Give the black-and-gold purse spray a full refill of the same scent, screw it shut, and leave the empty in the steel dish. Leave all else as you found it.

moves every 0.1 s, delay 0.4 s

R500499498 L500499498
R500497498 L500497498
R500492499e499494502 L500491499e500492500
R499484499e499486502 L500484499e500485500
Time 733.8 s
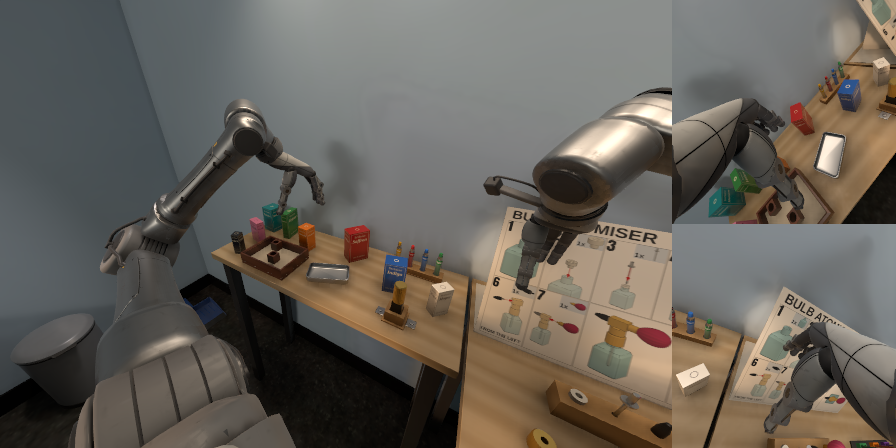C527 R590566335500600500576500565104t509490633i525612635m507613635r489613631e617525245 L477557390500600500424500435104t509510633i525388635m507387635r489387631e400566345

R499477498e499479502 L500477498e500478500
R499473498e499476501 L499472498e501475501
R500470498e498474501 L499469498e501472501
R500475499e499477501 L500474498e500476501
R500477499e499479502 L500477498e500477500
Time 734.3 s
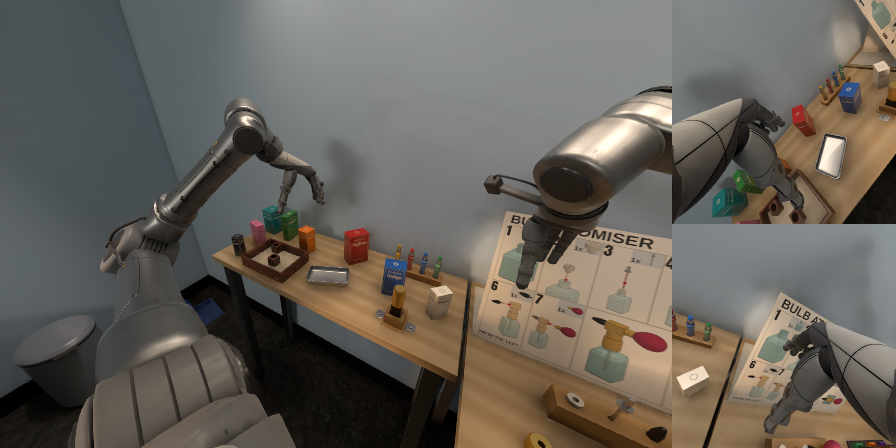C527 R589565335500600500576500565104t509490633i525612635m507613635r489613631e617526245 L477557390500600500424500435104t509510633i525388635m507387635r489387631e400567345

R500477499e499479502 L500476499e500477500
R500476498e499479501 L500476499e500477500
R500479498e499481501 L500479498e500479500
R500481498e499482502 L500481498e500481500
R500480499e500482502 L500480498e500481500
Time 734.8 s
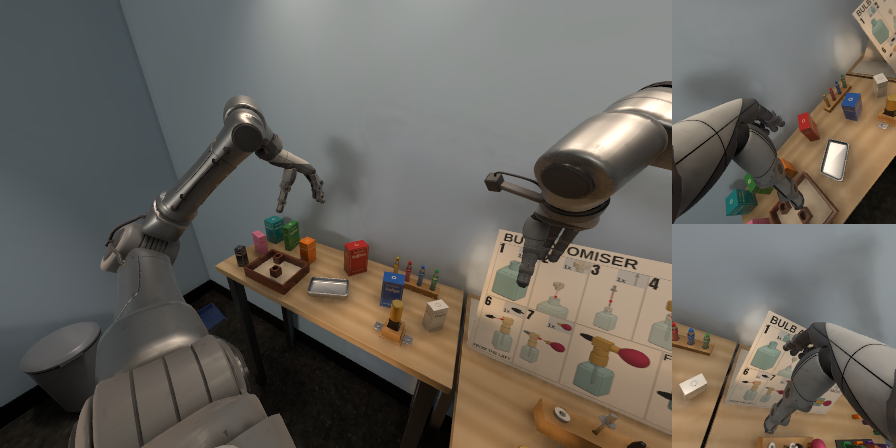C527 R589564335500600500576500565104t509490633i525612635m507613635r489613631e617526245 L477555389500600500424500435104t509510633i525388635m507387635r489387631e400566346

R500480499e500481502 L500479498e500480500
R500483498e500482502 L500482498e499481499
R500489498e500488501 L500489498e499488499
R500495498
hold
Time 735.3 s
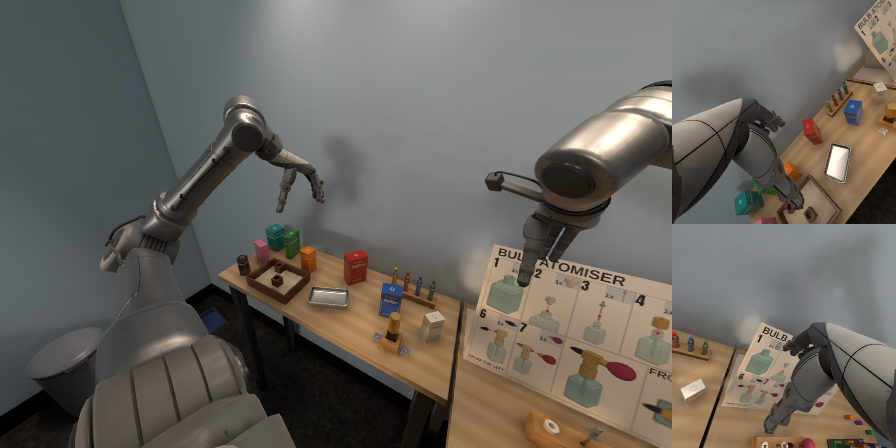C527 R590564335500600500576500565104t509490633i525612635m507613635r489613631e617526245 L477555389500600500424500435104t509510633i525388635m507387635r489387631e400566346

hold
hold
hold
B500502500
B498507499
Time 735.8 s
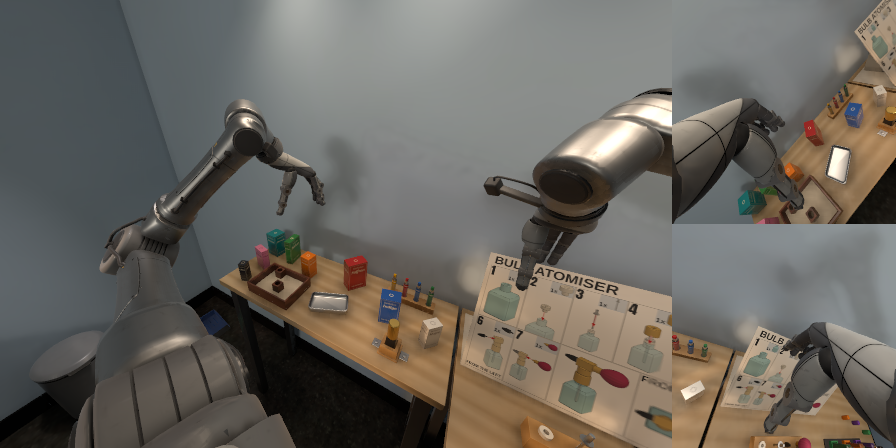C527 R590566335500600500576500565104t509490633i525612635m507613635r489613631e617525245 L477557389500600500424500435104t509510633i525388635m507387635r489387631e399566345

B495516497
B492525495
L496499500 B490535494
B488542493
B486549492
B485554491
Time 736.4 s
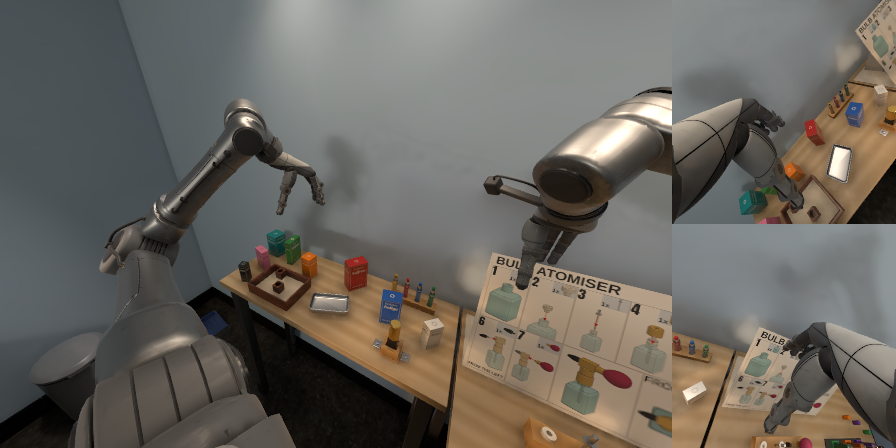C527 R589566335500600500576500565104t509490633i525612635m507613635r489613631e616525246 L476556390500600500424500435104t509510633i525388635m507387635r489387631e398566346

B484559490
B483562489
B482563489
B482563489
B483561490
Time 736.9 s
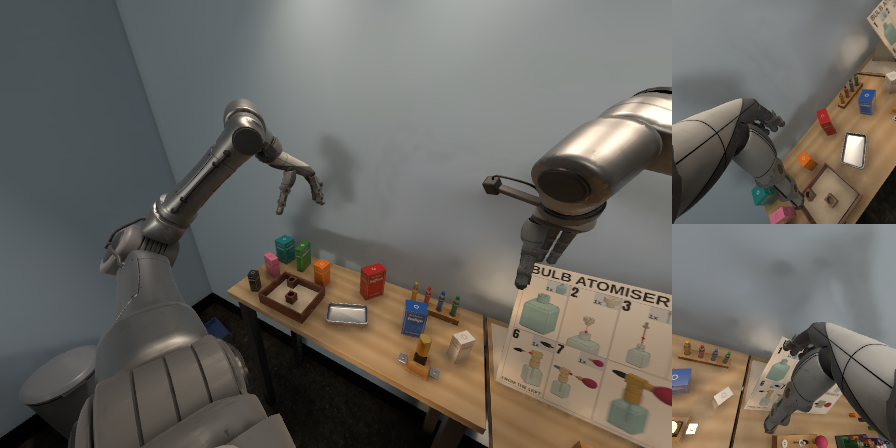C527 R589565335500600500576500565104t509490633i525612635m507613635r489613631e616525245 L476557390500600500424500435104t509510633i525388635m507387635r489387631e399566345

B484558490
B485554491
B486548492
B488542493
B490533494
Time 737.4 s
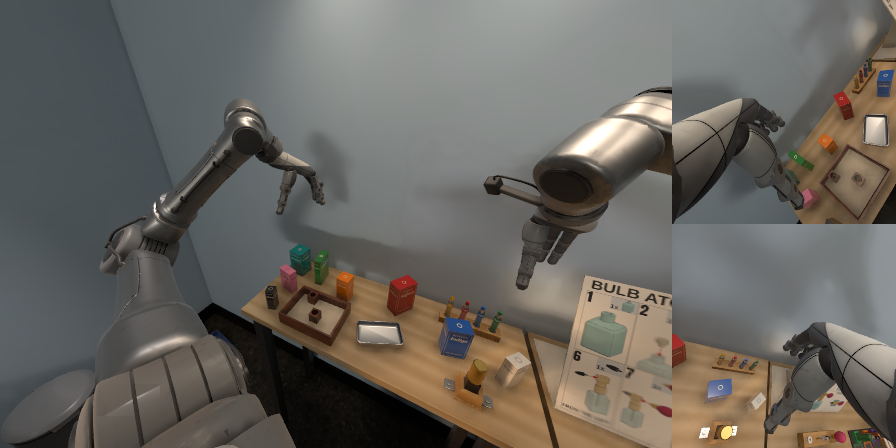C527 R590565335500600500576500565104t509490633i525612635m507613635r489613631e617525245 L477557389500600500424500435104t509510633i525388635m507387635r489387631e400566345

B493525496
B495516497
hold
hold
hold
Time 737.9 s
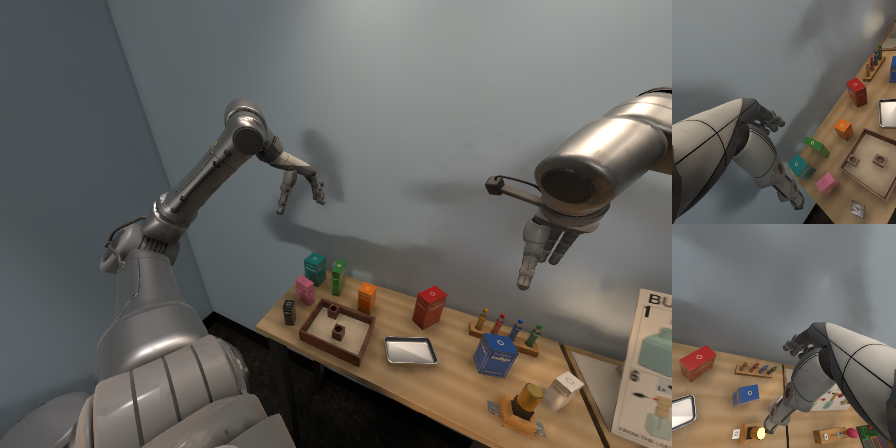C527 R590565335500600500576500565104t509490633i525612635m507613635r489613631e618525244 L477557389500600500424500435104t509510633i525388635m507387635r489387631e401565345

hold
hold
hold
hold
hold
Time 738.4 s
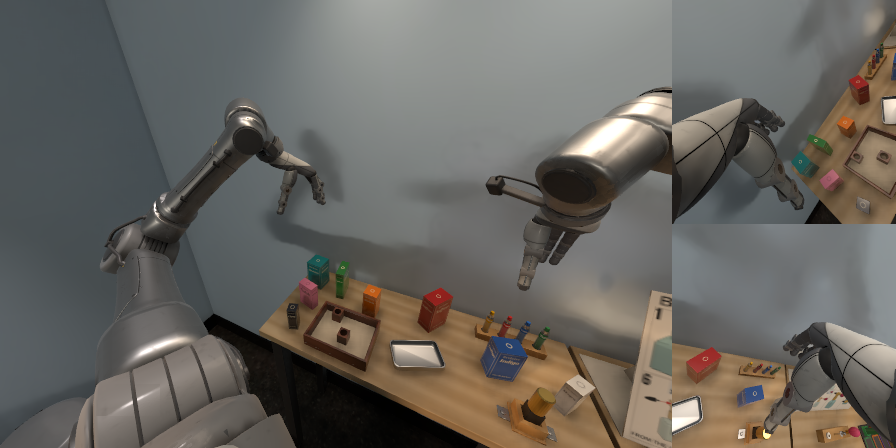C527 R590565335500600500576500565104t509490633i525612635m507613635r489613631e617525245 L477556389500600500424500435104t509510633i525388635m507387635r489387631e399565346

hold
hold
Lr500509501
L499499499r499540495
Li501500500r500566467
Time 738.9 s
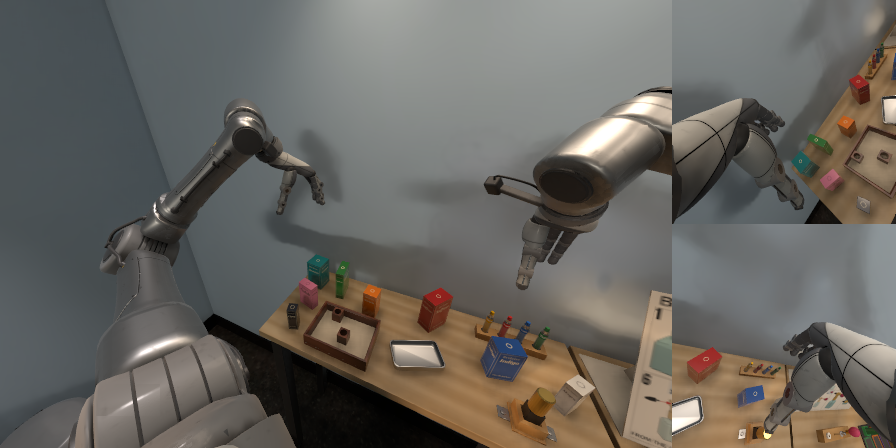C527 R590565335500600500576500565104t509490633i525612635m507613635r489613631e617525245 L477557389500600500424500435104t509510633i525388635m507387635r489387631e400566345

Lr500554446
Lr502524453
Lr501503474
hold
Lr500500496
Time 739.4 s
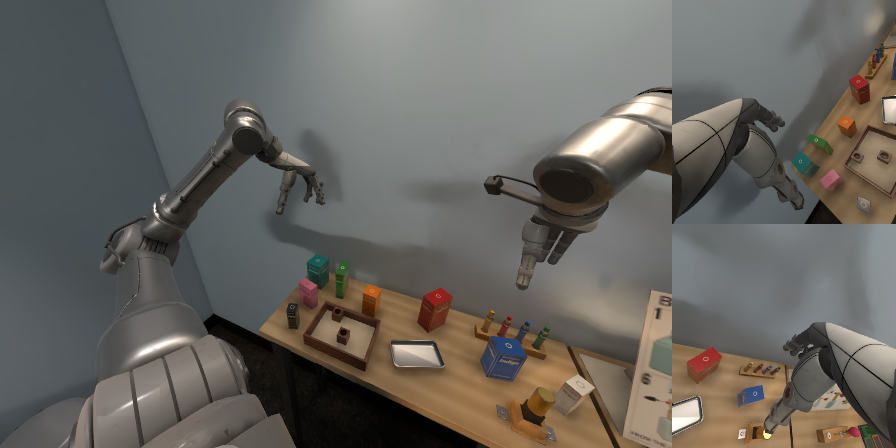C527 R590565335500600500576500565104t509490633i525612635m507613635r489613631e617525245 L477557390500600500424500435104t509510633i525388635m507387635r487433622e400566345

R500500497500506500500t500503501i500497501m500497500r500497500
R501503495500516500500t501507501i500493501m500493500r500493500 Lr500500499
R501506492500529500500t501509500i500490500m500490500r500490500e482487515
R502509490500541500500t502510500i500490499m500489500r500490500e471471517
R503510488500548499500t502509500i500491499m500490500r500490500e460462521
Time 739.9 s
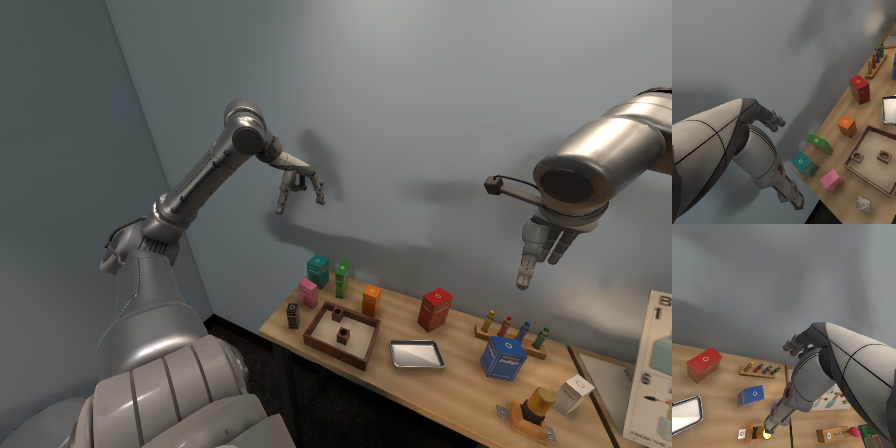C527 R590565335500600500576500565104t509490633i525612635m507613635r489613631e617525245 L477557390500600500424500435104t509510633i526388635m507387635r489457572e399566345

R504510487499552499500t502510500i500491500m500490500r500490500e455465522
R504511487499553500500t502510500m500490500r500489500e454474523
R505511487500553500500t501503500i500494500m500495500r500495500e456483524
R506510487500554499500t501503500i500495500m500496500r500496500e461493523
R505510487500554499500t500503500i500498500m500499500e470504522
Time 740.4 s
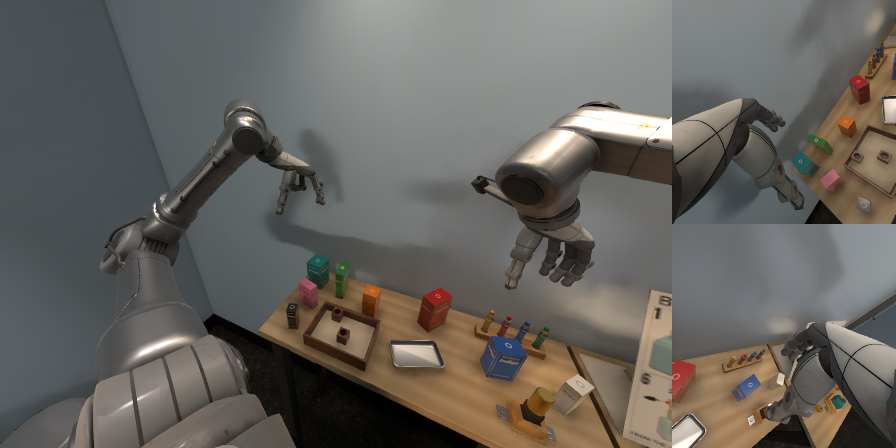C527 R590570332499600500599501515079t511503634i525598635m506599635r489599631e606515251 L477557390500600500424500435104t509510633i526388635m507387635r489457571e399566345

R504510487500553500500t501516499i500493500m500495500e486519520
R504511487500553500500t500501500i500499500m500499500e503530515
R505513487500553500500t500498500e511532510
R505514487500553501500m500501500e516527503
R504513486500553501500e523523496
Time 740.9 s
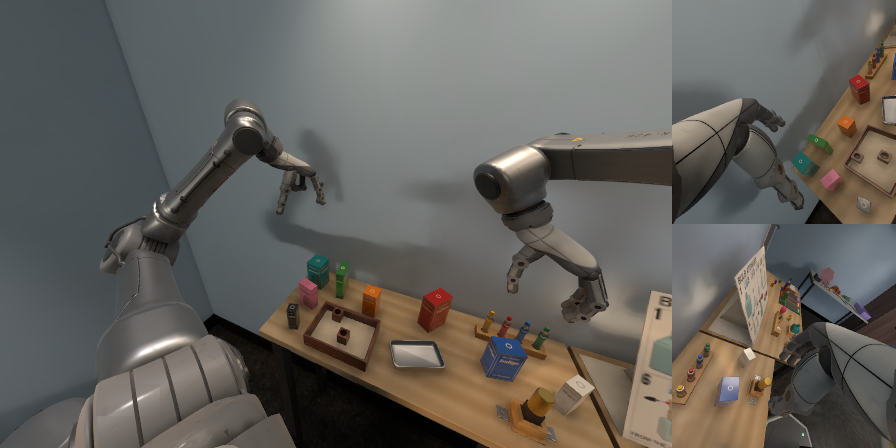C527 R593576326500600500569500428061t512512634i525589635m506589635r489589631e588507261 L477557389500600500424500435104t509510633i526388635m507387635r489457571e400565345

R504513486500553501500e531519487
R505515486500553501500e536514479
R505516486500554501500e540509471
R504516486500554501500e542506463
R504516486501554501500
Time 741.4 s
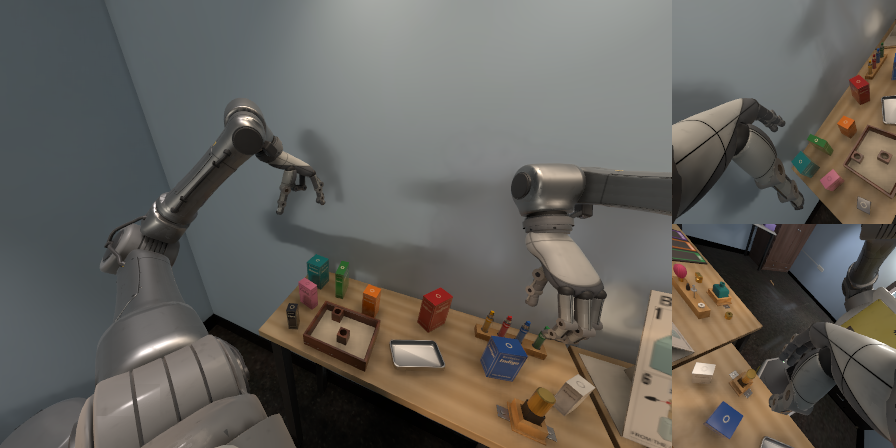C527 R595581320501600500492500400057t513515634i525587635m506588635r489588631e594518263 L477556389500600500424500435104t509510633i526388635m507387635r489457571e400565345

R504517486501554501500
R504517487501554501500
R504518487501552501500
R504518488502549501500e521491453
R503516489502542501500
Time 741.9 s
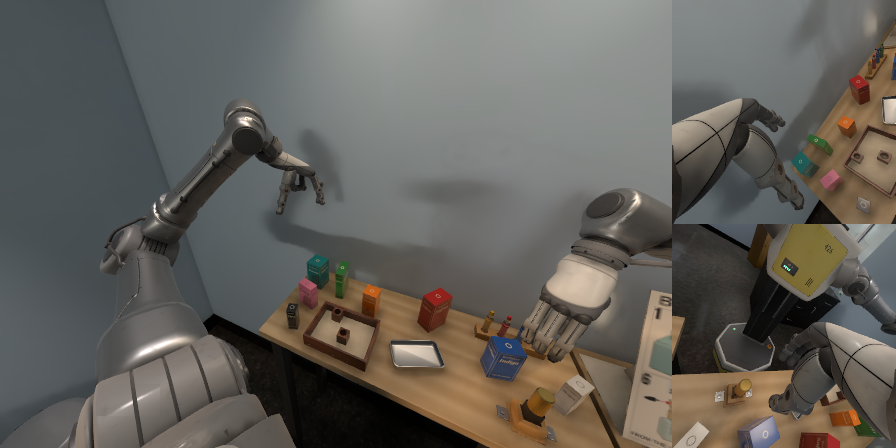C527 R597591314501600499410501457057t513514634i525587635m506588635r489588631e613521246 L477557389500600500424500435104t509510633i526388635m507387635r489457571e399566345

R502511492501531501500
R501507495501519500500
R501503497501509500500
hold
hold
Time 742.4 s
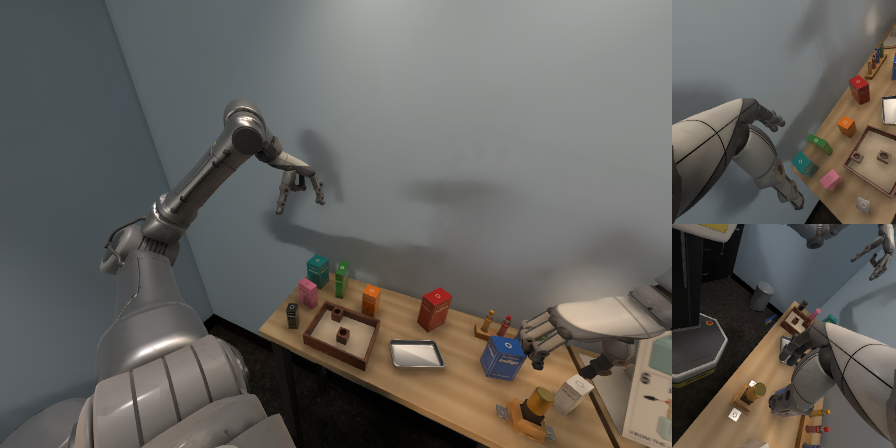C527 R599600309500600499409501542057t513514634i525587635m506588635r489588631e626516223 L476556390500600500424500435104t509510633i526388635m507387635r489457571e399566346

hold
hold
hold
R499498498
hold
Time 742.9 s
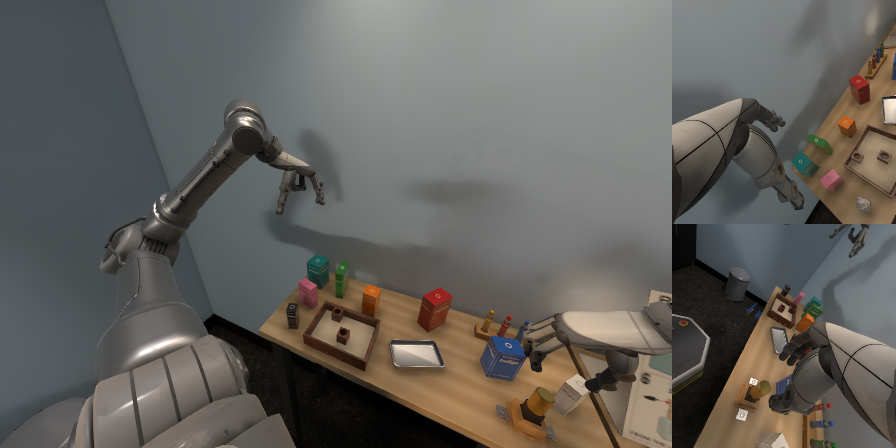C527 R599602308500600500418500557057t513514634i525587635m506588635r489588631e627515219 L476556390500600500424500435104t509510633i526388635m507387635r489457571e399566345

hold
hold
R500500498500510500500
R500501498500522500500
R500502498501535500500
R500503498501545500500
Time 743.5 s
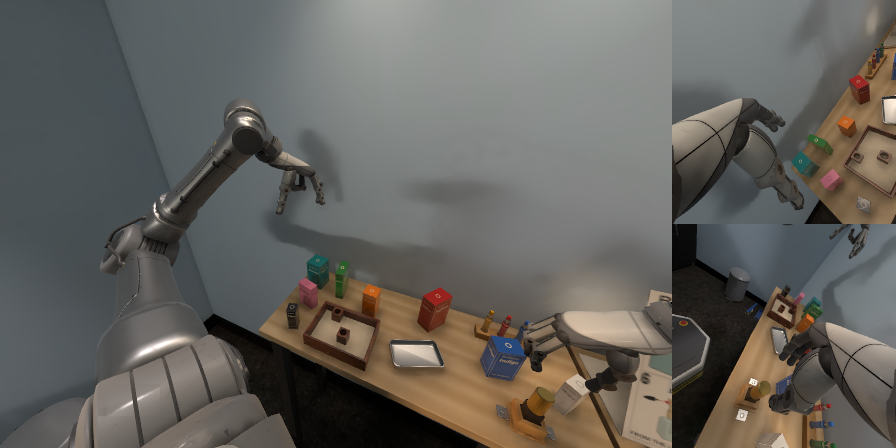C527 R599602308500600500418500557057t513514634i525587635m506588635r489588631e627515218 L476556390500600500424500435104t509510633i526388635m507387635r489457571e399566345

R499504499500550500500
R498504500500551499500
R499504500500552499500
R500503500500553499500e450463538
R501503499500553499500e455476537
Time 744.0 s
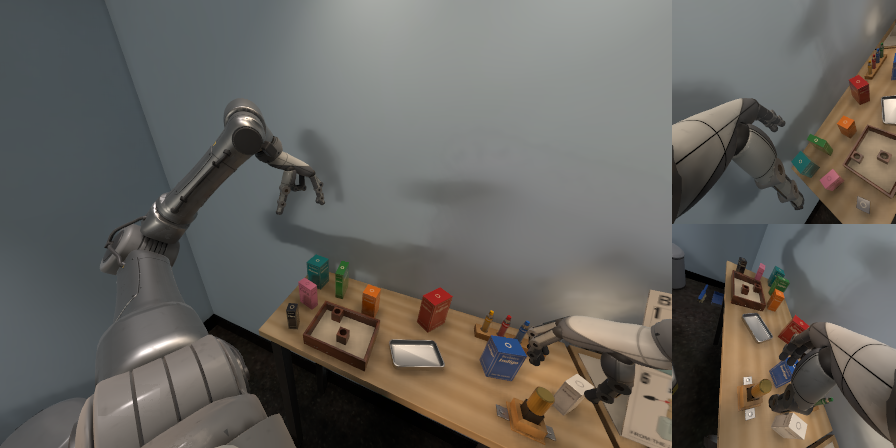C527 R599603308499600500451500587057t513514634i525587635m506588635r489588631e624507214 L476556390500600500424500435104t509510633i526388635m507387635r489457571e399566346

R502504497500553498500e466490535
R502505497500552498500e479503532
R501505498499552499500e492515531
R500506498498552499500e496522532
R498506498498552499500
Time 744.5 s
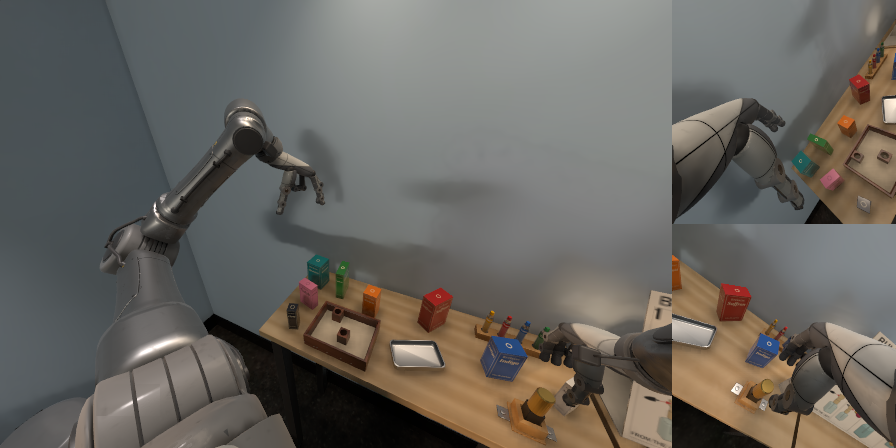C527 R599605308498600500549500587057t513514634i525588635m506588635r489588631e604488228 L477556390500600500424500435104t509510633i526388635m507387635r489457571e400565345

R497505498499550499500
R497503499499546499500
R498502499499535499500
R499502499499524500500
R500501499500513500500
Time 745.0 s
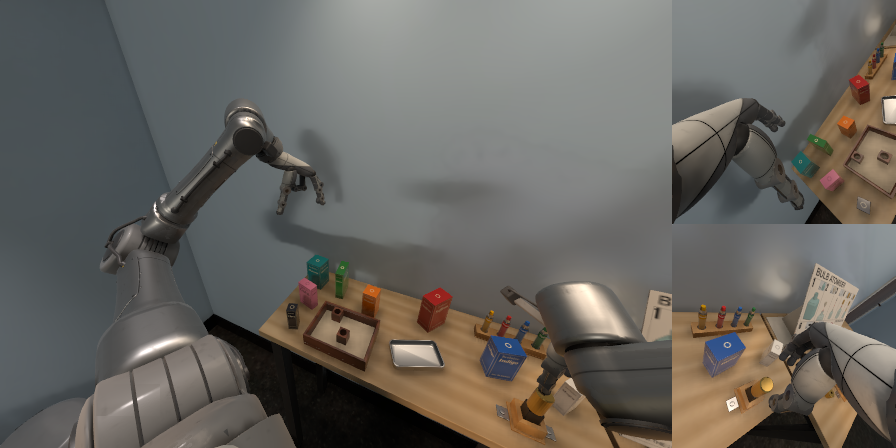C527 R600608308499600500599501513057t513514634i525588635m506588635r489588631e598494243 L477556390500600500424500435104t509510633i526388635m507387635r489457571e399565345

hold
hold
hold
R499509500t501504500i500497500m500496500r500496500
R499519500t501507500i500493500m500493500r500493500
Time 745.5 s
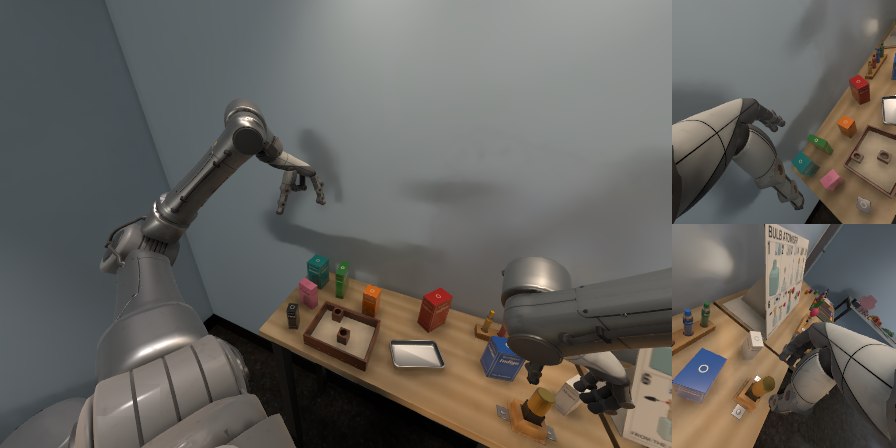C527 R600609308500600500594500467057t513514634i525588635m506588635r489588631e591498252 L477557390500600500424500435104t509510633i526388635m507387635r489457571e400565345

R500527500t502510500i500490500m500490500r500490500e499518514
R500526500t502511500i500489500m500490500r500490500
R499521499t502510500i500489500m500489500r500490500
R499514498t501509500i500489500m500489500r500490500
R500507498t501509500i500495500m500495500r500495500
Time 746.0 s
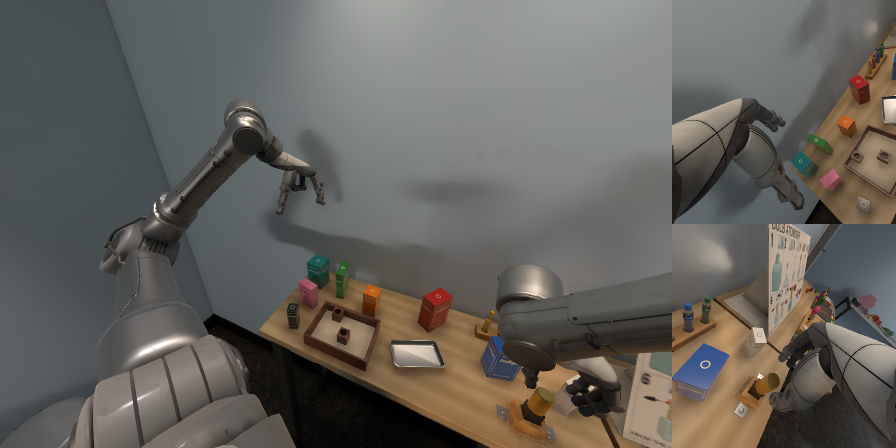C527 R600613308500600500594500467050t513518634i525584635m506584635r489585631e591501255 L477556390500600500424500435104t509510633i526388635m507387635r489457571e400566345

Rt500498500i500499500m500495500r500495500
Rt500508498i499494498m500497499r500494500
Rt502519494i499488496m500494497
Rt503528490i498484495m500493497
Rt502526490i498485495m500493497
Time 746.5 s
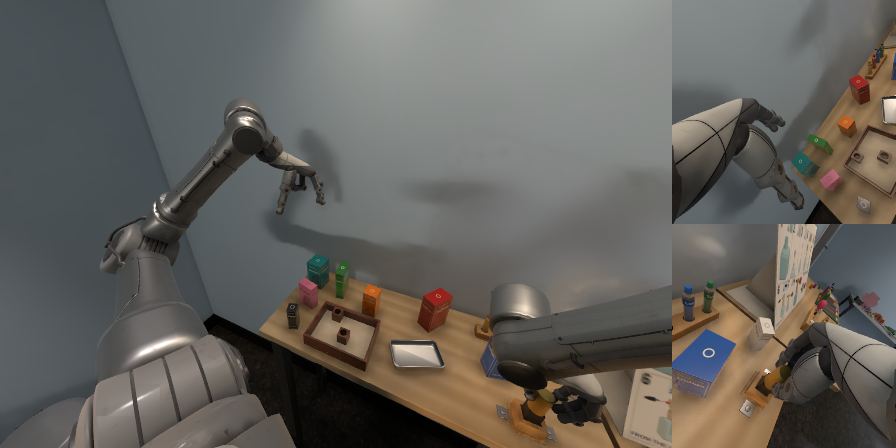C527 R600623308500600500594500467023t515531635i525570636m506569636r489569631e591507259 L477556390500600500424500435104t509510633i526388635m507387635r489457571e400565345

Rt502526490i498483494m500491496r500498500
Rt502525491
Rt502525491
R500499499500497500500t502525490
R500499499500488500500t502525491
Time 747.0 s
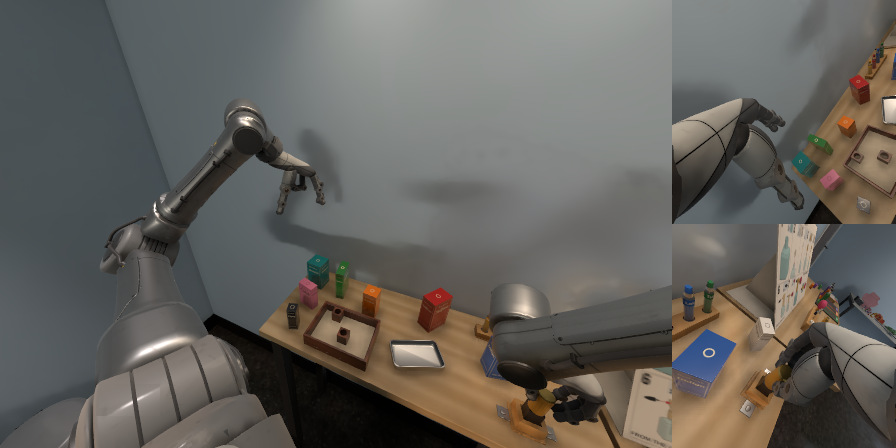C527 R600623308500600500594500467019t516533633i525569635m506569635r489563631e591507259 L477556390500600500424500435104t509510633i526388635m507387635r489457571e400565345

R500499498500476500500t502525491
R500500498500460501500t502525491e529500478
R500500498500449501500t502525491e560518460
R500499498501443501500t502525491e567524450
R501499498502442501500t502525491
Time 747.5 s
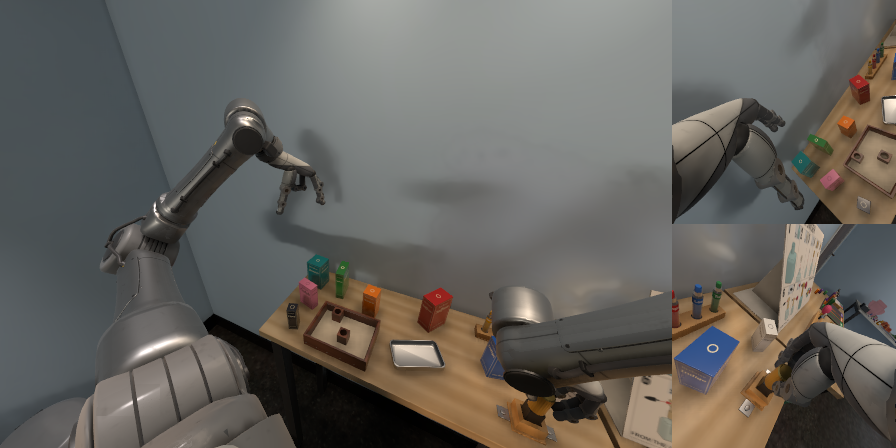C527 R600623308500600499597499478019t516533633i526568635m507568635r489562631e592507258 L477556390500600500424500435104t509510633i526388635m507387635r489457571e400565345

R500499498502442501500t502525491e541512451
R499499498501442501500t502525491
R500499498501441501500t503525491e528511457
R501500498501442501500t503525491
R502500498501442501500t503525491
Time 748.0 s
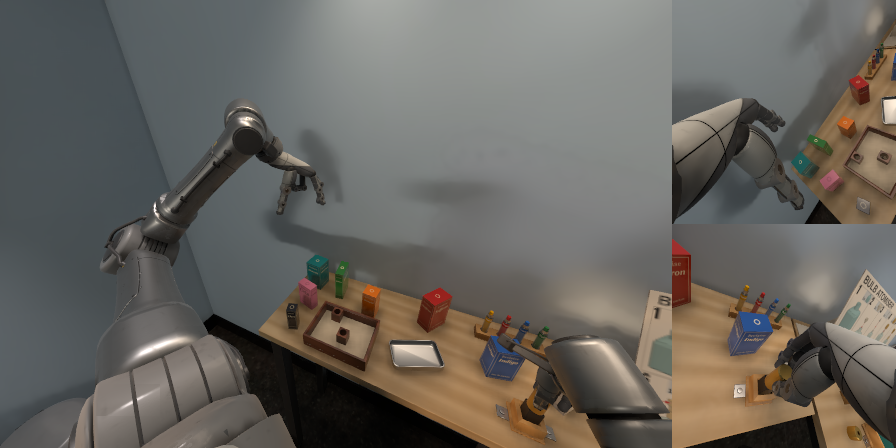C527 R599623309501600499576500564019t516533634i527567635m507568635r489562631e614512240 L477556390500600500424500435104t509510633i526388635m507387635r489457571e399566346

R501499499501442501500t503525491
R501499499500442501500t503525491
R501499499500442501500t503525491e499514517
R501499499500442501500t503525491
R501500498499442501500t503525491e496528531
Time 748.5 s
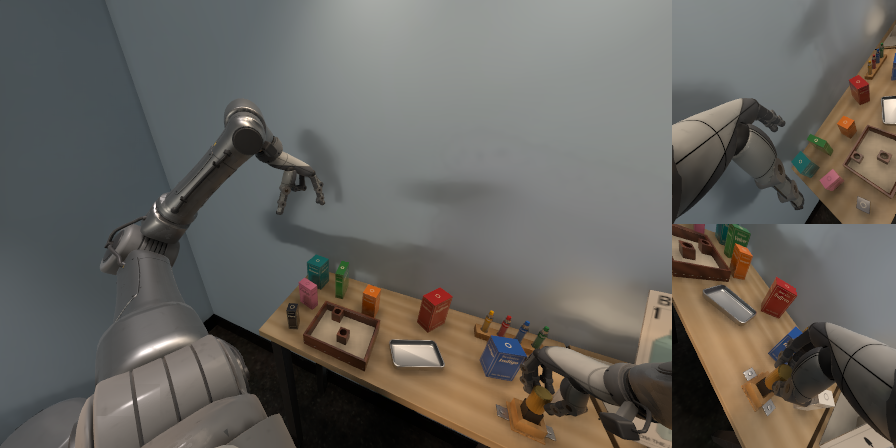C527 R599623309501600500484500599019t516533634i527567635m507568635r489562631e626516221 L477556390500600500424500435104t509510633i526388635m507387635r489457571e399566346

R500499499499442501500t503525491
R500499499499442501500t503525491e488533540
R500499500499442500500t503525491
R500499499499442500500t503525491i496483494
R499499499499442500500t503525491
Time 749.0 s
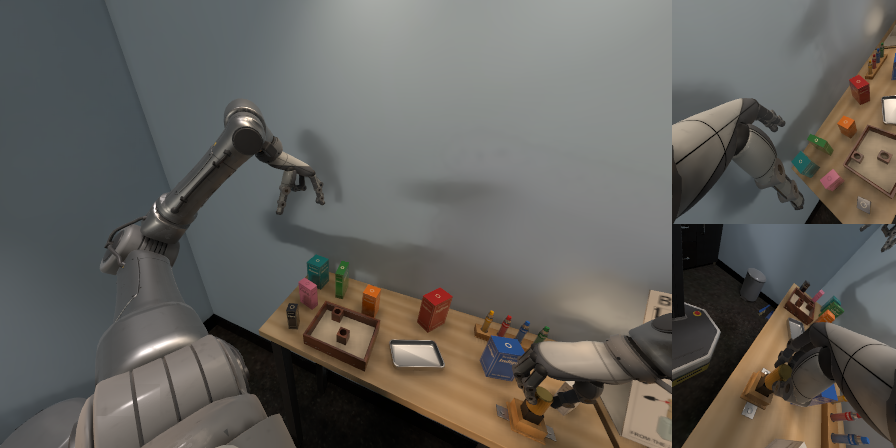C527 R599623308501600501407500536019t516533633i527567635m507568635r489562631e626523229 L476556390500600500424500435104t509510633i526388635m507387635r489457571e399566345

R499499500499442500500t503525491
R499499500499442499500t503525491
R499499500500442499500t503525491
R499499499500442499500t503525491e469488524
R499499499499442500500t503525491
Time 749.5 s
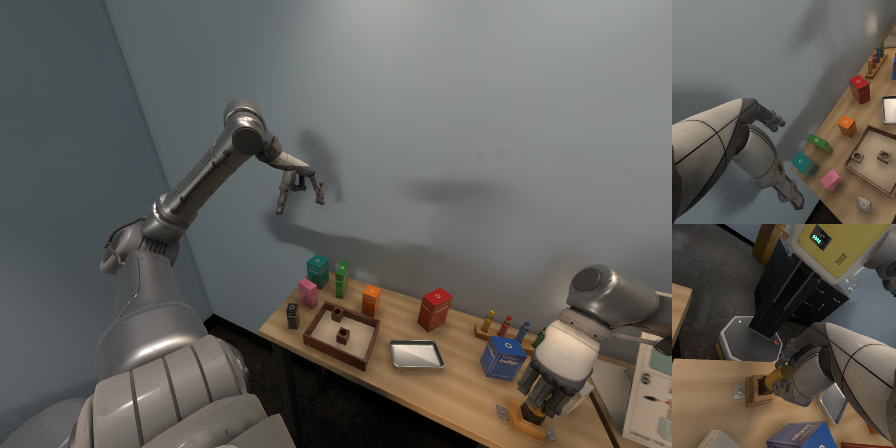C527 R599623308499600501421500438019t516533634i526568635m507568635r489562631e617534249 L476557390500600500424500435104t509510633i526388635m507387635r489457571e399566345

R499499499499442499500t503525491
R499499499500441499500t503525491e480473506
R499499499500441500500t503525491
R499499499500442500500t503525491
R499499499500442500500t503525491e493471491
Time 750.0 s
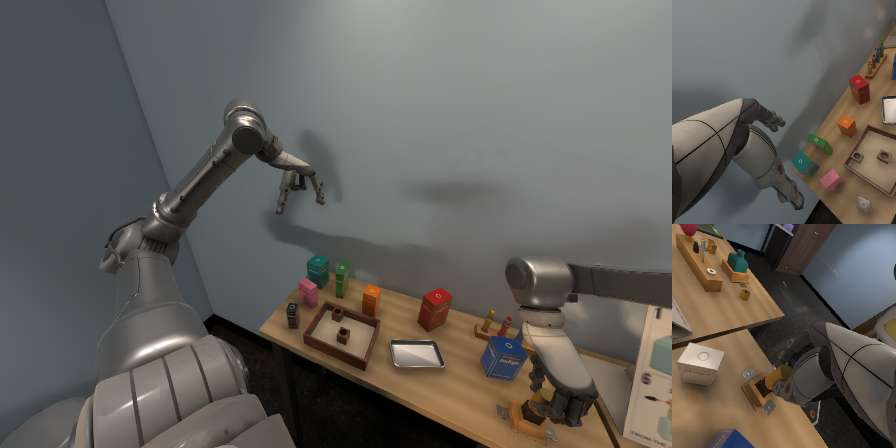C527 R600623308499600500512500401019t516533634i525568635m506568635r489562631e603530261 L477556389500600500424500435104t509510633i526388635m507387635r489457571e400565345

R499499499500442500500t503525491
R499499498500442500500t503525491
R499499499500442500500t503525491
R500499499501442500500t503525491e512480476
R500499498501443500500t503525491
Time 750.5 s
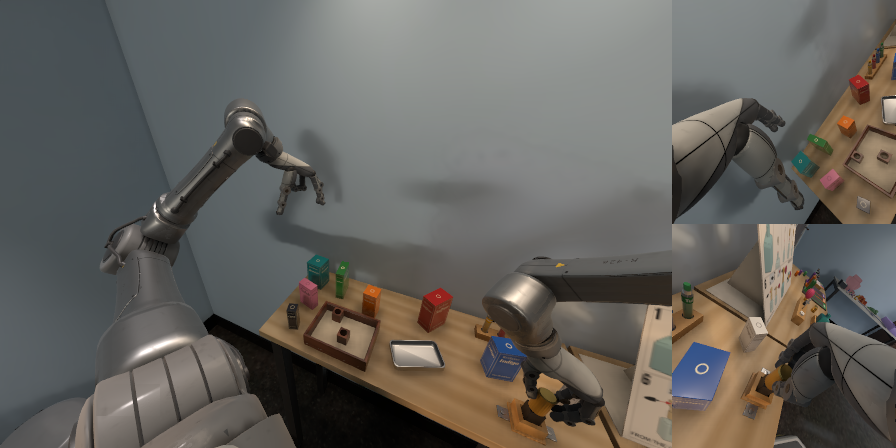C527 R600623308500600500592500460019t516533634i525568635m506568635r489562631e597516260 L477557389500600500424500435104t509510633i526388635m507387635r489457571e400566345

R499499498500443500500t503525491m500491497
R500499499500443501500t503525491e523494469
R500499499501443501500t503525491e517494474
R500499498501442501500t503525491
R500499499501442501500t503525491
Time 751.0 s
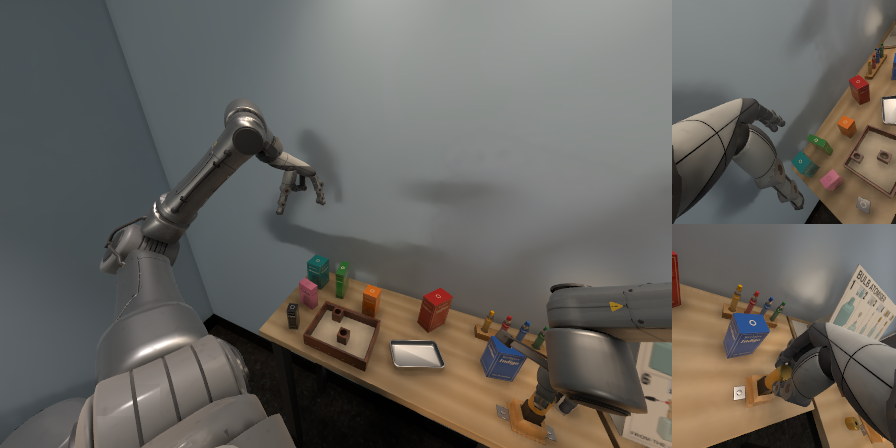C527 R600623308501600500581500559019t516533634i525568635m506568635r489562631e602504248 L477557390500600500424500435104t509510633i526388635m507387635r489457571e400566345

R500499500501443501500t503525491
R500499499500443501500t503525491
R501499499500442500500t503525491
R501500499500442500500t503525491m500490496
R501500499500443500500t503525491
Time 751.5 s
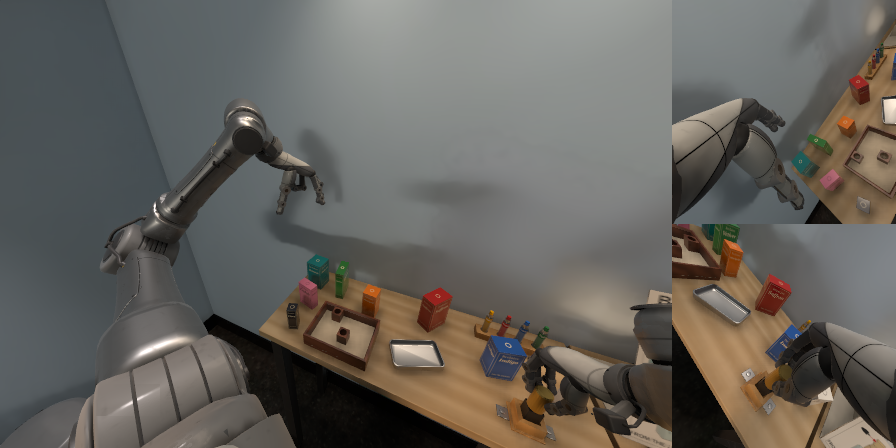C527 R599623309501600500491500600019t516533634i525568635m507568635r489562631e606499239 L477556390500600500424500435104t509510633i526388635m507387635r489457571e399566346

R501499499499443500500t503525491e493529529
R500499499499444500500t503525491
R499499500499454501500t503525491
R499499501499466500500t503525491
R499499500500482500500t503525491
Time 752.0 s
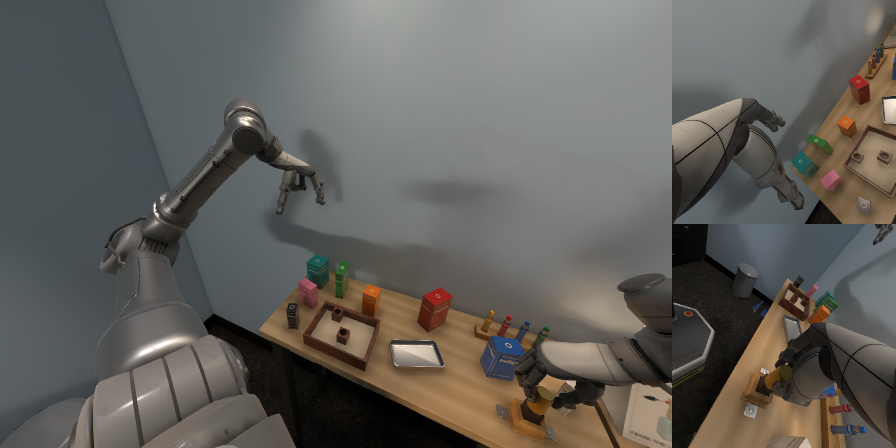C527 R599622308500600501410500543019t516533634i525568635m507568635r489562631e605506247 L477556390500600500424500435104t509510633i526388635m507387635r489457571e399566345

R499499499500494500500t503525491
R500500498500499500500t503525491
Rt503525491
Rt503525491
Rt502519494i498487496m500493498
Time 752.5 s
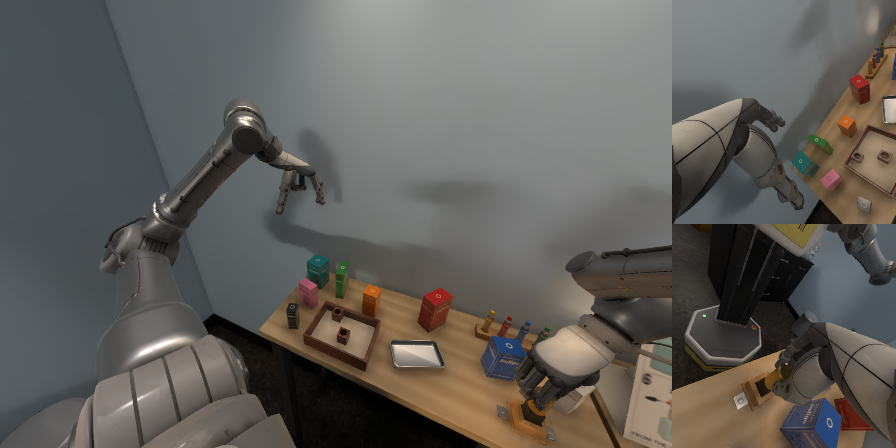C527 R600622308500600500402500483019t516533634i525568635m507568635r489562631e595515260 L477556389500600500424500435104t509510633i526388635m507387635r489457571e400565345

Rt501507498i499496499m500497499
Rt500499500i500501500m500501500
Rr500501500e497503504
R500500499500502500500i500501500m500501500r500502500
R500499499500512500500t500500499i500501500m500501500r500502500
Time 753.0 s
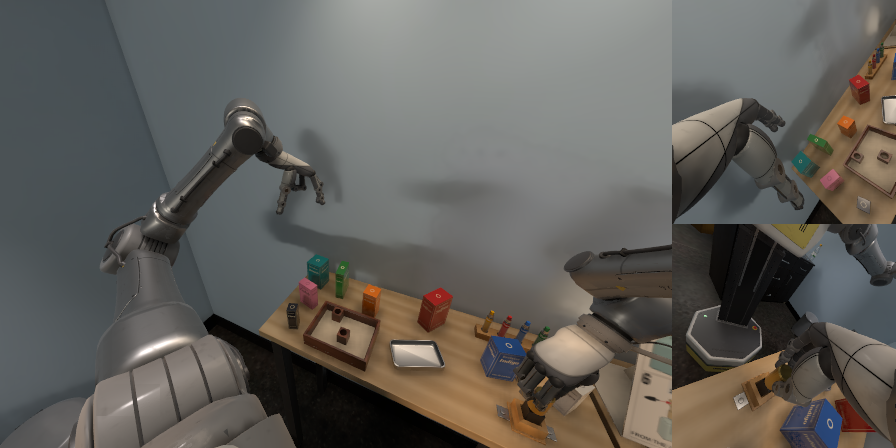C527 R599622308500600500402500482019t516533634i526568635m507568636r489562631e595515261 L477556390500600500424500435104t509510633i526388635m507387635r489457571e400565345

R500499498500524500500t500498500i500503500m500503500r500504500
R500499498501538500500t499494500i499507499m500507499r500508500
R499499498501549500500t499493501i499507500r500510500
R500498498500555500500t499496500i499504500m500503500r500510500
R500498498500556500500t500499500
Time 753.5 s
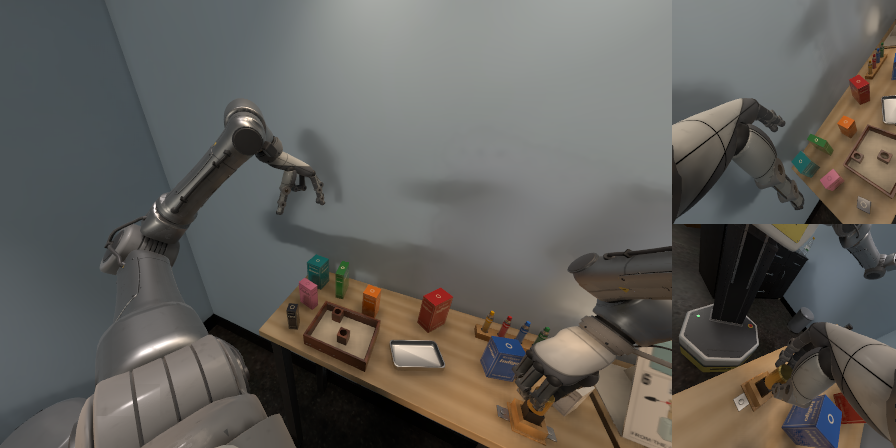C527 R600623308500600500400500494024t515530633i526570636m507571636r489564631e594515261 L477557389500600500424500435104t509510633i526388635m507387635r489457571e400566345

R500499499501556500500e510480475
R500499499501556500500e517485471
R500499499501556500500
R500499499501556500500
R499499497500555500500e546526467
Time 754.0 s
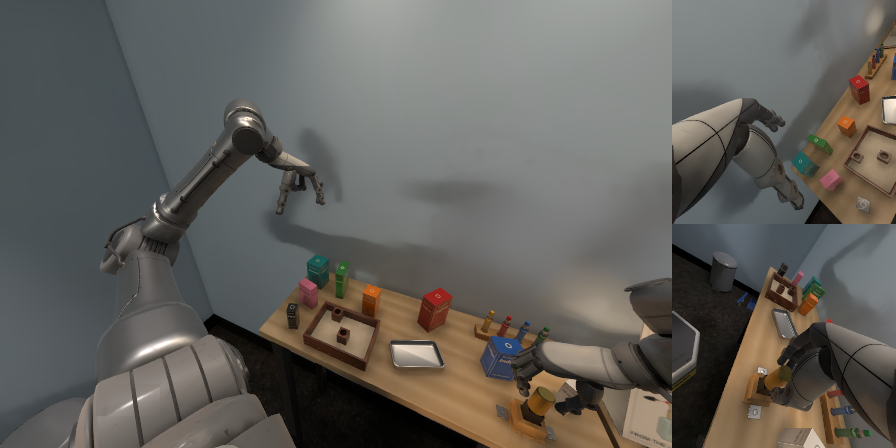C527 R599623308500600499425500567036t514524634i525577635m507577635r489576631e597503251 L477556390500600500424500435104t509510633i526388635m507387635r489457571e399566345

R501499496500554500500
R500498498501554500500e507520509
R499498500500554499500
R497498501500555499500
R498499500500556499500e476513539
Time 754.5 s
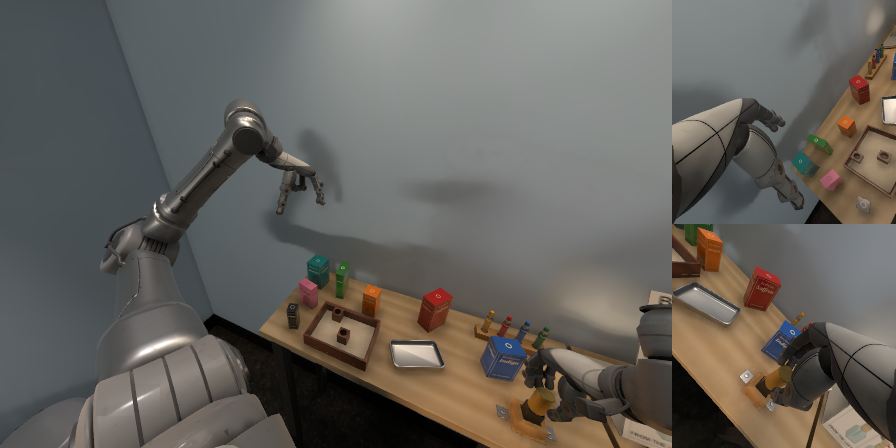C527 R599623308500600499525501597036t514525634i525577635m507577635r489577631e612504235 L477557390500600500424500435104t509510633i526388635m507387635r489457571e399566346

R500501499500556499500
R500500499500555500500
R499500500500556500500
R499500500500556500500e486525526
R499500500499556500500
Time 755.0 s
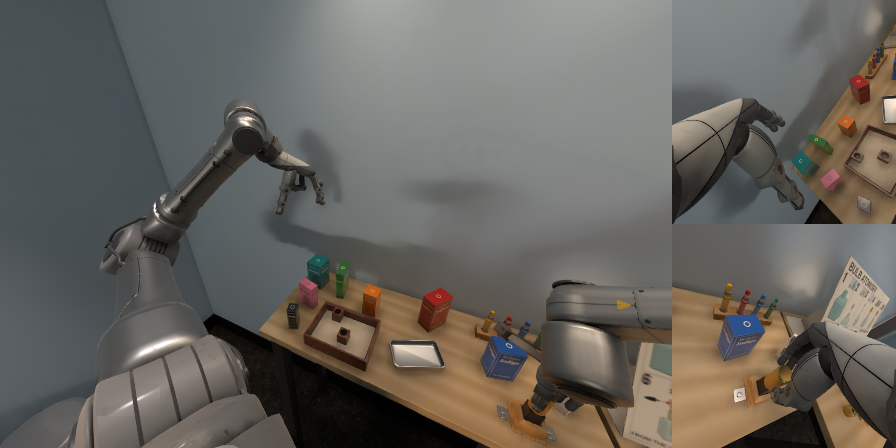C527 R600622308500600500595500532036t514525634i525577635m507577635r489577631e610511245 L477557390500600500424500435104t509510633i526388635m507387635r489457571e400566345

R499500500500556500500
R500500500500555500500
R500500500500555500500
R500500499500555500500
R500501499500556500500
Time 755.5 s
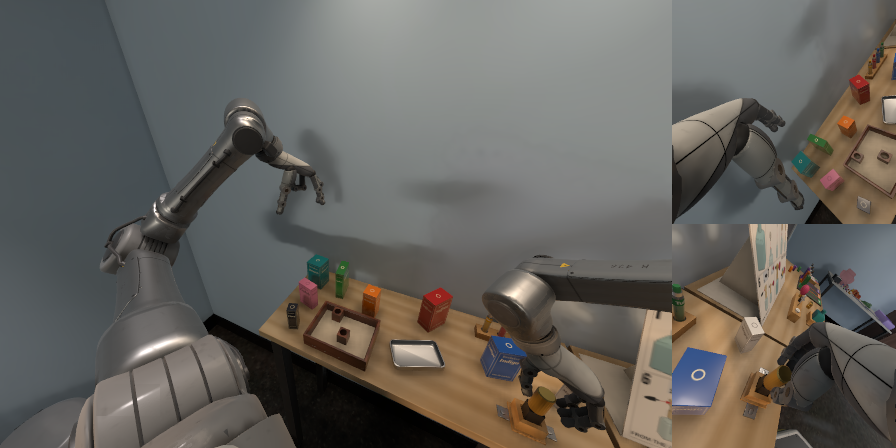C527 R600622308500600500578500438036t514525634i525577635m507577635r489577631e603521258 L477556390500600500424500435104t509510633i526388635m507387635r489457571e400565345

R501500499500556500500e516524491
R501500499501556500500
R501500499501555500500
R500500499501556500500
R501500499501556500500
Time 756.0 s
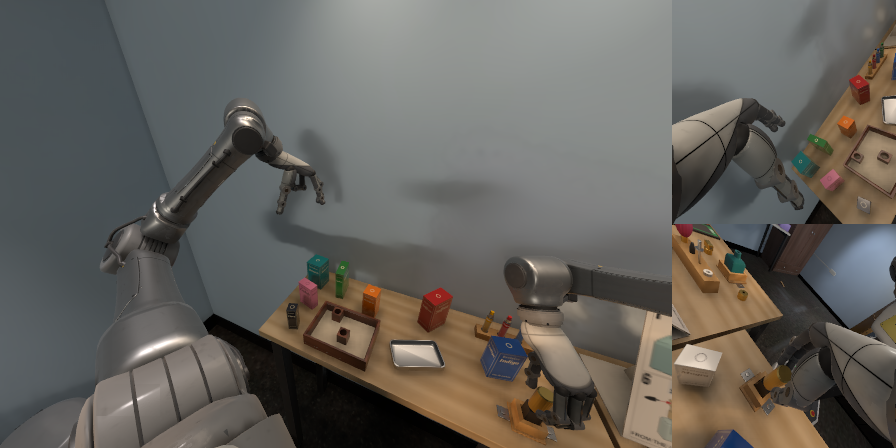C527 R599622308500600499490499401036t514525634i525577635m507577635r489577631e607536259 L477556389500600500424500435104t509510633i526388635m507387635r489457571e400565345

R501500499501556500500e529497461
R500500499501556500500
R500499499501557500500
R500499499502557500500
R501499499502556500500
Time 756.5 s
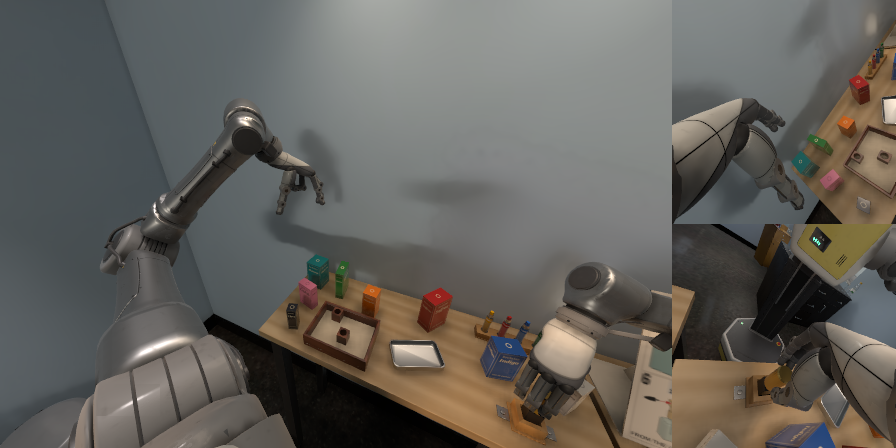C527 R599623308500600499411500454036t514525634i525577635m507577635r489577631e620542247 L477556389500600500424500435104t509510633i526388635m507387635r489457571e399566345

R500499499502556500500
R500499499502556500500
R499499500502556499500
R498499500502556499500
R498498500501556499500
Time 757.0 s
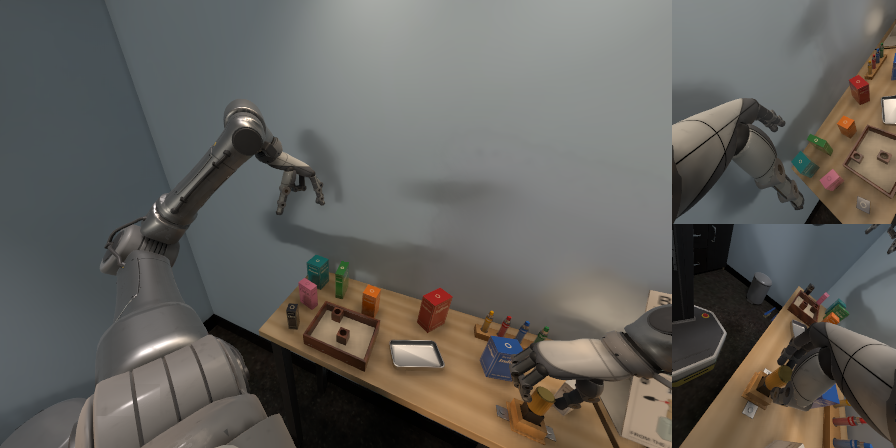C527 R599623308500600498409501541036t514525634i525577635m507577635r489577631e631536225 L476557390500600500424500435104t509510633i526388635m507387635r489457571e399566345

R500498500501556499500e455449538
R502497500501556498500e459466537
R504499497500557498500e469484533
R503499496500557497500e481500530
R502501496499556497500e493517526
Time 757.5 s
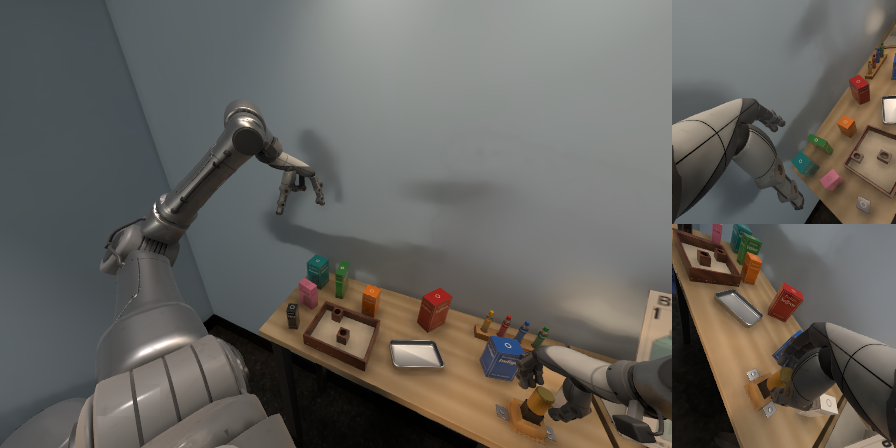C527 R598623309498600499495501600036t514525634i525577635m507576635r489577631e623513225 L476557390500600500424500435104t509510633i526388635m507387635r489457571e399566346

R501501496499555497500e500530525
R500500497498554498500e492524529
R499499497498546498500
R498498498499535498500 L499499498
R498498498499520498500
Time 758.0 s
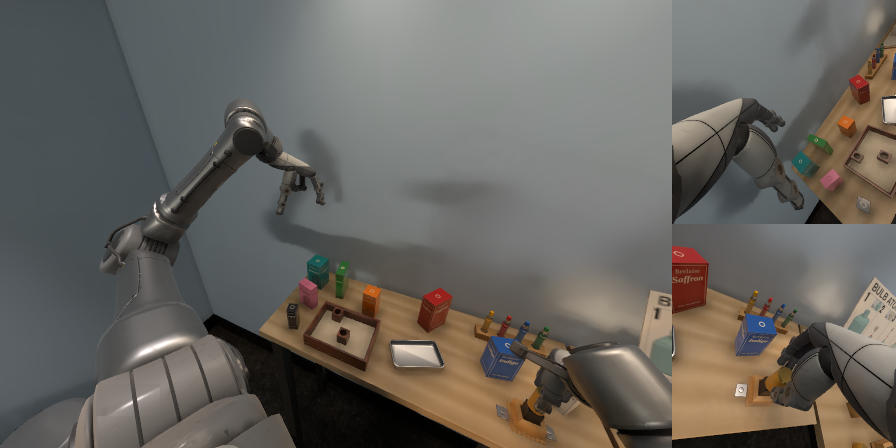C527 R600623309498600501582501558036t514525634i524577635m507576635r489577631e612507239 L477557390500600500424500435104t509510633i526388635m507387635r489457571e400565346

hold
hold
R501499499500500499500
hold
hold
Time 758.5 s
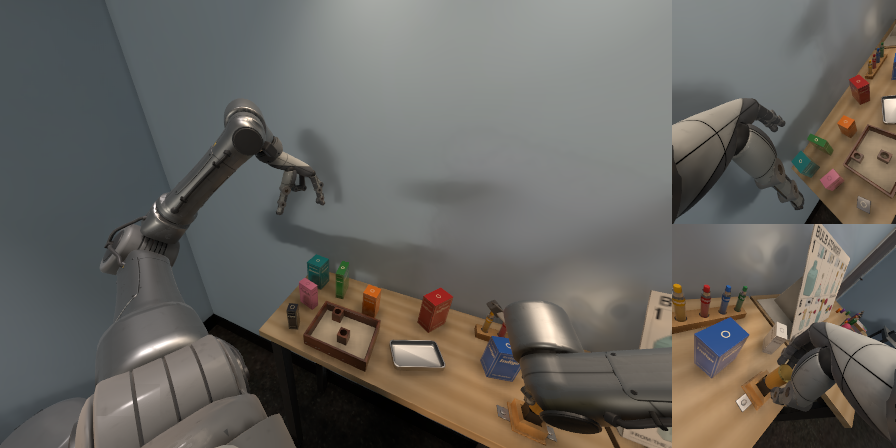C527 R599623308499600500600501499036t514525634i525577635m507576635r489577631e608514249 L477557389500600500424500435104t509510633i526388635m507387635r489457571e400566345

Rt500501500i500499500m500498500r500498500
Rt501504500i500495500m500495500r500495500
Rt501508500i500492500m500492500r500492500
Rt502510501i500490500m500495500r500495500
Ri500495500m500495500r500495500
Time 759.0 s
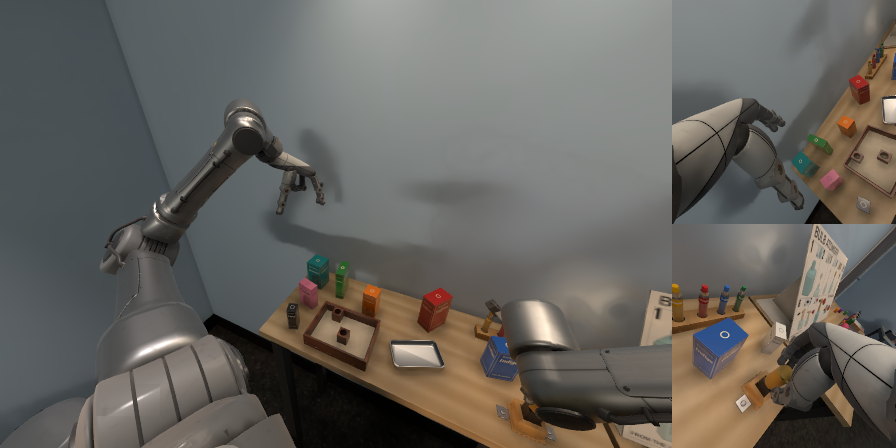C527 R599623308500600500600500498036t514525634i525577635m507576635r489577631e607514250 L477557390500600500424500435104t509510633i526388635m507387635r489457571e400566345

Rt500501499i500499499m500498499r500495500
Rt501509496i499495498m500496498
Rt501517494i499490497m500495498r500497500
R500499498500499500500t502520494i499489497m500494498
R500499498500490500500t502520494i499488497m500493498r500499500
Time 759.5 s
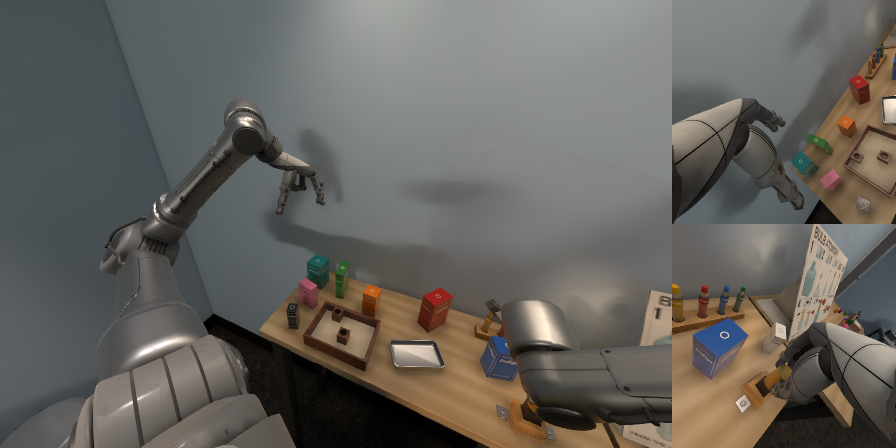C527 R599622308500600500600500499023t515531635i525570636m507569636r489568632e607514250 L477557390500600500424500435104t509510633i526388635m507387635r489457571e400566345

R500499499500477500500t501519494i498488496r500498500
R500499499500462500500t501519494i498487496m500492497e519497477
R501499498501451501500t501519494
R500499498501446501500t501519494e532503458
R500499497501444501500t501519493
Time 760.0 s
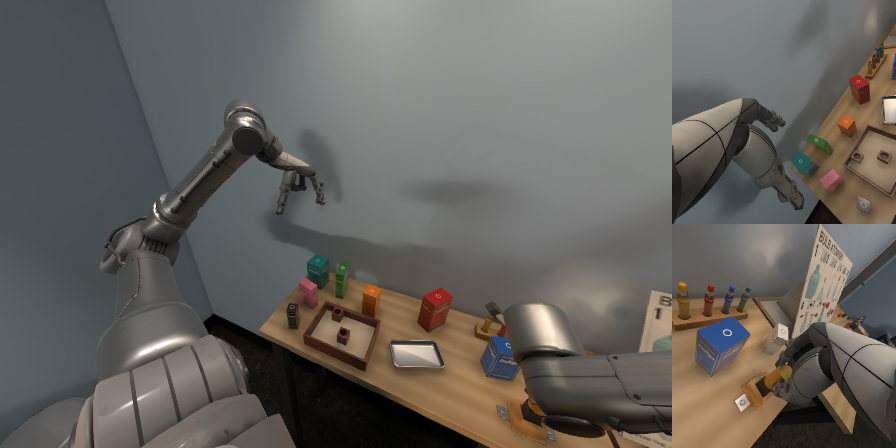C527 R600623308500600499600500508020t516533634i525569635m507569635r489564631e608514249 L477557390500600500424500435104t509510633i526388635m507387635r489457571e400566345

R500499498501443501500t501519494e529508456
R500499498501443501500t501519494
R500499498501444501500t501519494i498488496
R500499498500444501500t501519494
R501499498500444501500t501519494
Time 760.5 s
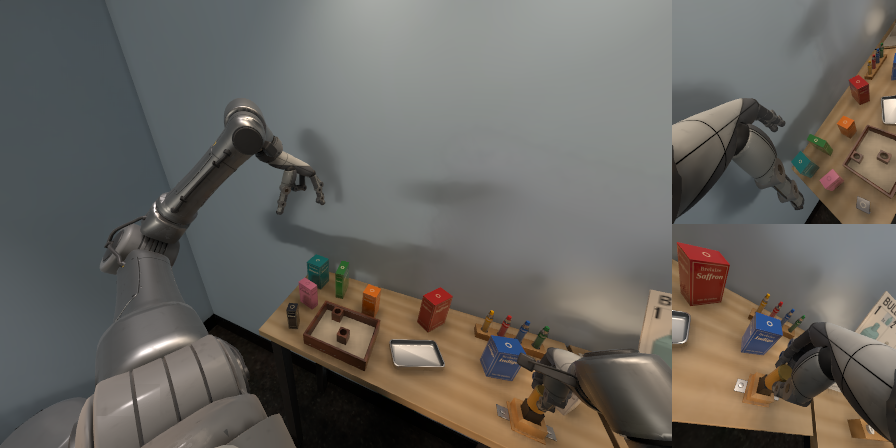C527 R599622309500600499565500576020t516533634i525569635m507569635r489563632e620514232 L477556390500600500424500435104t509510633i526388635m507387635r489457571e399565346

R501499499501443501500t501520494
R501499499501444501500t501520494e495510521
R500499499500444501500t501520494e495518527
R500498499499443501500t501520494e498530529
R500499499499443500500t501520494e496535533
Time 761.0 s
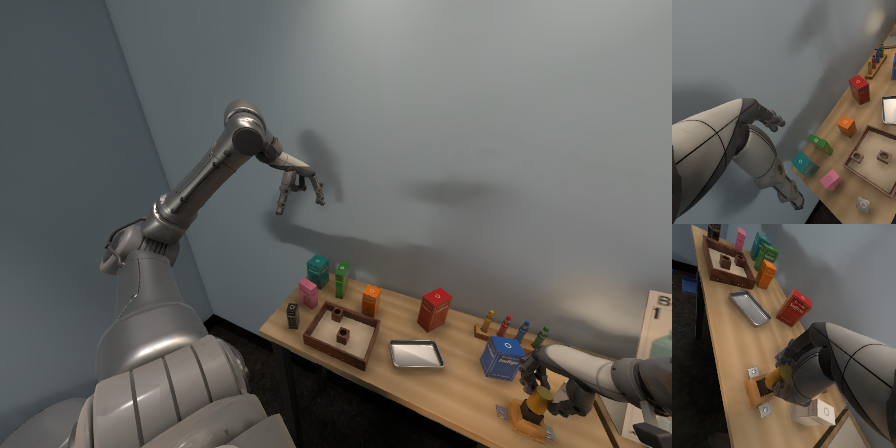C527 R599623309501600500461501592020t516532634i525568635m507568635r489563631e627516221 L476557390500600500424500435104t509510633i526388635m507387635r489457571e399566346

R501499499499444500500t501519494e491536537
R500499499499444500500t501519494
R500499499499444500500t501520494
R499499499499444500500t501520494
R499499499499444500500t501520494
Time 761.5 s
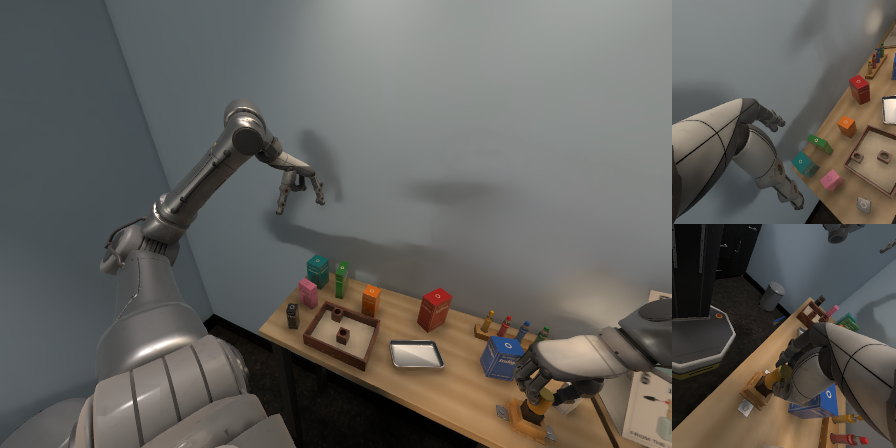C527 R599623308501600501401500516020t516533634i525569635m507568635r489563631e625526233 L476557390500600500424500435104t509510633i526388635m507387635r489457571e399566345

R499499499499444500500t501520494e466503536
R499499499499444499500t501520494
R499499499500444499500t501520494
R499499499500444499500t501520494
R499499499500443499500t501520494e474478514
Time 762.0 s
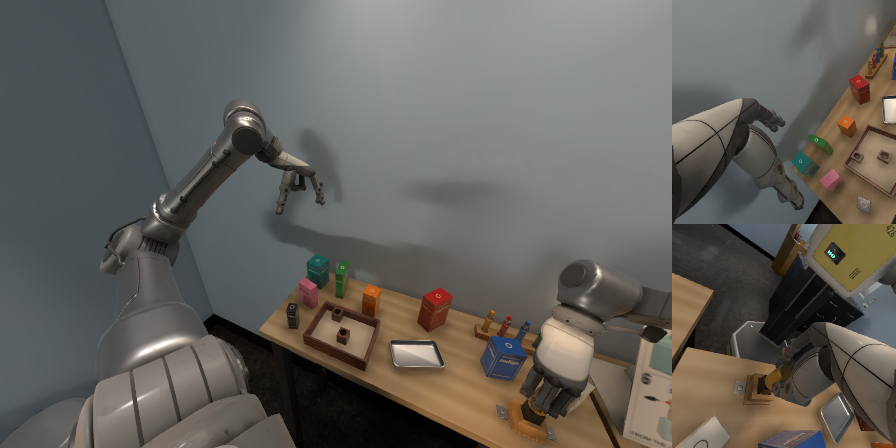C527 R600622308499600501432500426020t516533634i525569635m507568635r489563631e614535251 L476556389500600500424500435104t509510633i526388635m507387635r489457571e399566345

R499499499499443499500t501520494
R499499499499443499500t501520494m499493498
R499499499500444500500t501520494
R500499498500444500500t501520494
R499499498500444500500t501520493e495472489
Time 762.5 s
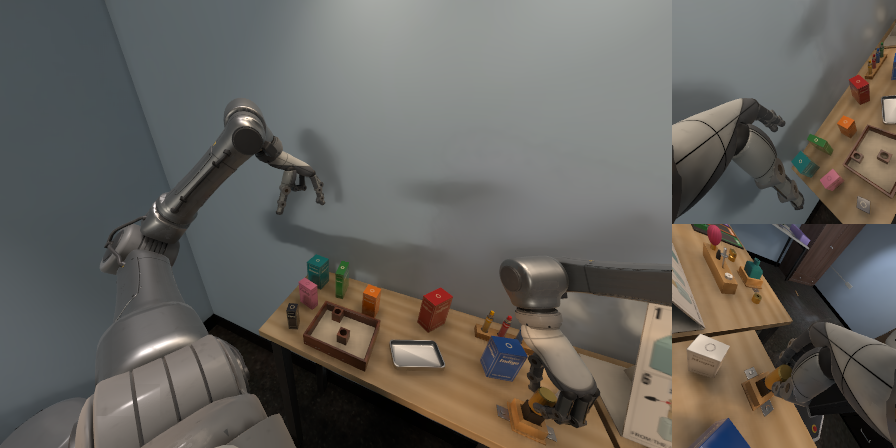C527 R600622308500600501525501403020t516532634i525568635m507568635r489563631e601528262 L477556389500600500424500435104t509510633i526388635m507387635r489457571e399566345

R499499499500444499500t501520493
R499499499501444500500t501520493
R500499499501445500500t501519493
R500499498500445500500t501519493e515482475
R500499498500444500500t501519494
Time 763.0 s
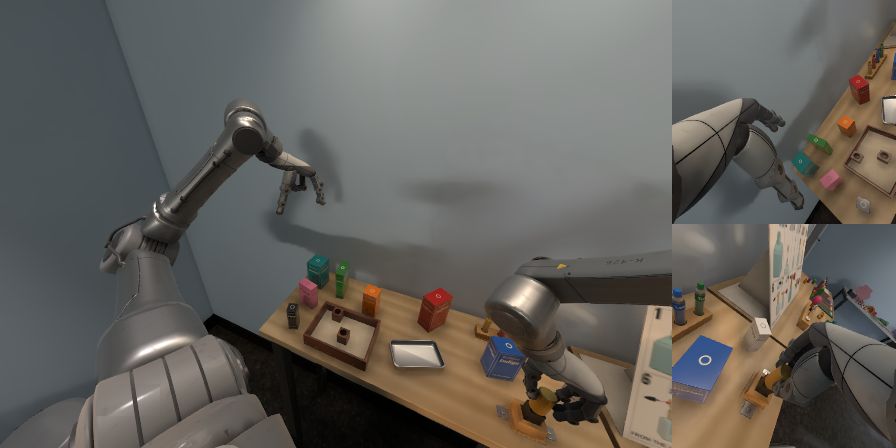C527 R600622308500600499595500470020t516533634i525569635m506568636r489563631e597514259 L477556389500600500424500435104t509510633i526388635m507387635r489457571e400565345

R499499498501444501500t501519494e522491470
R499499498501444501500t501519494
R500499498500445501500t500519494
R500499499501445501500t500519494e500491491
R500498500501445501500t500519494
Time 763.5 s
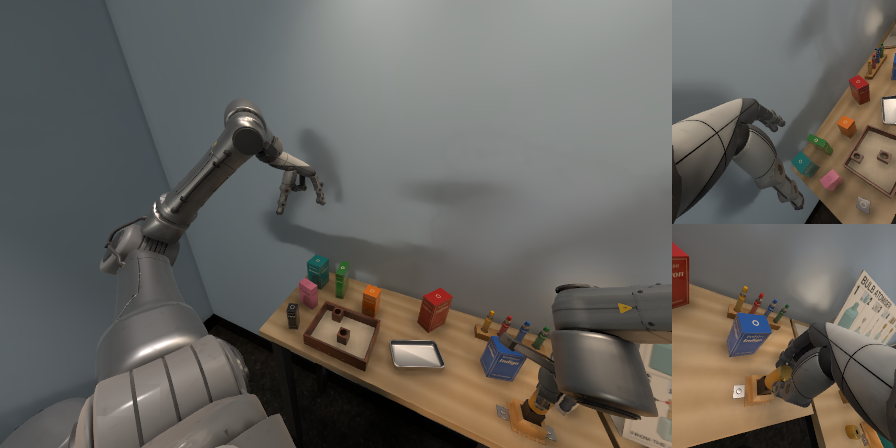C527 R600622308501600499577500564020t516533633i525568635m506568636r489563631e602504247 L477557390500600500424500435104t509510633i526388635m507387635r489457571e400566345

R500498499500444500500t500519494
R501499499500444500500t500519494
R501499498500444501500t500519494
R501499498500445501500t500519494
R501499499500445501500t500519494
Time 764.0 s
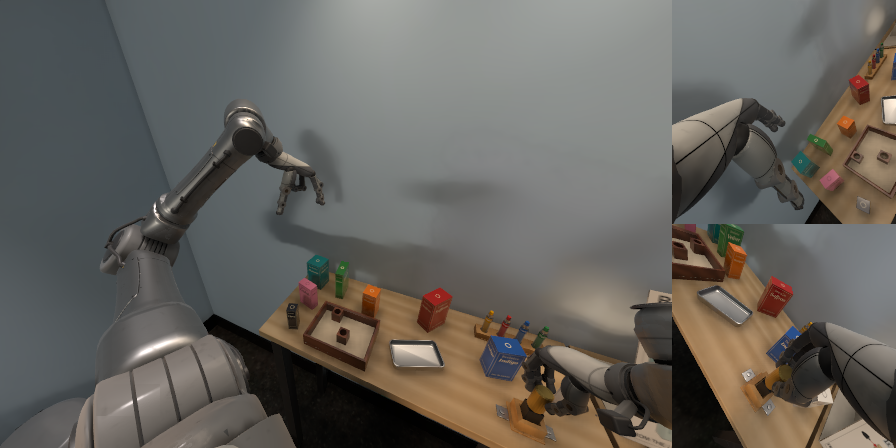C527 R599622309501600500488500599020t516533633i525568635m506568636r489563631e606499239 L477557390500600500424500435104t509510633i526388635m507387635r489457571e399566346

R500499499499445500500t500519494e493528529
R500500499499446500500t500519494
R499499500500454500500t500519494
R499499500500465500500t500519494
R499496500500480500500t500519494
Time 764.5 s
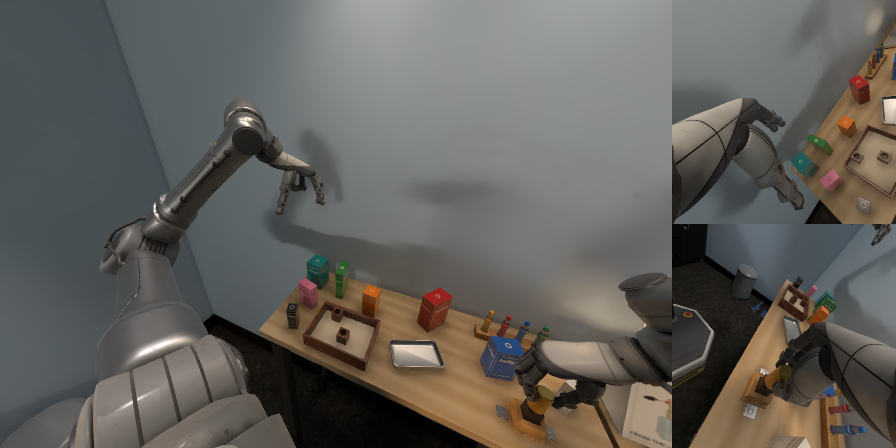C527 R599622308500600501410500543020t516533633i525568635m506568636r489563631e605506246 L477557390500600500424500435104t509510633i526388635m507387635r489457571e399566345

R500493499t500519494m501493497
R501488499t499519494e493497503
R500486499t499519494
R499489499t499519494
R499495499t499519494
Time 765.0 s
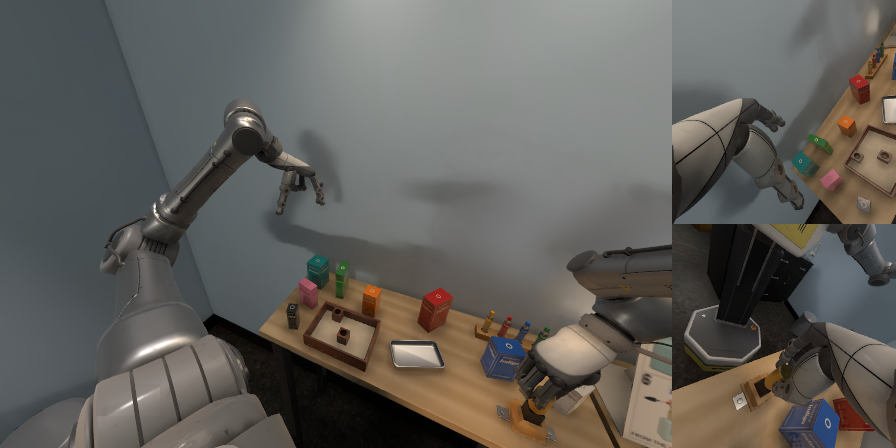C527 R599621308500600500402500482020t516533633i525568635m506568636r489563631e595514260 L477557389500600500424500435104t509510633i526388635m507387635r489457571e400566345

Rt499519494
Rt499519494
Rt499519494
Rt499519494
R500498499t499519494 Lt500497501i500502501m500501500
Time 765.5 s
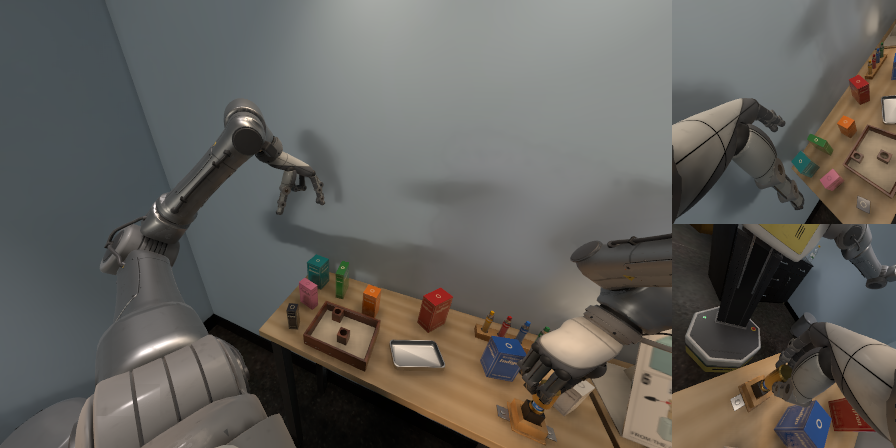C527 R599617308500600500402500483020t516533633i525568635m507568635r489563631e593511260 L477557389500600500424500435104t509510633i526388635m507387635r489457571e400566345

R500491499t499519494 Lt501493501i500506501m500505500
R500482498t499519494 L500499498500499500500t501491501i500509501m500508500
R499475498t499519494i499489497 Lt502490500i500508499m500510500
R500471497t499519494 L500498498500500500500t501491500m500510500
R509470492500503501500t499519494 L500498498500501500500t501491500m500511500
R520472485501506503500t499519494 Lt501491500i500503499m500511500
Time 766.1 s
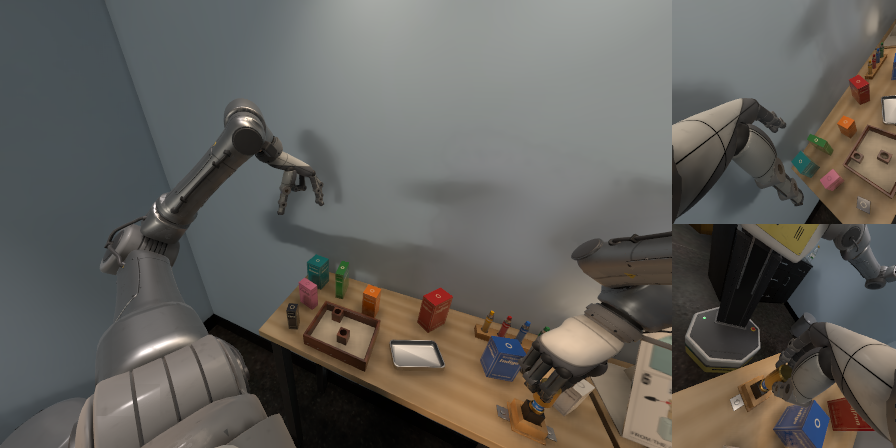C527 R599615308500600500402500483020t516533633i525568635m507568635r489563631e593511260 L477557389500600500424500435096t510505634i526394637m506391635r489457571e399566345

R532481477503510506500t499519494 L500499498t502491500i500507500m500511500
R541491470504513507500t499519494e533500470 Lt501491500i500510500m500510500
R546498467505515507500t499519494e535504468 Lt501491500i500510500m500505500
R545498467505515507500t499519494 Lt500498500i500510500m500505500
R544498467505514506500t499519494 Lt500498500i500505500m500504500
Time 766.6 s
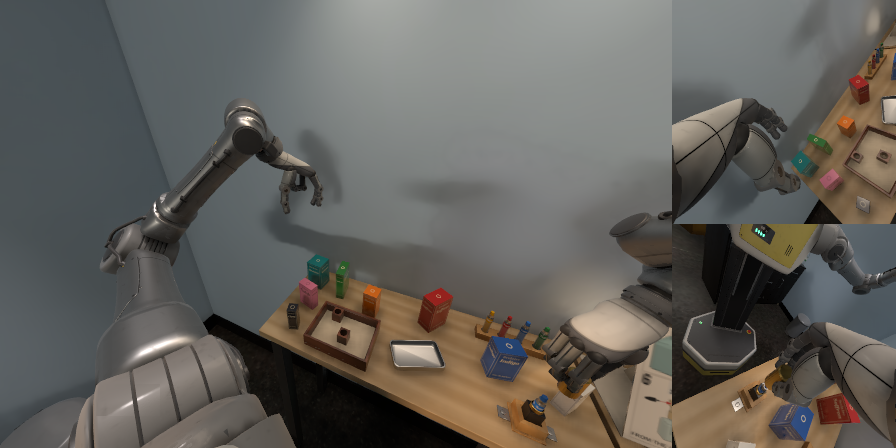C527 R605601305497600502401497488020t516533633i525568635m507568636r489563631e594502253 L477557389500600499424500435068t512490634i526402635m506408635r489457571e400565345

R544498467505514506500t499519494 Lt500497500i500505500
R540498470505513505500t499519494 Lt500496499i500502500
R534498474505511504500t499519494 Lt501485497i499508499m500507498r500500498
R525499480504508503500t499519494 Lt500499500i500502500m500501500r500500499
R517499487503506502500t499519494 Lr500500501
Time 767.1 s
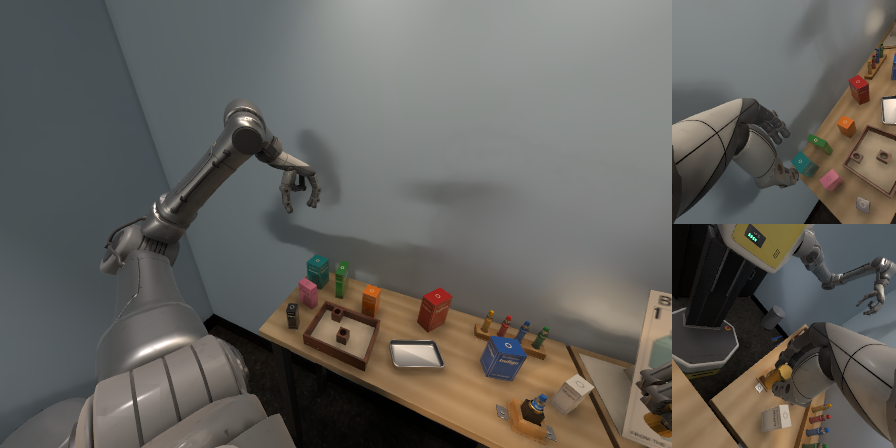C527 R627600289487598513402485513020t516533633i525568635m507568636r489563631e611503235 L476557390500600499424500435049t513482634i526416635m506418635r489457571e399566345

R509499493t499519494 Lt499507501r500500501
Rt499519494
Rt499519494
Rt499519494
Rt500519494
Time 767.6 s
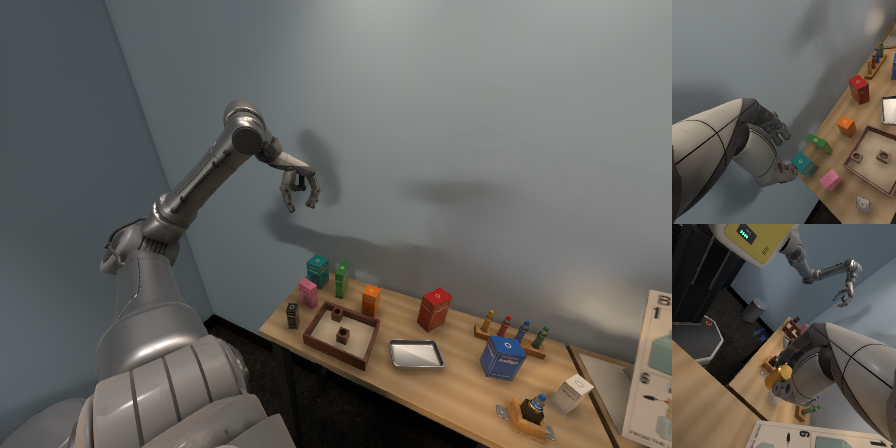C527 R641599280483596522407477527020t516533633i525568635m507568636r489563631e622507221 L476556390500600499424500435041t514477634i525420635m506420635r489457571e399566346

Rt500519494
Rt500519494 L500498498
Rt500519494 L500497497
Rt500519494i498489496
Rt500519494 L500498497
Rt500519494
Rt500519494
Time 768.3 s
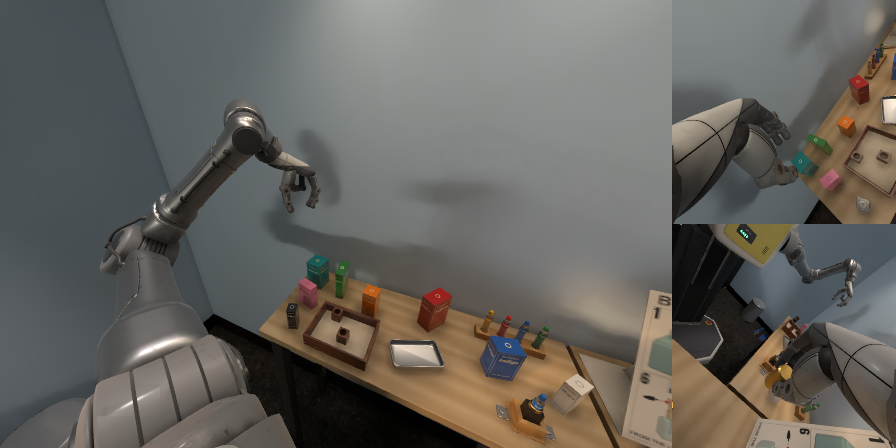C527 R641599279484596522406478527020t516533633i525568635m507568636r489563631e622507220 L476557390500600499424500435043t514479634i525420635m506420635r489457571e399566346

Rt500519494
Rt500519494 L501500499
Rt500519494 L504502499500501499500
Rt500519494 L509505500499502498500e505504504
Rt500519494 L514508500499502497500e508507506
Rt500519494 L519510501498503497500e510509508
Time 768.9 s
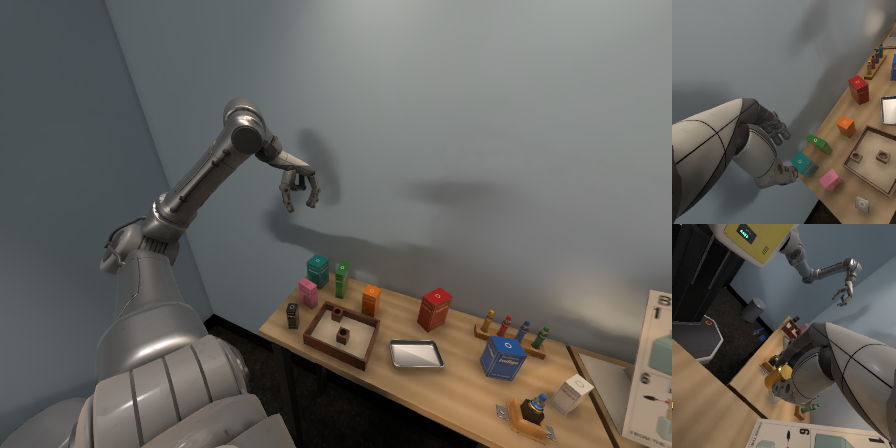C527 R641599279484596522406478527020t516533633i525568635m507568635r489563631e622507220 L476556389500600499424500435043t514479634i525420635m506420635r489457571e399565346

Rt500519494 L525512501498504496500e512509509
Rt500519494 L531515501497505495500e515512511
Rt500519494 L537517499497506494500e519514513
Rt500519494 L543518497496508493500e522516514
Rt500519494 L550518494496509493500e526514516
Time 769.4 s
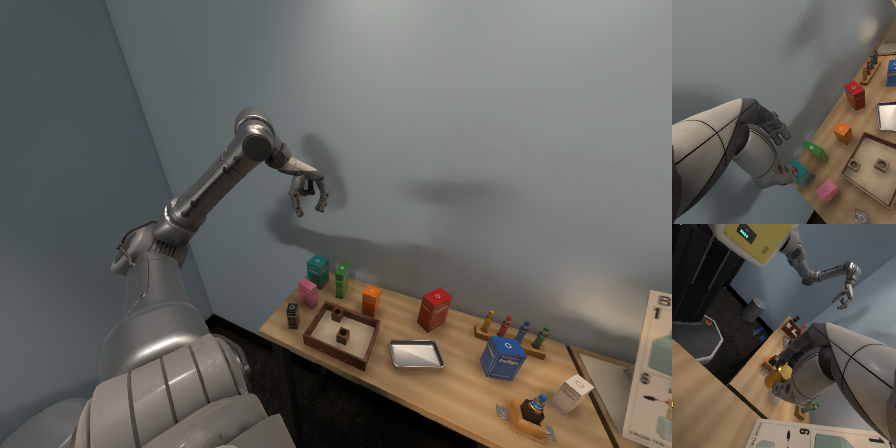C527 R641599280484596522406478527020t516533633i525568635m507568635r489563631e622507220 L484560390504600497421501438043t514479634i525420635m506420635r489457571e402568348

Rt500519494 L556518491497510493500e530516517
Rt500519494 L562518486497511493500e534516518
Rt500519494 L567516480497512492500
Rt500519494 L571515474497513493500
Rt500519494 L573513468497514493500e546507519
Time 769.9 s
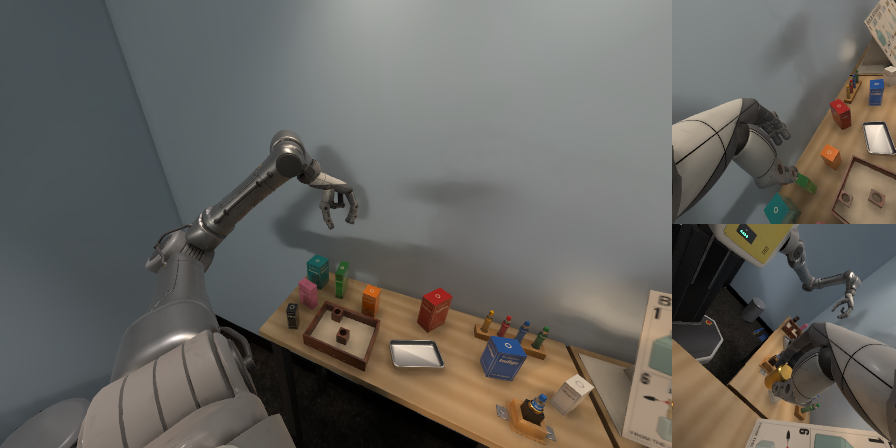C527 R641599279484596522406478527020t516533633i525568635m507568635r489563631e622507220 L506570389512599489414505449043t514479634i525420635m506420635r489457571e412574354

Rt500519494 L575511461498515494500e548503518
Rt500519495 L574510455499515494500e552497517
Rt500519495 L571509449499516495500e553494515
Rt500519494 L567508444500517496500e554490513
Rt500519494 L562508441502517497500e553483511
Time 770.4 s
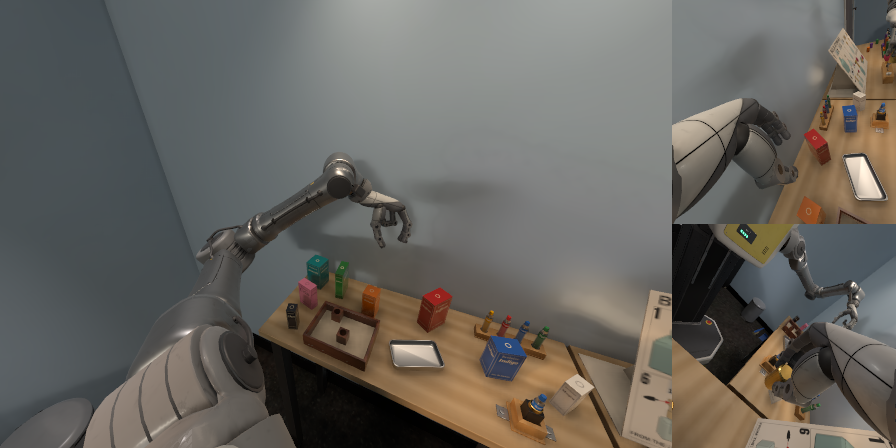C527 R641599279484596522406478527020t516533633i525568635m507568635r489563631e622507220 L541578377519596480406512469043t514479634i525420635m506420635r489457571e432579364

Rt500519494 L556508439503516497500e552480508
Rt500519494 L549509439503515498500e550477505
Rt500519494 L541511441504515500500e550473502
Rt500519494m499492497 L534513445506514500500e547471499
Rt500519494 L527514450506513501500e542470497
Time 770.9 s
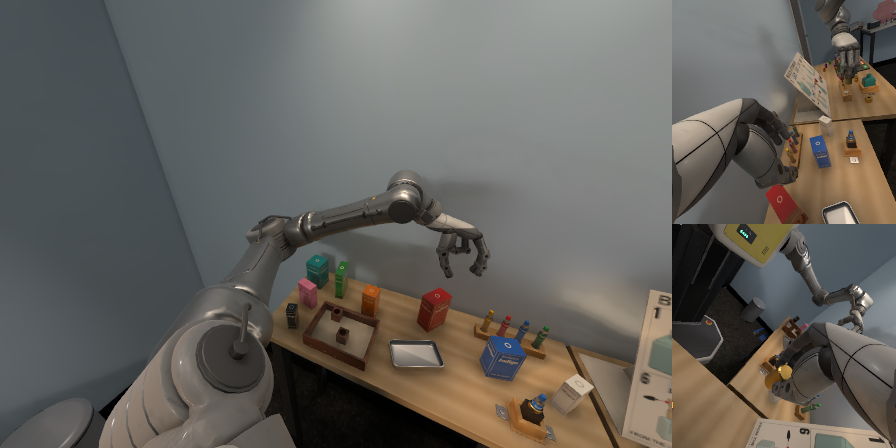C527 R641599279484596522406478527020t516532634i525568635m507568635r489563631e622507220 L576583350516596475401516498043t514479634i525420635m506420635r489457571e458573371

Rt500519494e502505503 L521514455506512501500e538467495
Rt500519494 L515516462507511502500e535468493
Rt500519494 L511515469507509502500e530469492
Rt500519494 L507514475507508502500e526470491
Rt500519494 L504513481507507502500e523471490
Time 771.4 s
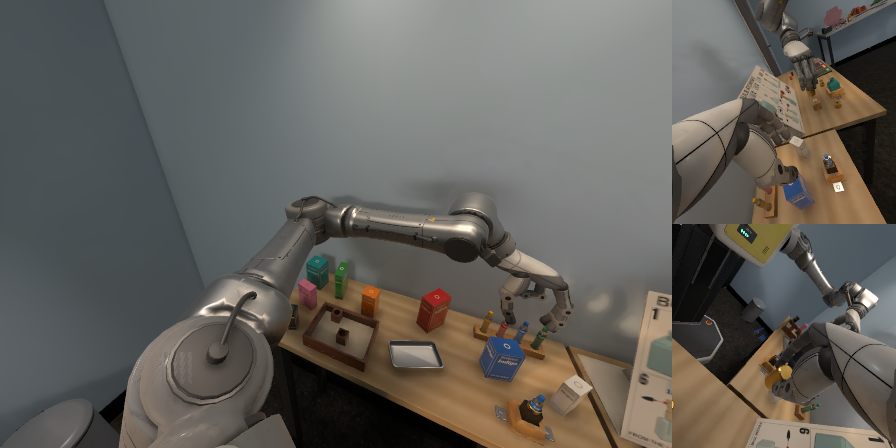C527 R641600279484596522406478527019t516532634i525568635m506568635r489563631e621507220 L594591323508598481404513524043t514479634i525420635m506420635r489457571e482559372

Rt500519494 L502512486506506502500e519473490
Rt500519494 L501510490505504501500e515478491
Rt500519494 L500507493505503501500e513483492
Rt500519494 L499505495504503501500e510487494
Rt500519494 L499504498503502501500e506490496
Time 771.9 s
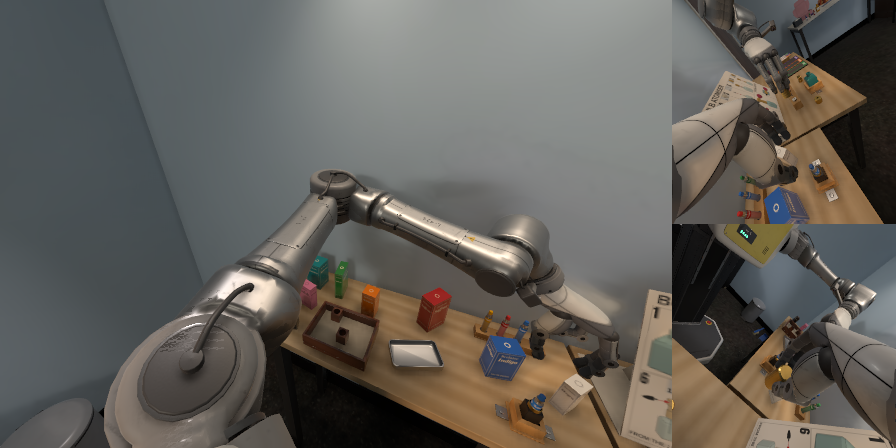C527 R641599279483596522406478527019t516532634i525568635m506568635r489563631e621507220 L599599310502600493408505540043t514479634i525420635m506420635r489457571e496542368

Rt500519494 L499502499e505495497
Rt500519494
Rt500519494
Rt500519494
Rt500519494
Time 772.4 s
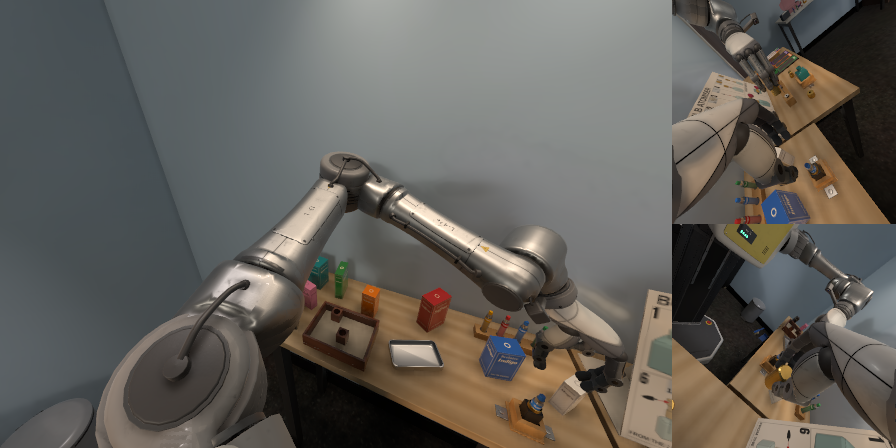C527 R641599279483596522406478527019t516532634i525568635m506568635r489563631e621507220 L599602308500600499410500544043t514479634i525420635m506420635r489457571e502533365

Rt500519494
Rt500519494
Rt500519494 L498500500
Rt500519494 L497500501
Rt500519494
Rt500519494
Rt500519494
Rt500519494
Rt500519494 L499504499t501496500i500503500m500503500
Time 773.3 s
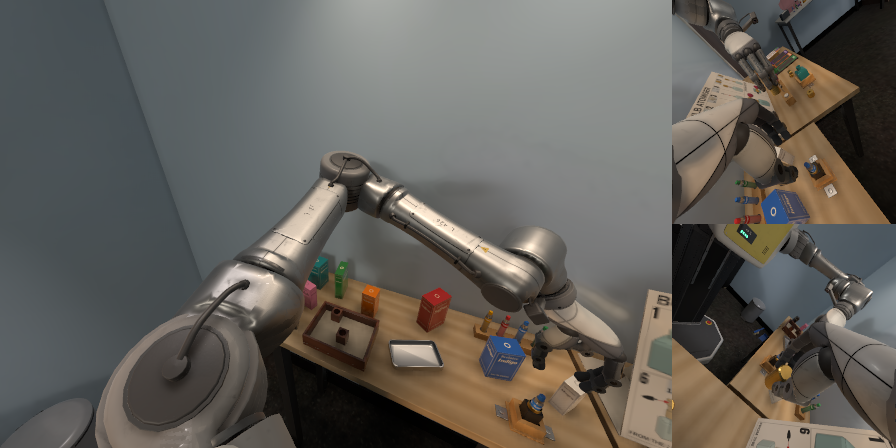C527 R641599279483596522406478527019t516532634i525568635m506568635r489563631e621507220 L599603308500600500410500545043t514479634i525420635m506420635r489457571e502533365

Rt500519494 L499515499t501494500i500505500m500505500
Rt500519494 L499527499
Rt499519494 L499537500t501496500i500505500m500505500
Rt499519494m501492497 L499539500501501500500t501497500i500505500m500505500
Rt499519494 L498536499t500497500i500505500m500505500
Rt499520494 L498528499t500497500i500505500m500505500e505522500
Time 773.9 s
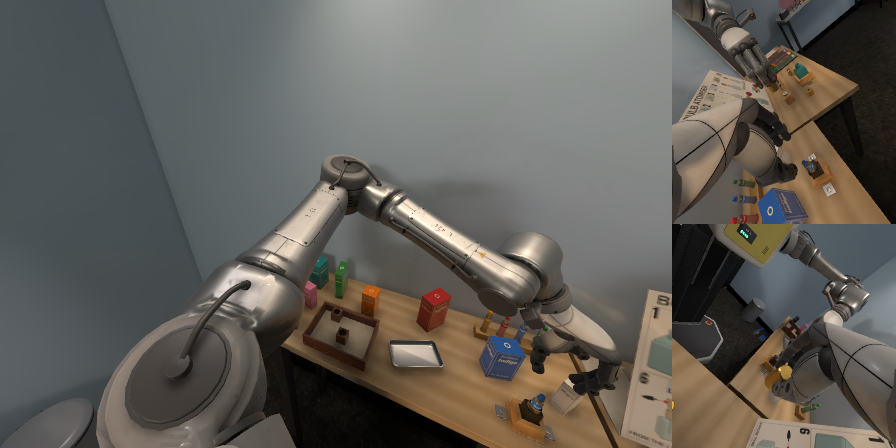C527 R641599279483596522406478527019t516532634i525568635m506568635r489563631e621507220 L599607309500600500410500545035t514475634i525423635m506424635r489457571e502535365

Rt499520494m499493497 L498520499t501497500i500505500m500505500e503516500
Rt499520494 L499512499t501496500i500505500m500505500e502510500
Rt500520494 L499505499i500505500m500505500e503505499
Rt499519494m500492497 Lt501496500i500505500m500505500e501501500
Rt499519494i498489497 Lt501496500i500505500m500504500
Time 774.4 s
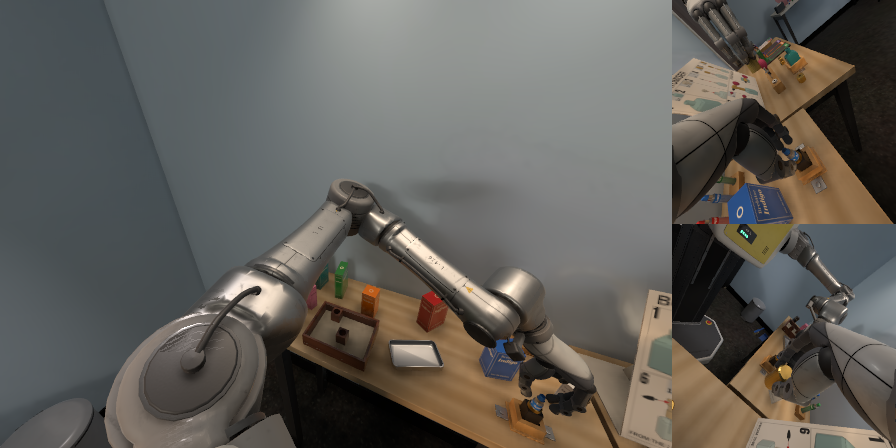C527 R641599279483596522406478527020t516532634i525568635m507568635r489563631e621507220 L598624309499600500411499545023t515470634i525431635m506431635r489457571e504548366

Rt499519494 Lt501496500
Rt499519494 Lt500499500
Rt499519493 Lt500496499i499503499m500502499
Rt499519493 Lt501491497i499505498m500504498r500500497
Rt499519493 Lt501488496i499506497m500506497
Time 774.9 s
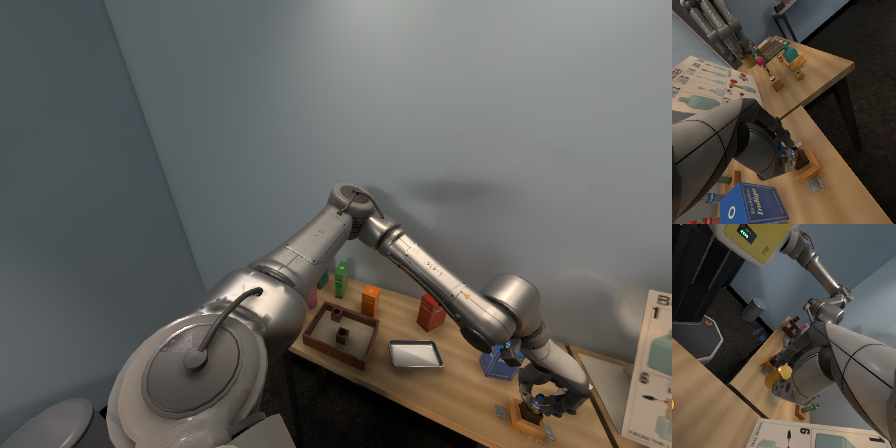C527 R641599279483596522406478527020t516533634i525568635m507568635r489563631e621507220 L598627309500600500411499545010t516465634i526438636m506438636r489457571e505551366

Rt499519494 Lt501489496r500500497
Rt499519494 L499497499t501489497i499507498m500506498r500500497
Rt499519494 L499491499t501489497r500500497
Rt499519494 L499484500t501489497i498507498r500500497
Rt499519494 L499477500t501488497r500499497
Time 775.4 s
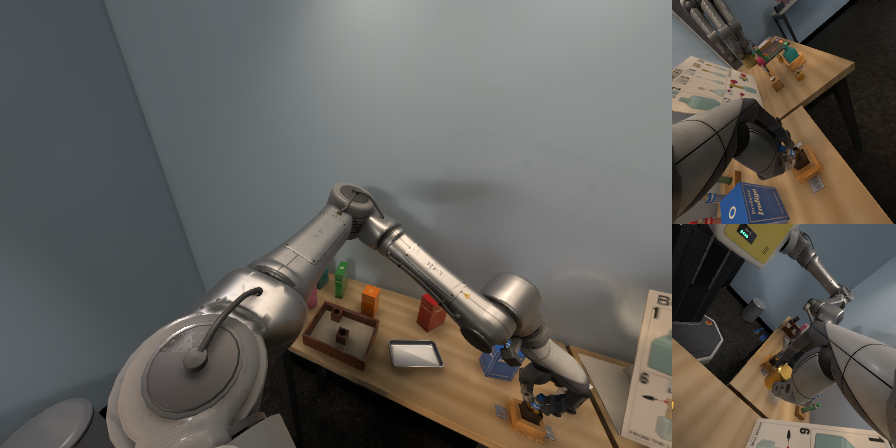C527 R641599279483596522406478527019t516533633i525568635m507568635r489563631e621507220 L598627309500600500411500545007t516463634i526439635m507440635r489457569e505551366

Rt499519494 L499473500t501488497r500499497
Rt499519494 L499472499t501488497r500499497
Rt499519494 L499475499t501488496
Rt499519494 L499481499t501488496r500499498e500483497
Rt499519494 L499487499t501488496
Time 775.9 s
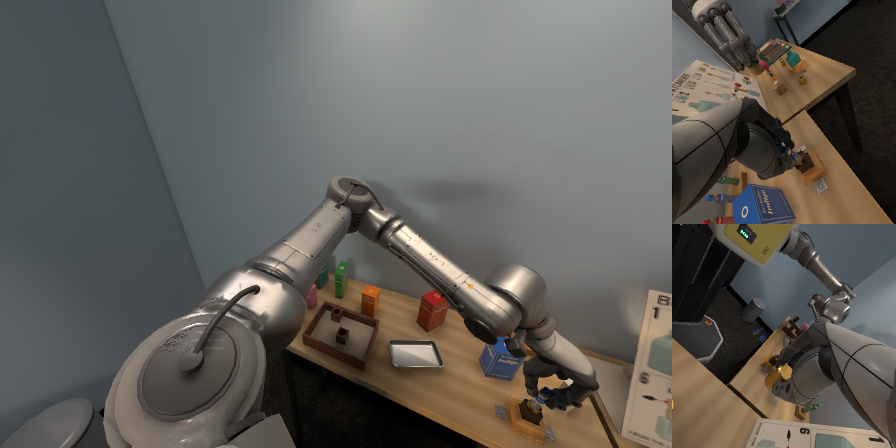C527 R641599279483596522406478527020t516533634i525568635m507568635r489563631e621507220 L598620309500600500411500545007t516464634i526440635m507440635r489456564e504546366

Rt499519494 Lt501489496r500498499
Rt499519494 Lt501489496
Rt499519494 Lt501488497
Rt499519494 Lt501488497
Rt499519494 L499494500t501488497
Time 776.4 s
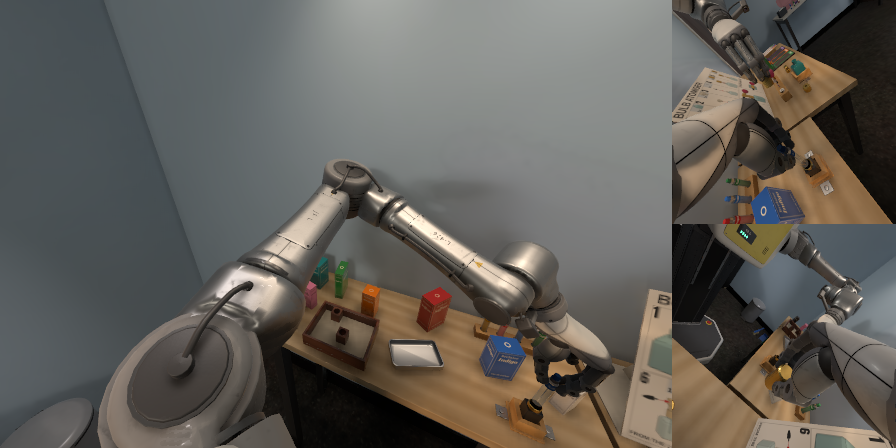C527 R641599279483596522406478527020t516533634i525568635m507568635r489563631e621507220 L598610309500600500411500545007t516463634i526440635m507440635r489454560e503537365

Rt499519494 L499484500t501488496
Rt499519494 L494473503500499499500t501488496
Rt499519494 L486465508500497499500t501488496
Rt499519494 L474467518500495500500t500489496
Rt499519494 L462479526499494500500t500489497e455485508
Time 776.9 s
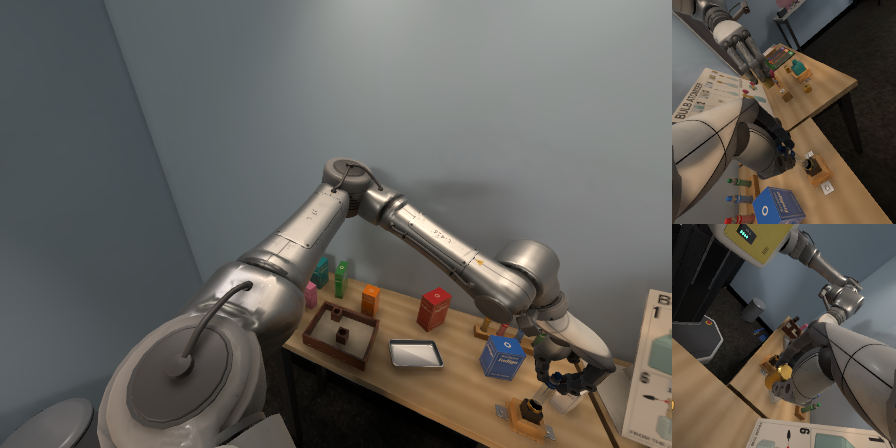C527 R641599279483596522406478527020t516533634i525568635m507568635r489563631e621507220 L598608309500600500411499545007t516464634i525440635m507440635r489453560e503536365

Rt499519494 L455491532499493500500t500488497
Rt499519494 L452498535499492500500t500488497
Rt499519494 L451500535500491500500t500488496
Rt499519494 L452500535500491500500t500488496
Rt499519494 L452502534500492500500t500488496e442500496
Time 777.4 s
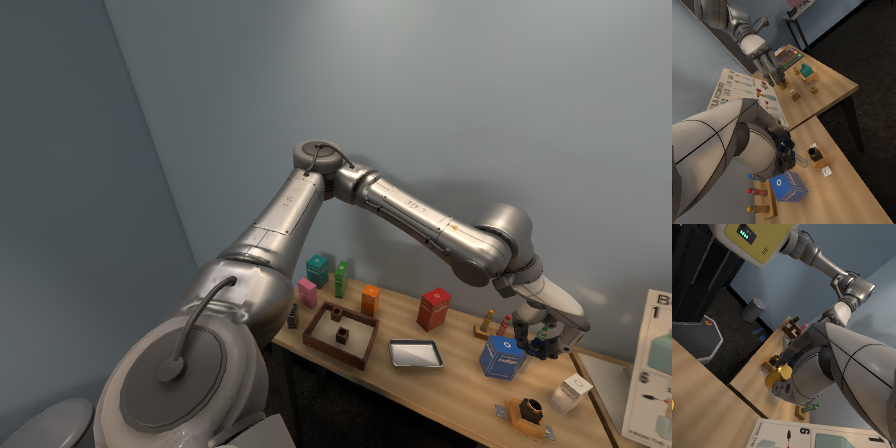C527 R641599279483596522406478527020t516533634i525568635m507568635r489563631e621507220 L589595316501600500408501540007t516464634i525440635m507440635r489453560e489528367

Rt499519494 L453507533499492501500t500488496e445500493
Rt499519494 L458518529499493501500t500488497e455505493
Rt499519494 L470534521500495500500t500489497
Rt499519494 L482546513500497501500t500488497
Rt499519494 L492548505500498501500t500488496i499506498
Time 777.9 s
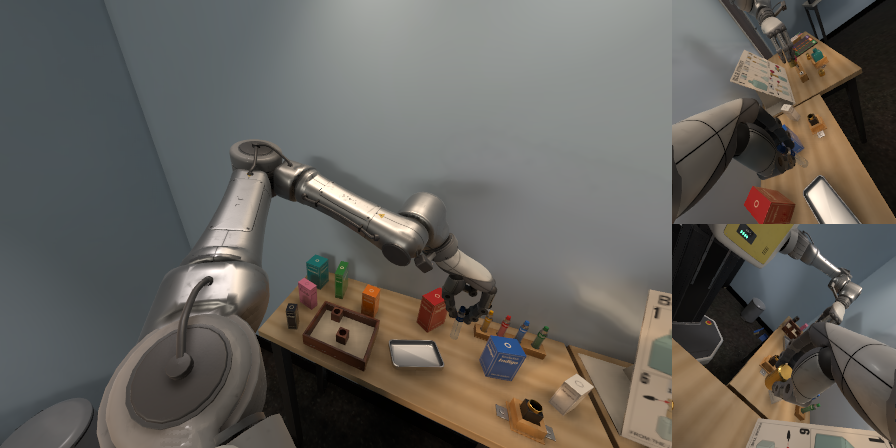C527 R641599279483596522406478527020t516533634i525568635m507568635r489563631e622507220 L563595335503600499403503524007t516463634i525440635m507440635r489453560e457527368

Rt499519494 L498541500t500488496
Rt499519494 L500530498t500488496
Rt498519494 L500517498t500489496
Rt498519494 L499507498t500489496
Rt498519494 Lt500489496
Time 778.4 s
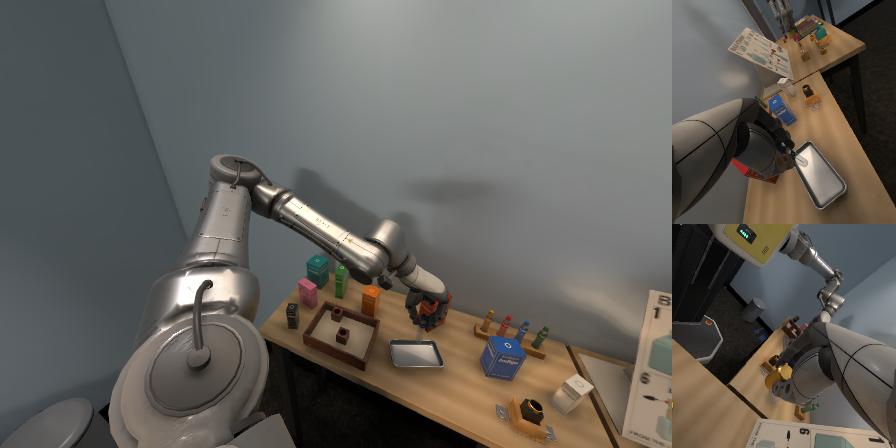C527 R641599279483596522406478527020t516533634i525568635m507568635r489563631e622507220 L551615344502600498402502517007t516463634i526439636m507440635r489453560e444535368

Rt498519494 Lt500489497
Rt498519494 Lt500489497
Rt498519494 Lt500489497
Rt498519494 Lt500489497
Rt498519494 L501498499t500489497
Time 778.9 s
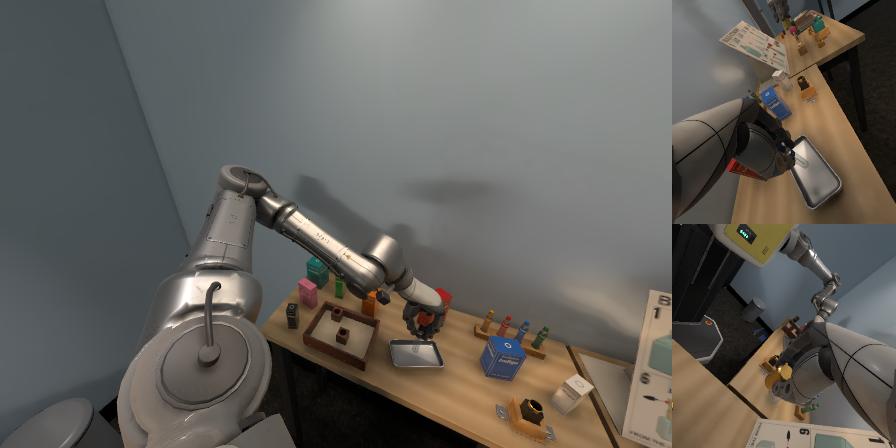C527 R641599279484596522406478527020t516533634i525568635m507568635r489563631e622507220 L551622343502600499401502517007t516463633i526439636m507440635r489453560e445541369

Rt498519494 Lt500489497
Rt498519494 Lt500489496
Rt498519494 Lt500489496
Rt498519494 Lt500489497
Rt498519494 L499500498t500489497
Rt498519494 L499505498t500489497
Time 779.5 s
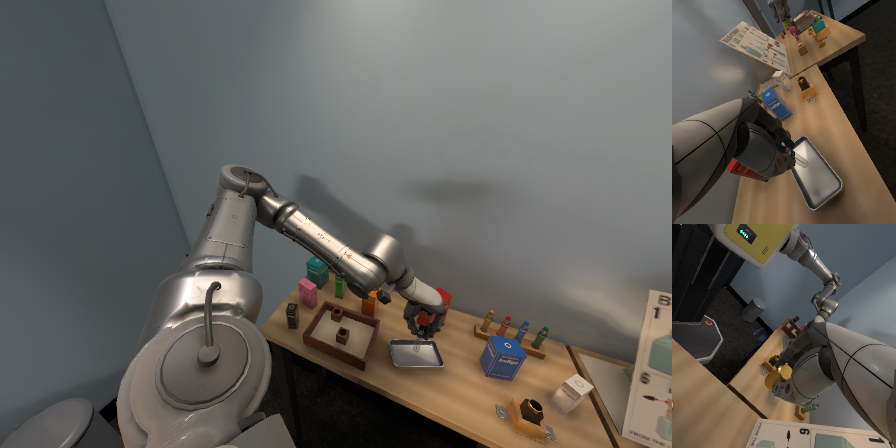C527 R641599279484596522406478527020t516533634i525568635m507568635r489563631e622507220 L552621344502600499402502517007t516463634i526440636m507440635r489453560e445541369

Rt498519494 L500511499t500489497
Rt498519494 L500514499t500489497
Rt498519494 L500512499500500499500t500489497
Rt498519494 L499508499t500489497
Rt498519494 L499505499t500489496
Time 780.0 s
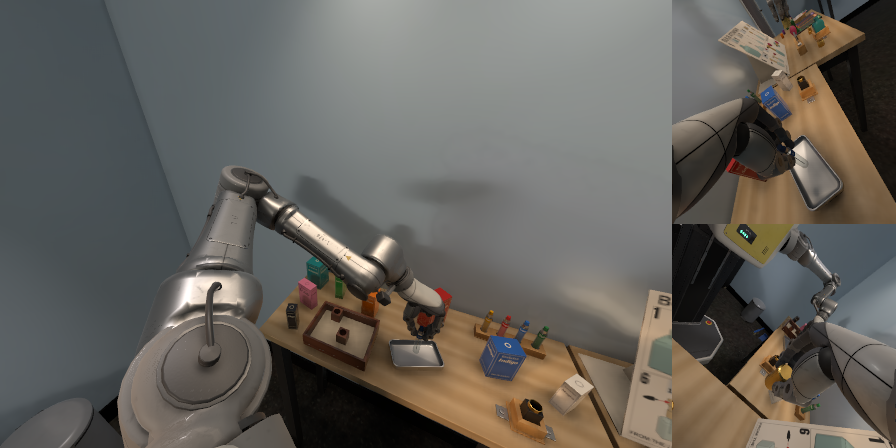C527 R641599279484596522406478527020t516533634i525568635m507568635r489563631e622507220 L552623343502600499402502517007t516463634i526440636m507440635r489453560e445542370

Rt498519494 Lt500489496
Rt498519494 Lt500489497
Rt498519494 Lt500489497
Rt498519494 Lt500489497
Rt498519494i498488496 Lt500491498i499505498m500504498
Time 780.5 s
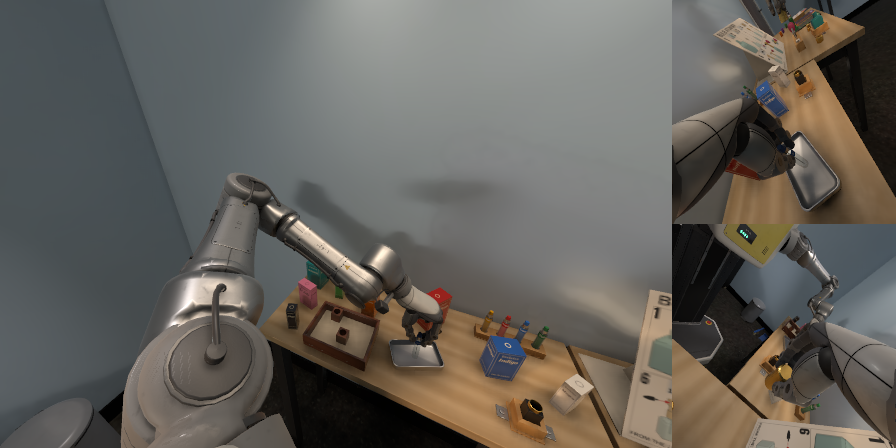C527 R641599279484596522406478527020t516533634i525568635m507568635r489563631e622507220 L552628343503600499402503517007t516463634i526440636m507440635r489453560e446546370

Rt498519494 Lt500497499i500502499m500502499
Rt498519494 Lt500501500i500499500m500499500
Rt498519494
Rt498519494 Li500499500m500499500
Rt498519494 Lt500501500i500499500m500499500
Rt498519494 Lt500503500i500497500m500497500
Rt498519494 L499492499t499507500i499492500m500491500r500501503
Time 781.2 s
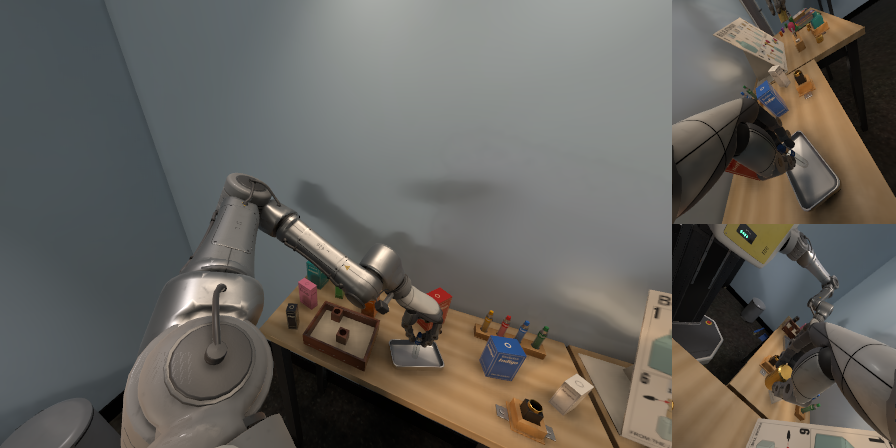C527 R641599279484596522406478527020t516532634i525568635m507568635r489563631e622507220 L552628343503600499402503517010t516465634i526439636m507439635r489453560e446546370

Rt498519494 L500482499t499509500i500489500m500488500r500501505
Rt498519494 L500469499t498510500i500488500m500487500r500501506e500476496
Rt498519494 L501460499t498510500i500489500m500489500r500501506
Rt498519494 L510456499500496500500t499506500r500501505
Rt498519494 L522459501500491501500r500502504
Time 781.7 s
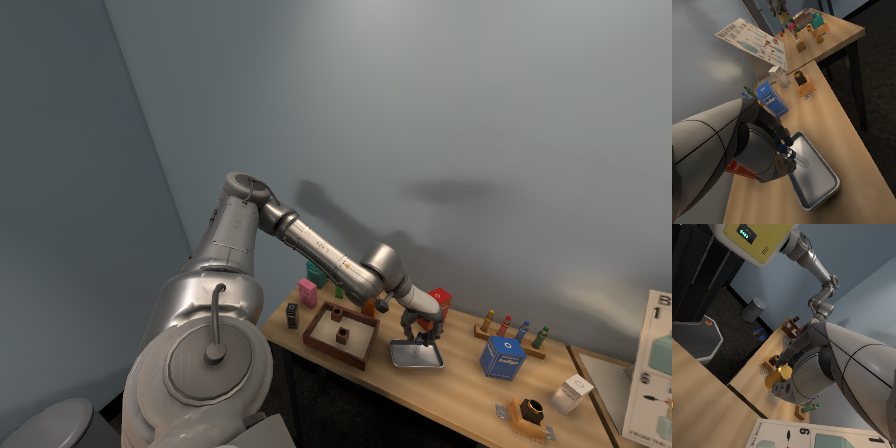C527 R641599279483596522406478527020t516532634i525568635m507568635r489563631e622507220 L552626343503600498402503517021t515470634i526432636m507433635r489454562e446545370

Rt497519494 L534473502500486501500t500499500
Rt497519494 L542487504501483501500
Rt497519494 L545497504501482501500
Rt497519494 L546499504501481500500
Rt497519494 L546500503501481500500e554509503
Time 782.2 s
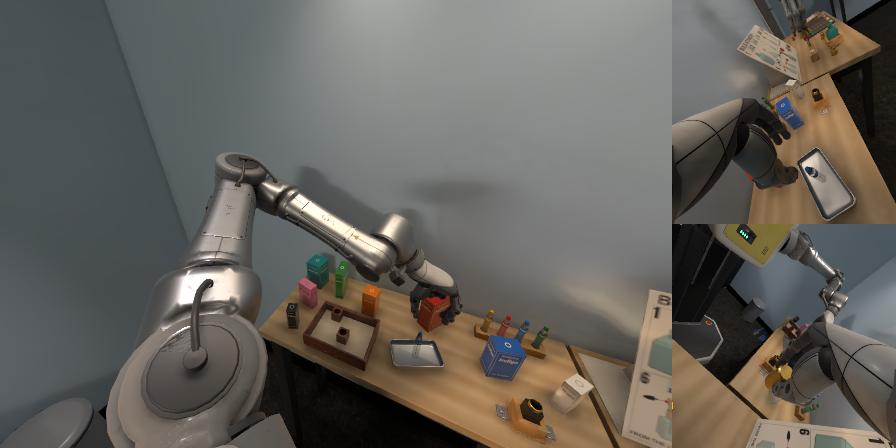C527 R641599279484596522406478527020t516532634i525568635m507568635r489563631e622507220 L558607344502600499400502509045t513480634i526419636m507419635r489456570e447534368

Rt497519494 L545500503501481500500
Rt497519494 L546500503501481500500
Rt497519494 L546502504501481500500
Rt497519494 L546504504501481500500
Rt497519494 L546505504501481499500
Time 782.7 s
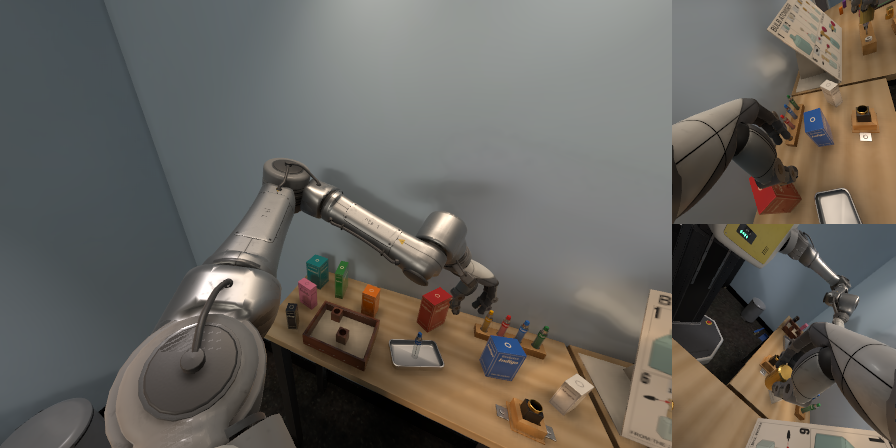C527 R641599279484596522406478527020t516532634i525568635m507568635r489563631e621507220 L578605347500600499402500479043t514479634i526419636m507419635r489457571e470538371

Rt497519494 L546506504501481499500e553509484
Rt497519494 L545508504501481499500
Rt497519494 L541509504502482500500
Rt497519494 L535509504501485500500
Rt497519494 L526507503501489499500
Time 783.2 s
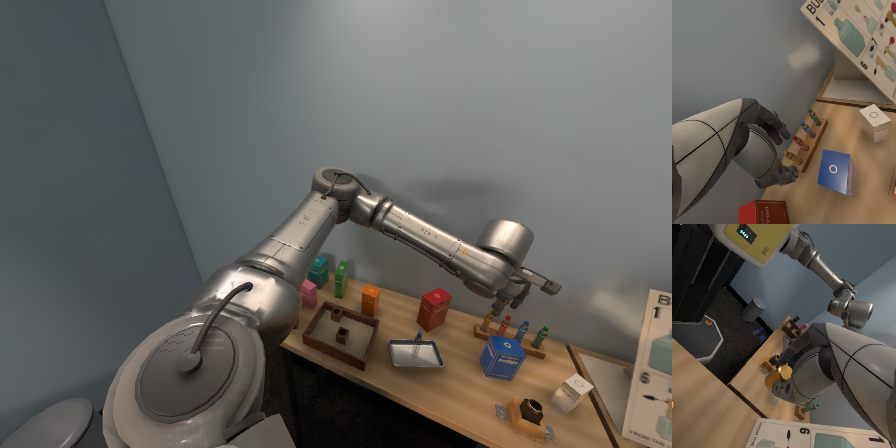C527 R641599279484596522406478527020t516532634i525568635m507568635r489563631e621507220 L602607349499600499415499448043t514479634i526419636m507419635r489457571e497542368

Rt497519494 L517505502501492499500
Rt497519494 L508503501501495499500
Rt497519494
Rt497519494
Rt497519494 L499500500
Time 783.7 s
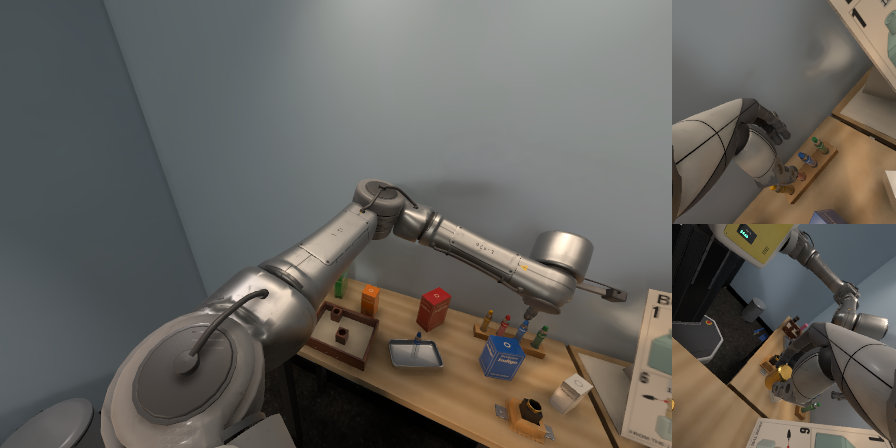C527 R641599279483596522406478527020t516532634i525568635m507568635r489563631e621507220 L622611351499600500433499425043t514479634i526419636m507419635r489457571e518546359

Rt497519494 L499501500t500499500i500502500m500502500
Rt497519494 L499510500t501495500i500505500m500505500
Rt497519494 L499521500i500506500m500505500
Rt497519494 L499529500t501496500i500506500m500505500e503517499
Rt497519494 L498531500t501496500i500506500m500505500e504518499
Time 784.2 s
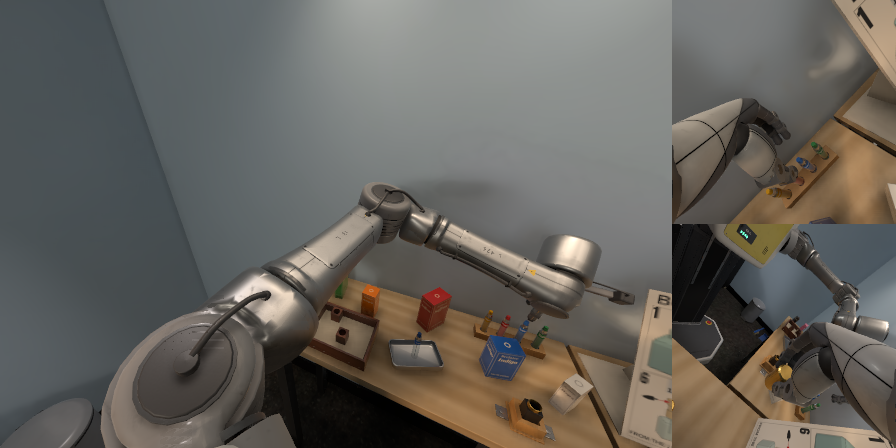C527 R641599279483596522406478527020t516532634i525568635m507568635r489563631e621507220 L624612352500600500436500423043t514479634i526419636m507419635r489457571e521547357

Rt497519494 L498525500i500506500m500505500e504515498
Rt497519494 L498518500t501496500i500506500m500505500e504514498
Rt496519494 L499508499t501496500i500506500m500505500
Rt496519494 L499503499t501496500i500506500m500505500
Rt496519494 Lt501496500i500506500m500505500
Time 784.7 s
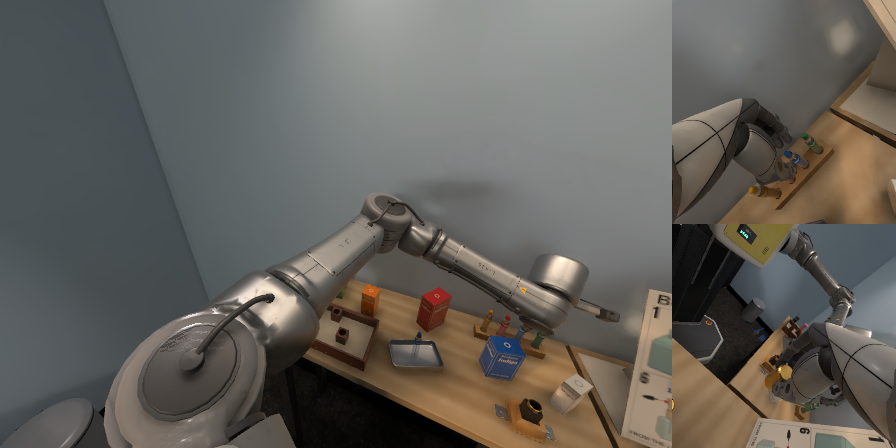C527 R641599279483596522406478527020t516532634i525568635m507568635r489563631e621507220 L624624352500600500436500423028t515473634i526429636m507427635r489457571e522553357

Rt496519494 Lt501496501i500505500m500506500
Rt496519494 Lt501496501m500505500
Rt496519494 Lt501495500
Rt496519494 Lt500497499i499503499m500501499
Rt496519494 Lt501492497i499505498m500503498r500500499
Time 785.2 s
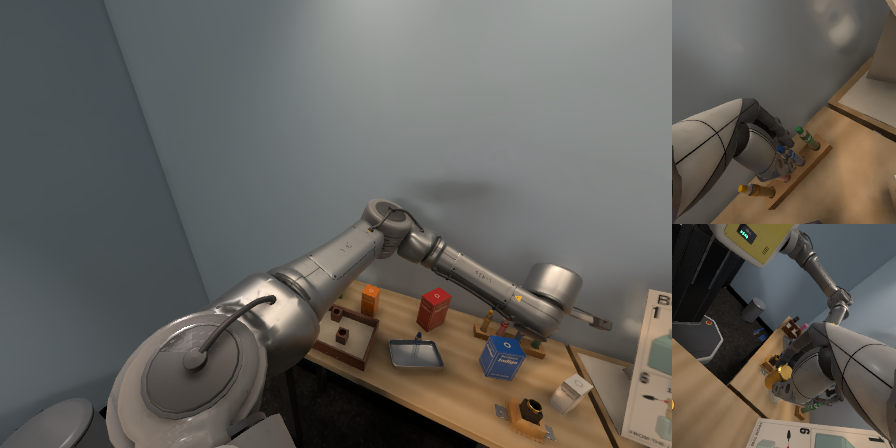C527 R641599279483596522406478527020t516532634i525568635m507568635r489563631e621507220 L624628352500600500436500423015t516468634i526437636m507435636r489457571e523557356

Rt496519494i499489496 Lt501488496i498507497m499506497r500500497
Rt496519494 Lt501486495i499507497
Rt496519494 Lt500491497i499505498m500504498r500500497
Rt496519494 L499498500t500492498r500500497
Rt496519494 L499492500t500492498r500500497
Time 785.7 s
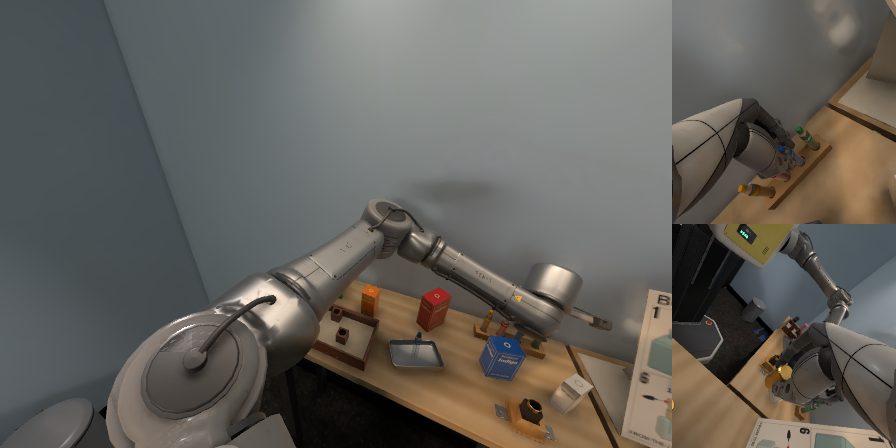C527 R641599279483596522406478527020t516532634i525568635m507568635r489563631e621507220 L624628352500600500436500423008t516464634i526440636m507439635r489457570e523557356

Rt496519494 L499485500t500491498r500499497
Rt496519494 L499478499t500491498r500499497
Rt496519494 L499473499t500491498r500499497
Rt496519494 L499475500t500490497i499506498r500499497
Rt496519494 L498481500t500490497
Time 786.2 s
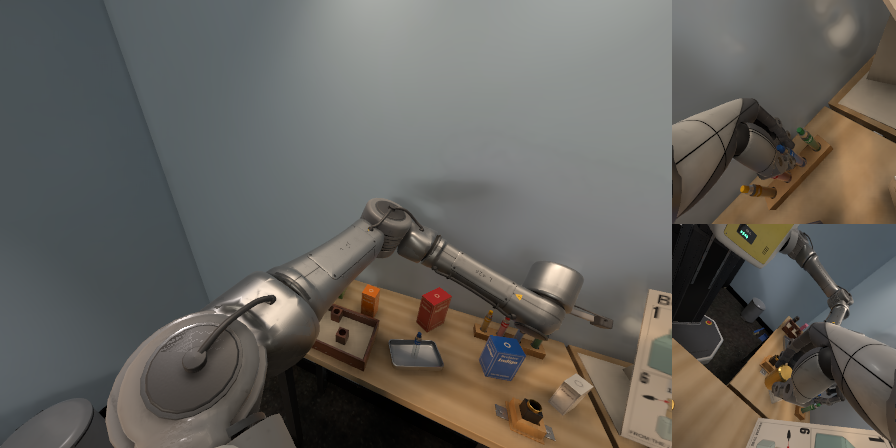C527 R641599279483596522406478527020t516532634i525567635m507568635r489563631e621507220 L624626352500600500436500423008t516464634i526440635m507439635r489456565e522556356

Rt496519494 L499490500t500490497r500499499
Rt496519494 Lt500490497r500499499e502495498
Rt496519494 L499499499t500490497
Rt496519494 Lt500490497
Rt496519494 L499497499500501500500t500490497
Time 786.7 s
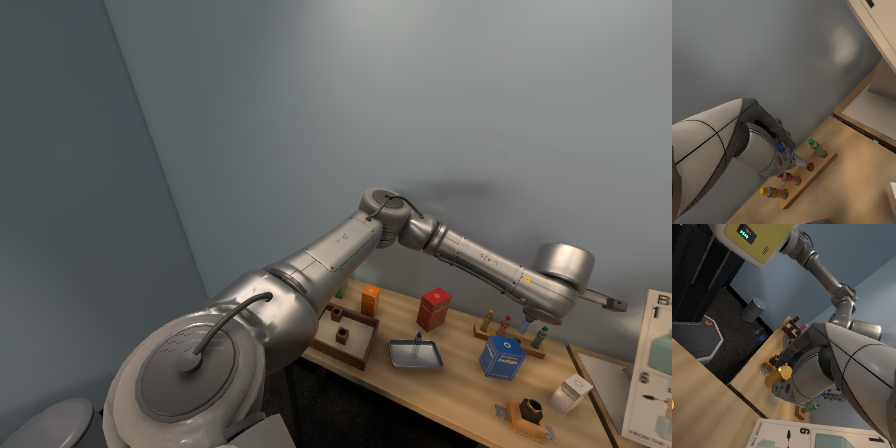C527 R641599279483596522406478527020t516532634i525567635m507568635r489563631e621507220 L624616352500600500436500423007t516464634i526440635m507439635r489455561e522550357

Rt496519494 L499489500500503500500t500490497
Rt496519494 L498478500500506500500t500490497
Rt496519494 L498465499500510500500t500490497
Rt496519494 L496458497500514500500t500490497
Rt496519494 L493462490500517500500t500490497
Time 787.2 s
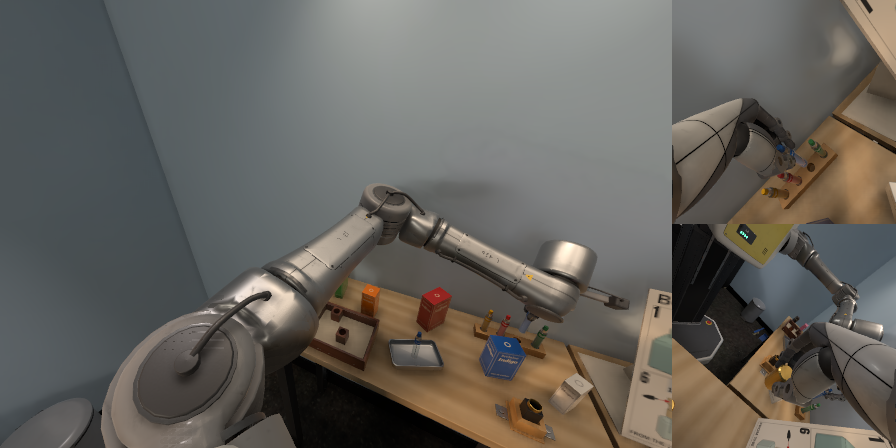C527 R641599279483596522406478527020t516532634i525567635m507568635r489563631e621506220 L624615352500600500435500424007t516464634i526440635m507439635r489454560e522548357

Rt496519494 L489471484500518500500t500489497i498506498m499505498
Rt496519494 L486483478499519500500t500489496e484490507
Rt496519494 L483491474499519500500t500488496i498507498e485494507
Rt496519494 L482497472499519500500t500488496e485497507
Rt496519494 L481500471499519500500t500488496i498508497m500505498e487499506
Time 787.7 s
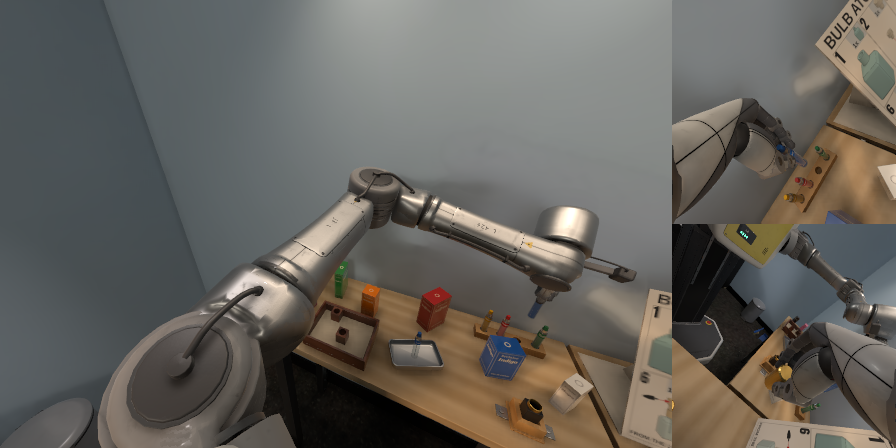C527 R641599279483596522406478527020t516532634i525567635m507568635r489563631e621506220 L623598349500600501420500440007t516463634i526440635m507439635r489454560e516540359

Rt496519494 L481500470499519500500t500488496
Rt496519494 L481500470499519500500t500488496
Rt496519494 L481499470499520501500t500488496
Rt496519494 L482499470499520501500t500488496
Rt496519494 L482500470499519501500t500488496
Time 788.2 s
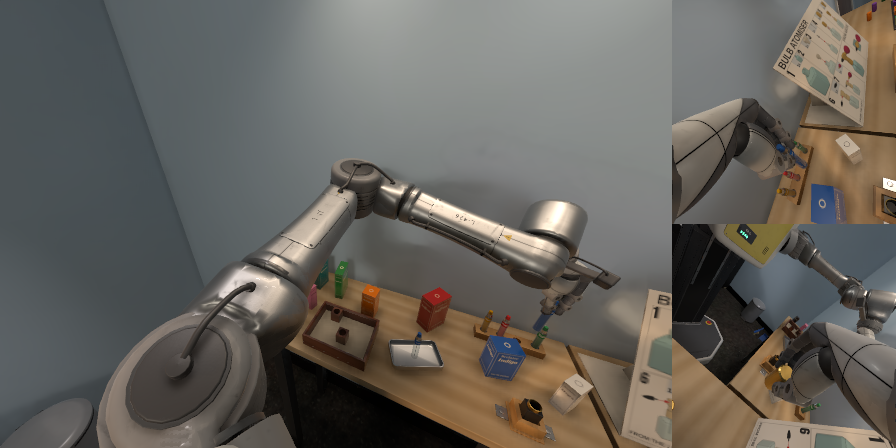C527 R641599279483596522406478527020t516532634i525567635m507568635r489563631e621507220 L614595336500600500404500471007t516463634i526441636m506439635r489454560e508536363

Rt496519494 L481501471498519500500t499488496
Rt496519494 L482502472499519500500t499488496e496498501
Rt496519494 L483505473499519501500t499488496
Rt496519494i498489497 L486514477499519501500t499488496
Rt496519494 L488522481499518501500t499488496
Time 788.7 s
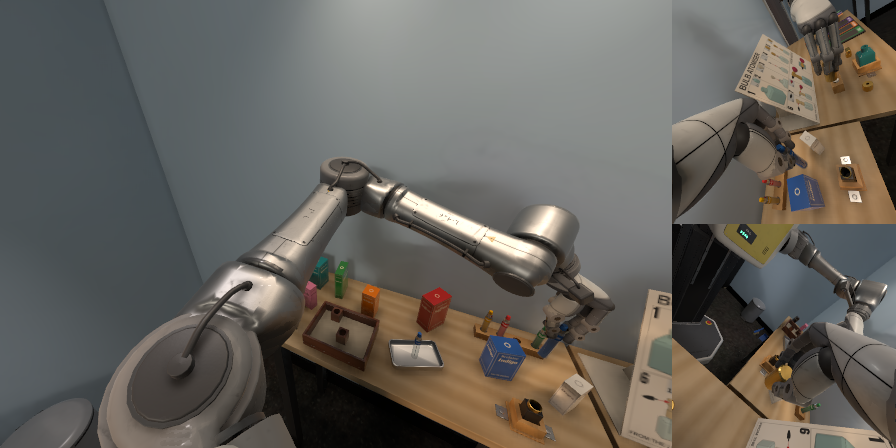C527 R641599279483596522406478527020t516532634i525567635m507568635r489563631e621507220 L605595321500600500400500505007t516464634i526441635m506440635r489454560e502536365

Rt496519494 L493527489499514500500t499488496
Rt496519494 L496527495499509500500t498492498i499505498m500503499
Rt496519494 L498522499500506500500t498492498
Rt496519494 L499515499500504500500t498491498
Rt496519494 L499507499t498491498
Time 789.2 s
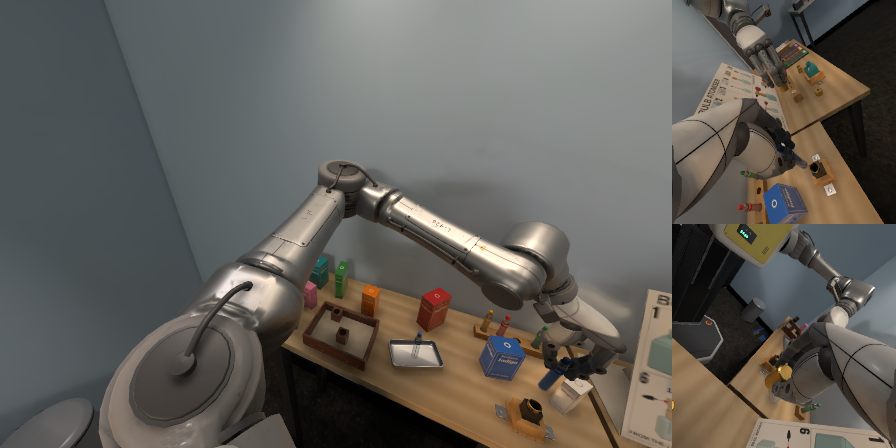C527 R641599279483596522406478527020t516532634i525568635m507568635r489563631e621507220 L598602309499600499407499538007t516464634i526441635m506440635r489454560e501537366

Rt496519494i498489496 Lt498491498
Rt496519494 Lt498491498
Rt496519494 Lt498491497
Rt496519494 Lt498491497
Rt496519494 Lt498491497
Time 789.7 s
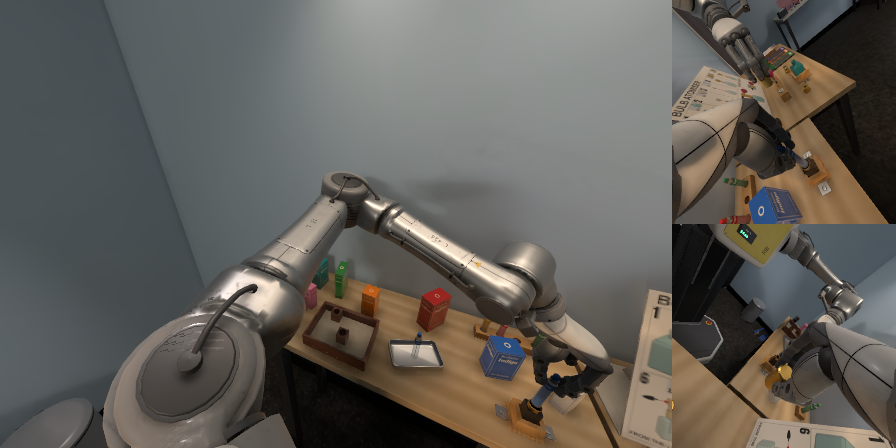C527 R641599279483596522406478527020t516532634i525568635m507568635r489563631e621507220 L598610308499600498411499545008t516464634i526441635m507439635r489454560e502544366

Rt496519494 Lt498491498
Rt496519494 L498499500t498491498
Rt496519494 Lt498491498
Rt496519494 Lt498491497
Rt496519494 Lt498491497
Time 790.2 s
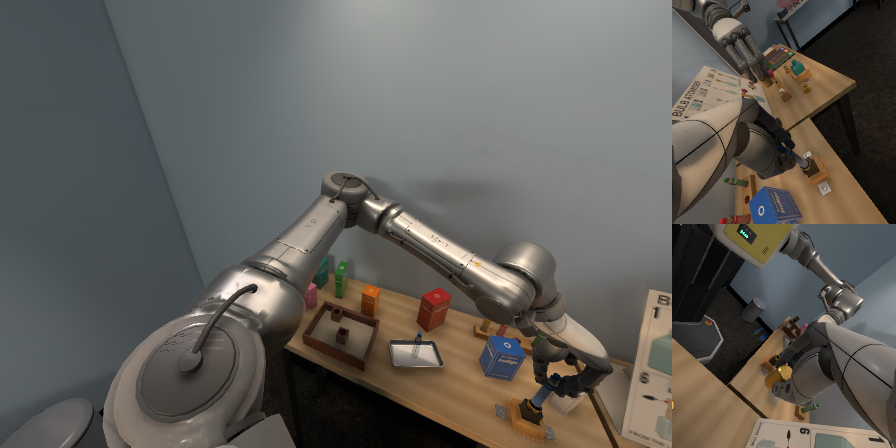C527 R641599279483596522406478527020t516532634i524568635m507568635r489563631e621507220 L598610308499600498411499545008t516464634i526441635m507439635r489454560e502544367

Rt496519494 Lt498491497
Rt496519494 L500499499t498491497
Rt496519494 L502499500t498491497
Rt496519494 L502500500t497491498
Rt496519494 L501501500t497491498
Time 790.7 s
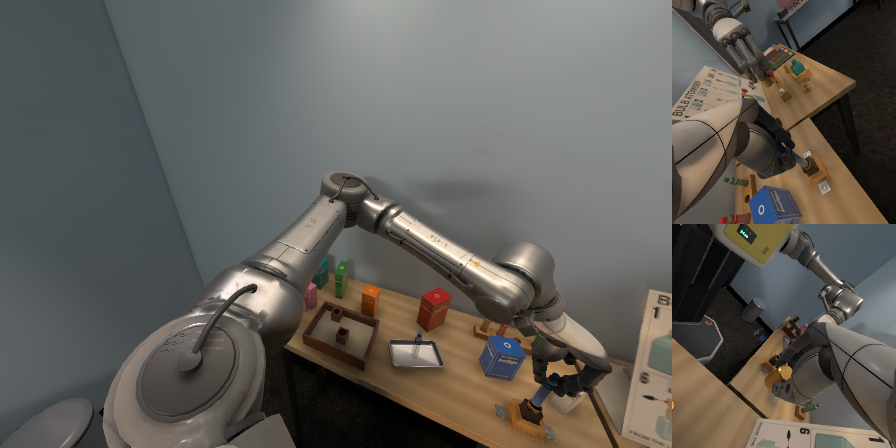C527 R641599279483596522406478527020t516532634i524568635m507568635r489563631e621507220 L598610309499600498411500545008t516464634i526441635m507439635r489454560e502544367

Rt496519494 L499503500t497491498
Rt496519494 L499504500t497491497
Rt496519494 L499505499t497491497
Rt495519494 L499505499t497491497
Rt495519494 L499506499t497491497
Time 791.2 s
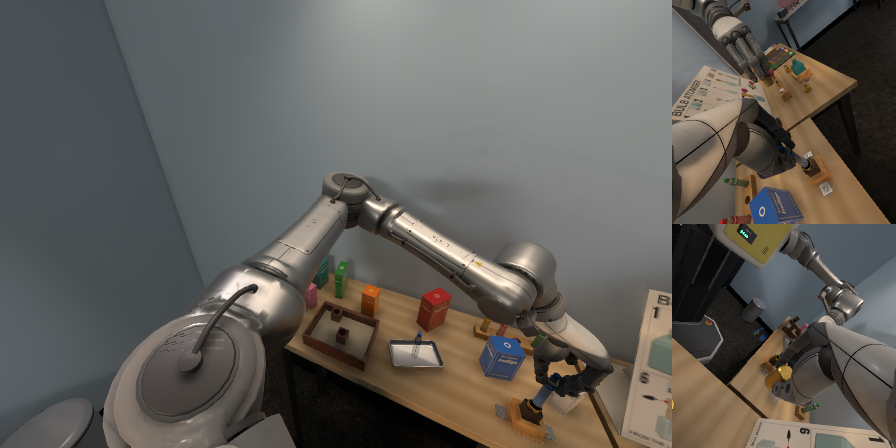C527 R641599279483596522406478527020t516532634i524568635m507568635r489563631e621507220 L599611309499600498411499545008t516464635i526441635m507439635r489454560e502544366

Rt495519494 L499506499t497491497
Rt495519494 L499505499t497491498
Rt495519494 L499505499t497491498m500503499
Rt495519494 L499505499t497491498e503502499
Rt495519494 L499505500t497491497e501501500
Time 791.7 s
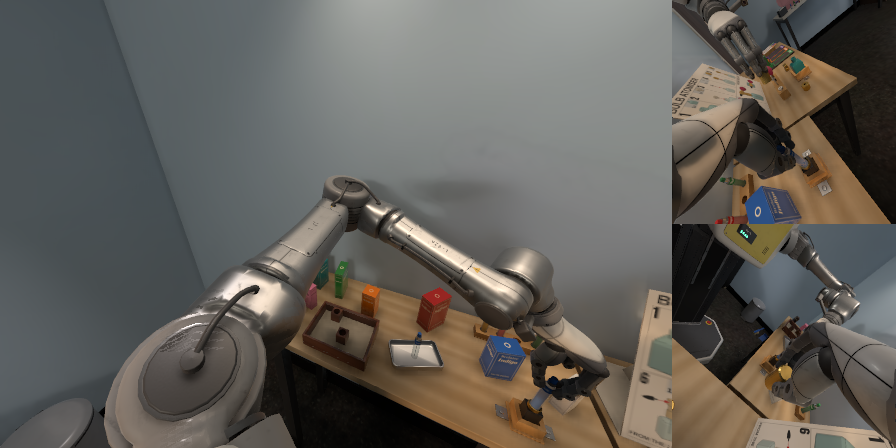C527 R641599279483596522406478527020t516532634i524568635m507568635r489563631e621507220 L599613309499600498411499545008t516464634i526441635m507439635r489454560e503546367

Rt495519494 L499504500t497491497
Rt495519494 L499505500t497491497
Rt495519494 L499505499t497491497
Rt495519494 L498505499t497491497
Rt495519494 L498505499t497491497
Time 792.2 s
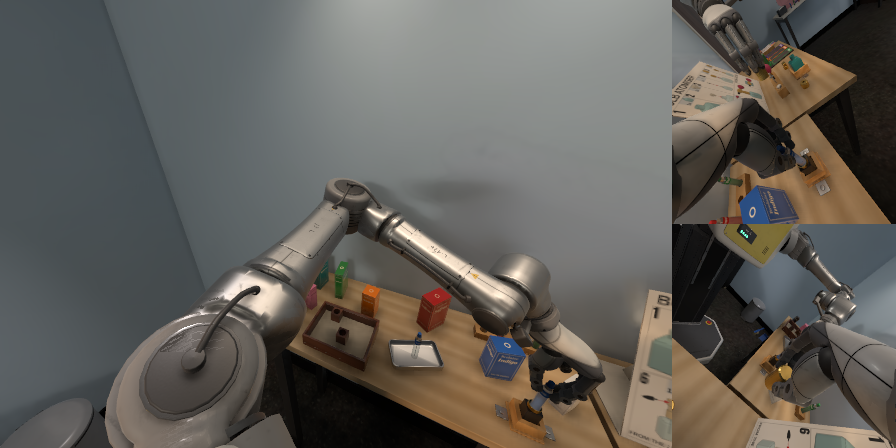C527 R641599279483596522406478527020t516532634i524568635m507568635r489563631e621507220 L599617309499600498411500545008t516464634i526441635m507439635r489454560e503547367

Rt495519494 L499505499t497491497
Rt495519494 L499505500t496491497
Rt495519494 L499505500t496491497
Rt495519494 L499505499t496491497
Rt495519494 L499506499t496491498
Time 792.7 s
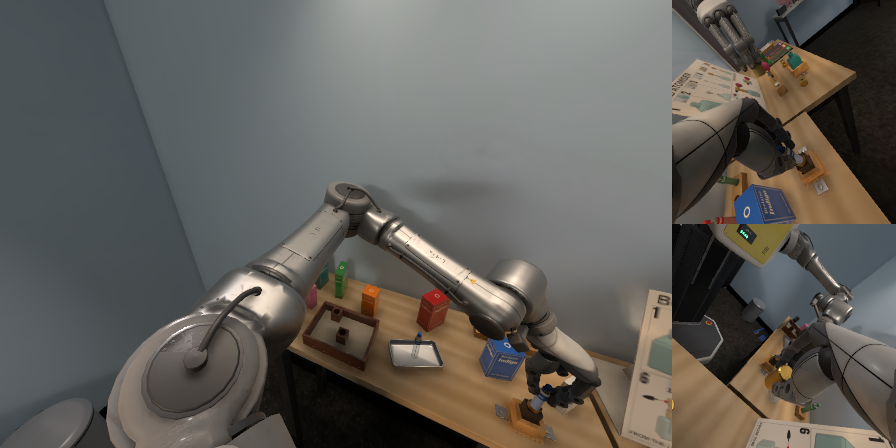C527 R641599279483596522406478527020t516532634i524568635m507568635r489563631e621507220 L599620309499600498411499545008t516464634i526441635m507439635r489454560e503550367

Rt495519494 L499506499t496491498
Rt495519494 L499505499t496491498
Rt495519494i499490497 L499505499t496491497
Rt495519494 L499505500t496491497
Rt495519494 L499505500t496491497
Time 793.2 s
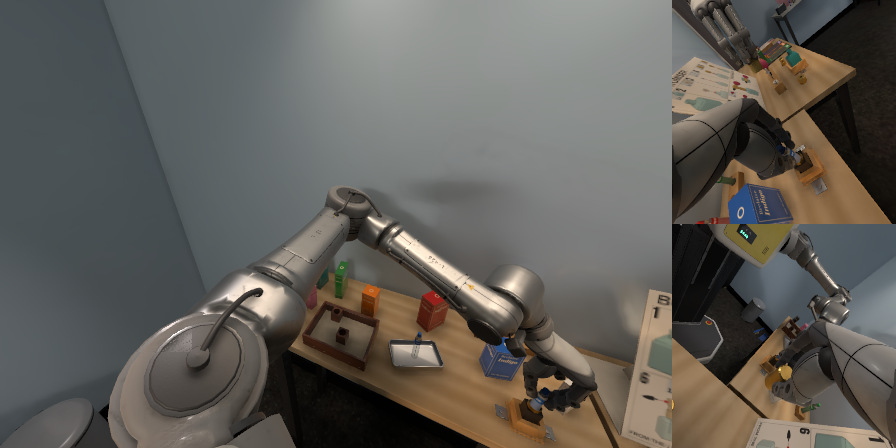C527 R641599279483596522406478527020t516532634i524568635m507568635r489563631e621507220 L599623309499600498411499545008t516464634i526441635m507439635r489454560e504552367

Rt495519494 L499505499t496491497
Rt495519494 L499504499t496491497
Rt495519494 Lt496491497
Rt495519494 Lt496491497
Rt495519494 Lt496491497
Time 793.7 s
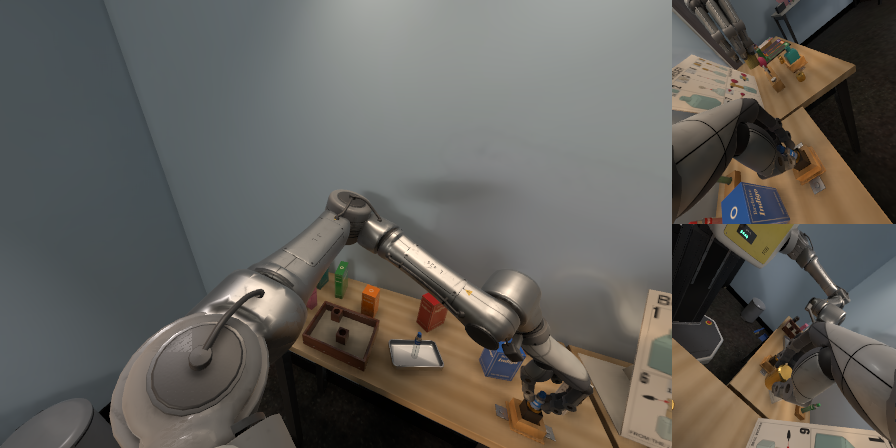C527 R641599279483596522406478527020t516532634i525568635m507568635r489563631e621507220 L599626309499600498411499545008t516464634i526441635m507439635r489454560e504554367

Rt495519494 Lt496491498i499504499
Rt495519494 Lt498495499i499502499m500502499
Rt495519494 Lt500499500i500501500m500501500
Rt495519494 Lt500501500i500499500m500499500
Rt495519494
Rt495519494 Lt500501500i500499500m500498500
Rt495519494 Li500499500
Rt495519494 L499496499t499504500i500495500m500495500
Rt495519494 L499488499t499507500i500489500m500490500r500502505
Rt494519494 L499477499t498510500i500487500m500488500r500503507
Rt494519494 L499466499t498510500i500488500m500489500r500502508
Rt494519494 L496458503t499506500r500500506e495466499
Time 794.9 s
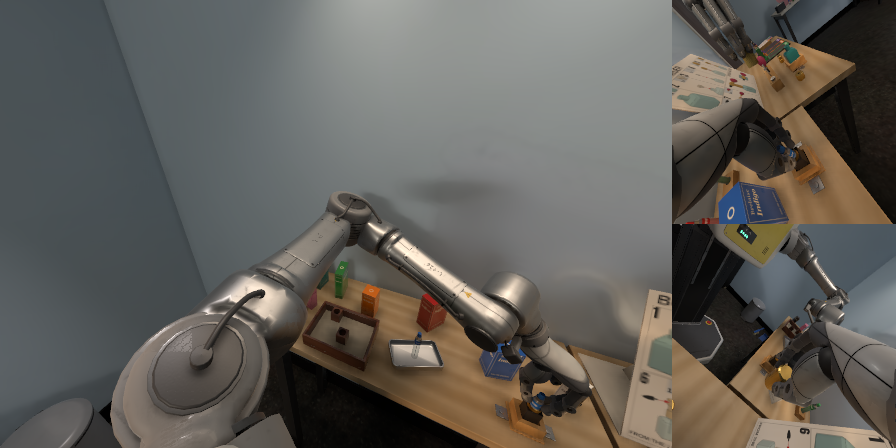C527 R641599279483596522406478527020t516532634i525568635m507568635r489563631e621507220 L599627309499600498411499545012t516466635i526439636m507437636r489454560e504555367

Rt494519494 L490455512t500502500r500500504e486464501
R495499502500499499500t494519494 L483460522t500499500
R488499507499497498500t494519494 L475472533
R478500514497494497500t494519494 L470482541500500500500
R469501521496491497500t494519494 L467486544
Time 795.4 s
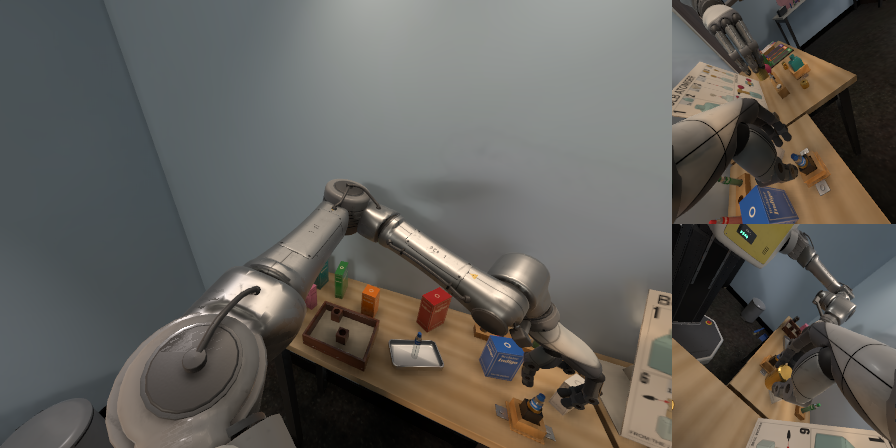C527 R641599279483596522406478527020t516532634i525568635m507568635r489563631e621507220 L599617309499600498411500545038t514478635i526424636m507423635r489457568e502546367

R462502526495489496500t494519494 L467488544
R459502528494487494500t494519494 L468488543501500500500e461492502
R456502528494486494500t494519494 L469488542e463491500
R455502529495486494500t494519494 L468487542
R456502529496486494500t494519494 L469487542
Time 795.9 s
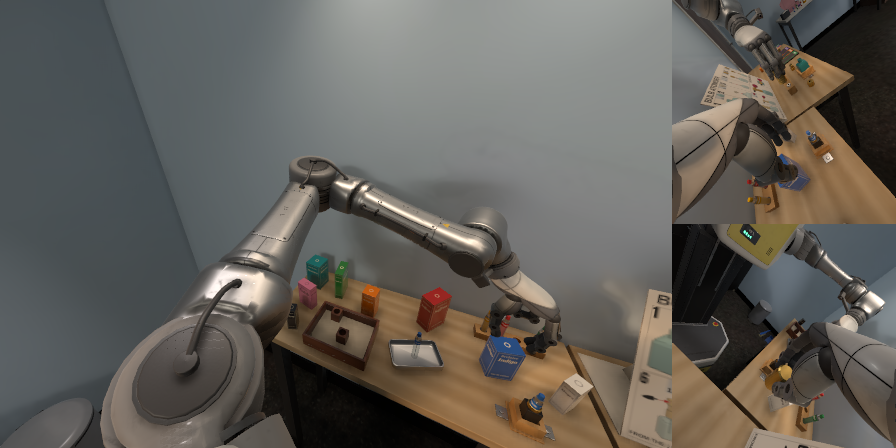C527 R633600284485597518404481521020t516532634i525568635m507568635r489563631e617505226 L586601326499600499411500545039t514477635i526422636m507422635r489457571e483535370

R456502529496486493500t494519494 L469487542
R461506525497488494500t494519494e466506536 L469487542
R469513520498491495500t494519494 L469487542
R480518512499494497500t494519494 L472488539501500500500
R491518504t494519494 L476489534e484496496
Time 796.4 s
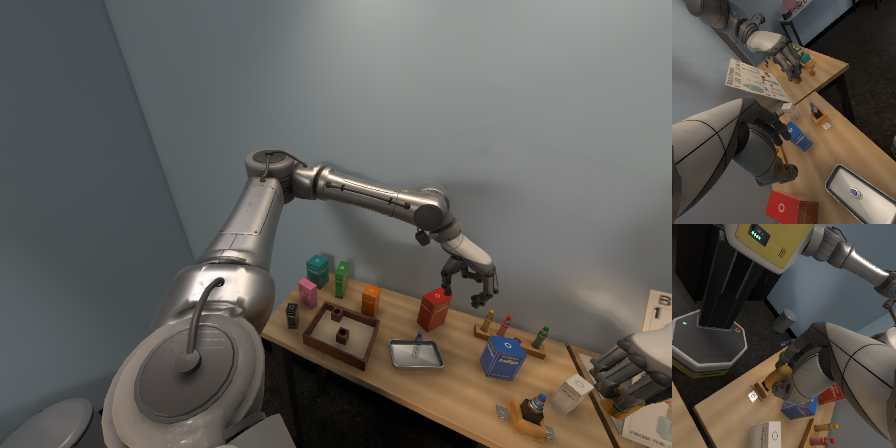C527 R614601297492599506400492500020t516532634i525568635m507568635r489563631e603502244 L572595346500600499411501545039t514477635i526422636m507422635r489457571e462532370

R498513499t494519494 L480491527e490497497
R500506498t494519494 L486492519
Rt494519494 L490495512
Rt494519494
Rt494519494
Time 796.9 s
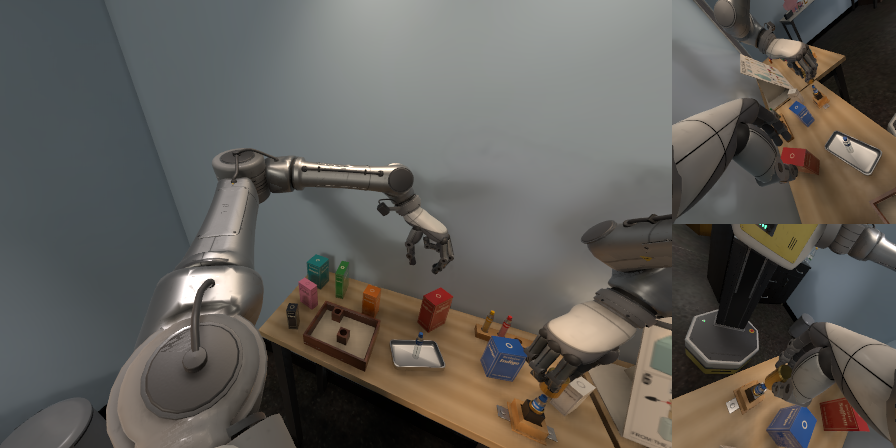C527 R599608308500600500401500483020t516532634i525568635m507568635r489563631e592506257 L556589370501600500411501545039t514477635i526422636m507422635r489457571e449531367

R501499498500499500500t494519494
Rt494519494
Rt494519494
Rt494519494
Rt494519494
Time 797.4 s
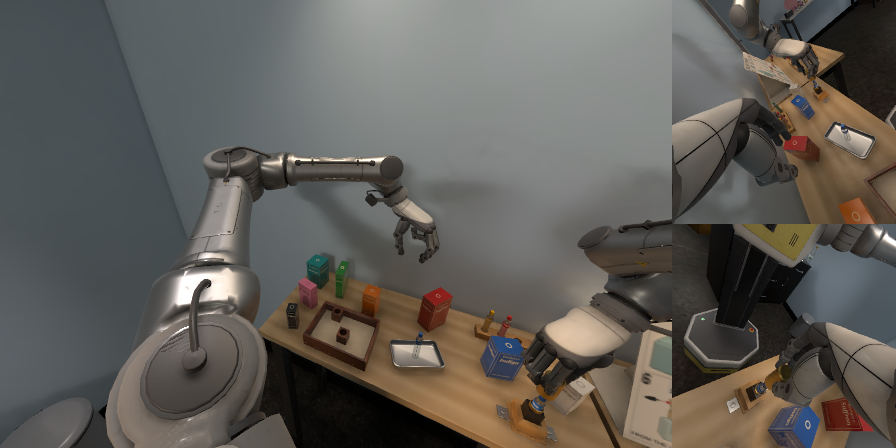C527 R599610308500600501401500483020t516532634i525568635m507568635r489563631e592506257 L551587376500600500411501545039t514477635i526422636m507422635r489457571e446531367

Rt494519494 L500498498
Rt494519494
Rt494519494
Rt494519494 L500499498
Rt494519494
R499500499t494519494 L500499498
R500507498t494518494
R501515498500500501500t494518494m500493497
R501521498t494518494
R501522499t494518494
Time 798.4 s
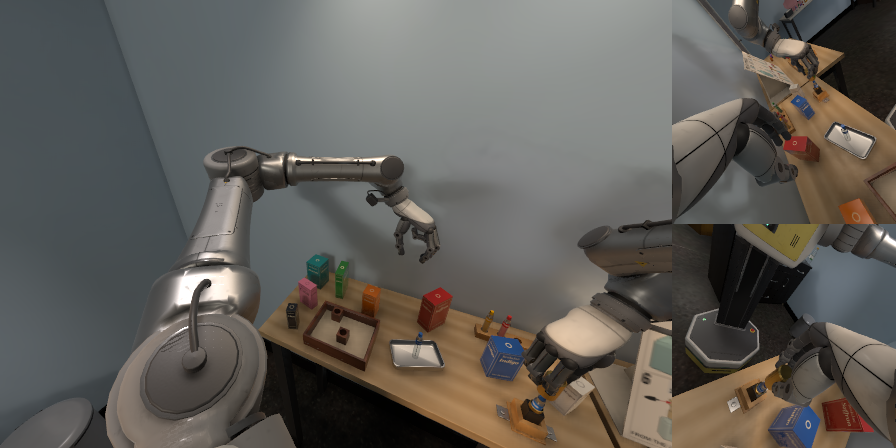C527 R599610308500600500402500483020t516532634i525568635m507568635r489563631e592507257 L551587376500600500411500545039t514477635i526422636m507422635r489457571e446531367

R500518498t494518494
R499511498t494518494
R499507498t494517494
R500505498500502500500t494517494
R500502499500511500500t494518494e501501500
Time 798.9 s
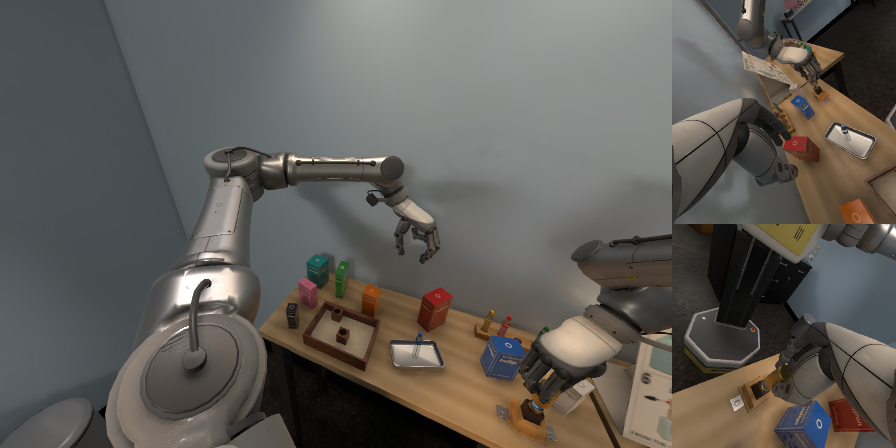C527 R599618308499600500402499483020t516532634i525568635m507568635r489563631e594512259 L551587376500600500411500545039t514477635i526422636m507422635r489457571e446531367

R500500499500523500500t494518494
R499500499500537500500t494518494i498491497
R500500498501549500500t494518494
R500500498501555500500t494518494
R500500498500556500500t494518494
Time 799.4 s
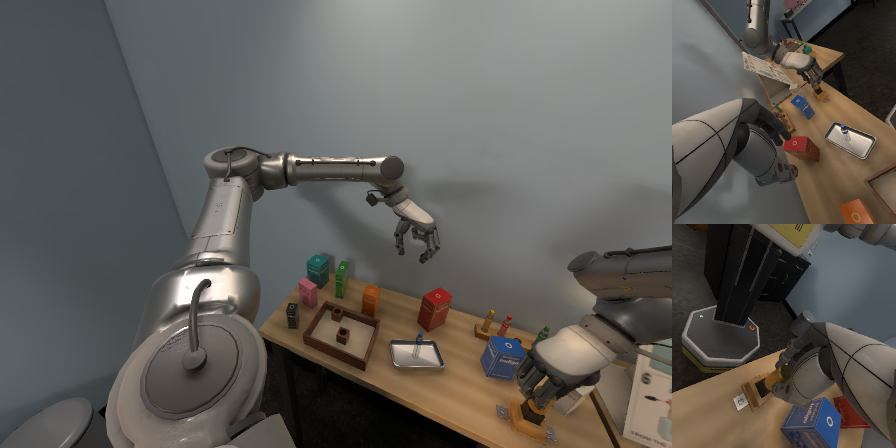C527 R599622308499600500401499489020t516532633i525567635m507568635r489563631e595514260 L551587376500600500411500545039t514477635i526422636m507422635r489457571e446531367

R499500499500556500500t494518494e511481475
R499500500501556500500t494518494e519487471
R500500500501555500500t494518495m500494498
R500500499501553500500t494518495e537512467
R499501498500553500500t494518495
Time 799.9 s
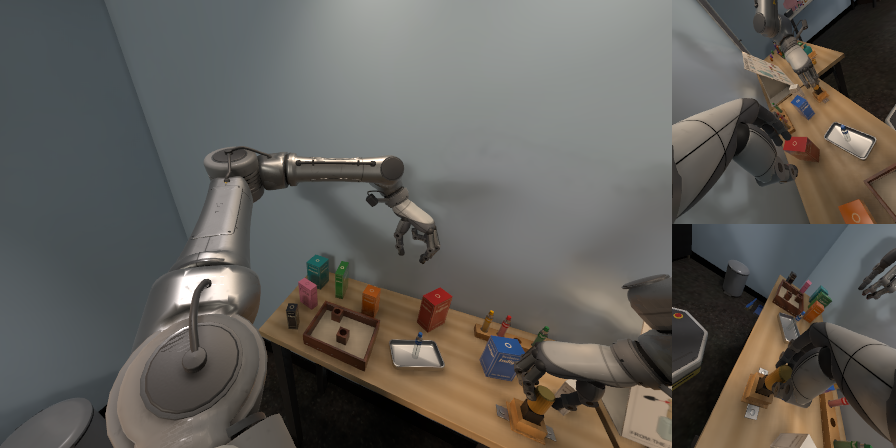C527 R599622308499600501425499566020t515532633i524567635m507567635r489563631e598503250 L551587376500600500411500545039t514477635i526422636m507422635r489457571e446531367

R500500498500553500500t494519494
R501500499500554500500t494518494
R500500500501555499500t494518494e491517529
R498500501501556499500t494518494
R499500501500556499500t494518494
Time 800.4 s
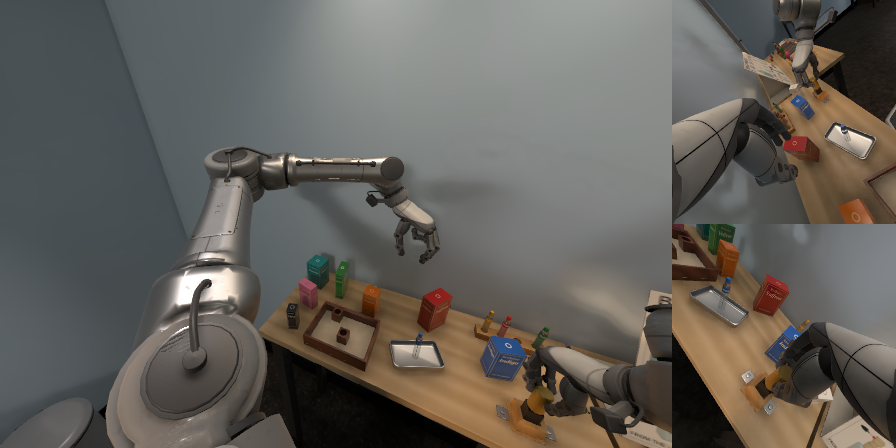C527 R599622309500600501504499600020t515531634i524567635m507567635r489563631e613504234 L551587376500600500411500545039t514477635i526422636m507422635r489457571e446531367

R500500500500556499500t493518494e477516538
R500500500500556499500t493518494
R500500500500556499500t493518494
R500500501500556500500t493518494
R500500501500556500500t493518494e491530522
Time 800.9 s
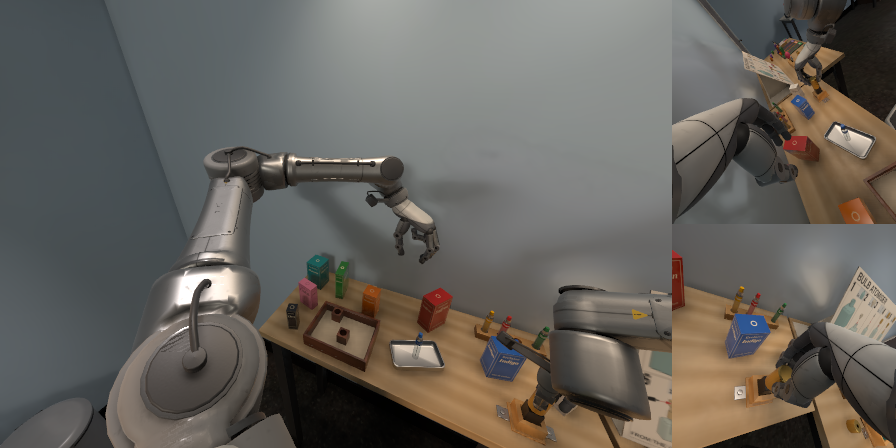C527 R599622308500600501585499552020t516532634i524567635m507568635r489563631e612513244 L551587376500600500411500545039t514477635i526422636m507422635r489457571e446531367

R500500500500556500500t493518494e491527519
R500500499500555500500t493518494
R500500499500555500500t493518494
R500500499500555501500t493518494e508531502
R500500499501556501500t493518494
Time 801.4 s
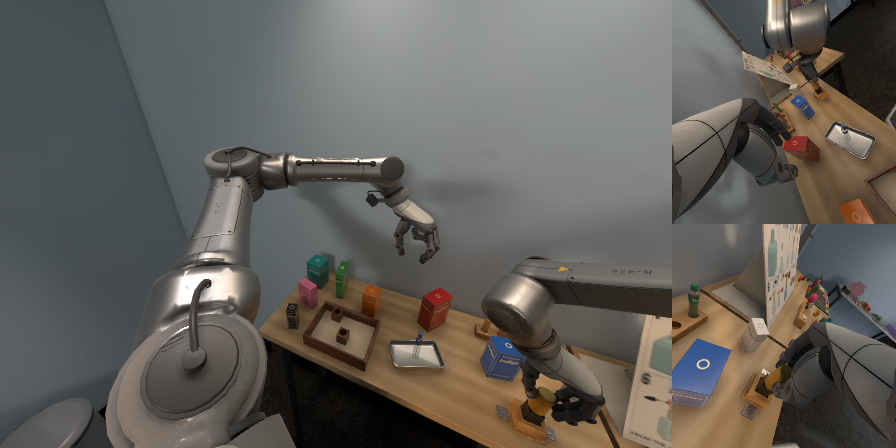C527 R599622308501600499585499447020t516532634i524567635m507568635r489563631e604524257 L551587376500600500411500545039t514477635i526422636m507422635r489457571e446531367

R501500499501556500500t493518494
R501500498501556500500t493518494
R501500498501556500500t493518494
R500500498501556500500t493518494
R500500498501556500500t493518494
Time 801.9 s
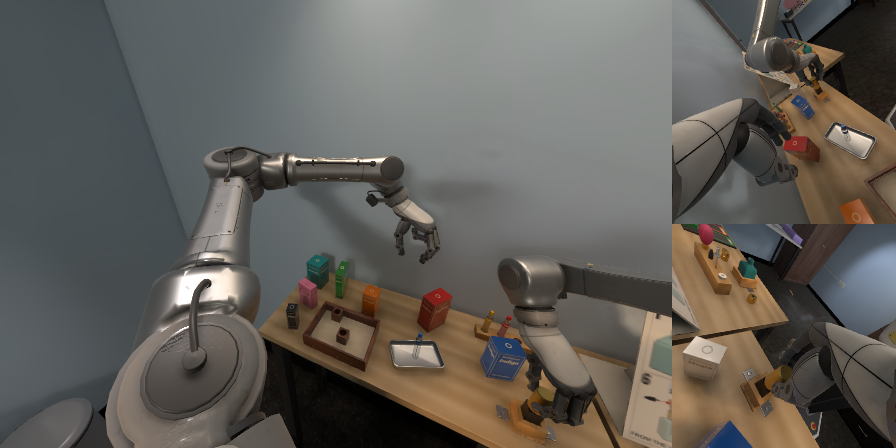C527 R599622308500600498501498400020t516532633i524568635m507568635r489563631e606537259 L551587376500600500411500545039t514477635i526422636m507422635r489457571e446531367

R500500498501556500500t493518494
R500500498501556501500t493518494
R500500498502556500500t493518494
R500500498502556500500t493518494e523488451
R499500499502557500500t493518494
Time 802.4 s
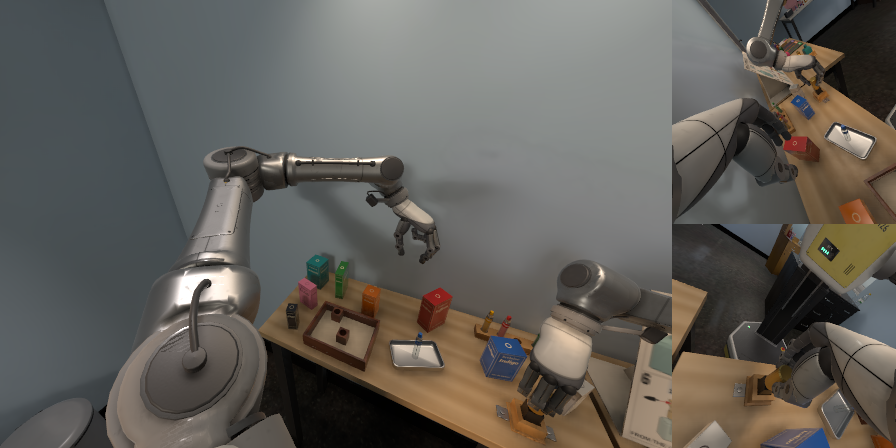C527 R599623308500600499416499445020t516532633i524568635m507568635r489563631e620544246 L551587376500600500411500545039t514477635i526422636m507422635r489457571e446531367

R499500499502557500500t493518494
R499500499502556499500t493518494
R499500499501556499500t493518494
R497500499501556500500t493518494
R497500500502555500500t493518494
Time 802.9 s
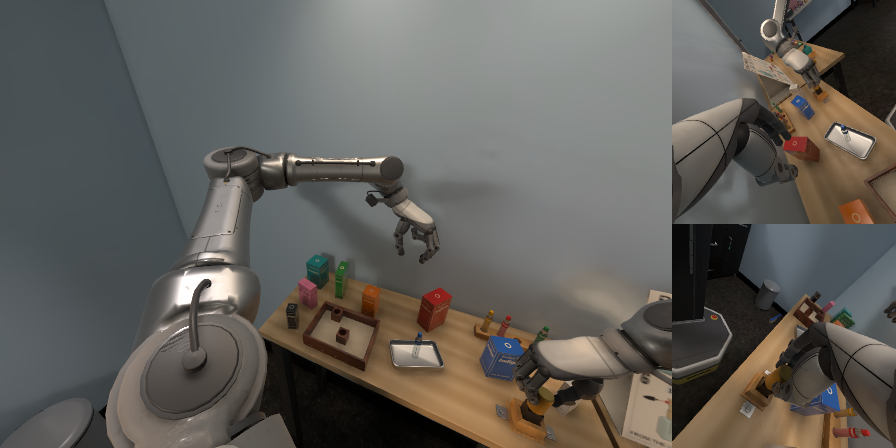C527 R599623308499600499409500542020t515532633i524567635m507568635r489563631e632539223 L551587376500600500411500545039t514477635i526422636m507422635r489457571e445531367

R498499500501555499500t493518495e447442547
R500499500501556498500t493518495e450460546
R502500498500557497500t493519494i500493498e461480539
R502500497499557497500t493520494m500495498e474497533
R501501496499556497500t493519494e488513528
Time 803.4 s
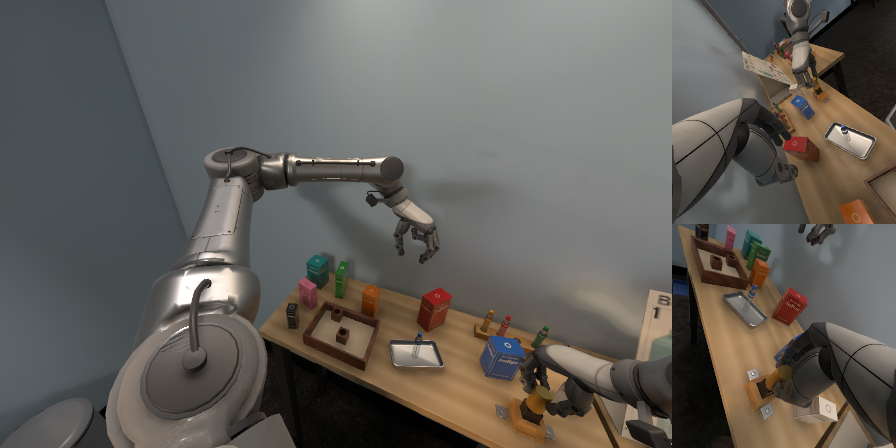C527 R598623309498600501486499599020t515531633i524567635m507567635r489563631e623513224 L551587376500600500411500545039t514477635i526422636m507422635r489457571e445531367

R500501496499556498500t493519494i498492497e500527524
R499500496498555498500t493518494e496528527
R499500496498556498500t493518494e482520533
R499500498498556498500t493518494e474514535
R498500498499556499500t493518495
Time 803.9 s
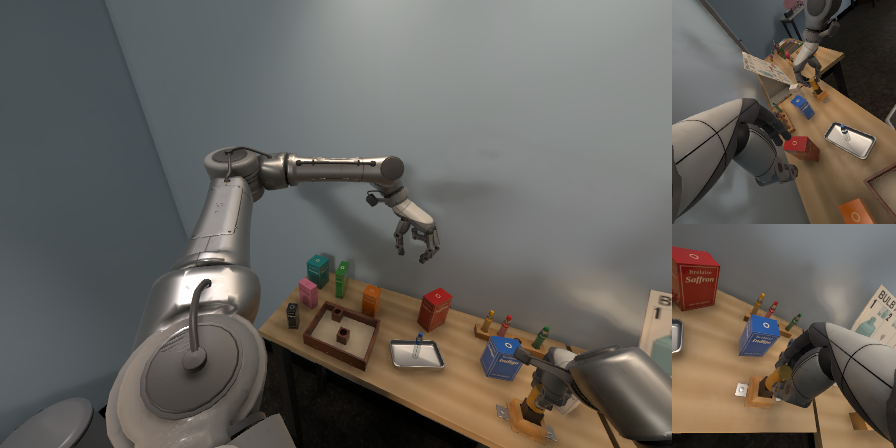C527 R599623310499600502577500564020t515531634i525567635m507568635r489563631e608504242 L551587376500600500411500545039t514477635i526422636m507422635r489457571e446531367

R499500498499555499500t493518495
R499500497498548499500t493518495e471507526
R499500498498537500500t493518494e455493528
R499499499499522499500t493518494i499492498e461492521
R499499499499509499500t493518494
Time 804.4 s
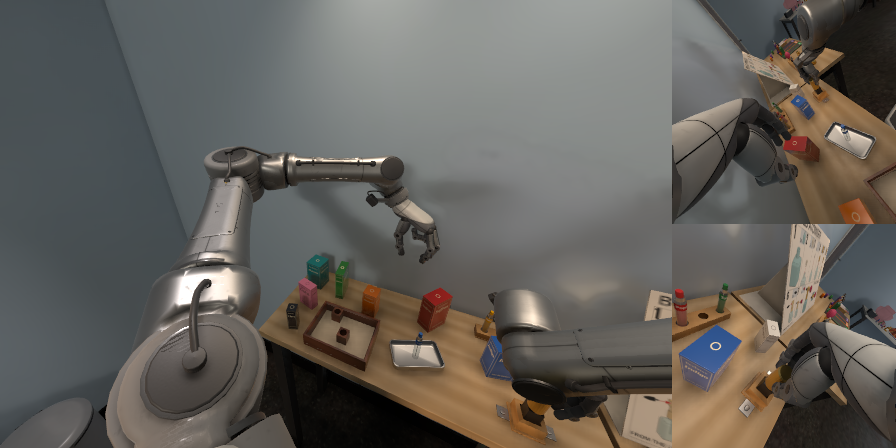C527 R600623309500600501595500469020t516532633i524567635m507568635r489563631e601514255 L551587376500600500411500545039t514477635i526422636m507422635r489457571e446531367

Rt493518494
Rt493517494i499490497m500493497
Rt493517494
Rt494515496i499491498
Rt497507498i499496499m500497499
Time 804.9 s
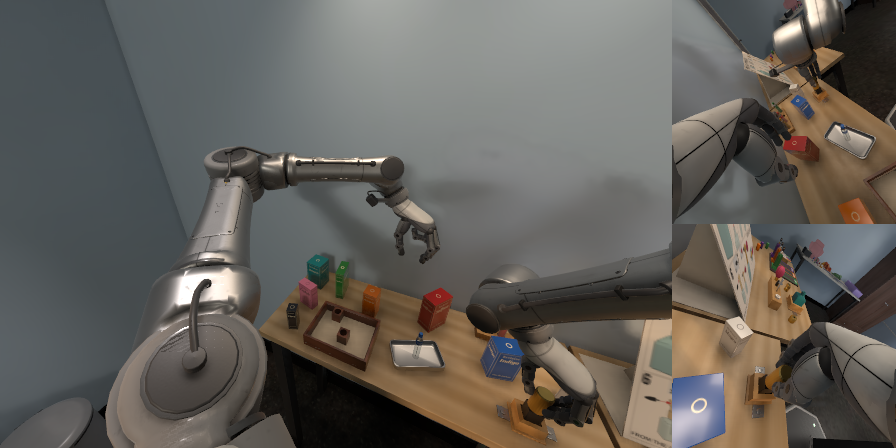C527 R599623308501600499564499423020t516532633i524568635m507568635r489563631e587513264 L551587376500600500411500545039t514477635i526422636m507422635r489457571e446531367

R500499498500498500500t500501500i500501500m500500501
Rt500500499m500501500r500501500
Rt500499500i500501500m500501500
R500499498501491501500i500501500m500501500r500502500
R500499498501480501500t500499500i500502500m500502500r500503500e499491496
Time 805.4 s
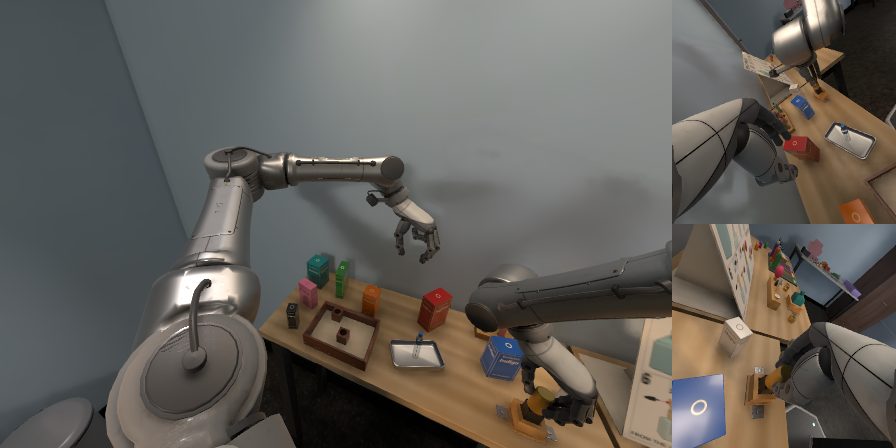C527 R599623308501600499563499423020t515531634i525568635m507568635r489563631e587513264 L551587376500600500411500545039t514477635i526422636m507422635r489457571e446531367

R500499498501465500500t499495500i500506500m500507500r500507500
R501499498501452500500r500509500
R500498498500445500500i500504500r500510500
R500499498500443500500r500507500e533492472
R498500498500442501500e564514458
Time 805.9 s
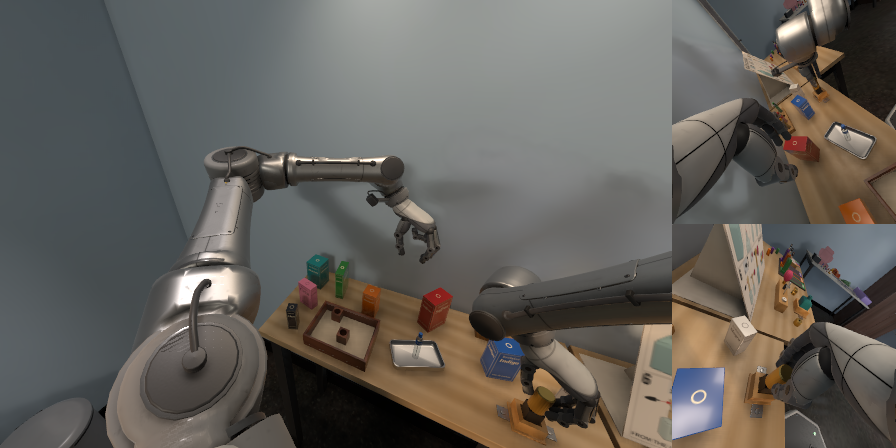C527 R599623308500600500573500432025t515530634i525571635m507571635r489565631e587510263 L551587376500600500411500545039t514477635i526422636m507422635r489457571e446531367

R499500497501442501500t500500501e581532445
R502499498502442501500
R501499498502443501500m499500500
R499498499501442501500
R499499498501442501500e529512458
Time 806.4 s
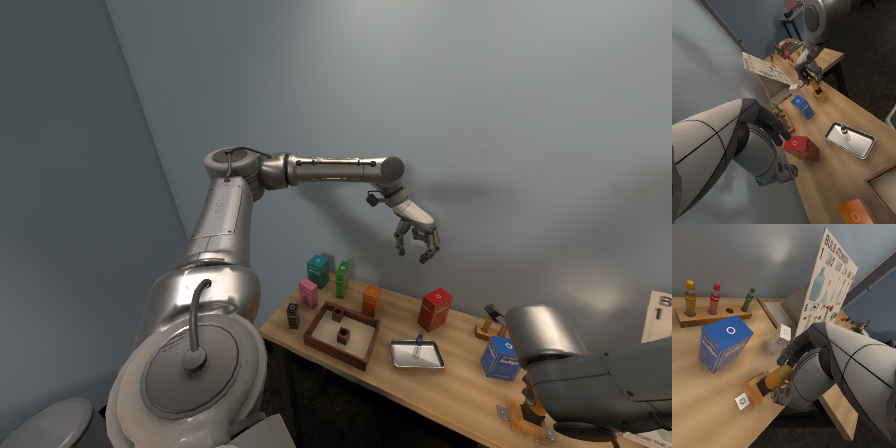C527 R599623308500600498598500519036t514525634i525576635m507577635r489577632e600505251 L552587376500600500411500545039t514477635i526422636m507422635r489457571e447531367

R501499498501442501500
R502499498501443501500
R502499499501443501500
R502499499501442501500e502511506
R501499499501442501500
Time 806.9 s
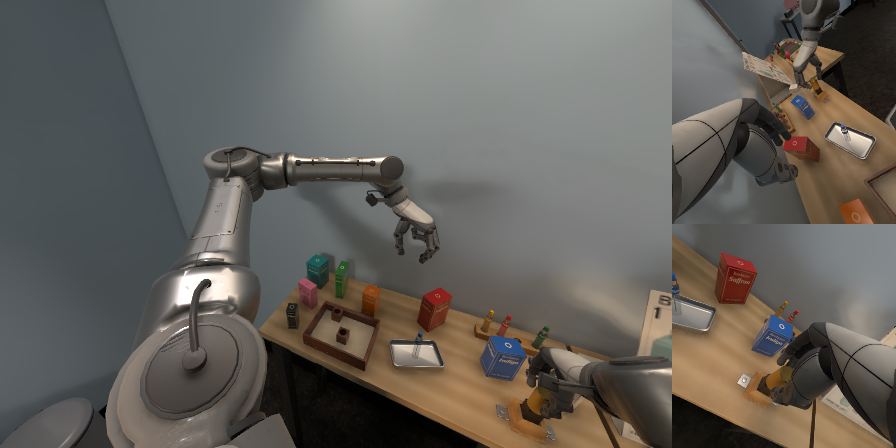C527 R598623309500600498535501594036t514525634i525576635m506577635r489577632e623514226 L551587376500600500411500545039t514477635i526422636m507422635r489457571e446531367

R502500497500442501500
R501499499500443501500e496527531
R501499499500443500500e496535533
R502500499499443500500
R502500499499442500500
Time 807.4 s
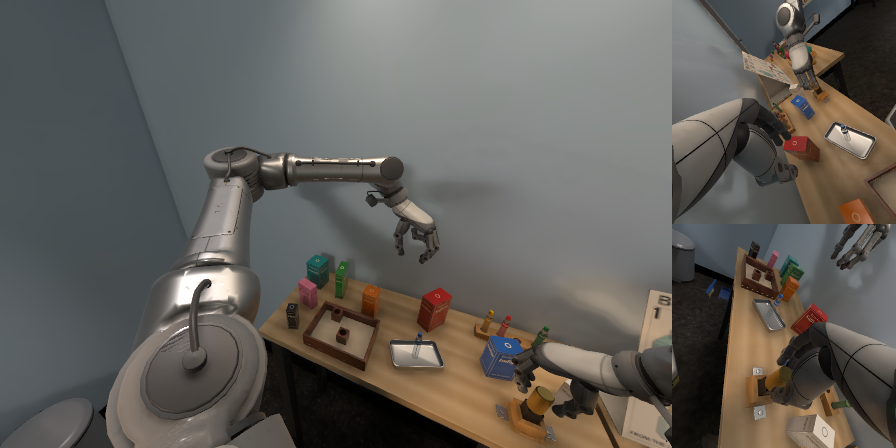C527 R598623309501600500438501578036t514525634i525576635m506577635r489577632e626518224 L551587376500600500411500545039t514477635i526422636m507422635r489457571e446531367

R500499500499442500500
R499499499499443500500
R499499499500443499500e472517539
R499499500500442499500
R500499500500442499500
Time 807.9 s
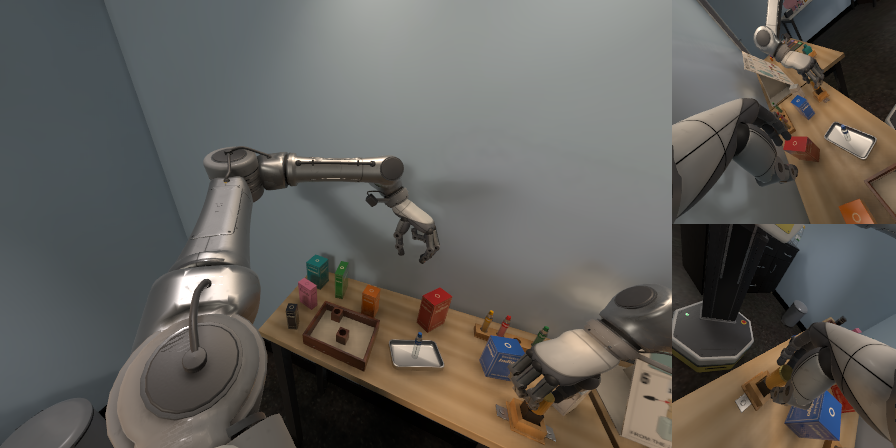C527 R599623308500600501401500488036t514525634i525576635m506577635r489577632e621531240 L551587376500600500411500545039t514477635i526422636m507422635r489457571e445531367

R499498500499443499500
R499499499499443499500
R499499499500442499500
R500499499500442499500e480474507
R500498499500442500500
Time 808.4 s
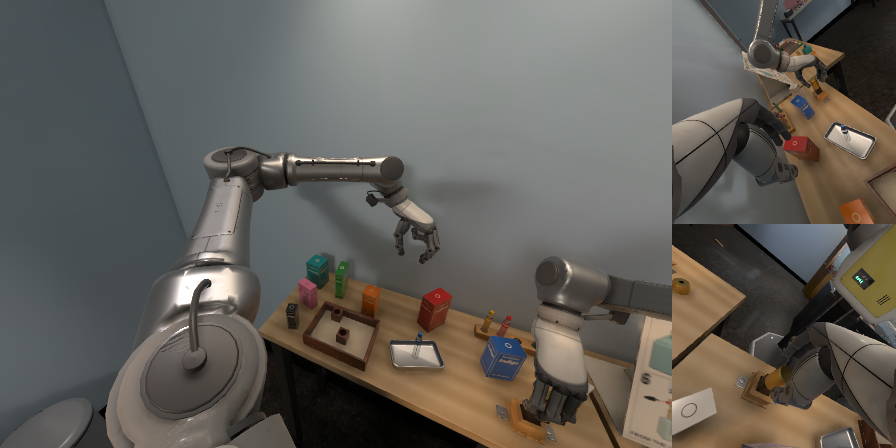C527 R599623308500600501450501413036t514525634i525576635m506577635r489577632e608535257 L551587376500600500411500545039t514477635i526422636m507422635r489457571e446531367

R500498500500442500500
R500499500500442500500
R500499499501443500500e497473488
R499499499501443500500
R499498499501443500500
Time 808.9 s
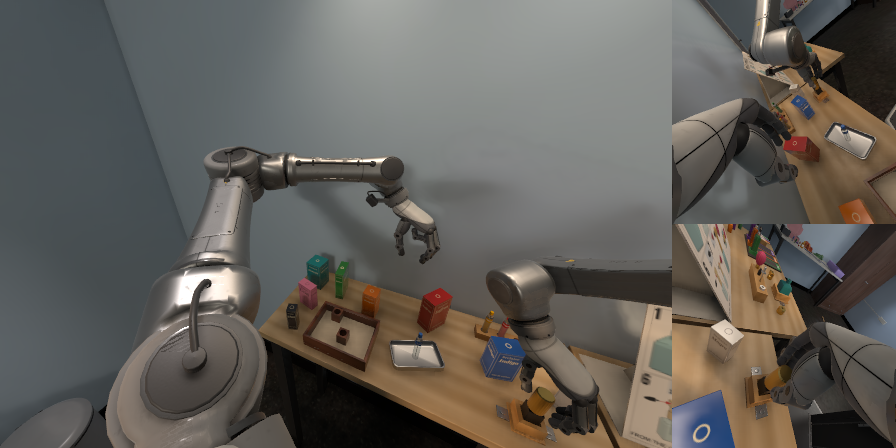C527 R599623308499600500557500418036t514525634i525576635m506577635r489577632e599523261 L551587376500600500411500545039t514477635i526422636m507422635r489457571e446531367

R499498499500443500500
R500498499501443500500e518485473
R500499499501443500500
R499499499501443500500
R499499498500443500500e519495471
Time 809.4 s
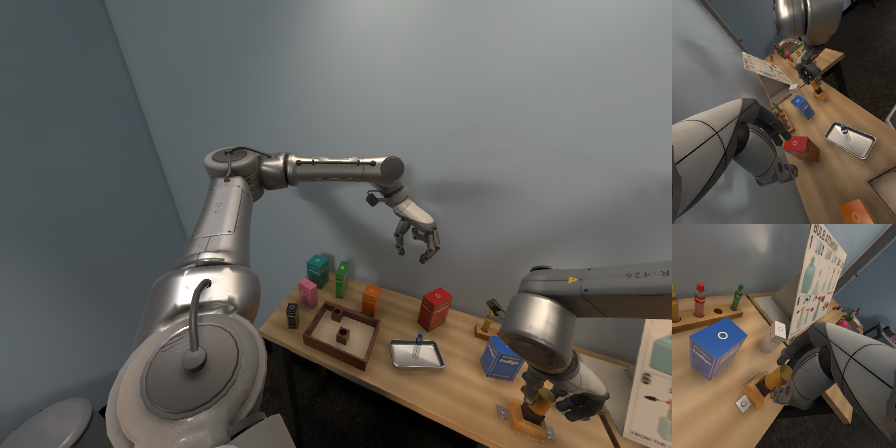C527 R599623308499600500600501506036t514525634i525576635m506577635r489577632e599509253 L551587376500600500411500545039t514477635i526422636m507422635r489457571e446531367

R500499498500442501500e505490483
R500499500501443501500
R500498500502451501500
R500498499501462501500e484496516
R501499498500477501500
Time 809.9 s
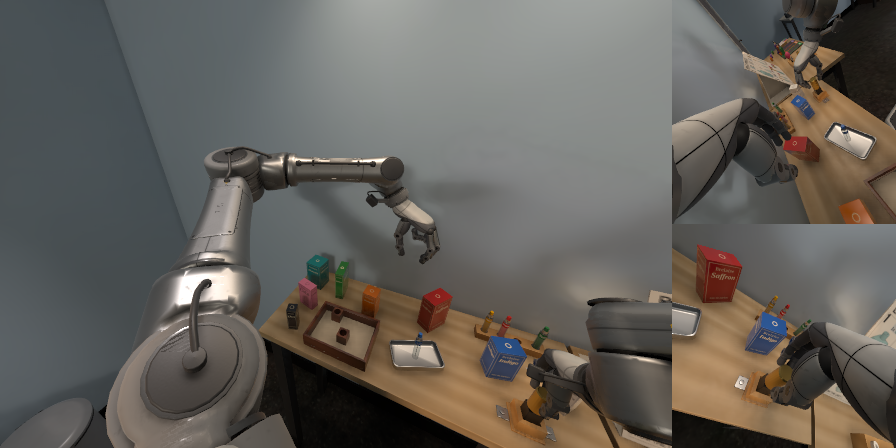C527 R599623308501600499547501588036t514525634i525576635m506577635r489577632e609503239 L551587376500600500411500545039t514477635i526422636m507422635r489457571e446531367

R501499498
hold
R500499499500500500500
hold
hold
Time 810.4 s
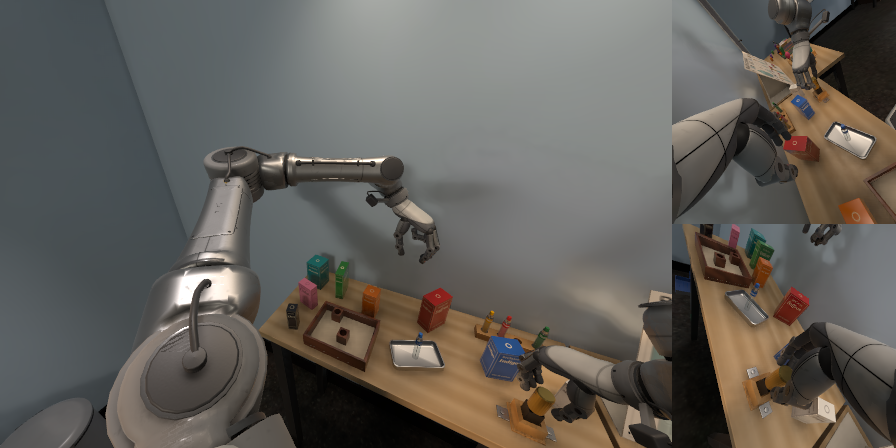C527 R599623308501600500474500597036t514525634i525576635m506577635r489577632e604499241 L551587376500600500411500545039t514477635i526422636m507422635r489457571e446531367

Rt500502500i500499500m500499500r500499500
Rt501505500i500496500m500496500r500495500
Rt501508500i500493500m500492500r500492500
Rt501505500i500490500m500490500
Rt501505500i500495500m500495500r500494500
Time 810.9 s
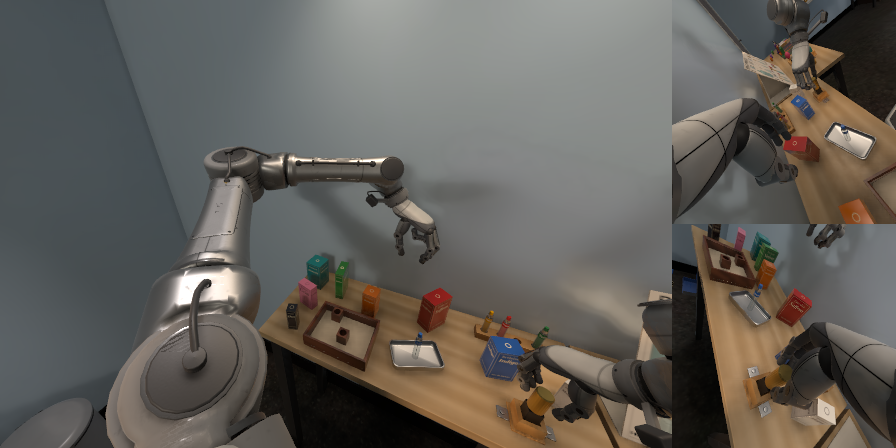C527 R599623308500600500470501596036t514525634i525576635m506577635r489577632e603499242 L551587376500600500411500545039t514477635i526422636m507422635r489457571e446531367

Rt500502500i500498500r500495500
Rt501514496i499494498m500498499r500495500
Rt503524492i498488496m500494497
Rt503530488i498484494m500492496
R499499499500509500500t503527489
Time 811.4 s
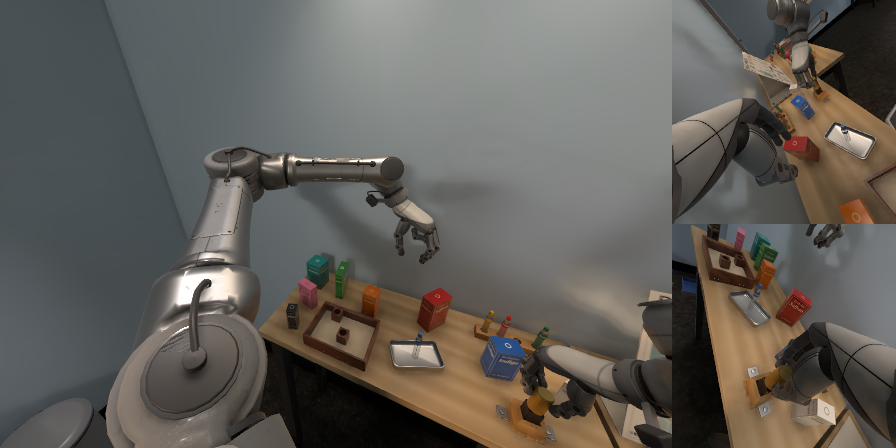C527 R599623308500600500471500596022t515530635i525569636m506568636r489569632e603499242 L551587376500600500411500545039t514477635i526422636m507422635r489457571e446531367

R499499499500520500500t503527490i497482494m500490497r500498500
R500499499500535500500t502526490m500489496
R500499498500548500500t502526490e523515486
R500500497500555500500t502527490m500490496e518519495
R500499498501558500500t502527490
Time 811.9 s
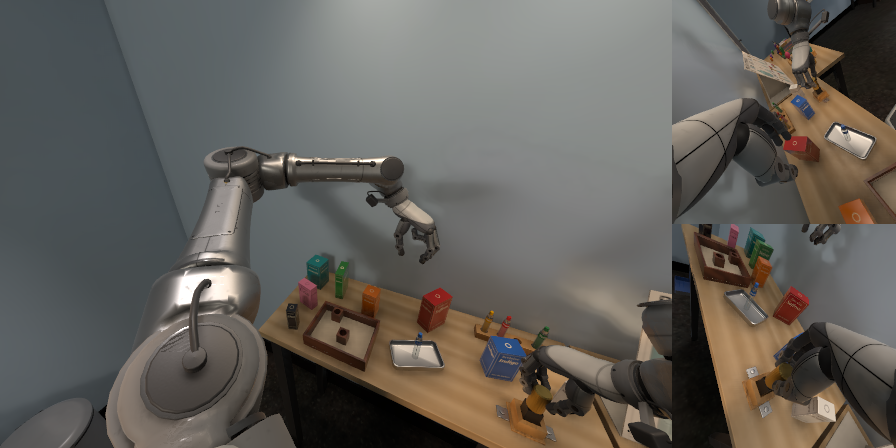C527 R599623308500600499479501598019t516535634i526569636m506569635r489564632e603499241 L551587376500600500411500545039t514477635i526422636m507422635r489457571e446531367

R499499499500558499500t502527490e485511529
R498500499500558499500t502527490
R498499500500558499500t502527490
R499500499500558500500t502527490e479518533
R500500499500557500500t502527490
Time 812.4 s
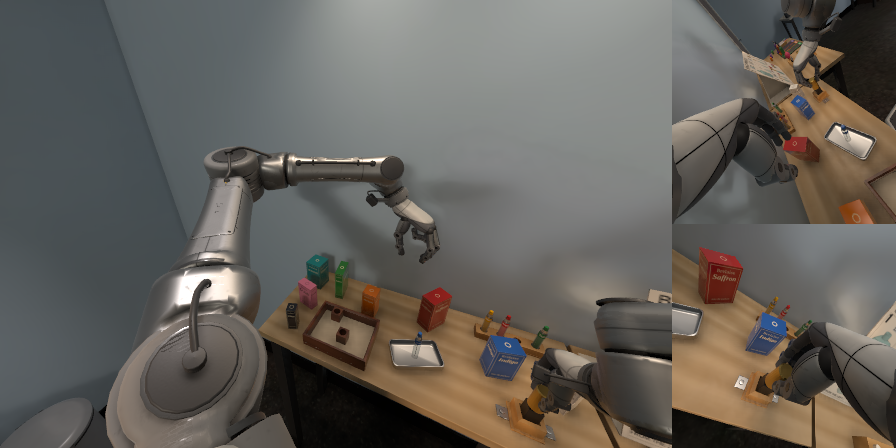C527 R599623308499600500563501578019t516534634i525569636m506569636r489562632e610504239 L551587376500600500411500545039t514477635i526422636m507422635r489457571e445531367

R500499499499558500500t502527490
R500499500499558500500t502527490
R500500500500557500500t502526490
R500500500500558500500t502526490
R500500499500558500500t502526490e504532510
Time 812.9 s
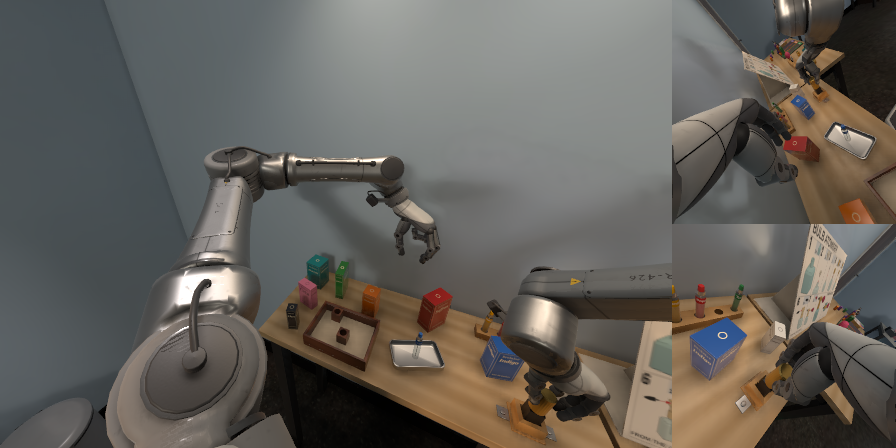C527 R599623308499600500599501486019t516534634i525569636m506569636r489562632e600511254 L551587376500600500411500545039t514477635i526422636m507422635r489457571e446531367

R500500499500557500500t502526490
R500500499500557500500t502526490
R501500499501557500500t502526490
R501500499501557500500t501526490
R501500499501558500500t501526490e525517482
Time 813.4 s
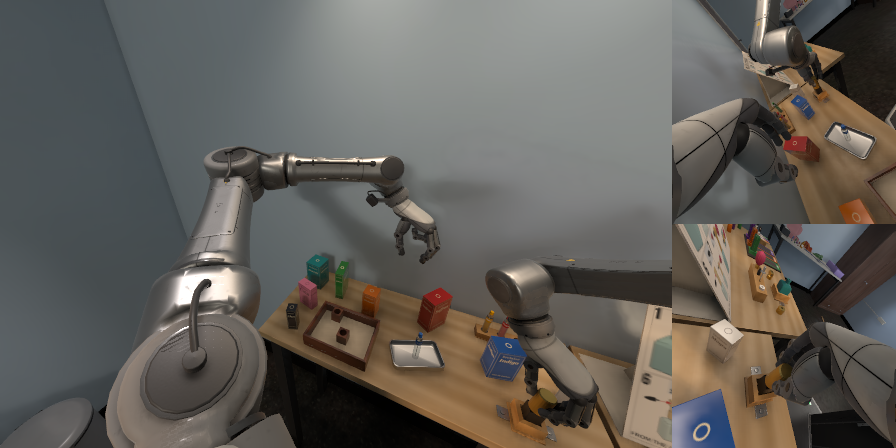C527 R599623308500600500538500408019t516534634i525569636m506569636r489562632e600526261 L551587376500600500411500545039t514477635i526422636m507422635r489457571e446531367

R501500498501558500500t501526490
R501499498501558500500t501526490
R501499498501558500500t501526490
R501499499501558500500t501526490e529494459
R500500499501558500500t501526490
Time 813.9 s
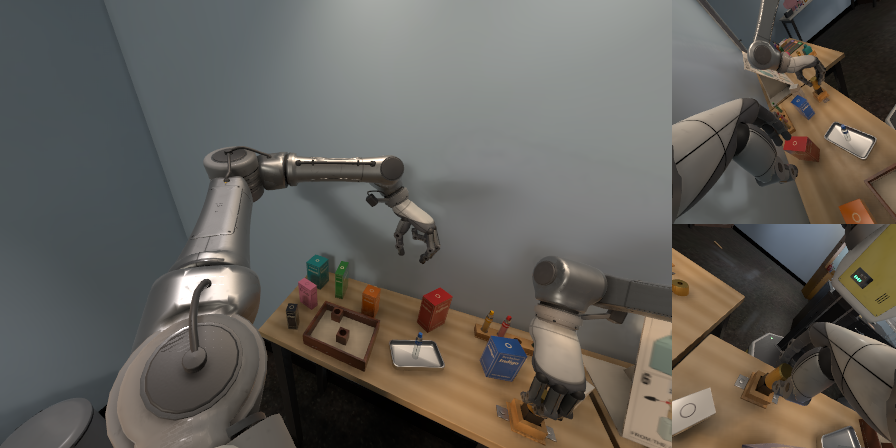C527 R599623308500600500441500420019t516534634i525569636m506569636r489562632e610537256 L551587376500600500411500545039t514477635i526422636m507422635r489457571e446531367

R500499498501558500500t501526490
R500499498502558500500t501526491
R501499498502558500500t501526490
R500499499502558500500t501526490
R500499499501558499500t501526490
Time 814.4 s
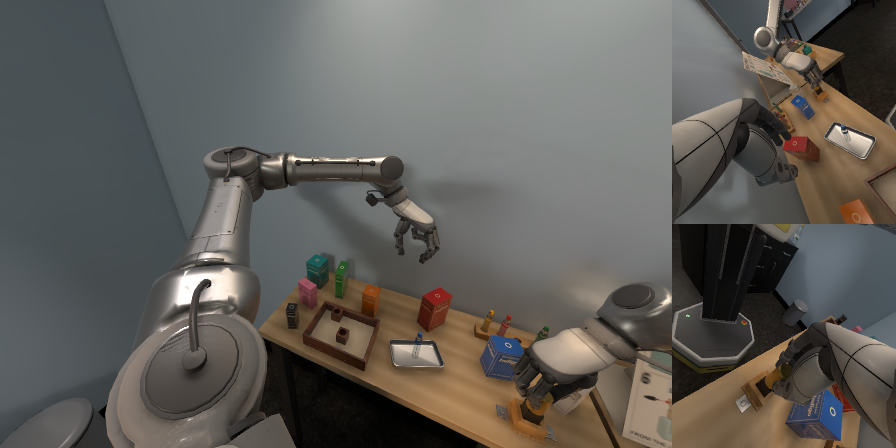C527 R599623308501600498400501509019t516534634i525569636m506569636r489562632e625534237 L551587376500600500411500545039t514477635i526422636m507422635r489457571e445531367

R499499499501558499500t501526491
R499499499501558499500t501526491
R499499499501558499500t501526490e468464530
R501499499501558498500t501527490e472478532
R501499498500558497500t501527490i498483494e483497528
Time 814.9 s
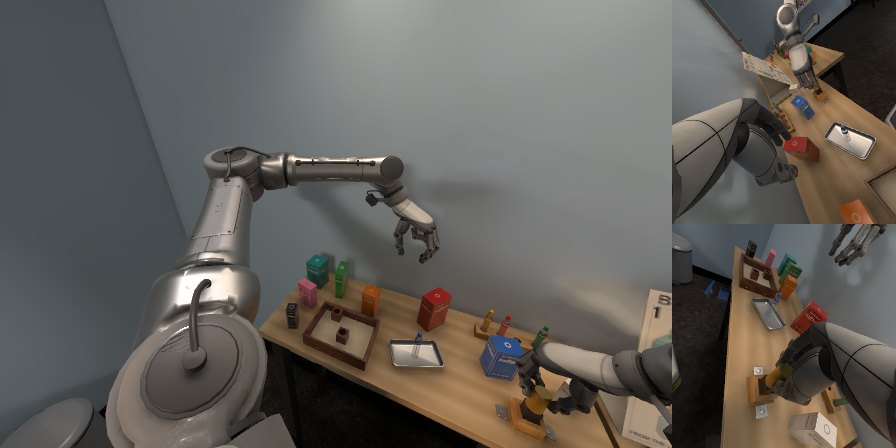C527 R599623309499600498457501590019t516534634i525569636m506568635r489562632e628522221 L551587376500600500411500545039t514477635i526422636m507422635r489457571e445531367

R501499497499558497500t501527490e494516525
R501500496499558498500t501527490
R501500496499558498500t500527490
R499499498499557498500t500526490
R498499498498550498500t500526490
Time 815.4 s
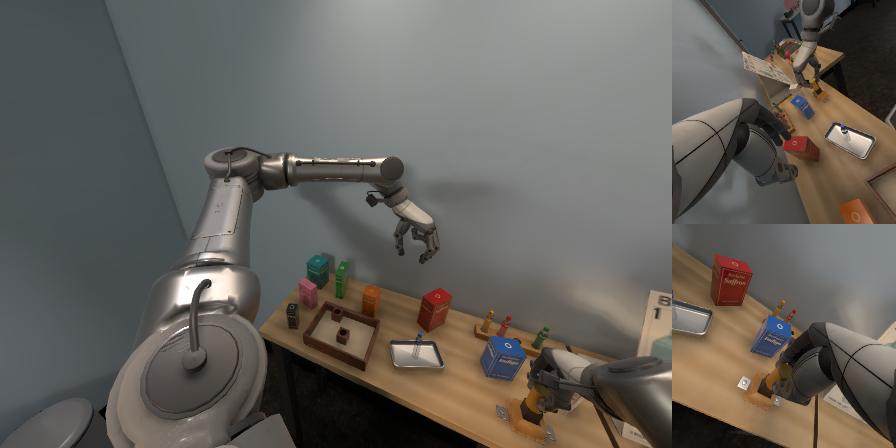C527 R599623309498600500547501588019t516533634i525569636m506568635r489562632e617508232 L551587376500600500411500545039t514477635i526422636m507422635r489457571e446531367

R499499498498538498500t500526490
R500499498499528498500t500527490e483505520
R500499498499522499500t500527490
R500499498499519499500t500527490i498483494
R500499499499518499500t500527490
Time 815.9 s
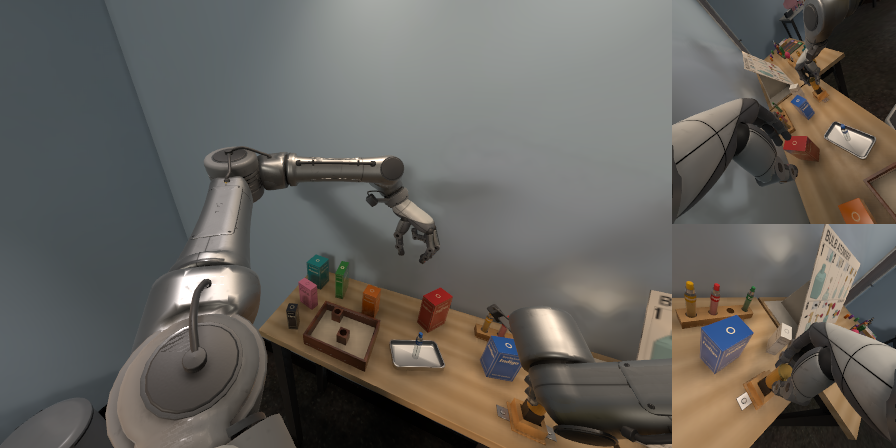C527 R599624308498600501600502502019t516533634i525568636m506568635r489562632e608513248 L551587376500600500411500545039t514477635i526422636m507422635r489457571e446531367

R500499499500519499500t500527490
R500499499500519500500t500526490i497484494
R500498499500519500500t500526490
R500499499499518500500t500526490
R500499498499519500500t500527490e478495515
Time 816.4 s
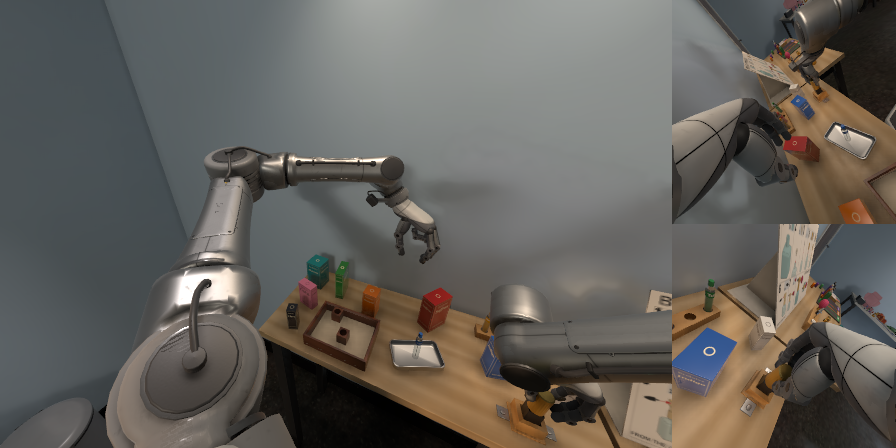C527 R599624308499600500593501464019t516533634i526568636m506568635r489562632e602515255 L551587376500600500411500545039t514477635i526422636m507422635r489457571e446531367

R500499497500519500500t500527490m499489495e464485519
R499499497500519499500t501528490i497486495e461486519
R500498498500519499500t500524492i498490497e467494517
R500499498500514500500t500527490i497489496m500487495e478499512
Rt500527490i497489496m500486495
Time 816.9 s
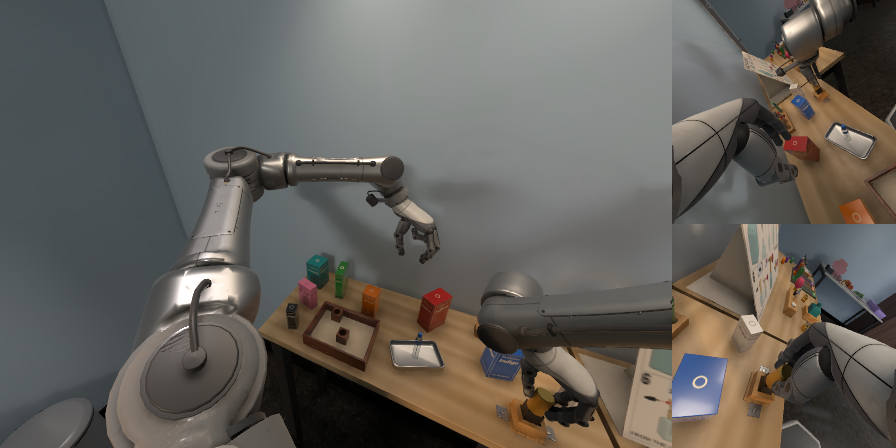C527 R599624308499600500576501435018t516533634i526565635m507570636r489562632e598517259 L551587376500600500411500545039t514477635i526422636m507422635r489457571e445531367

Rt500527490m500485494
Rt500526490m500484494
Rt500526490
Rt500526490
Rt500526490
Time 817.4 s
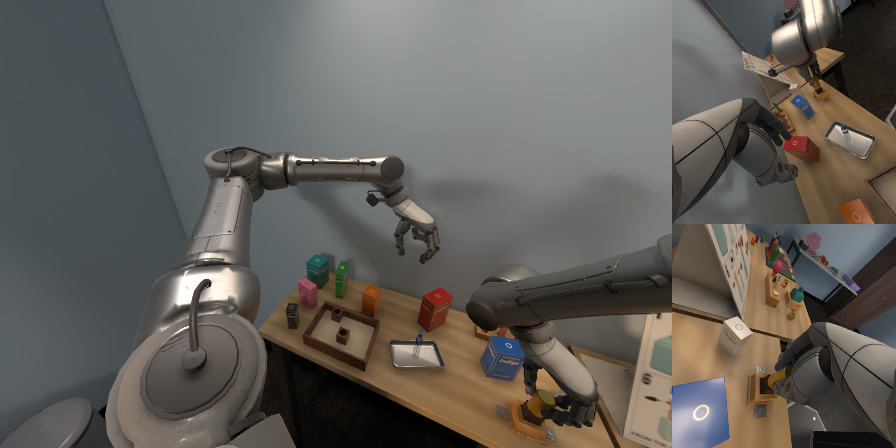C527 R599623308500600501560501420017t516534634i525564634m506571636r489562632e584511265 L551587376500600500411500545039t514477635i526422636m507422635r489457571e446531366

R500499498500500500500t500526491
Rt500526491
Rt500526491
Rt500526491
R500499498500500500500t500526490
Rt500526490
Rt500526490
Rt499525490i499491497m500483493
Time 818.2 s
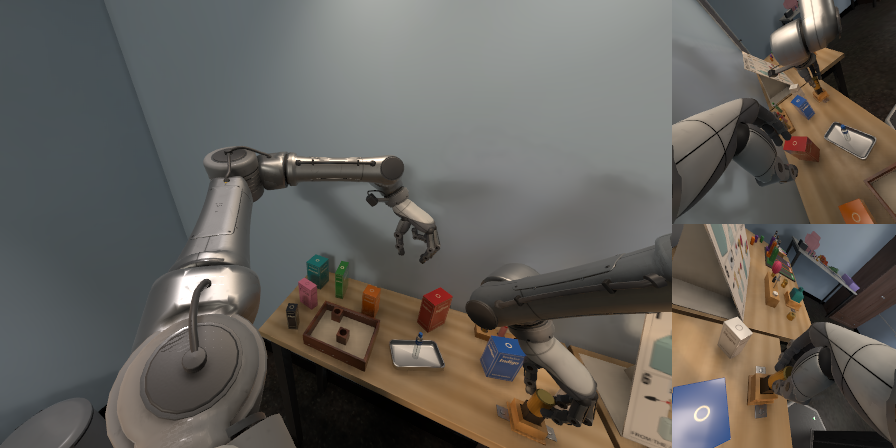C527 R599623309500600501560501420016t516535634i525563634m506571636r489562632e584512265 L551587376500600500411500545039t514477635i526422636m507422635r489457571e446531367

Rt499525490
R500499498500500500500t499525490
Rt499525490i498492497m499483493
Rt499525490i498493497
Rt499525491
R499499498t499517495i499495499m499489496
R498499497500499500500t500504499i500499500m500497499
R498499496t500499500i501500500m501500500
Ri500501500m501501500r500501500
R498497497m500501500r500502500
R498490497t500500499i499501500m500501500r500502500
R499481497t500498499i500503499m500504499r500504500
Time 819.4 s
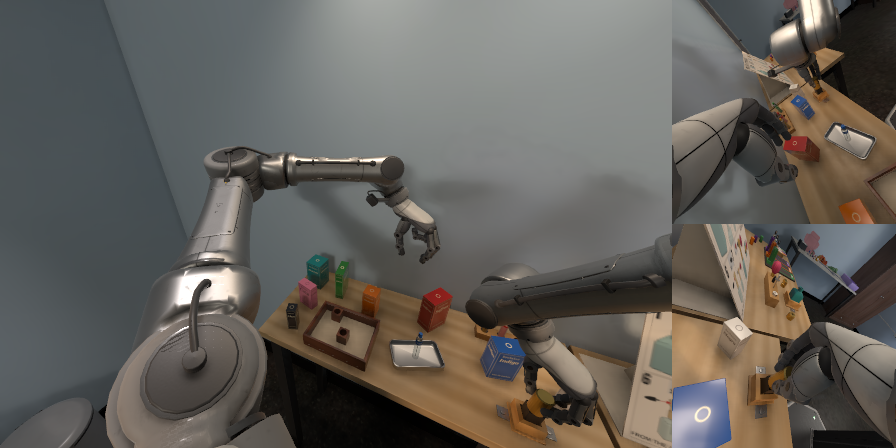C527 R599623309500600500560500420017t516534634i525563635m507572636r489562632e584512265 L551587376500600500411500545039t514477635i526422636m507422635r489457571e446531367

R500470498t499494499i499509499m500506499r500510500
R501462497t498490500i500515500m499508500r500510500
R507456494t498489500i499515501m499509500r500514500
R514457487t498490500i500512501m499510500r500515500e503475480
R523464479t499491500i500509500m500509499r500513500
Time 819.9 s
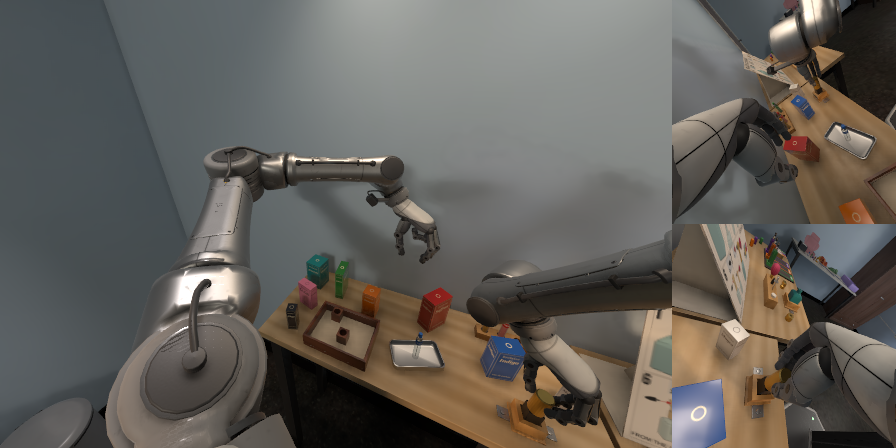C527 R599620308500600500560500420024t515530634i526566635m507574636r489565632e584509263 L551587376500600500411500545039t514477635i526422636m507422635r489457571e446531367

R531472472i500505500m500504499r500508500
R535478468
R535481468m500499500
R531484472
R525487477
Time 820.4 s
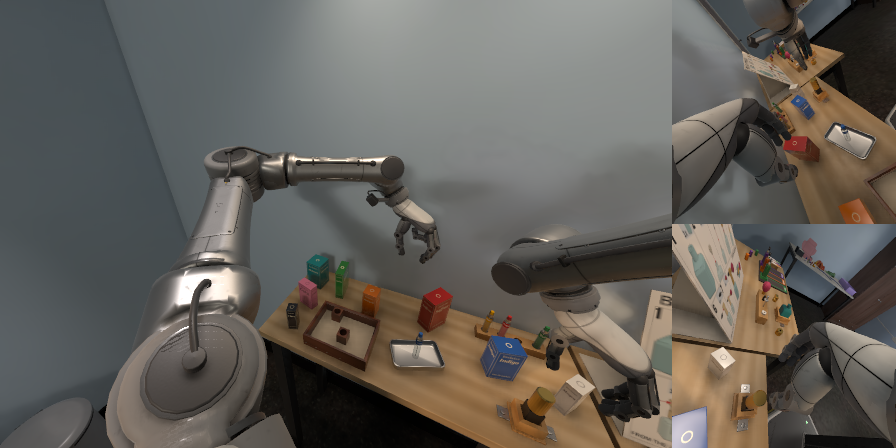C527 R605600304500600501560501420056t513516634i525586635m506589635r489586632e586496253 L551587376500600500411500545039t514477635i526422636m507422635r489457571e446531367

R517490483
R511493488e503497494
R505497494
R502499497
hold
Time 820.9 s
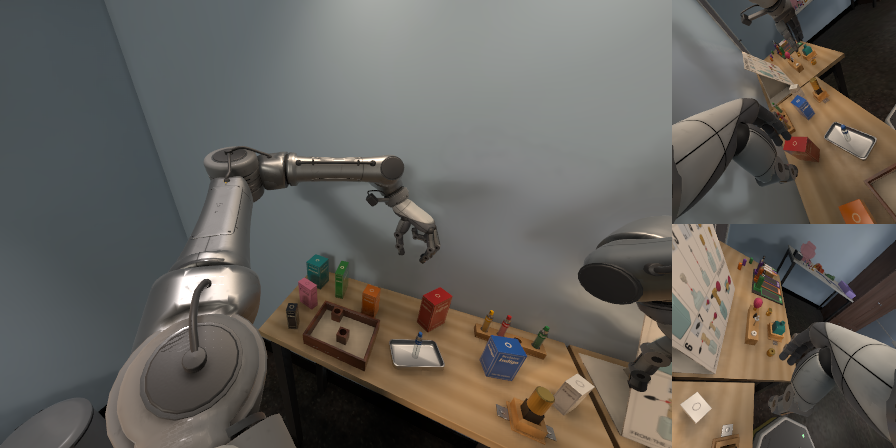C527 R621591290499600501560501420060t512513634i525588635m506589635r489589632e595488238 L551586376500600500411500545039t514477635i526422636m507422635r489457571e446531367

hold
hold
hold
hold
hold
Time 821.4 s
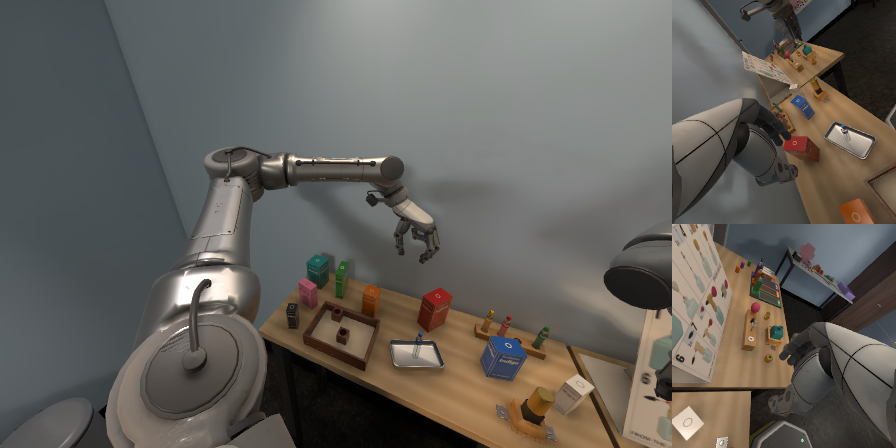C527 R624589287500600500560500420060t512513634i525588635m506589635r489589632e595487236 L551587376500600500411500545039t514477635i526422636m507422635r489457571e446531367

hold
hold
hold
hold
hold
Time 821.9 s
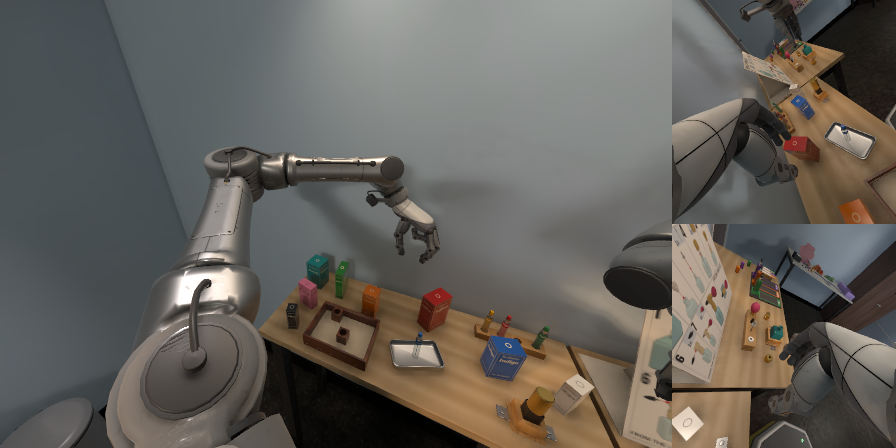C527 R624589287500600500560500420060t512513634i525588635m506589635r489589632e595487236 L551587376500600500411500545039t514477635i526422636m507422635r489457571e446531367

done
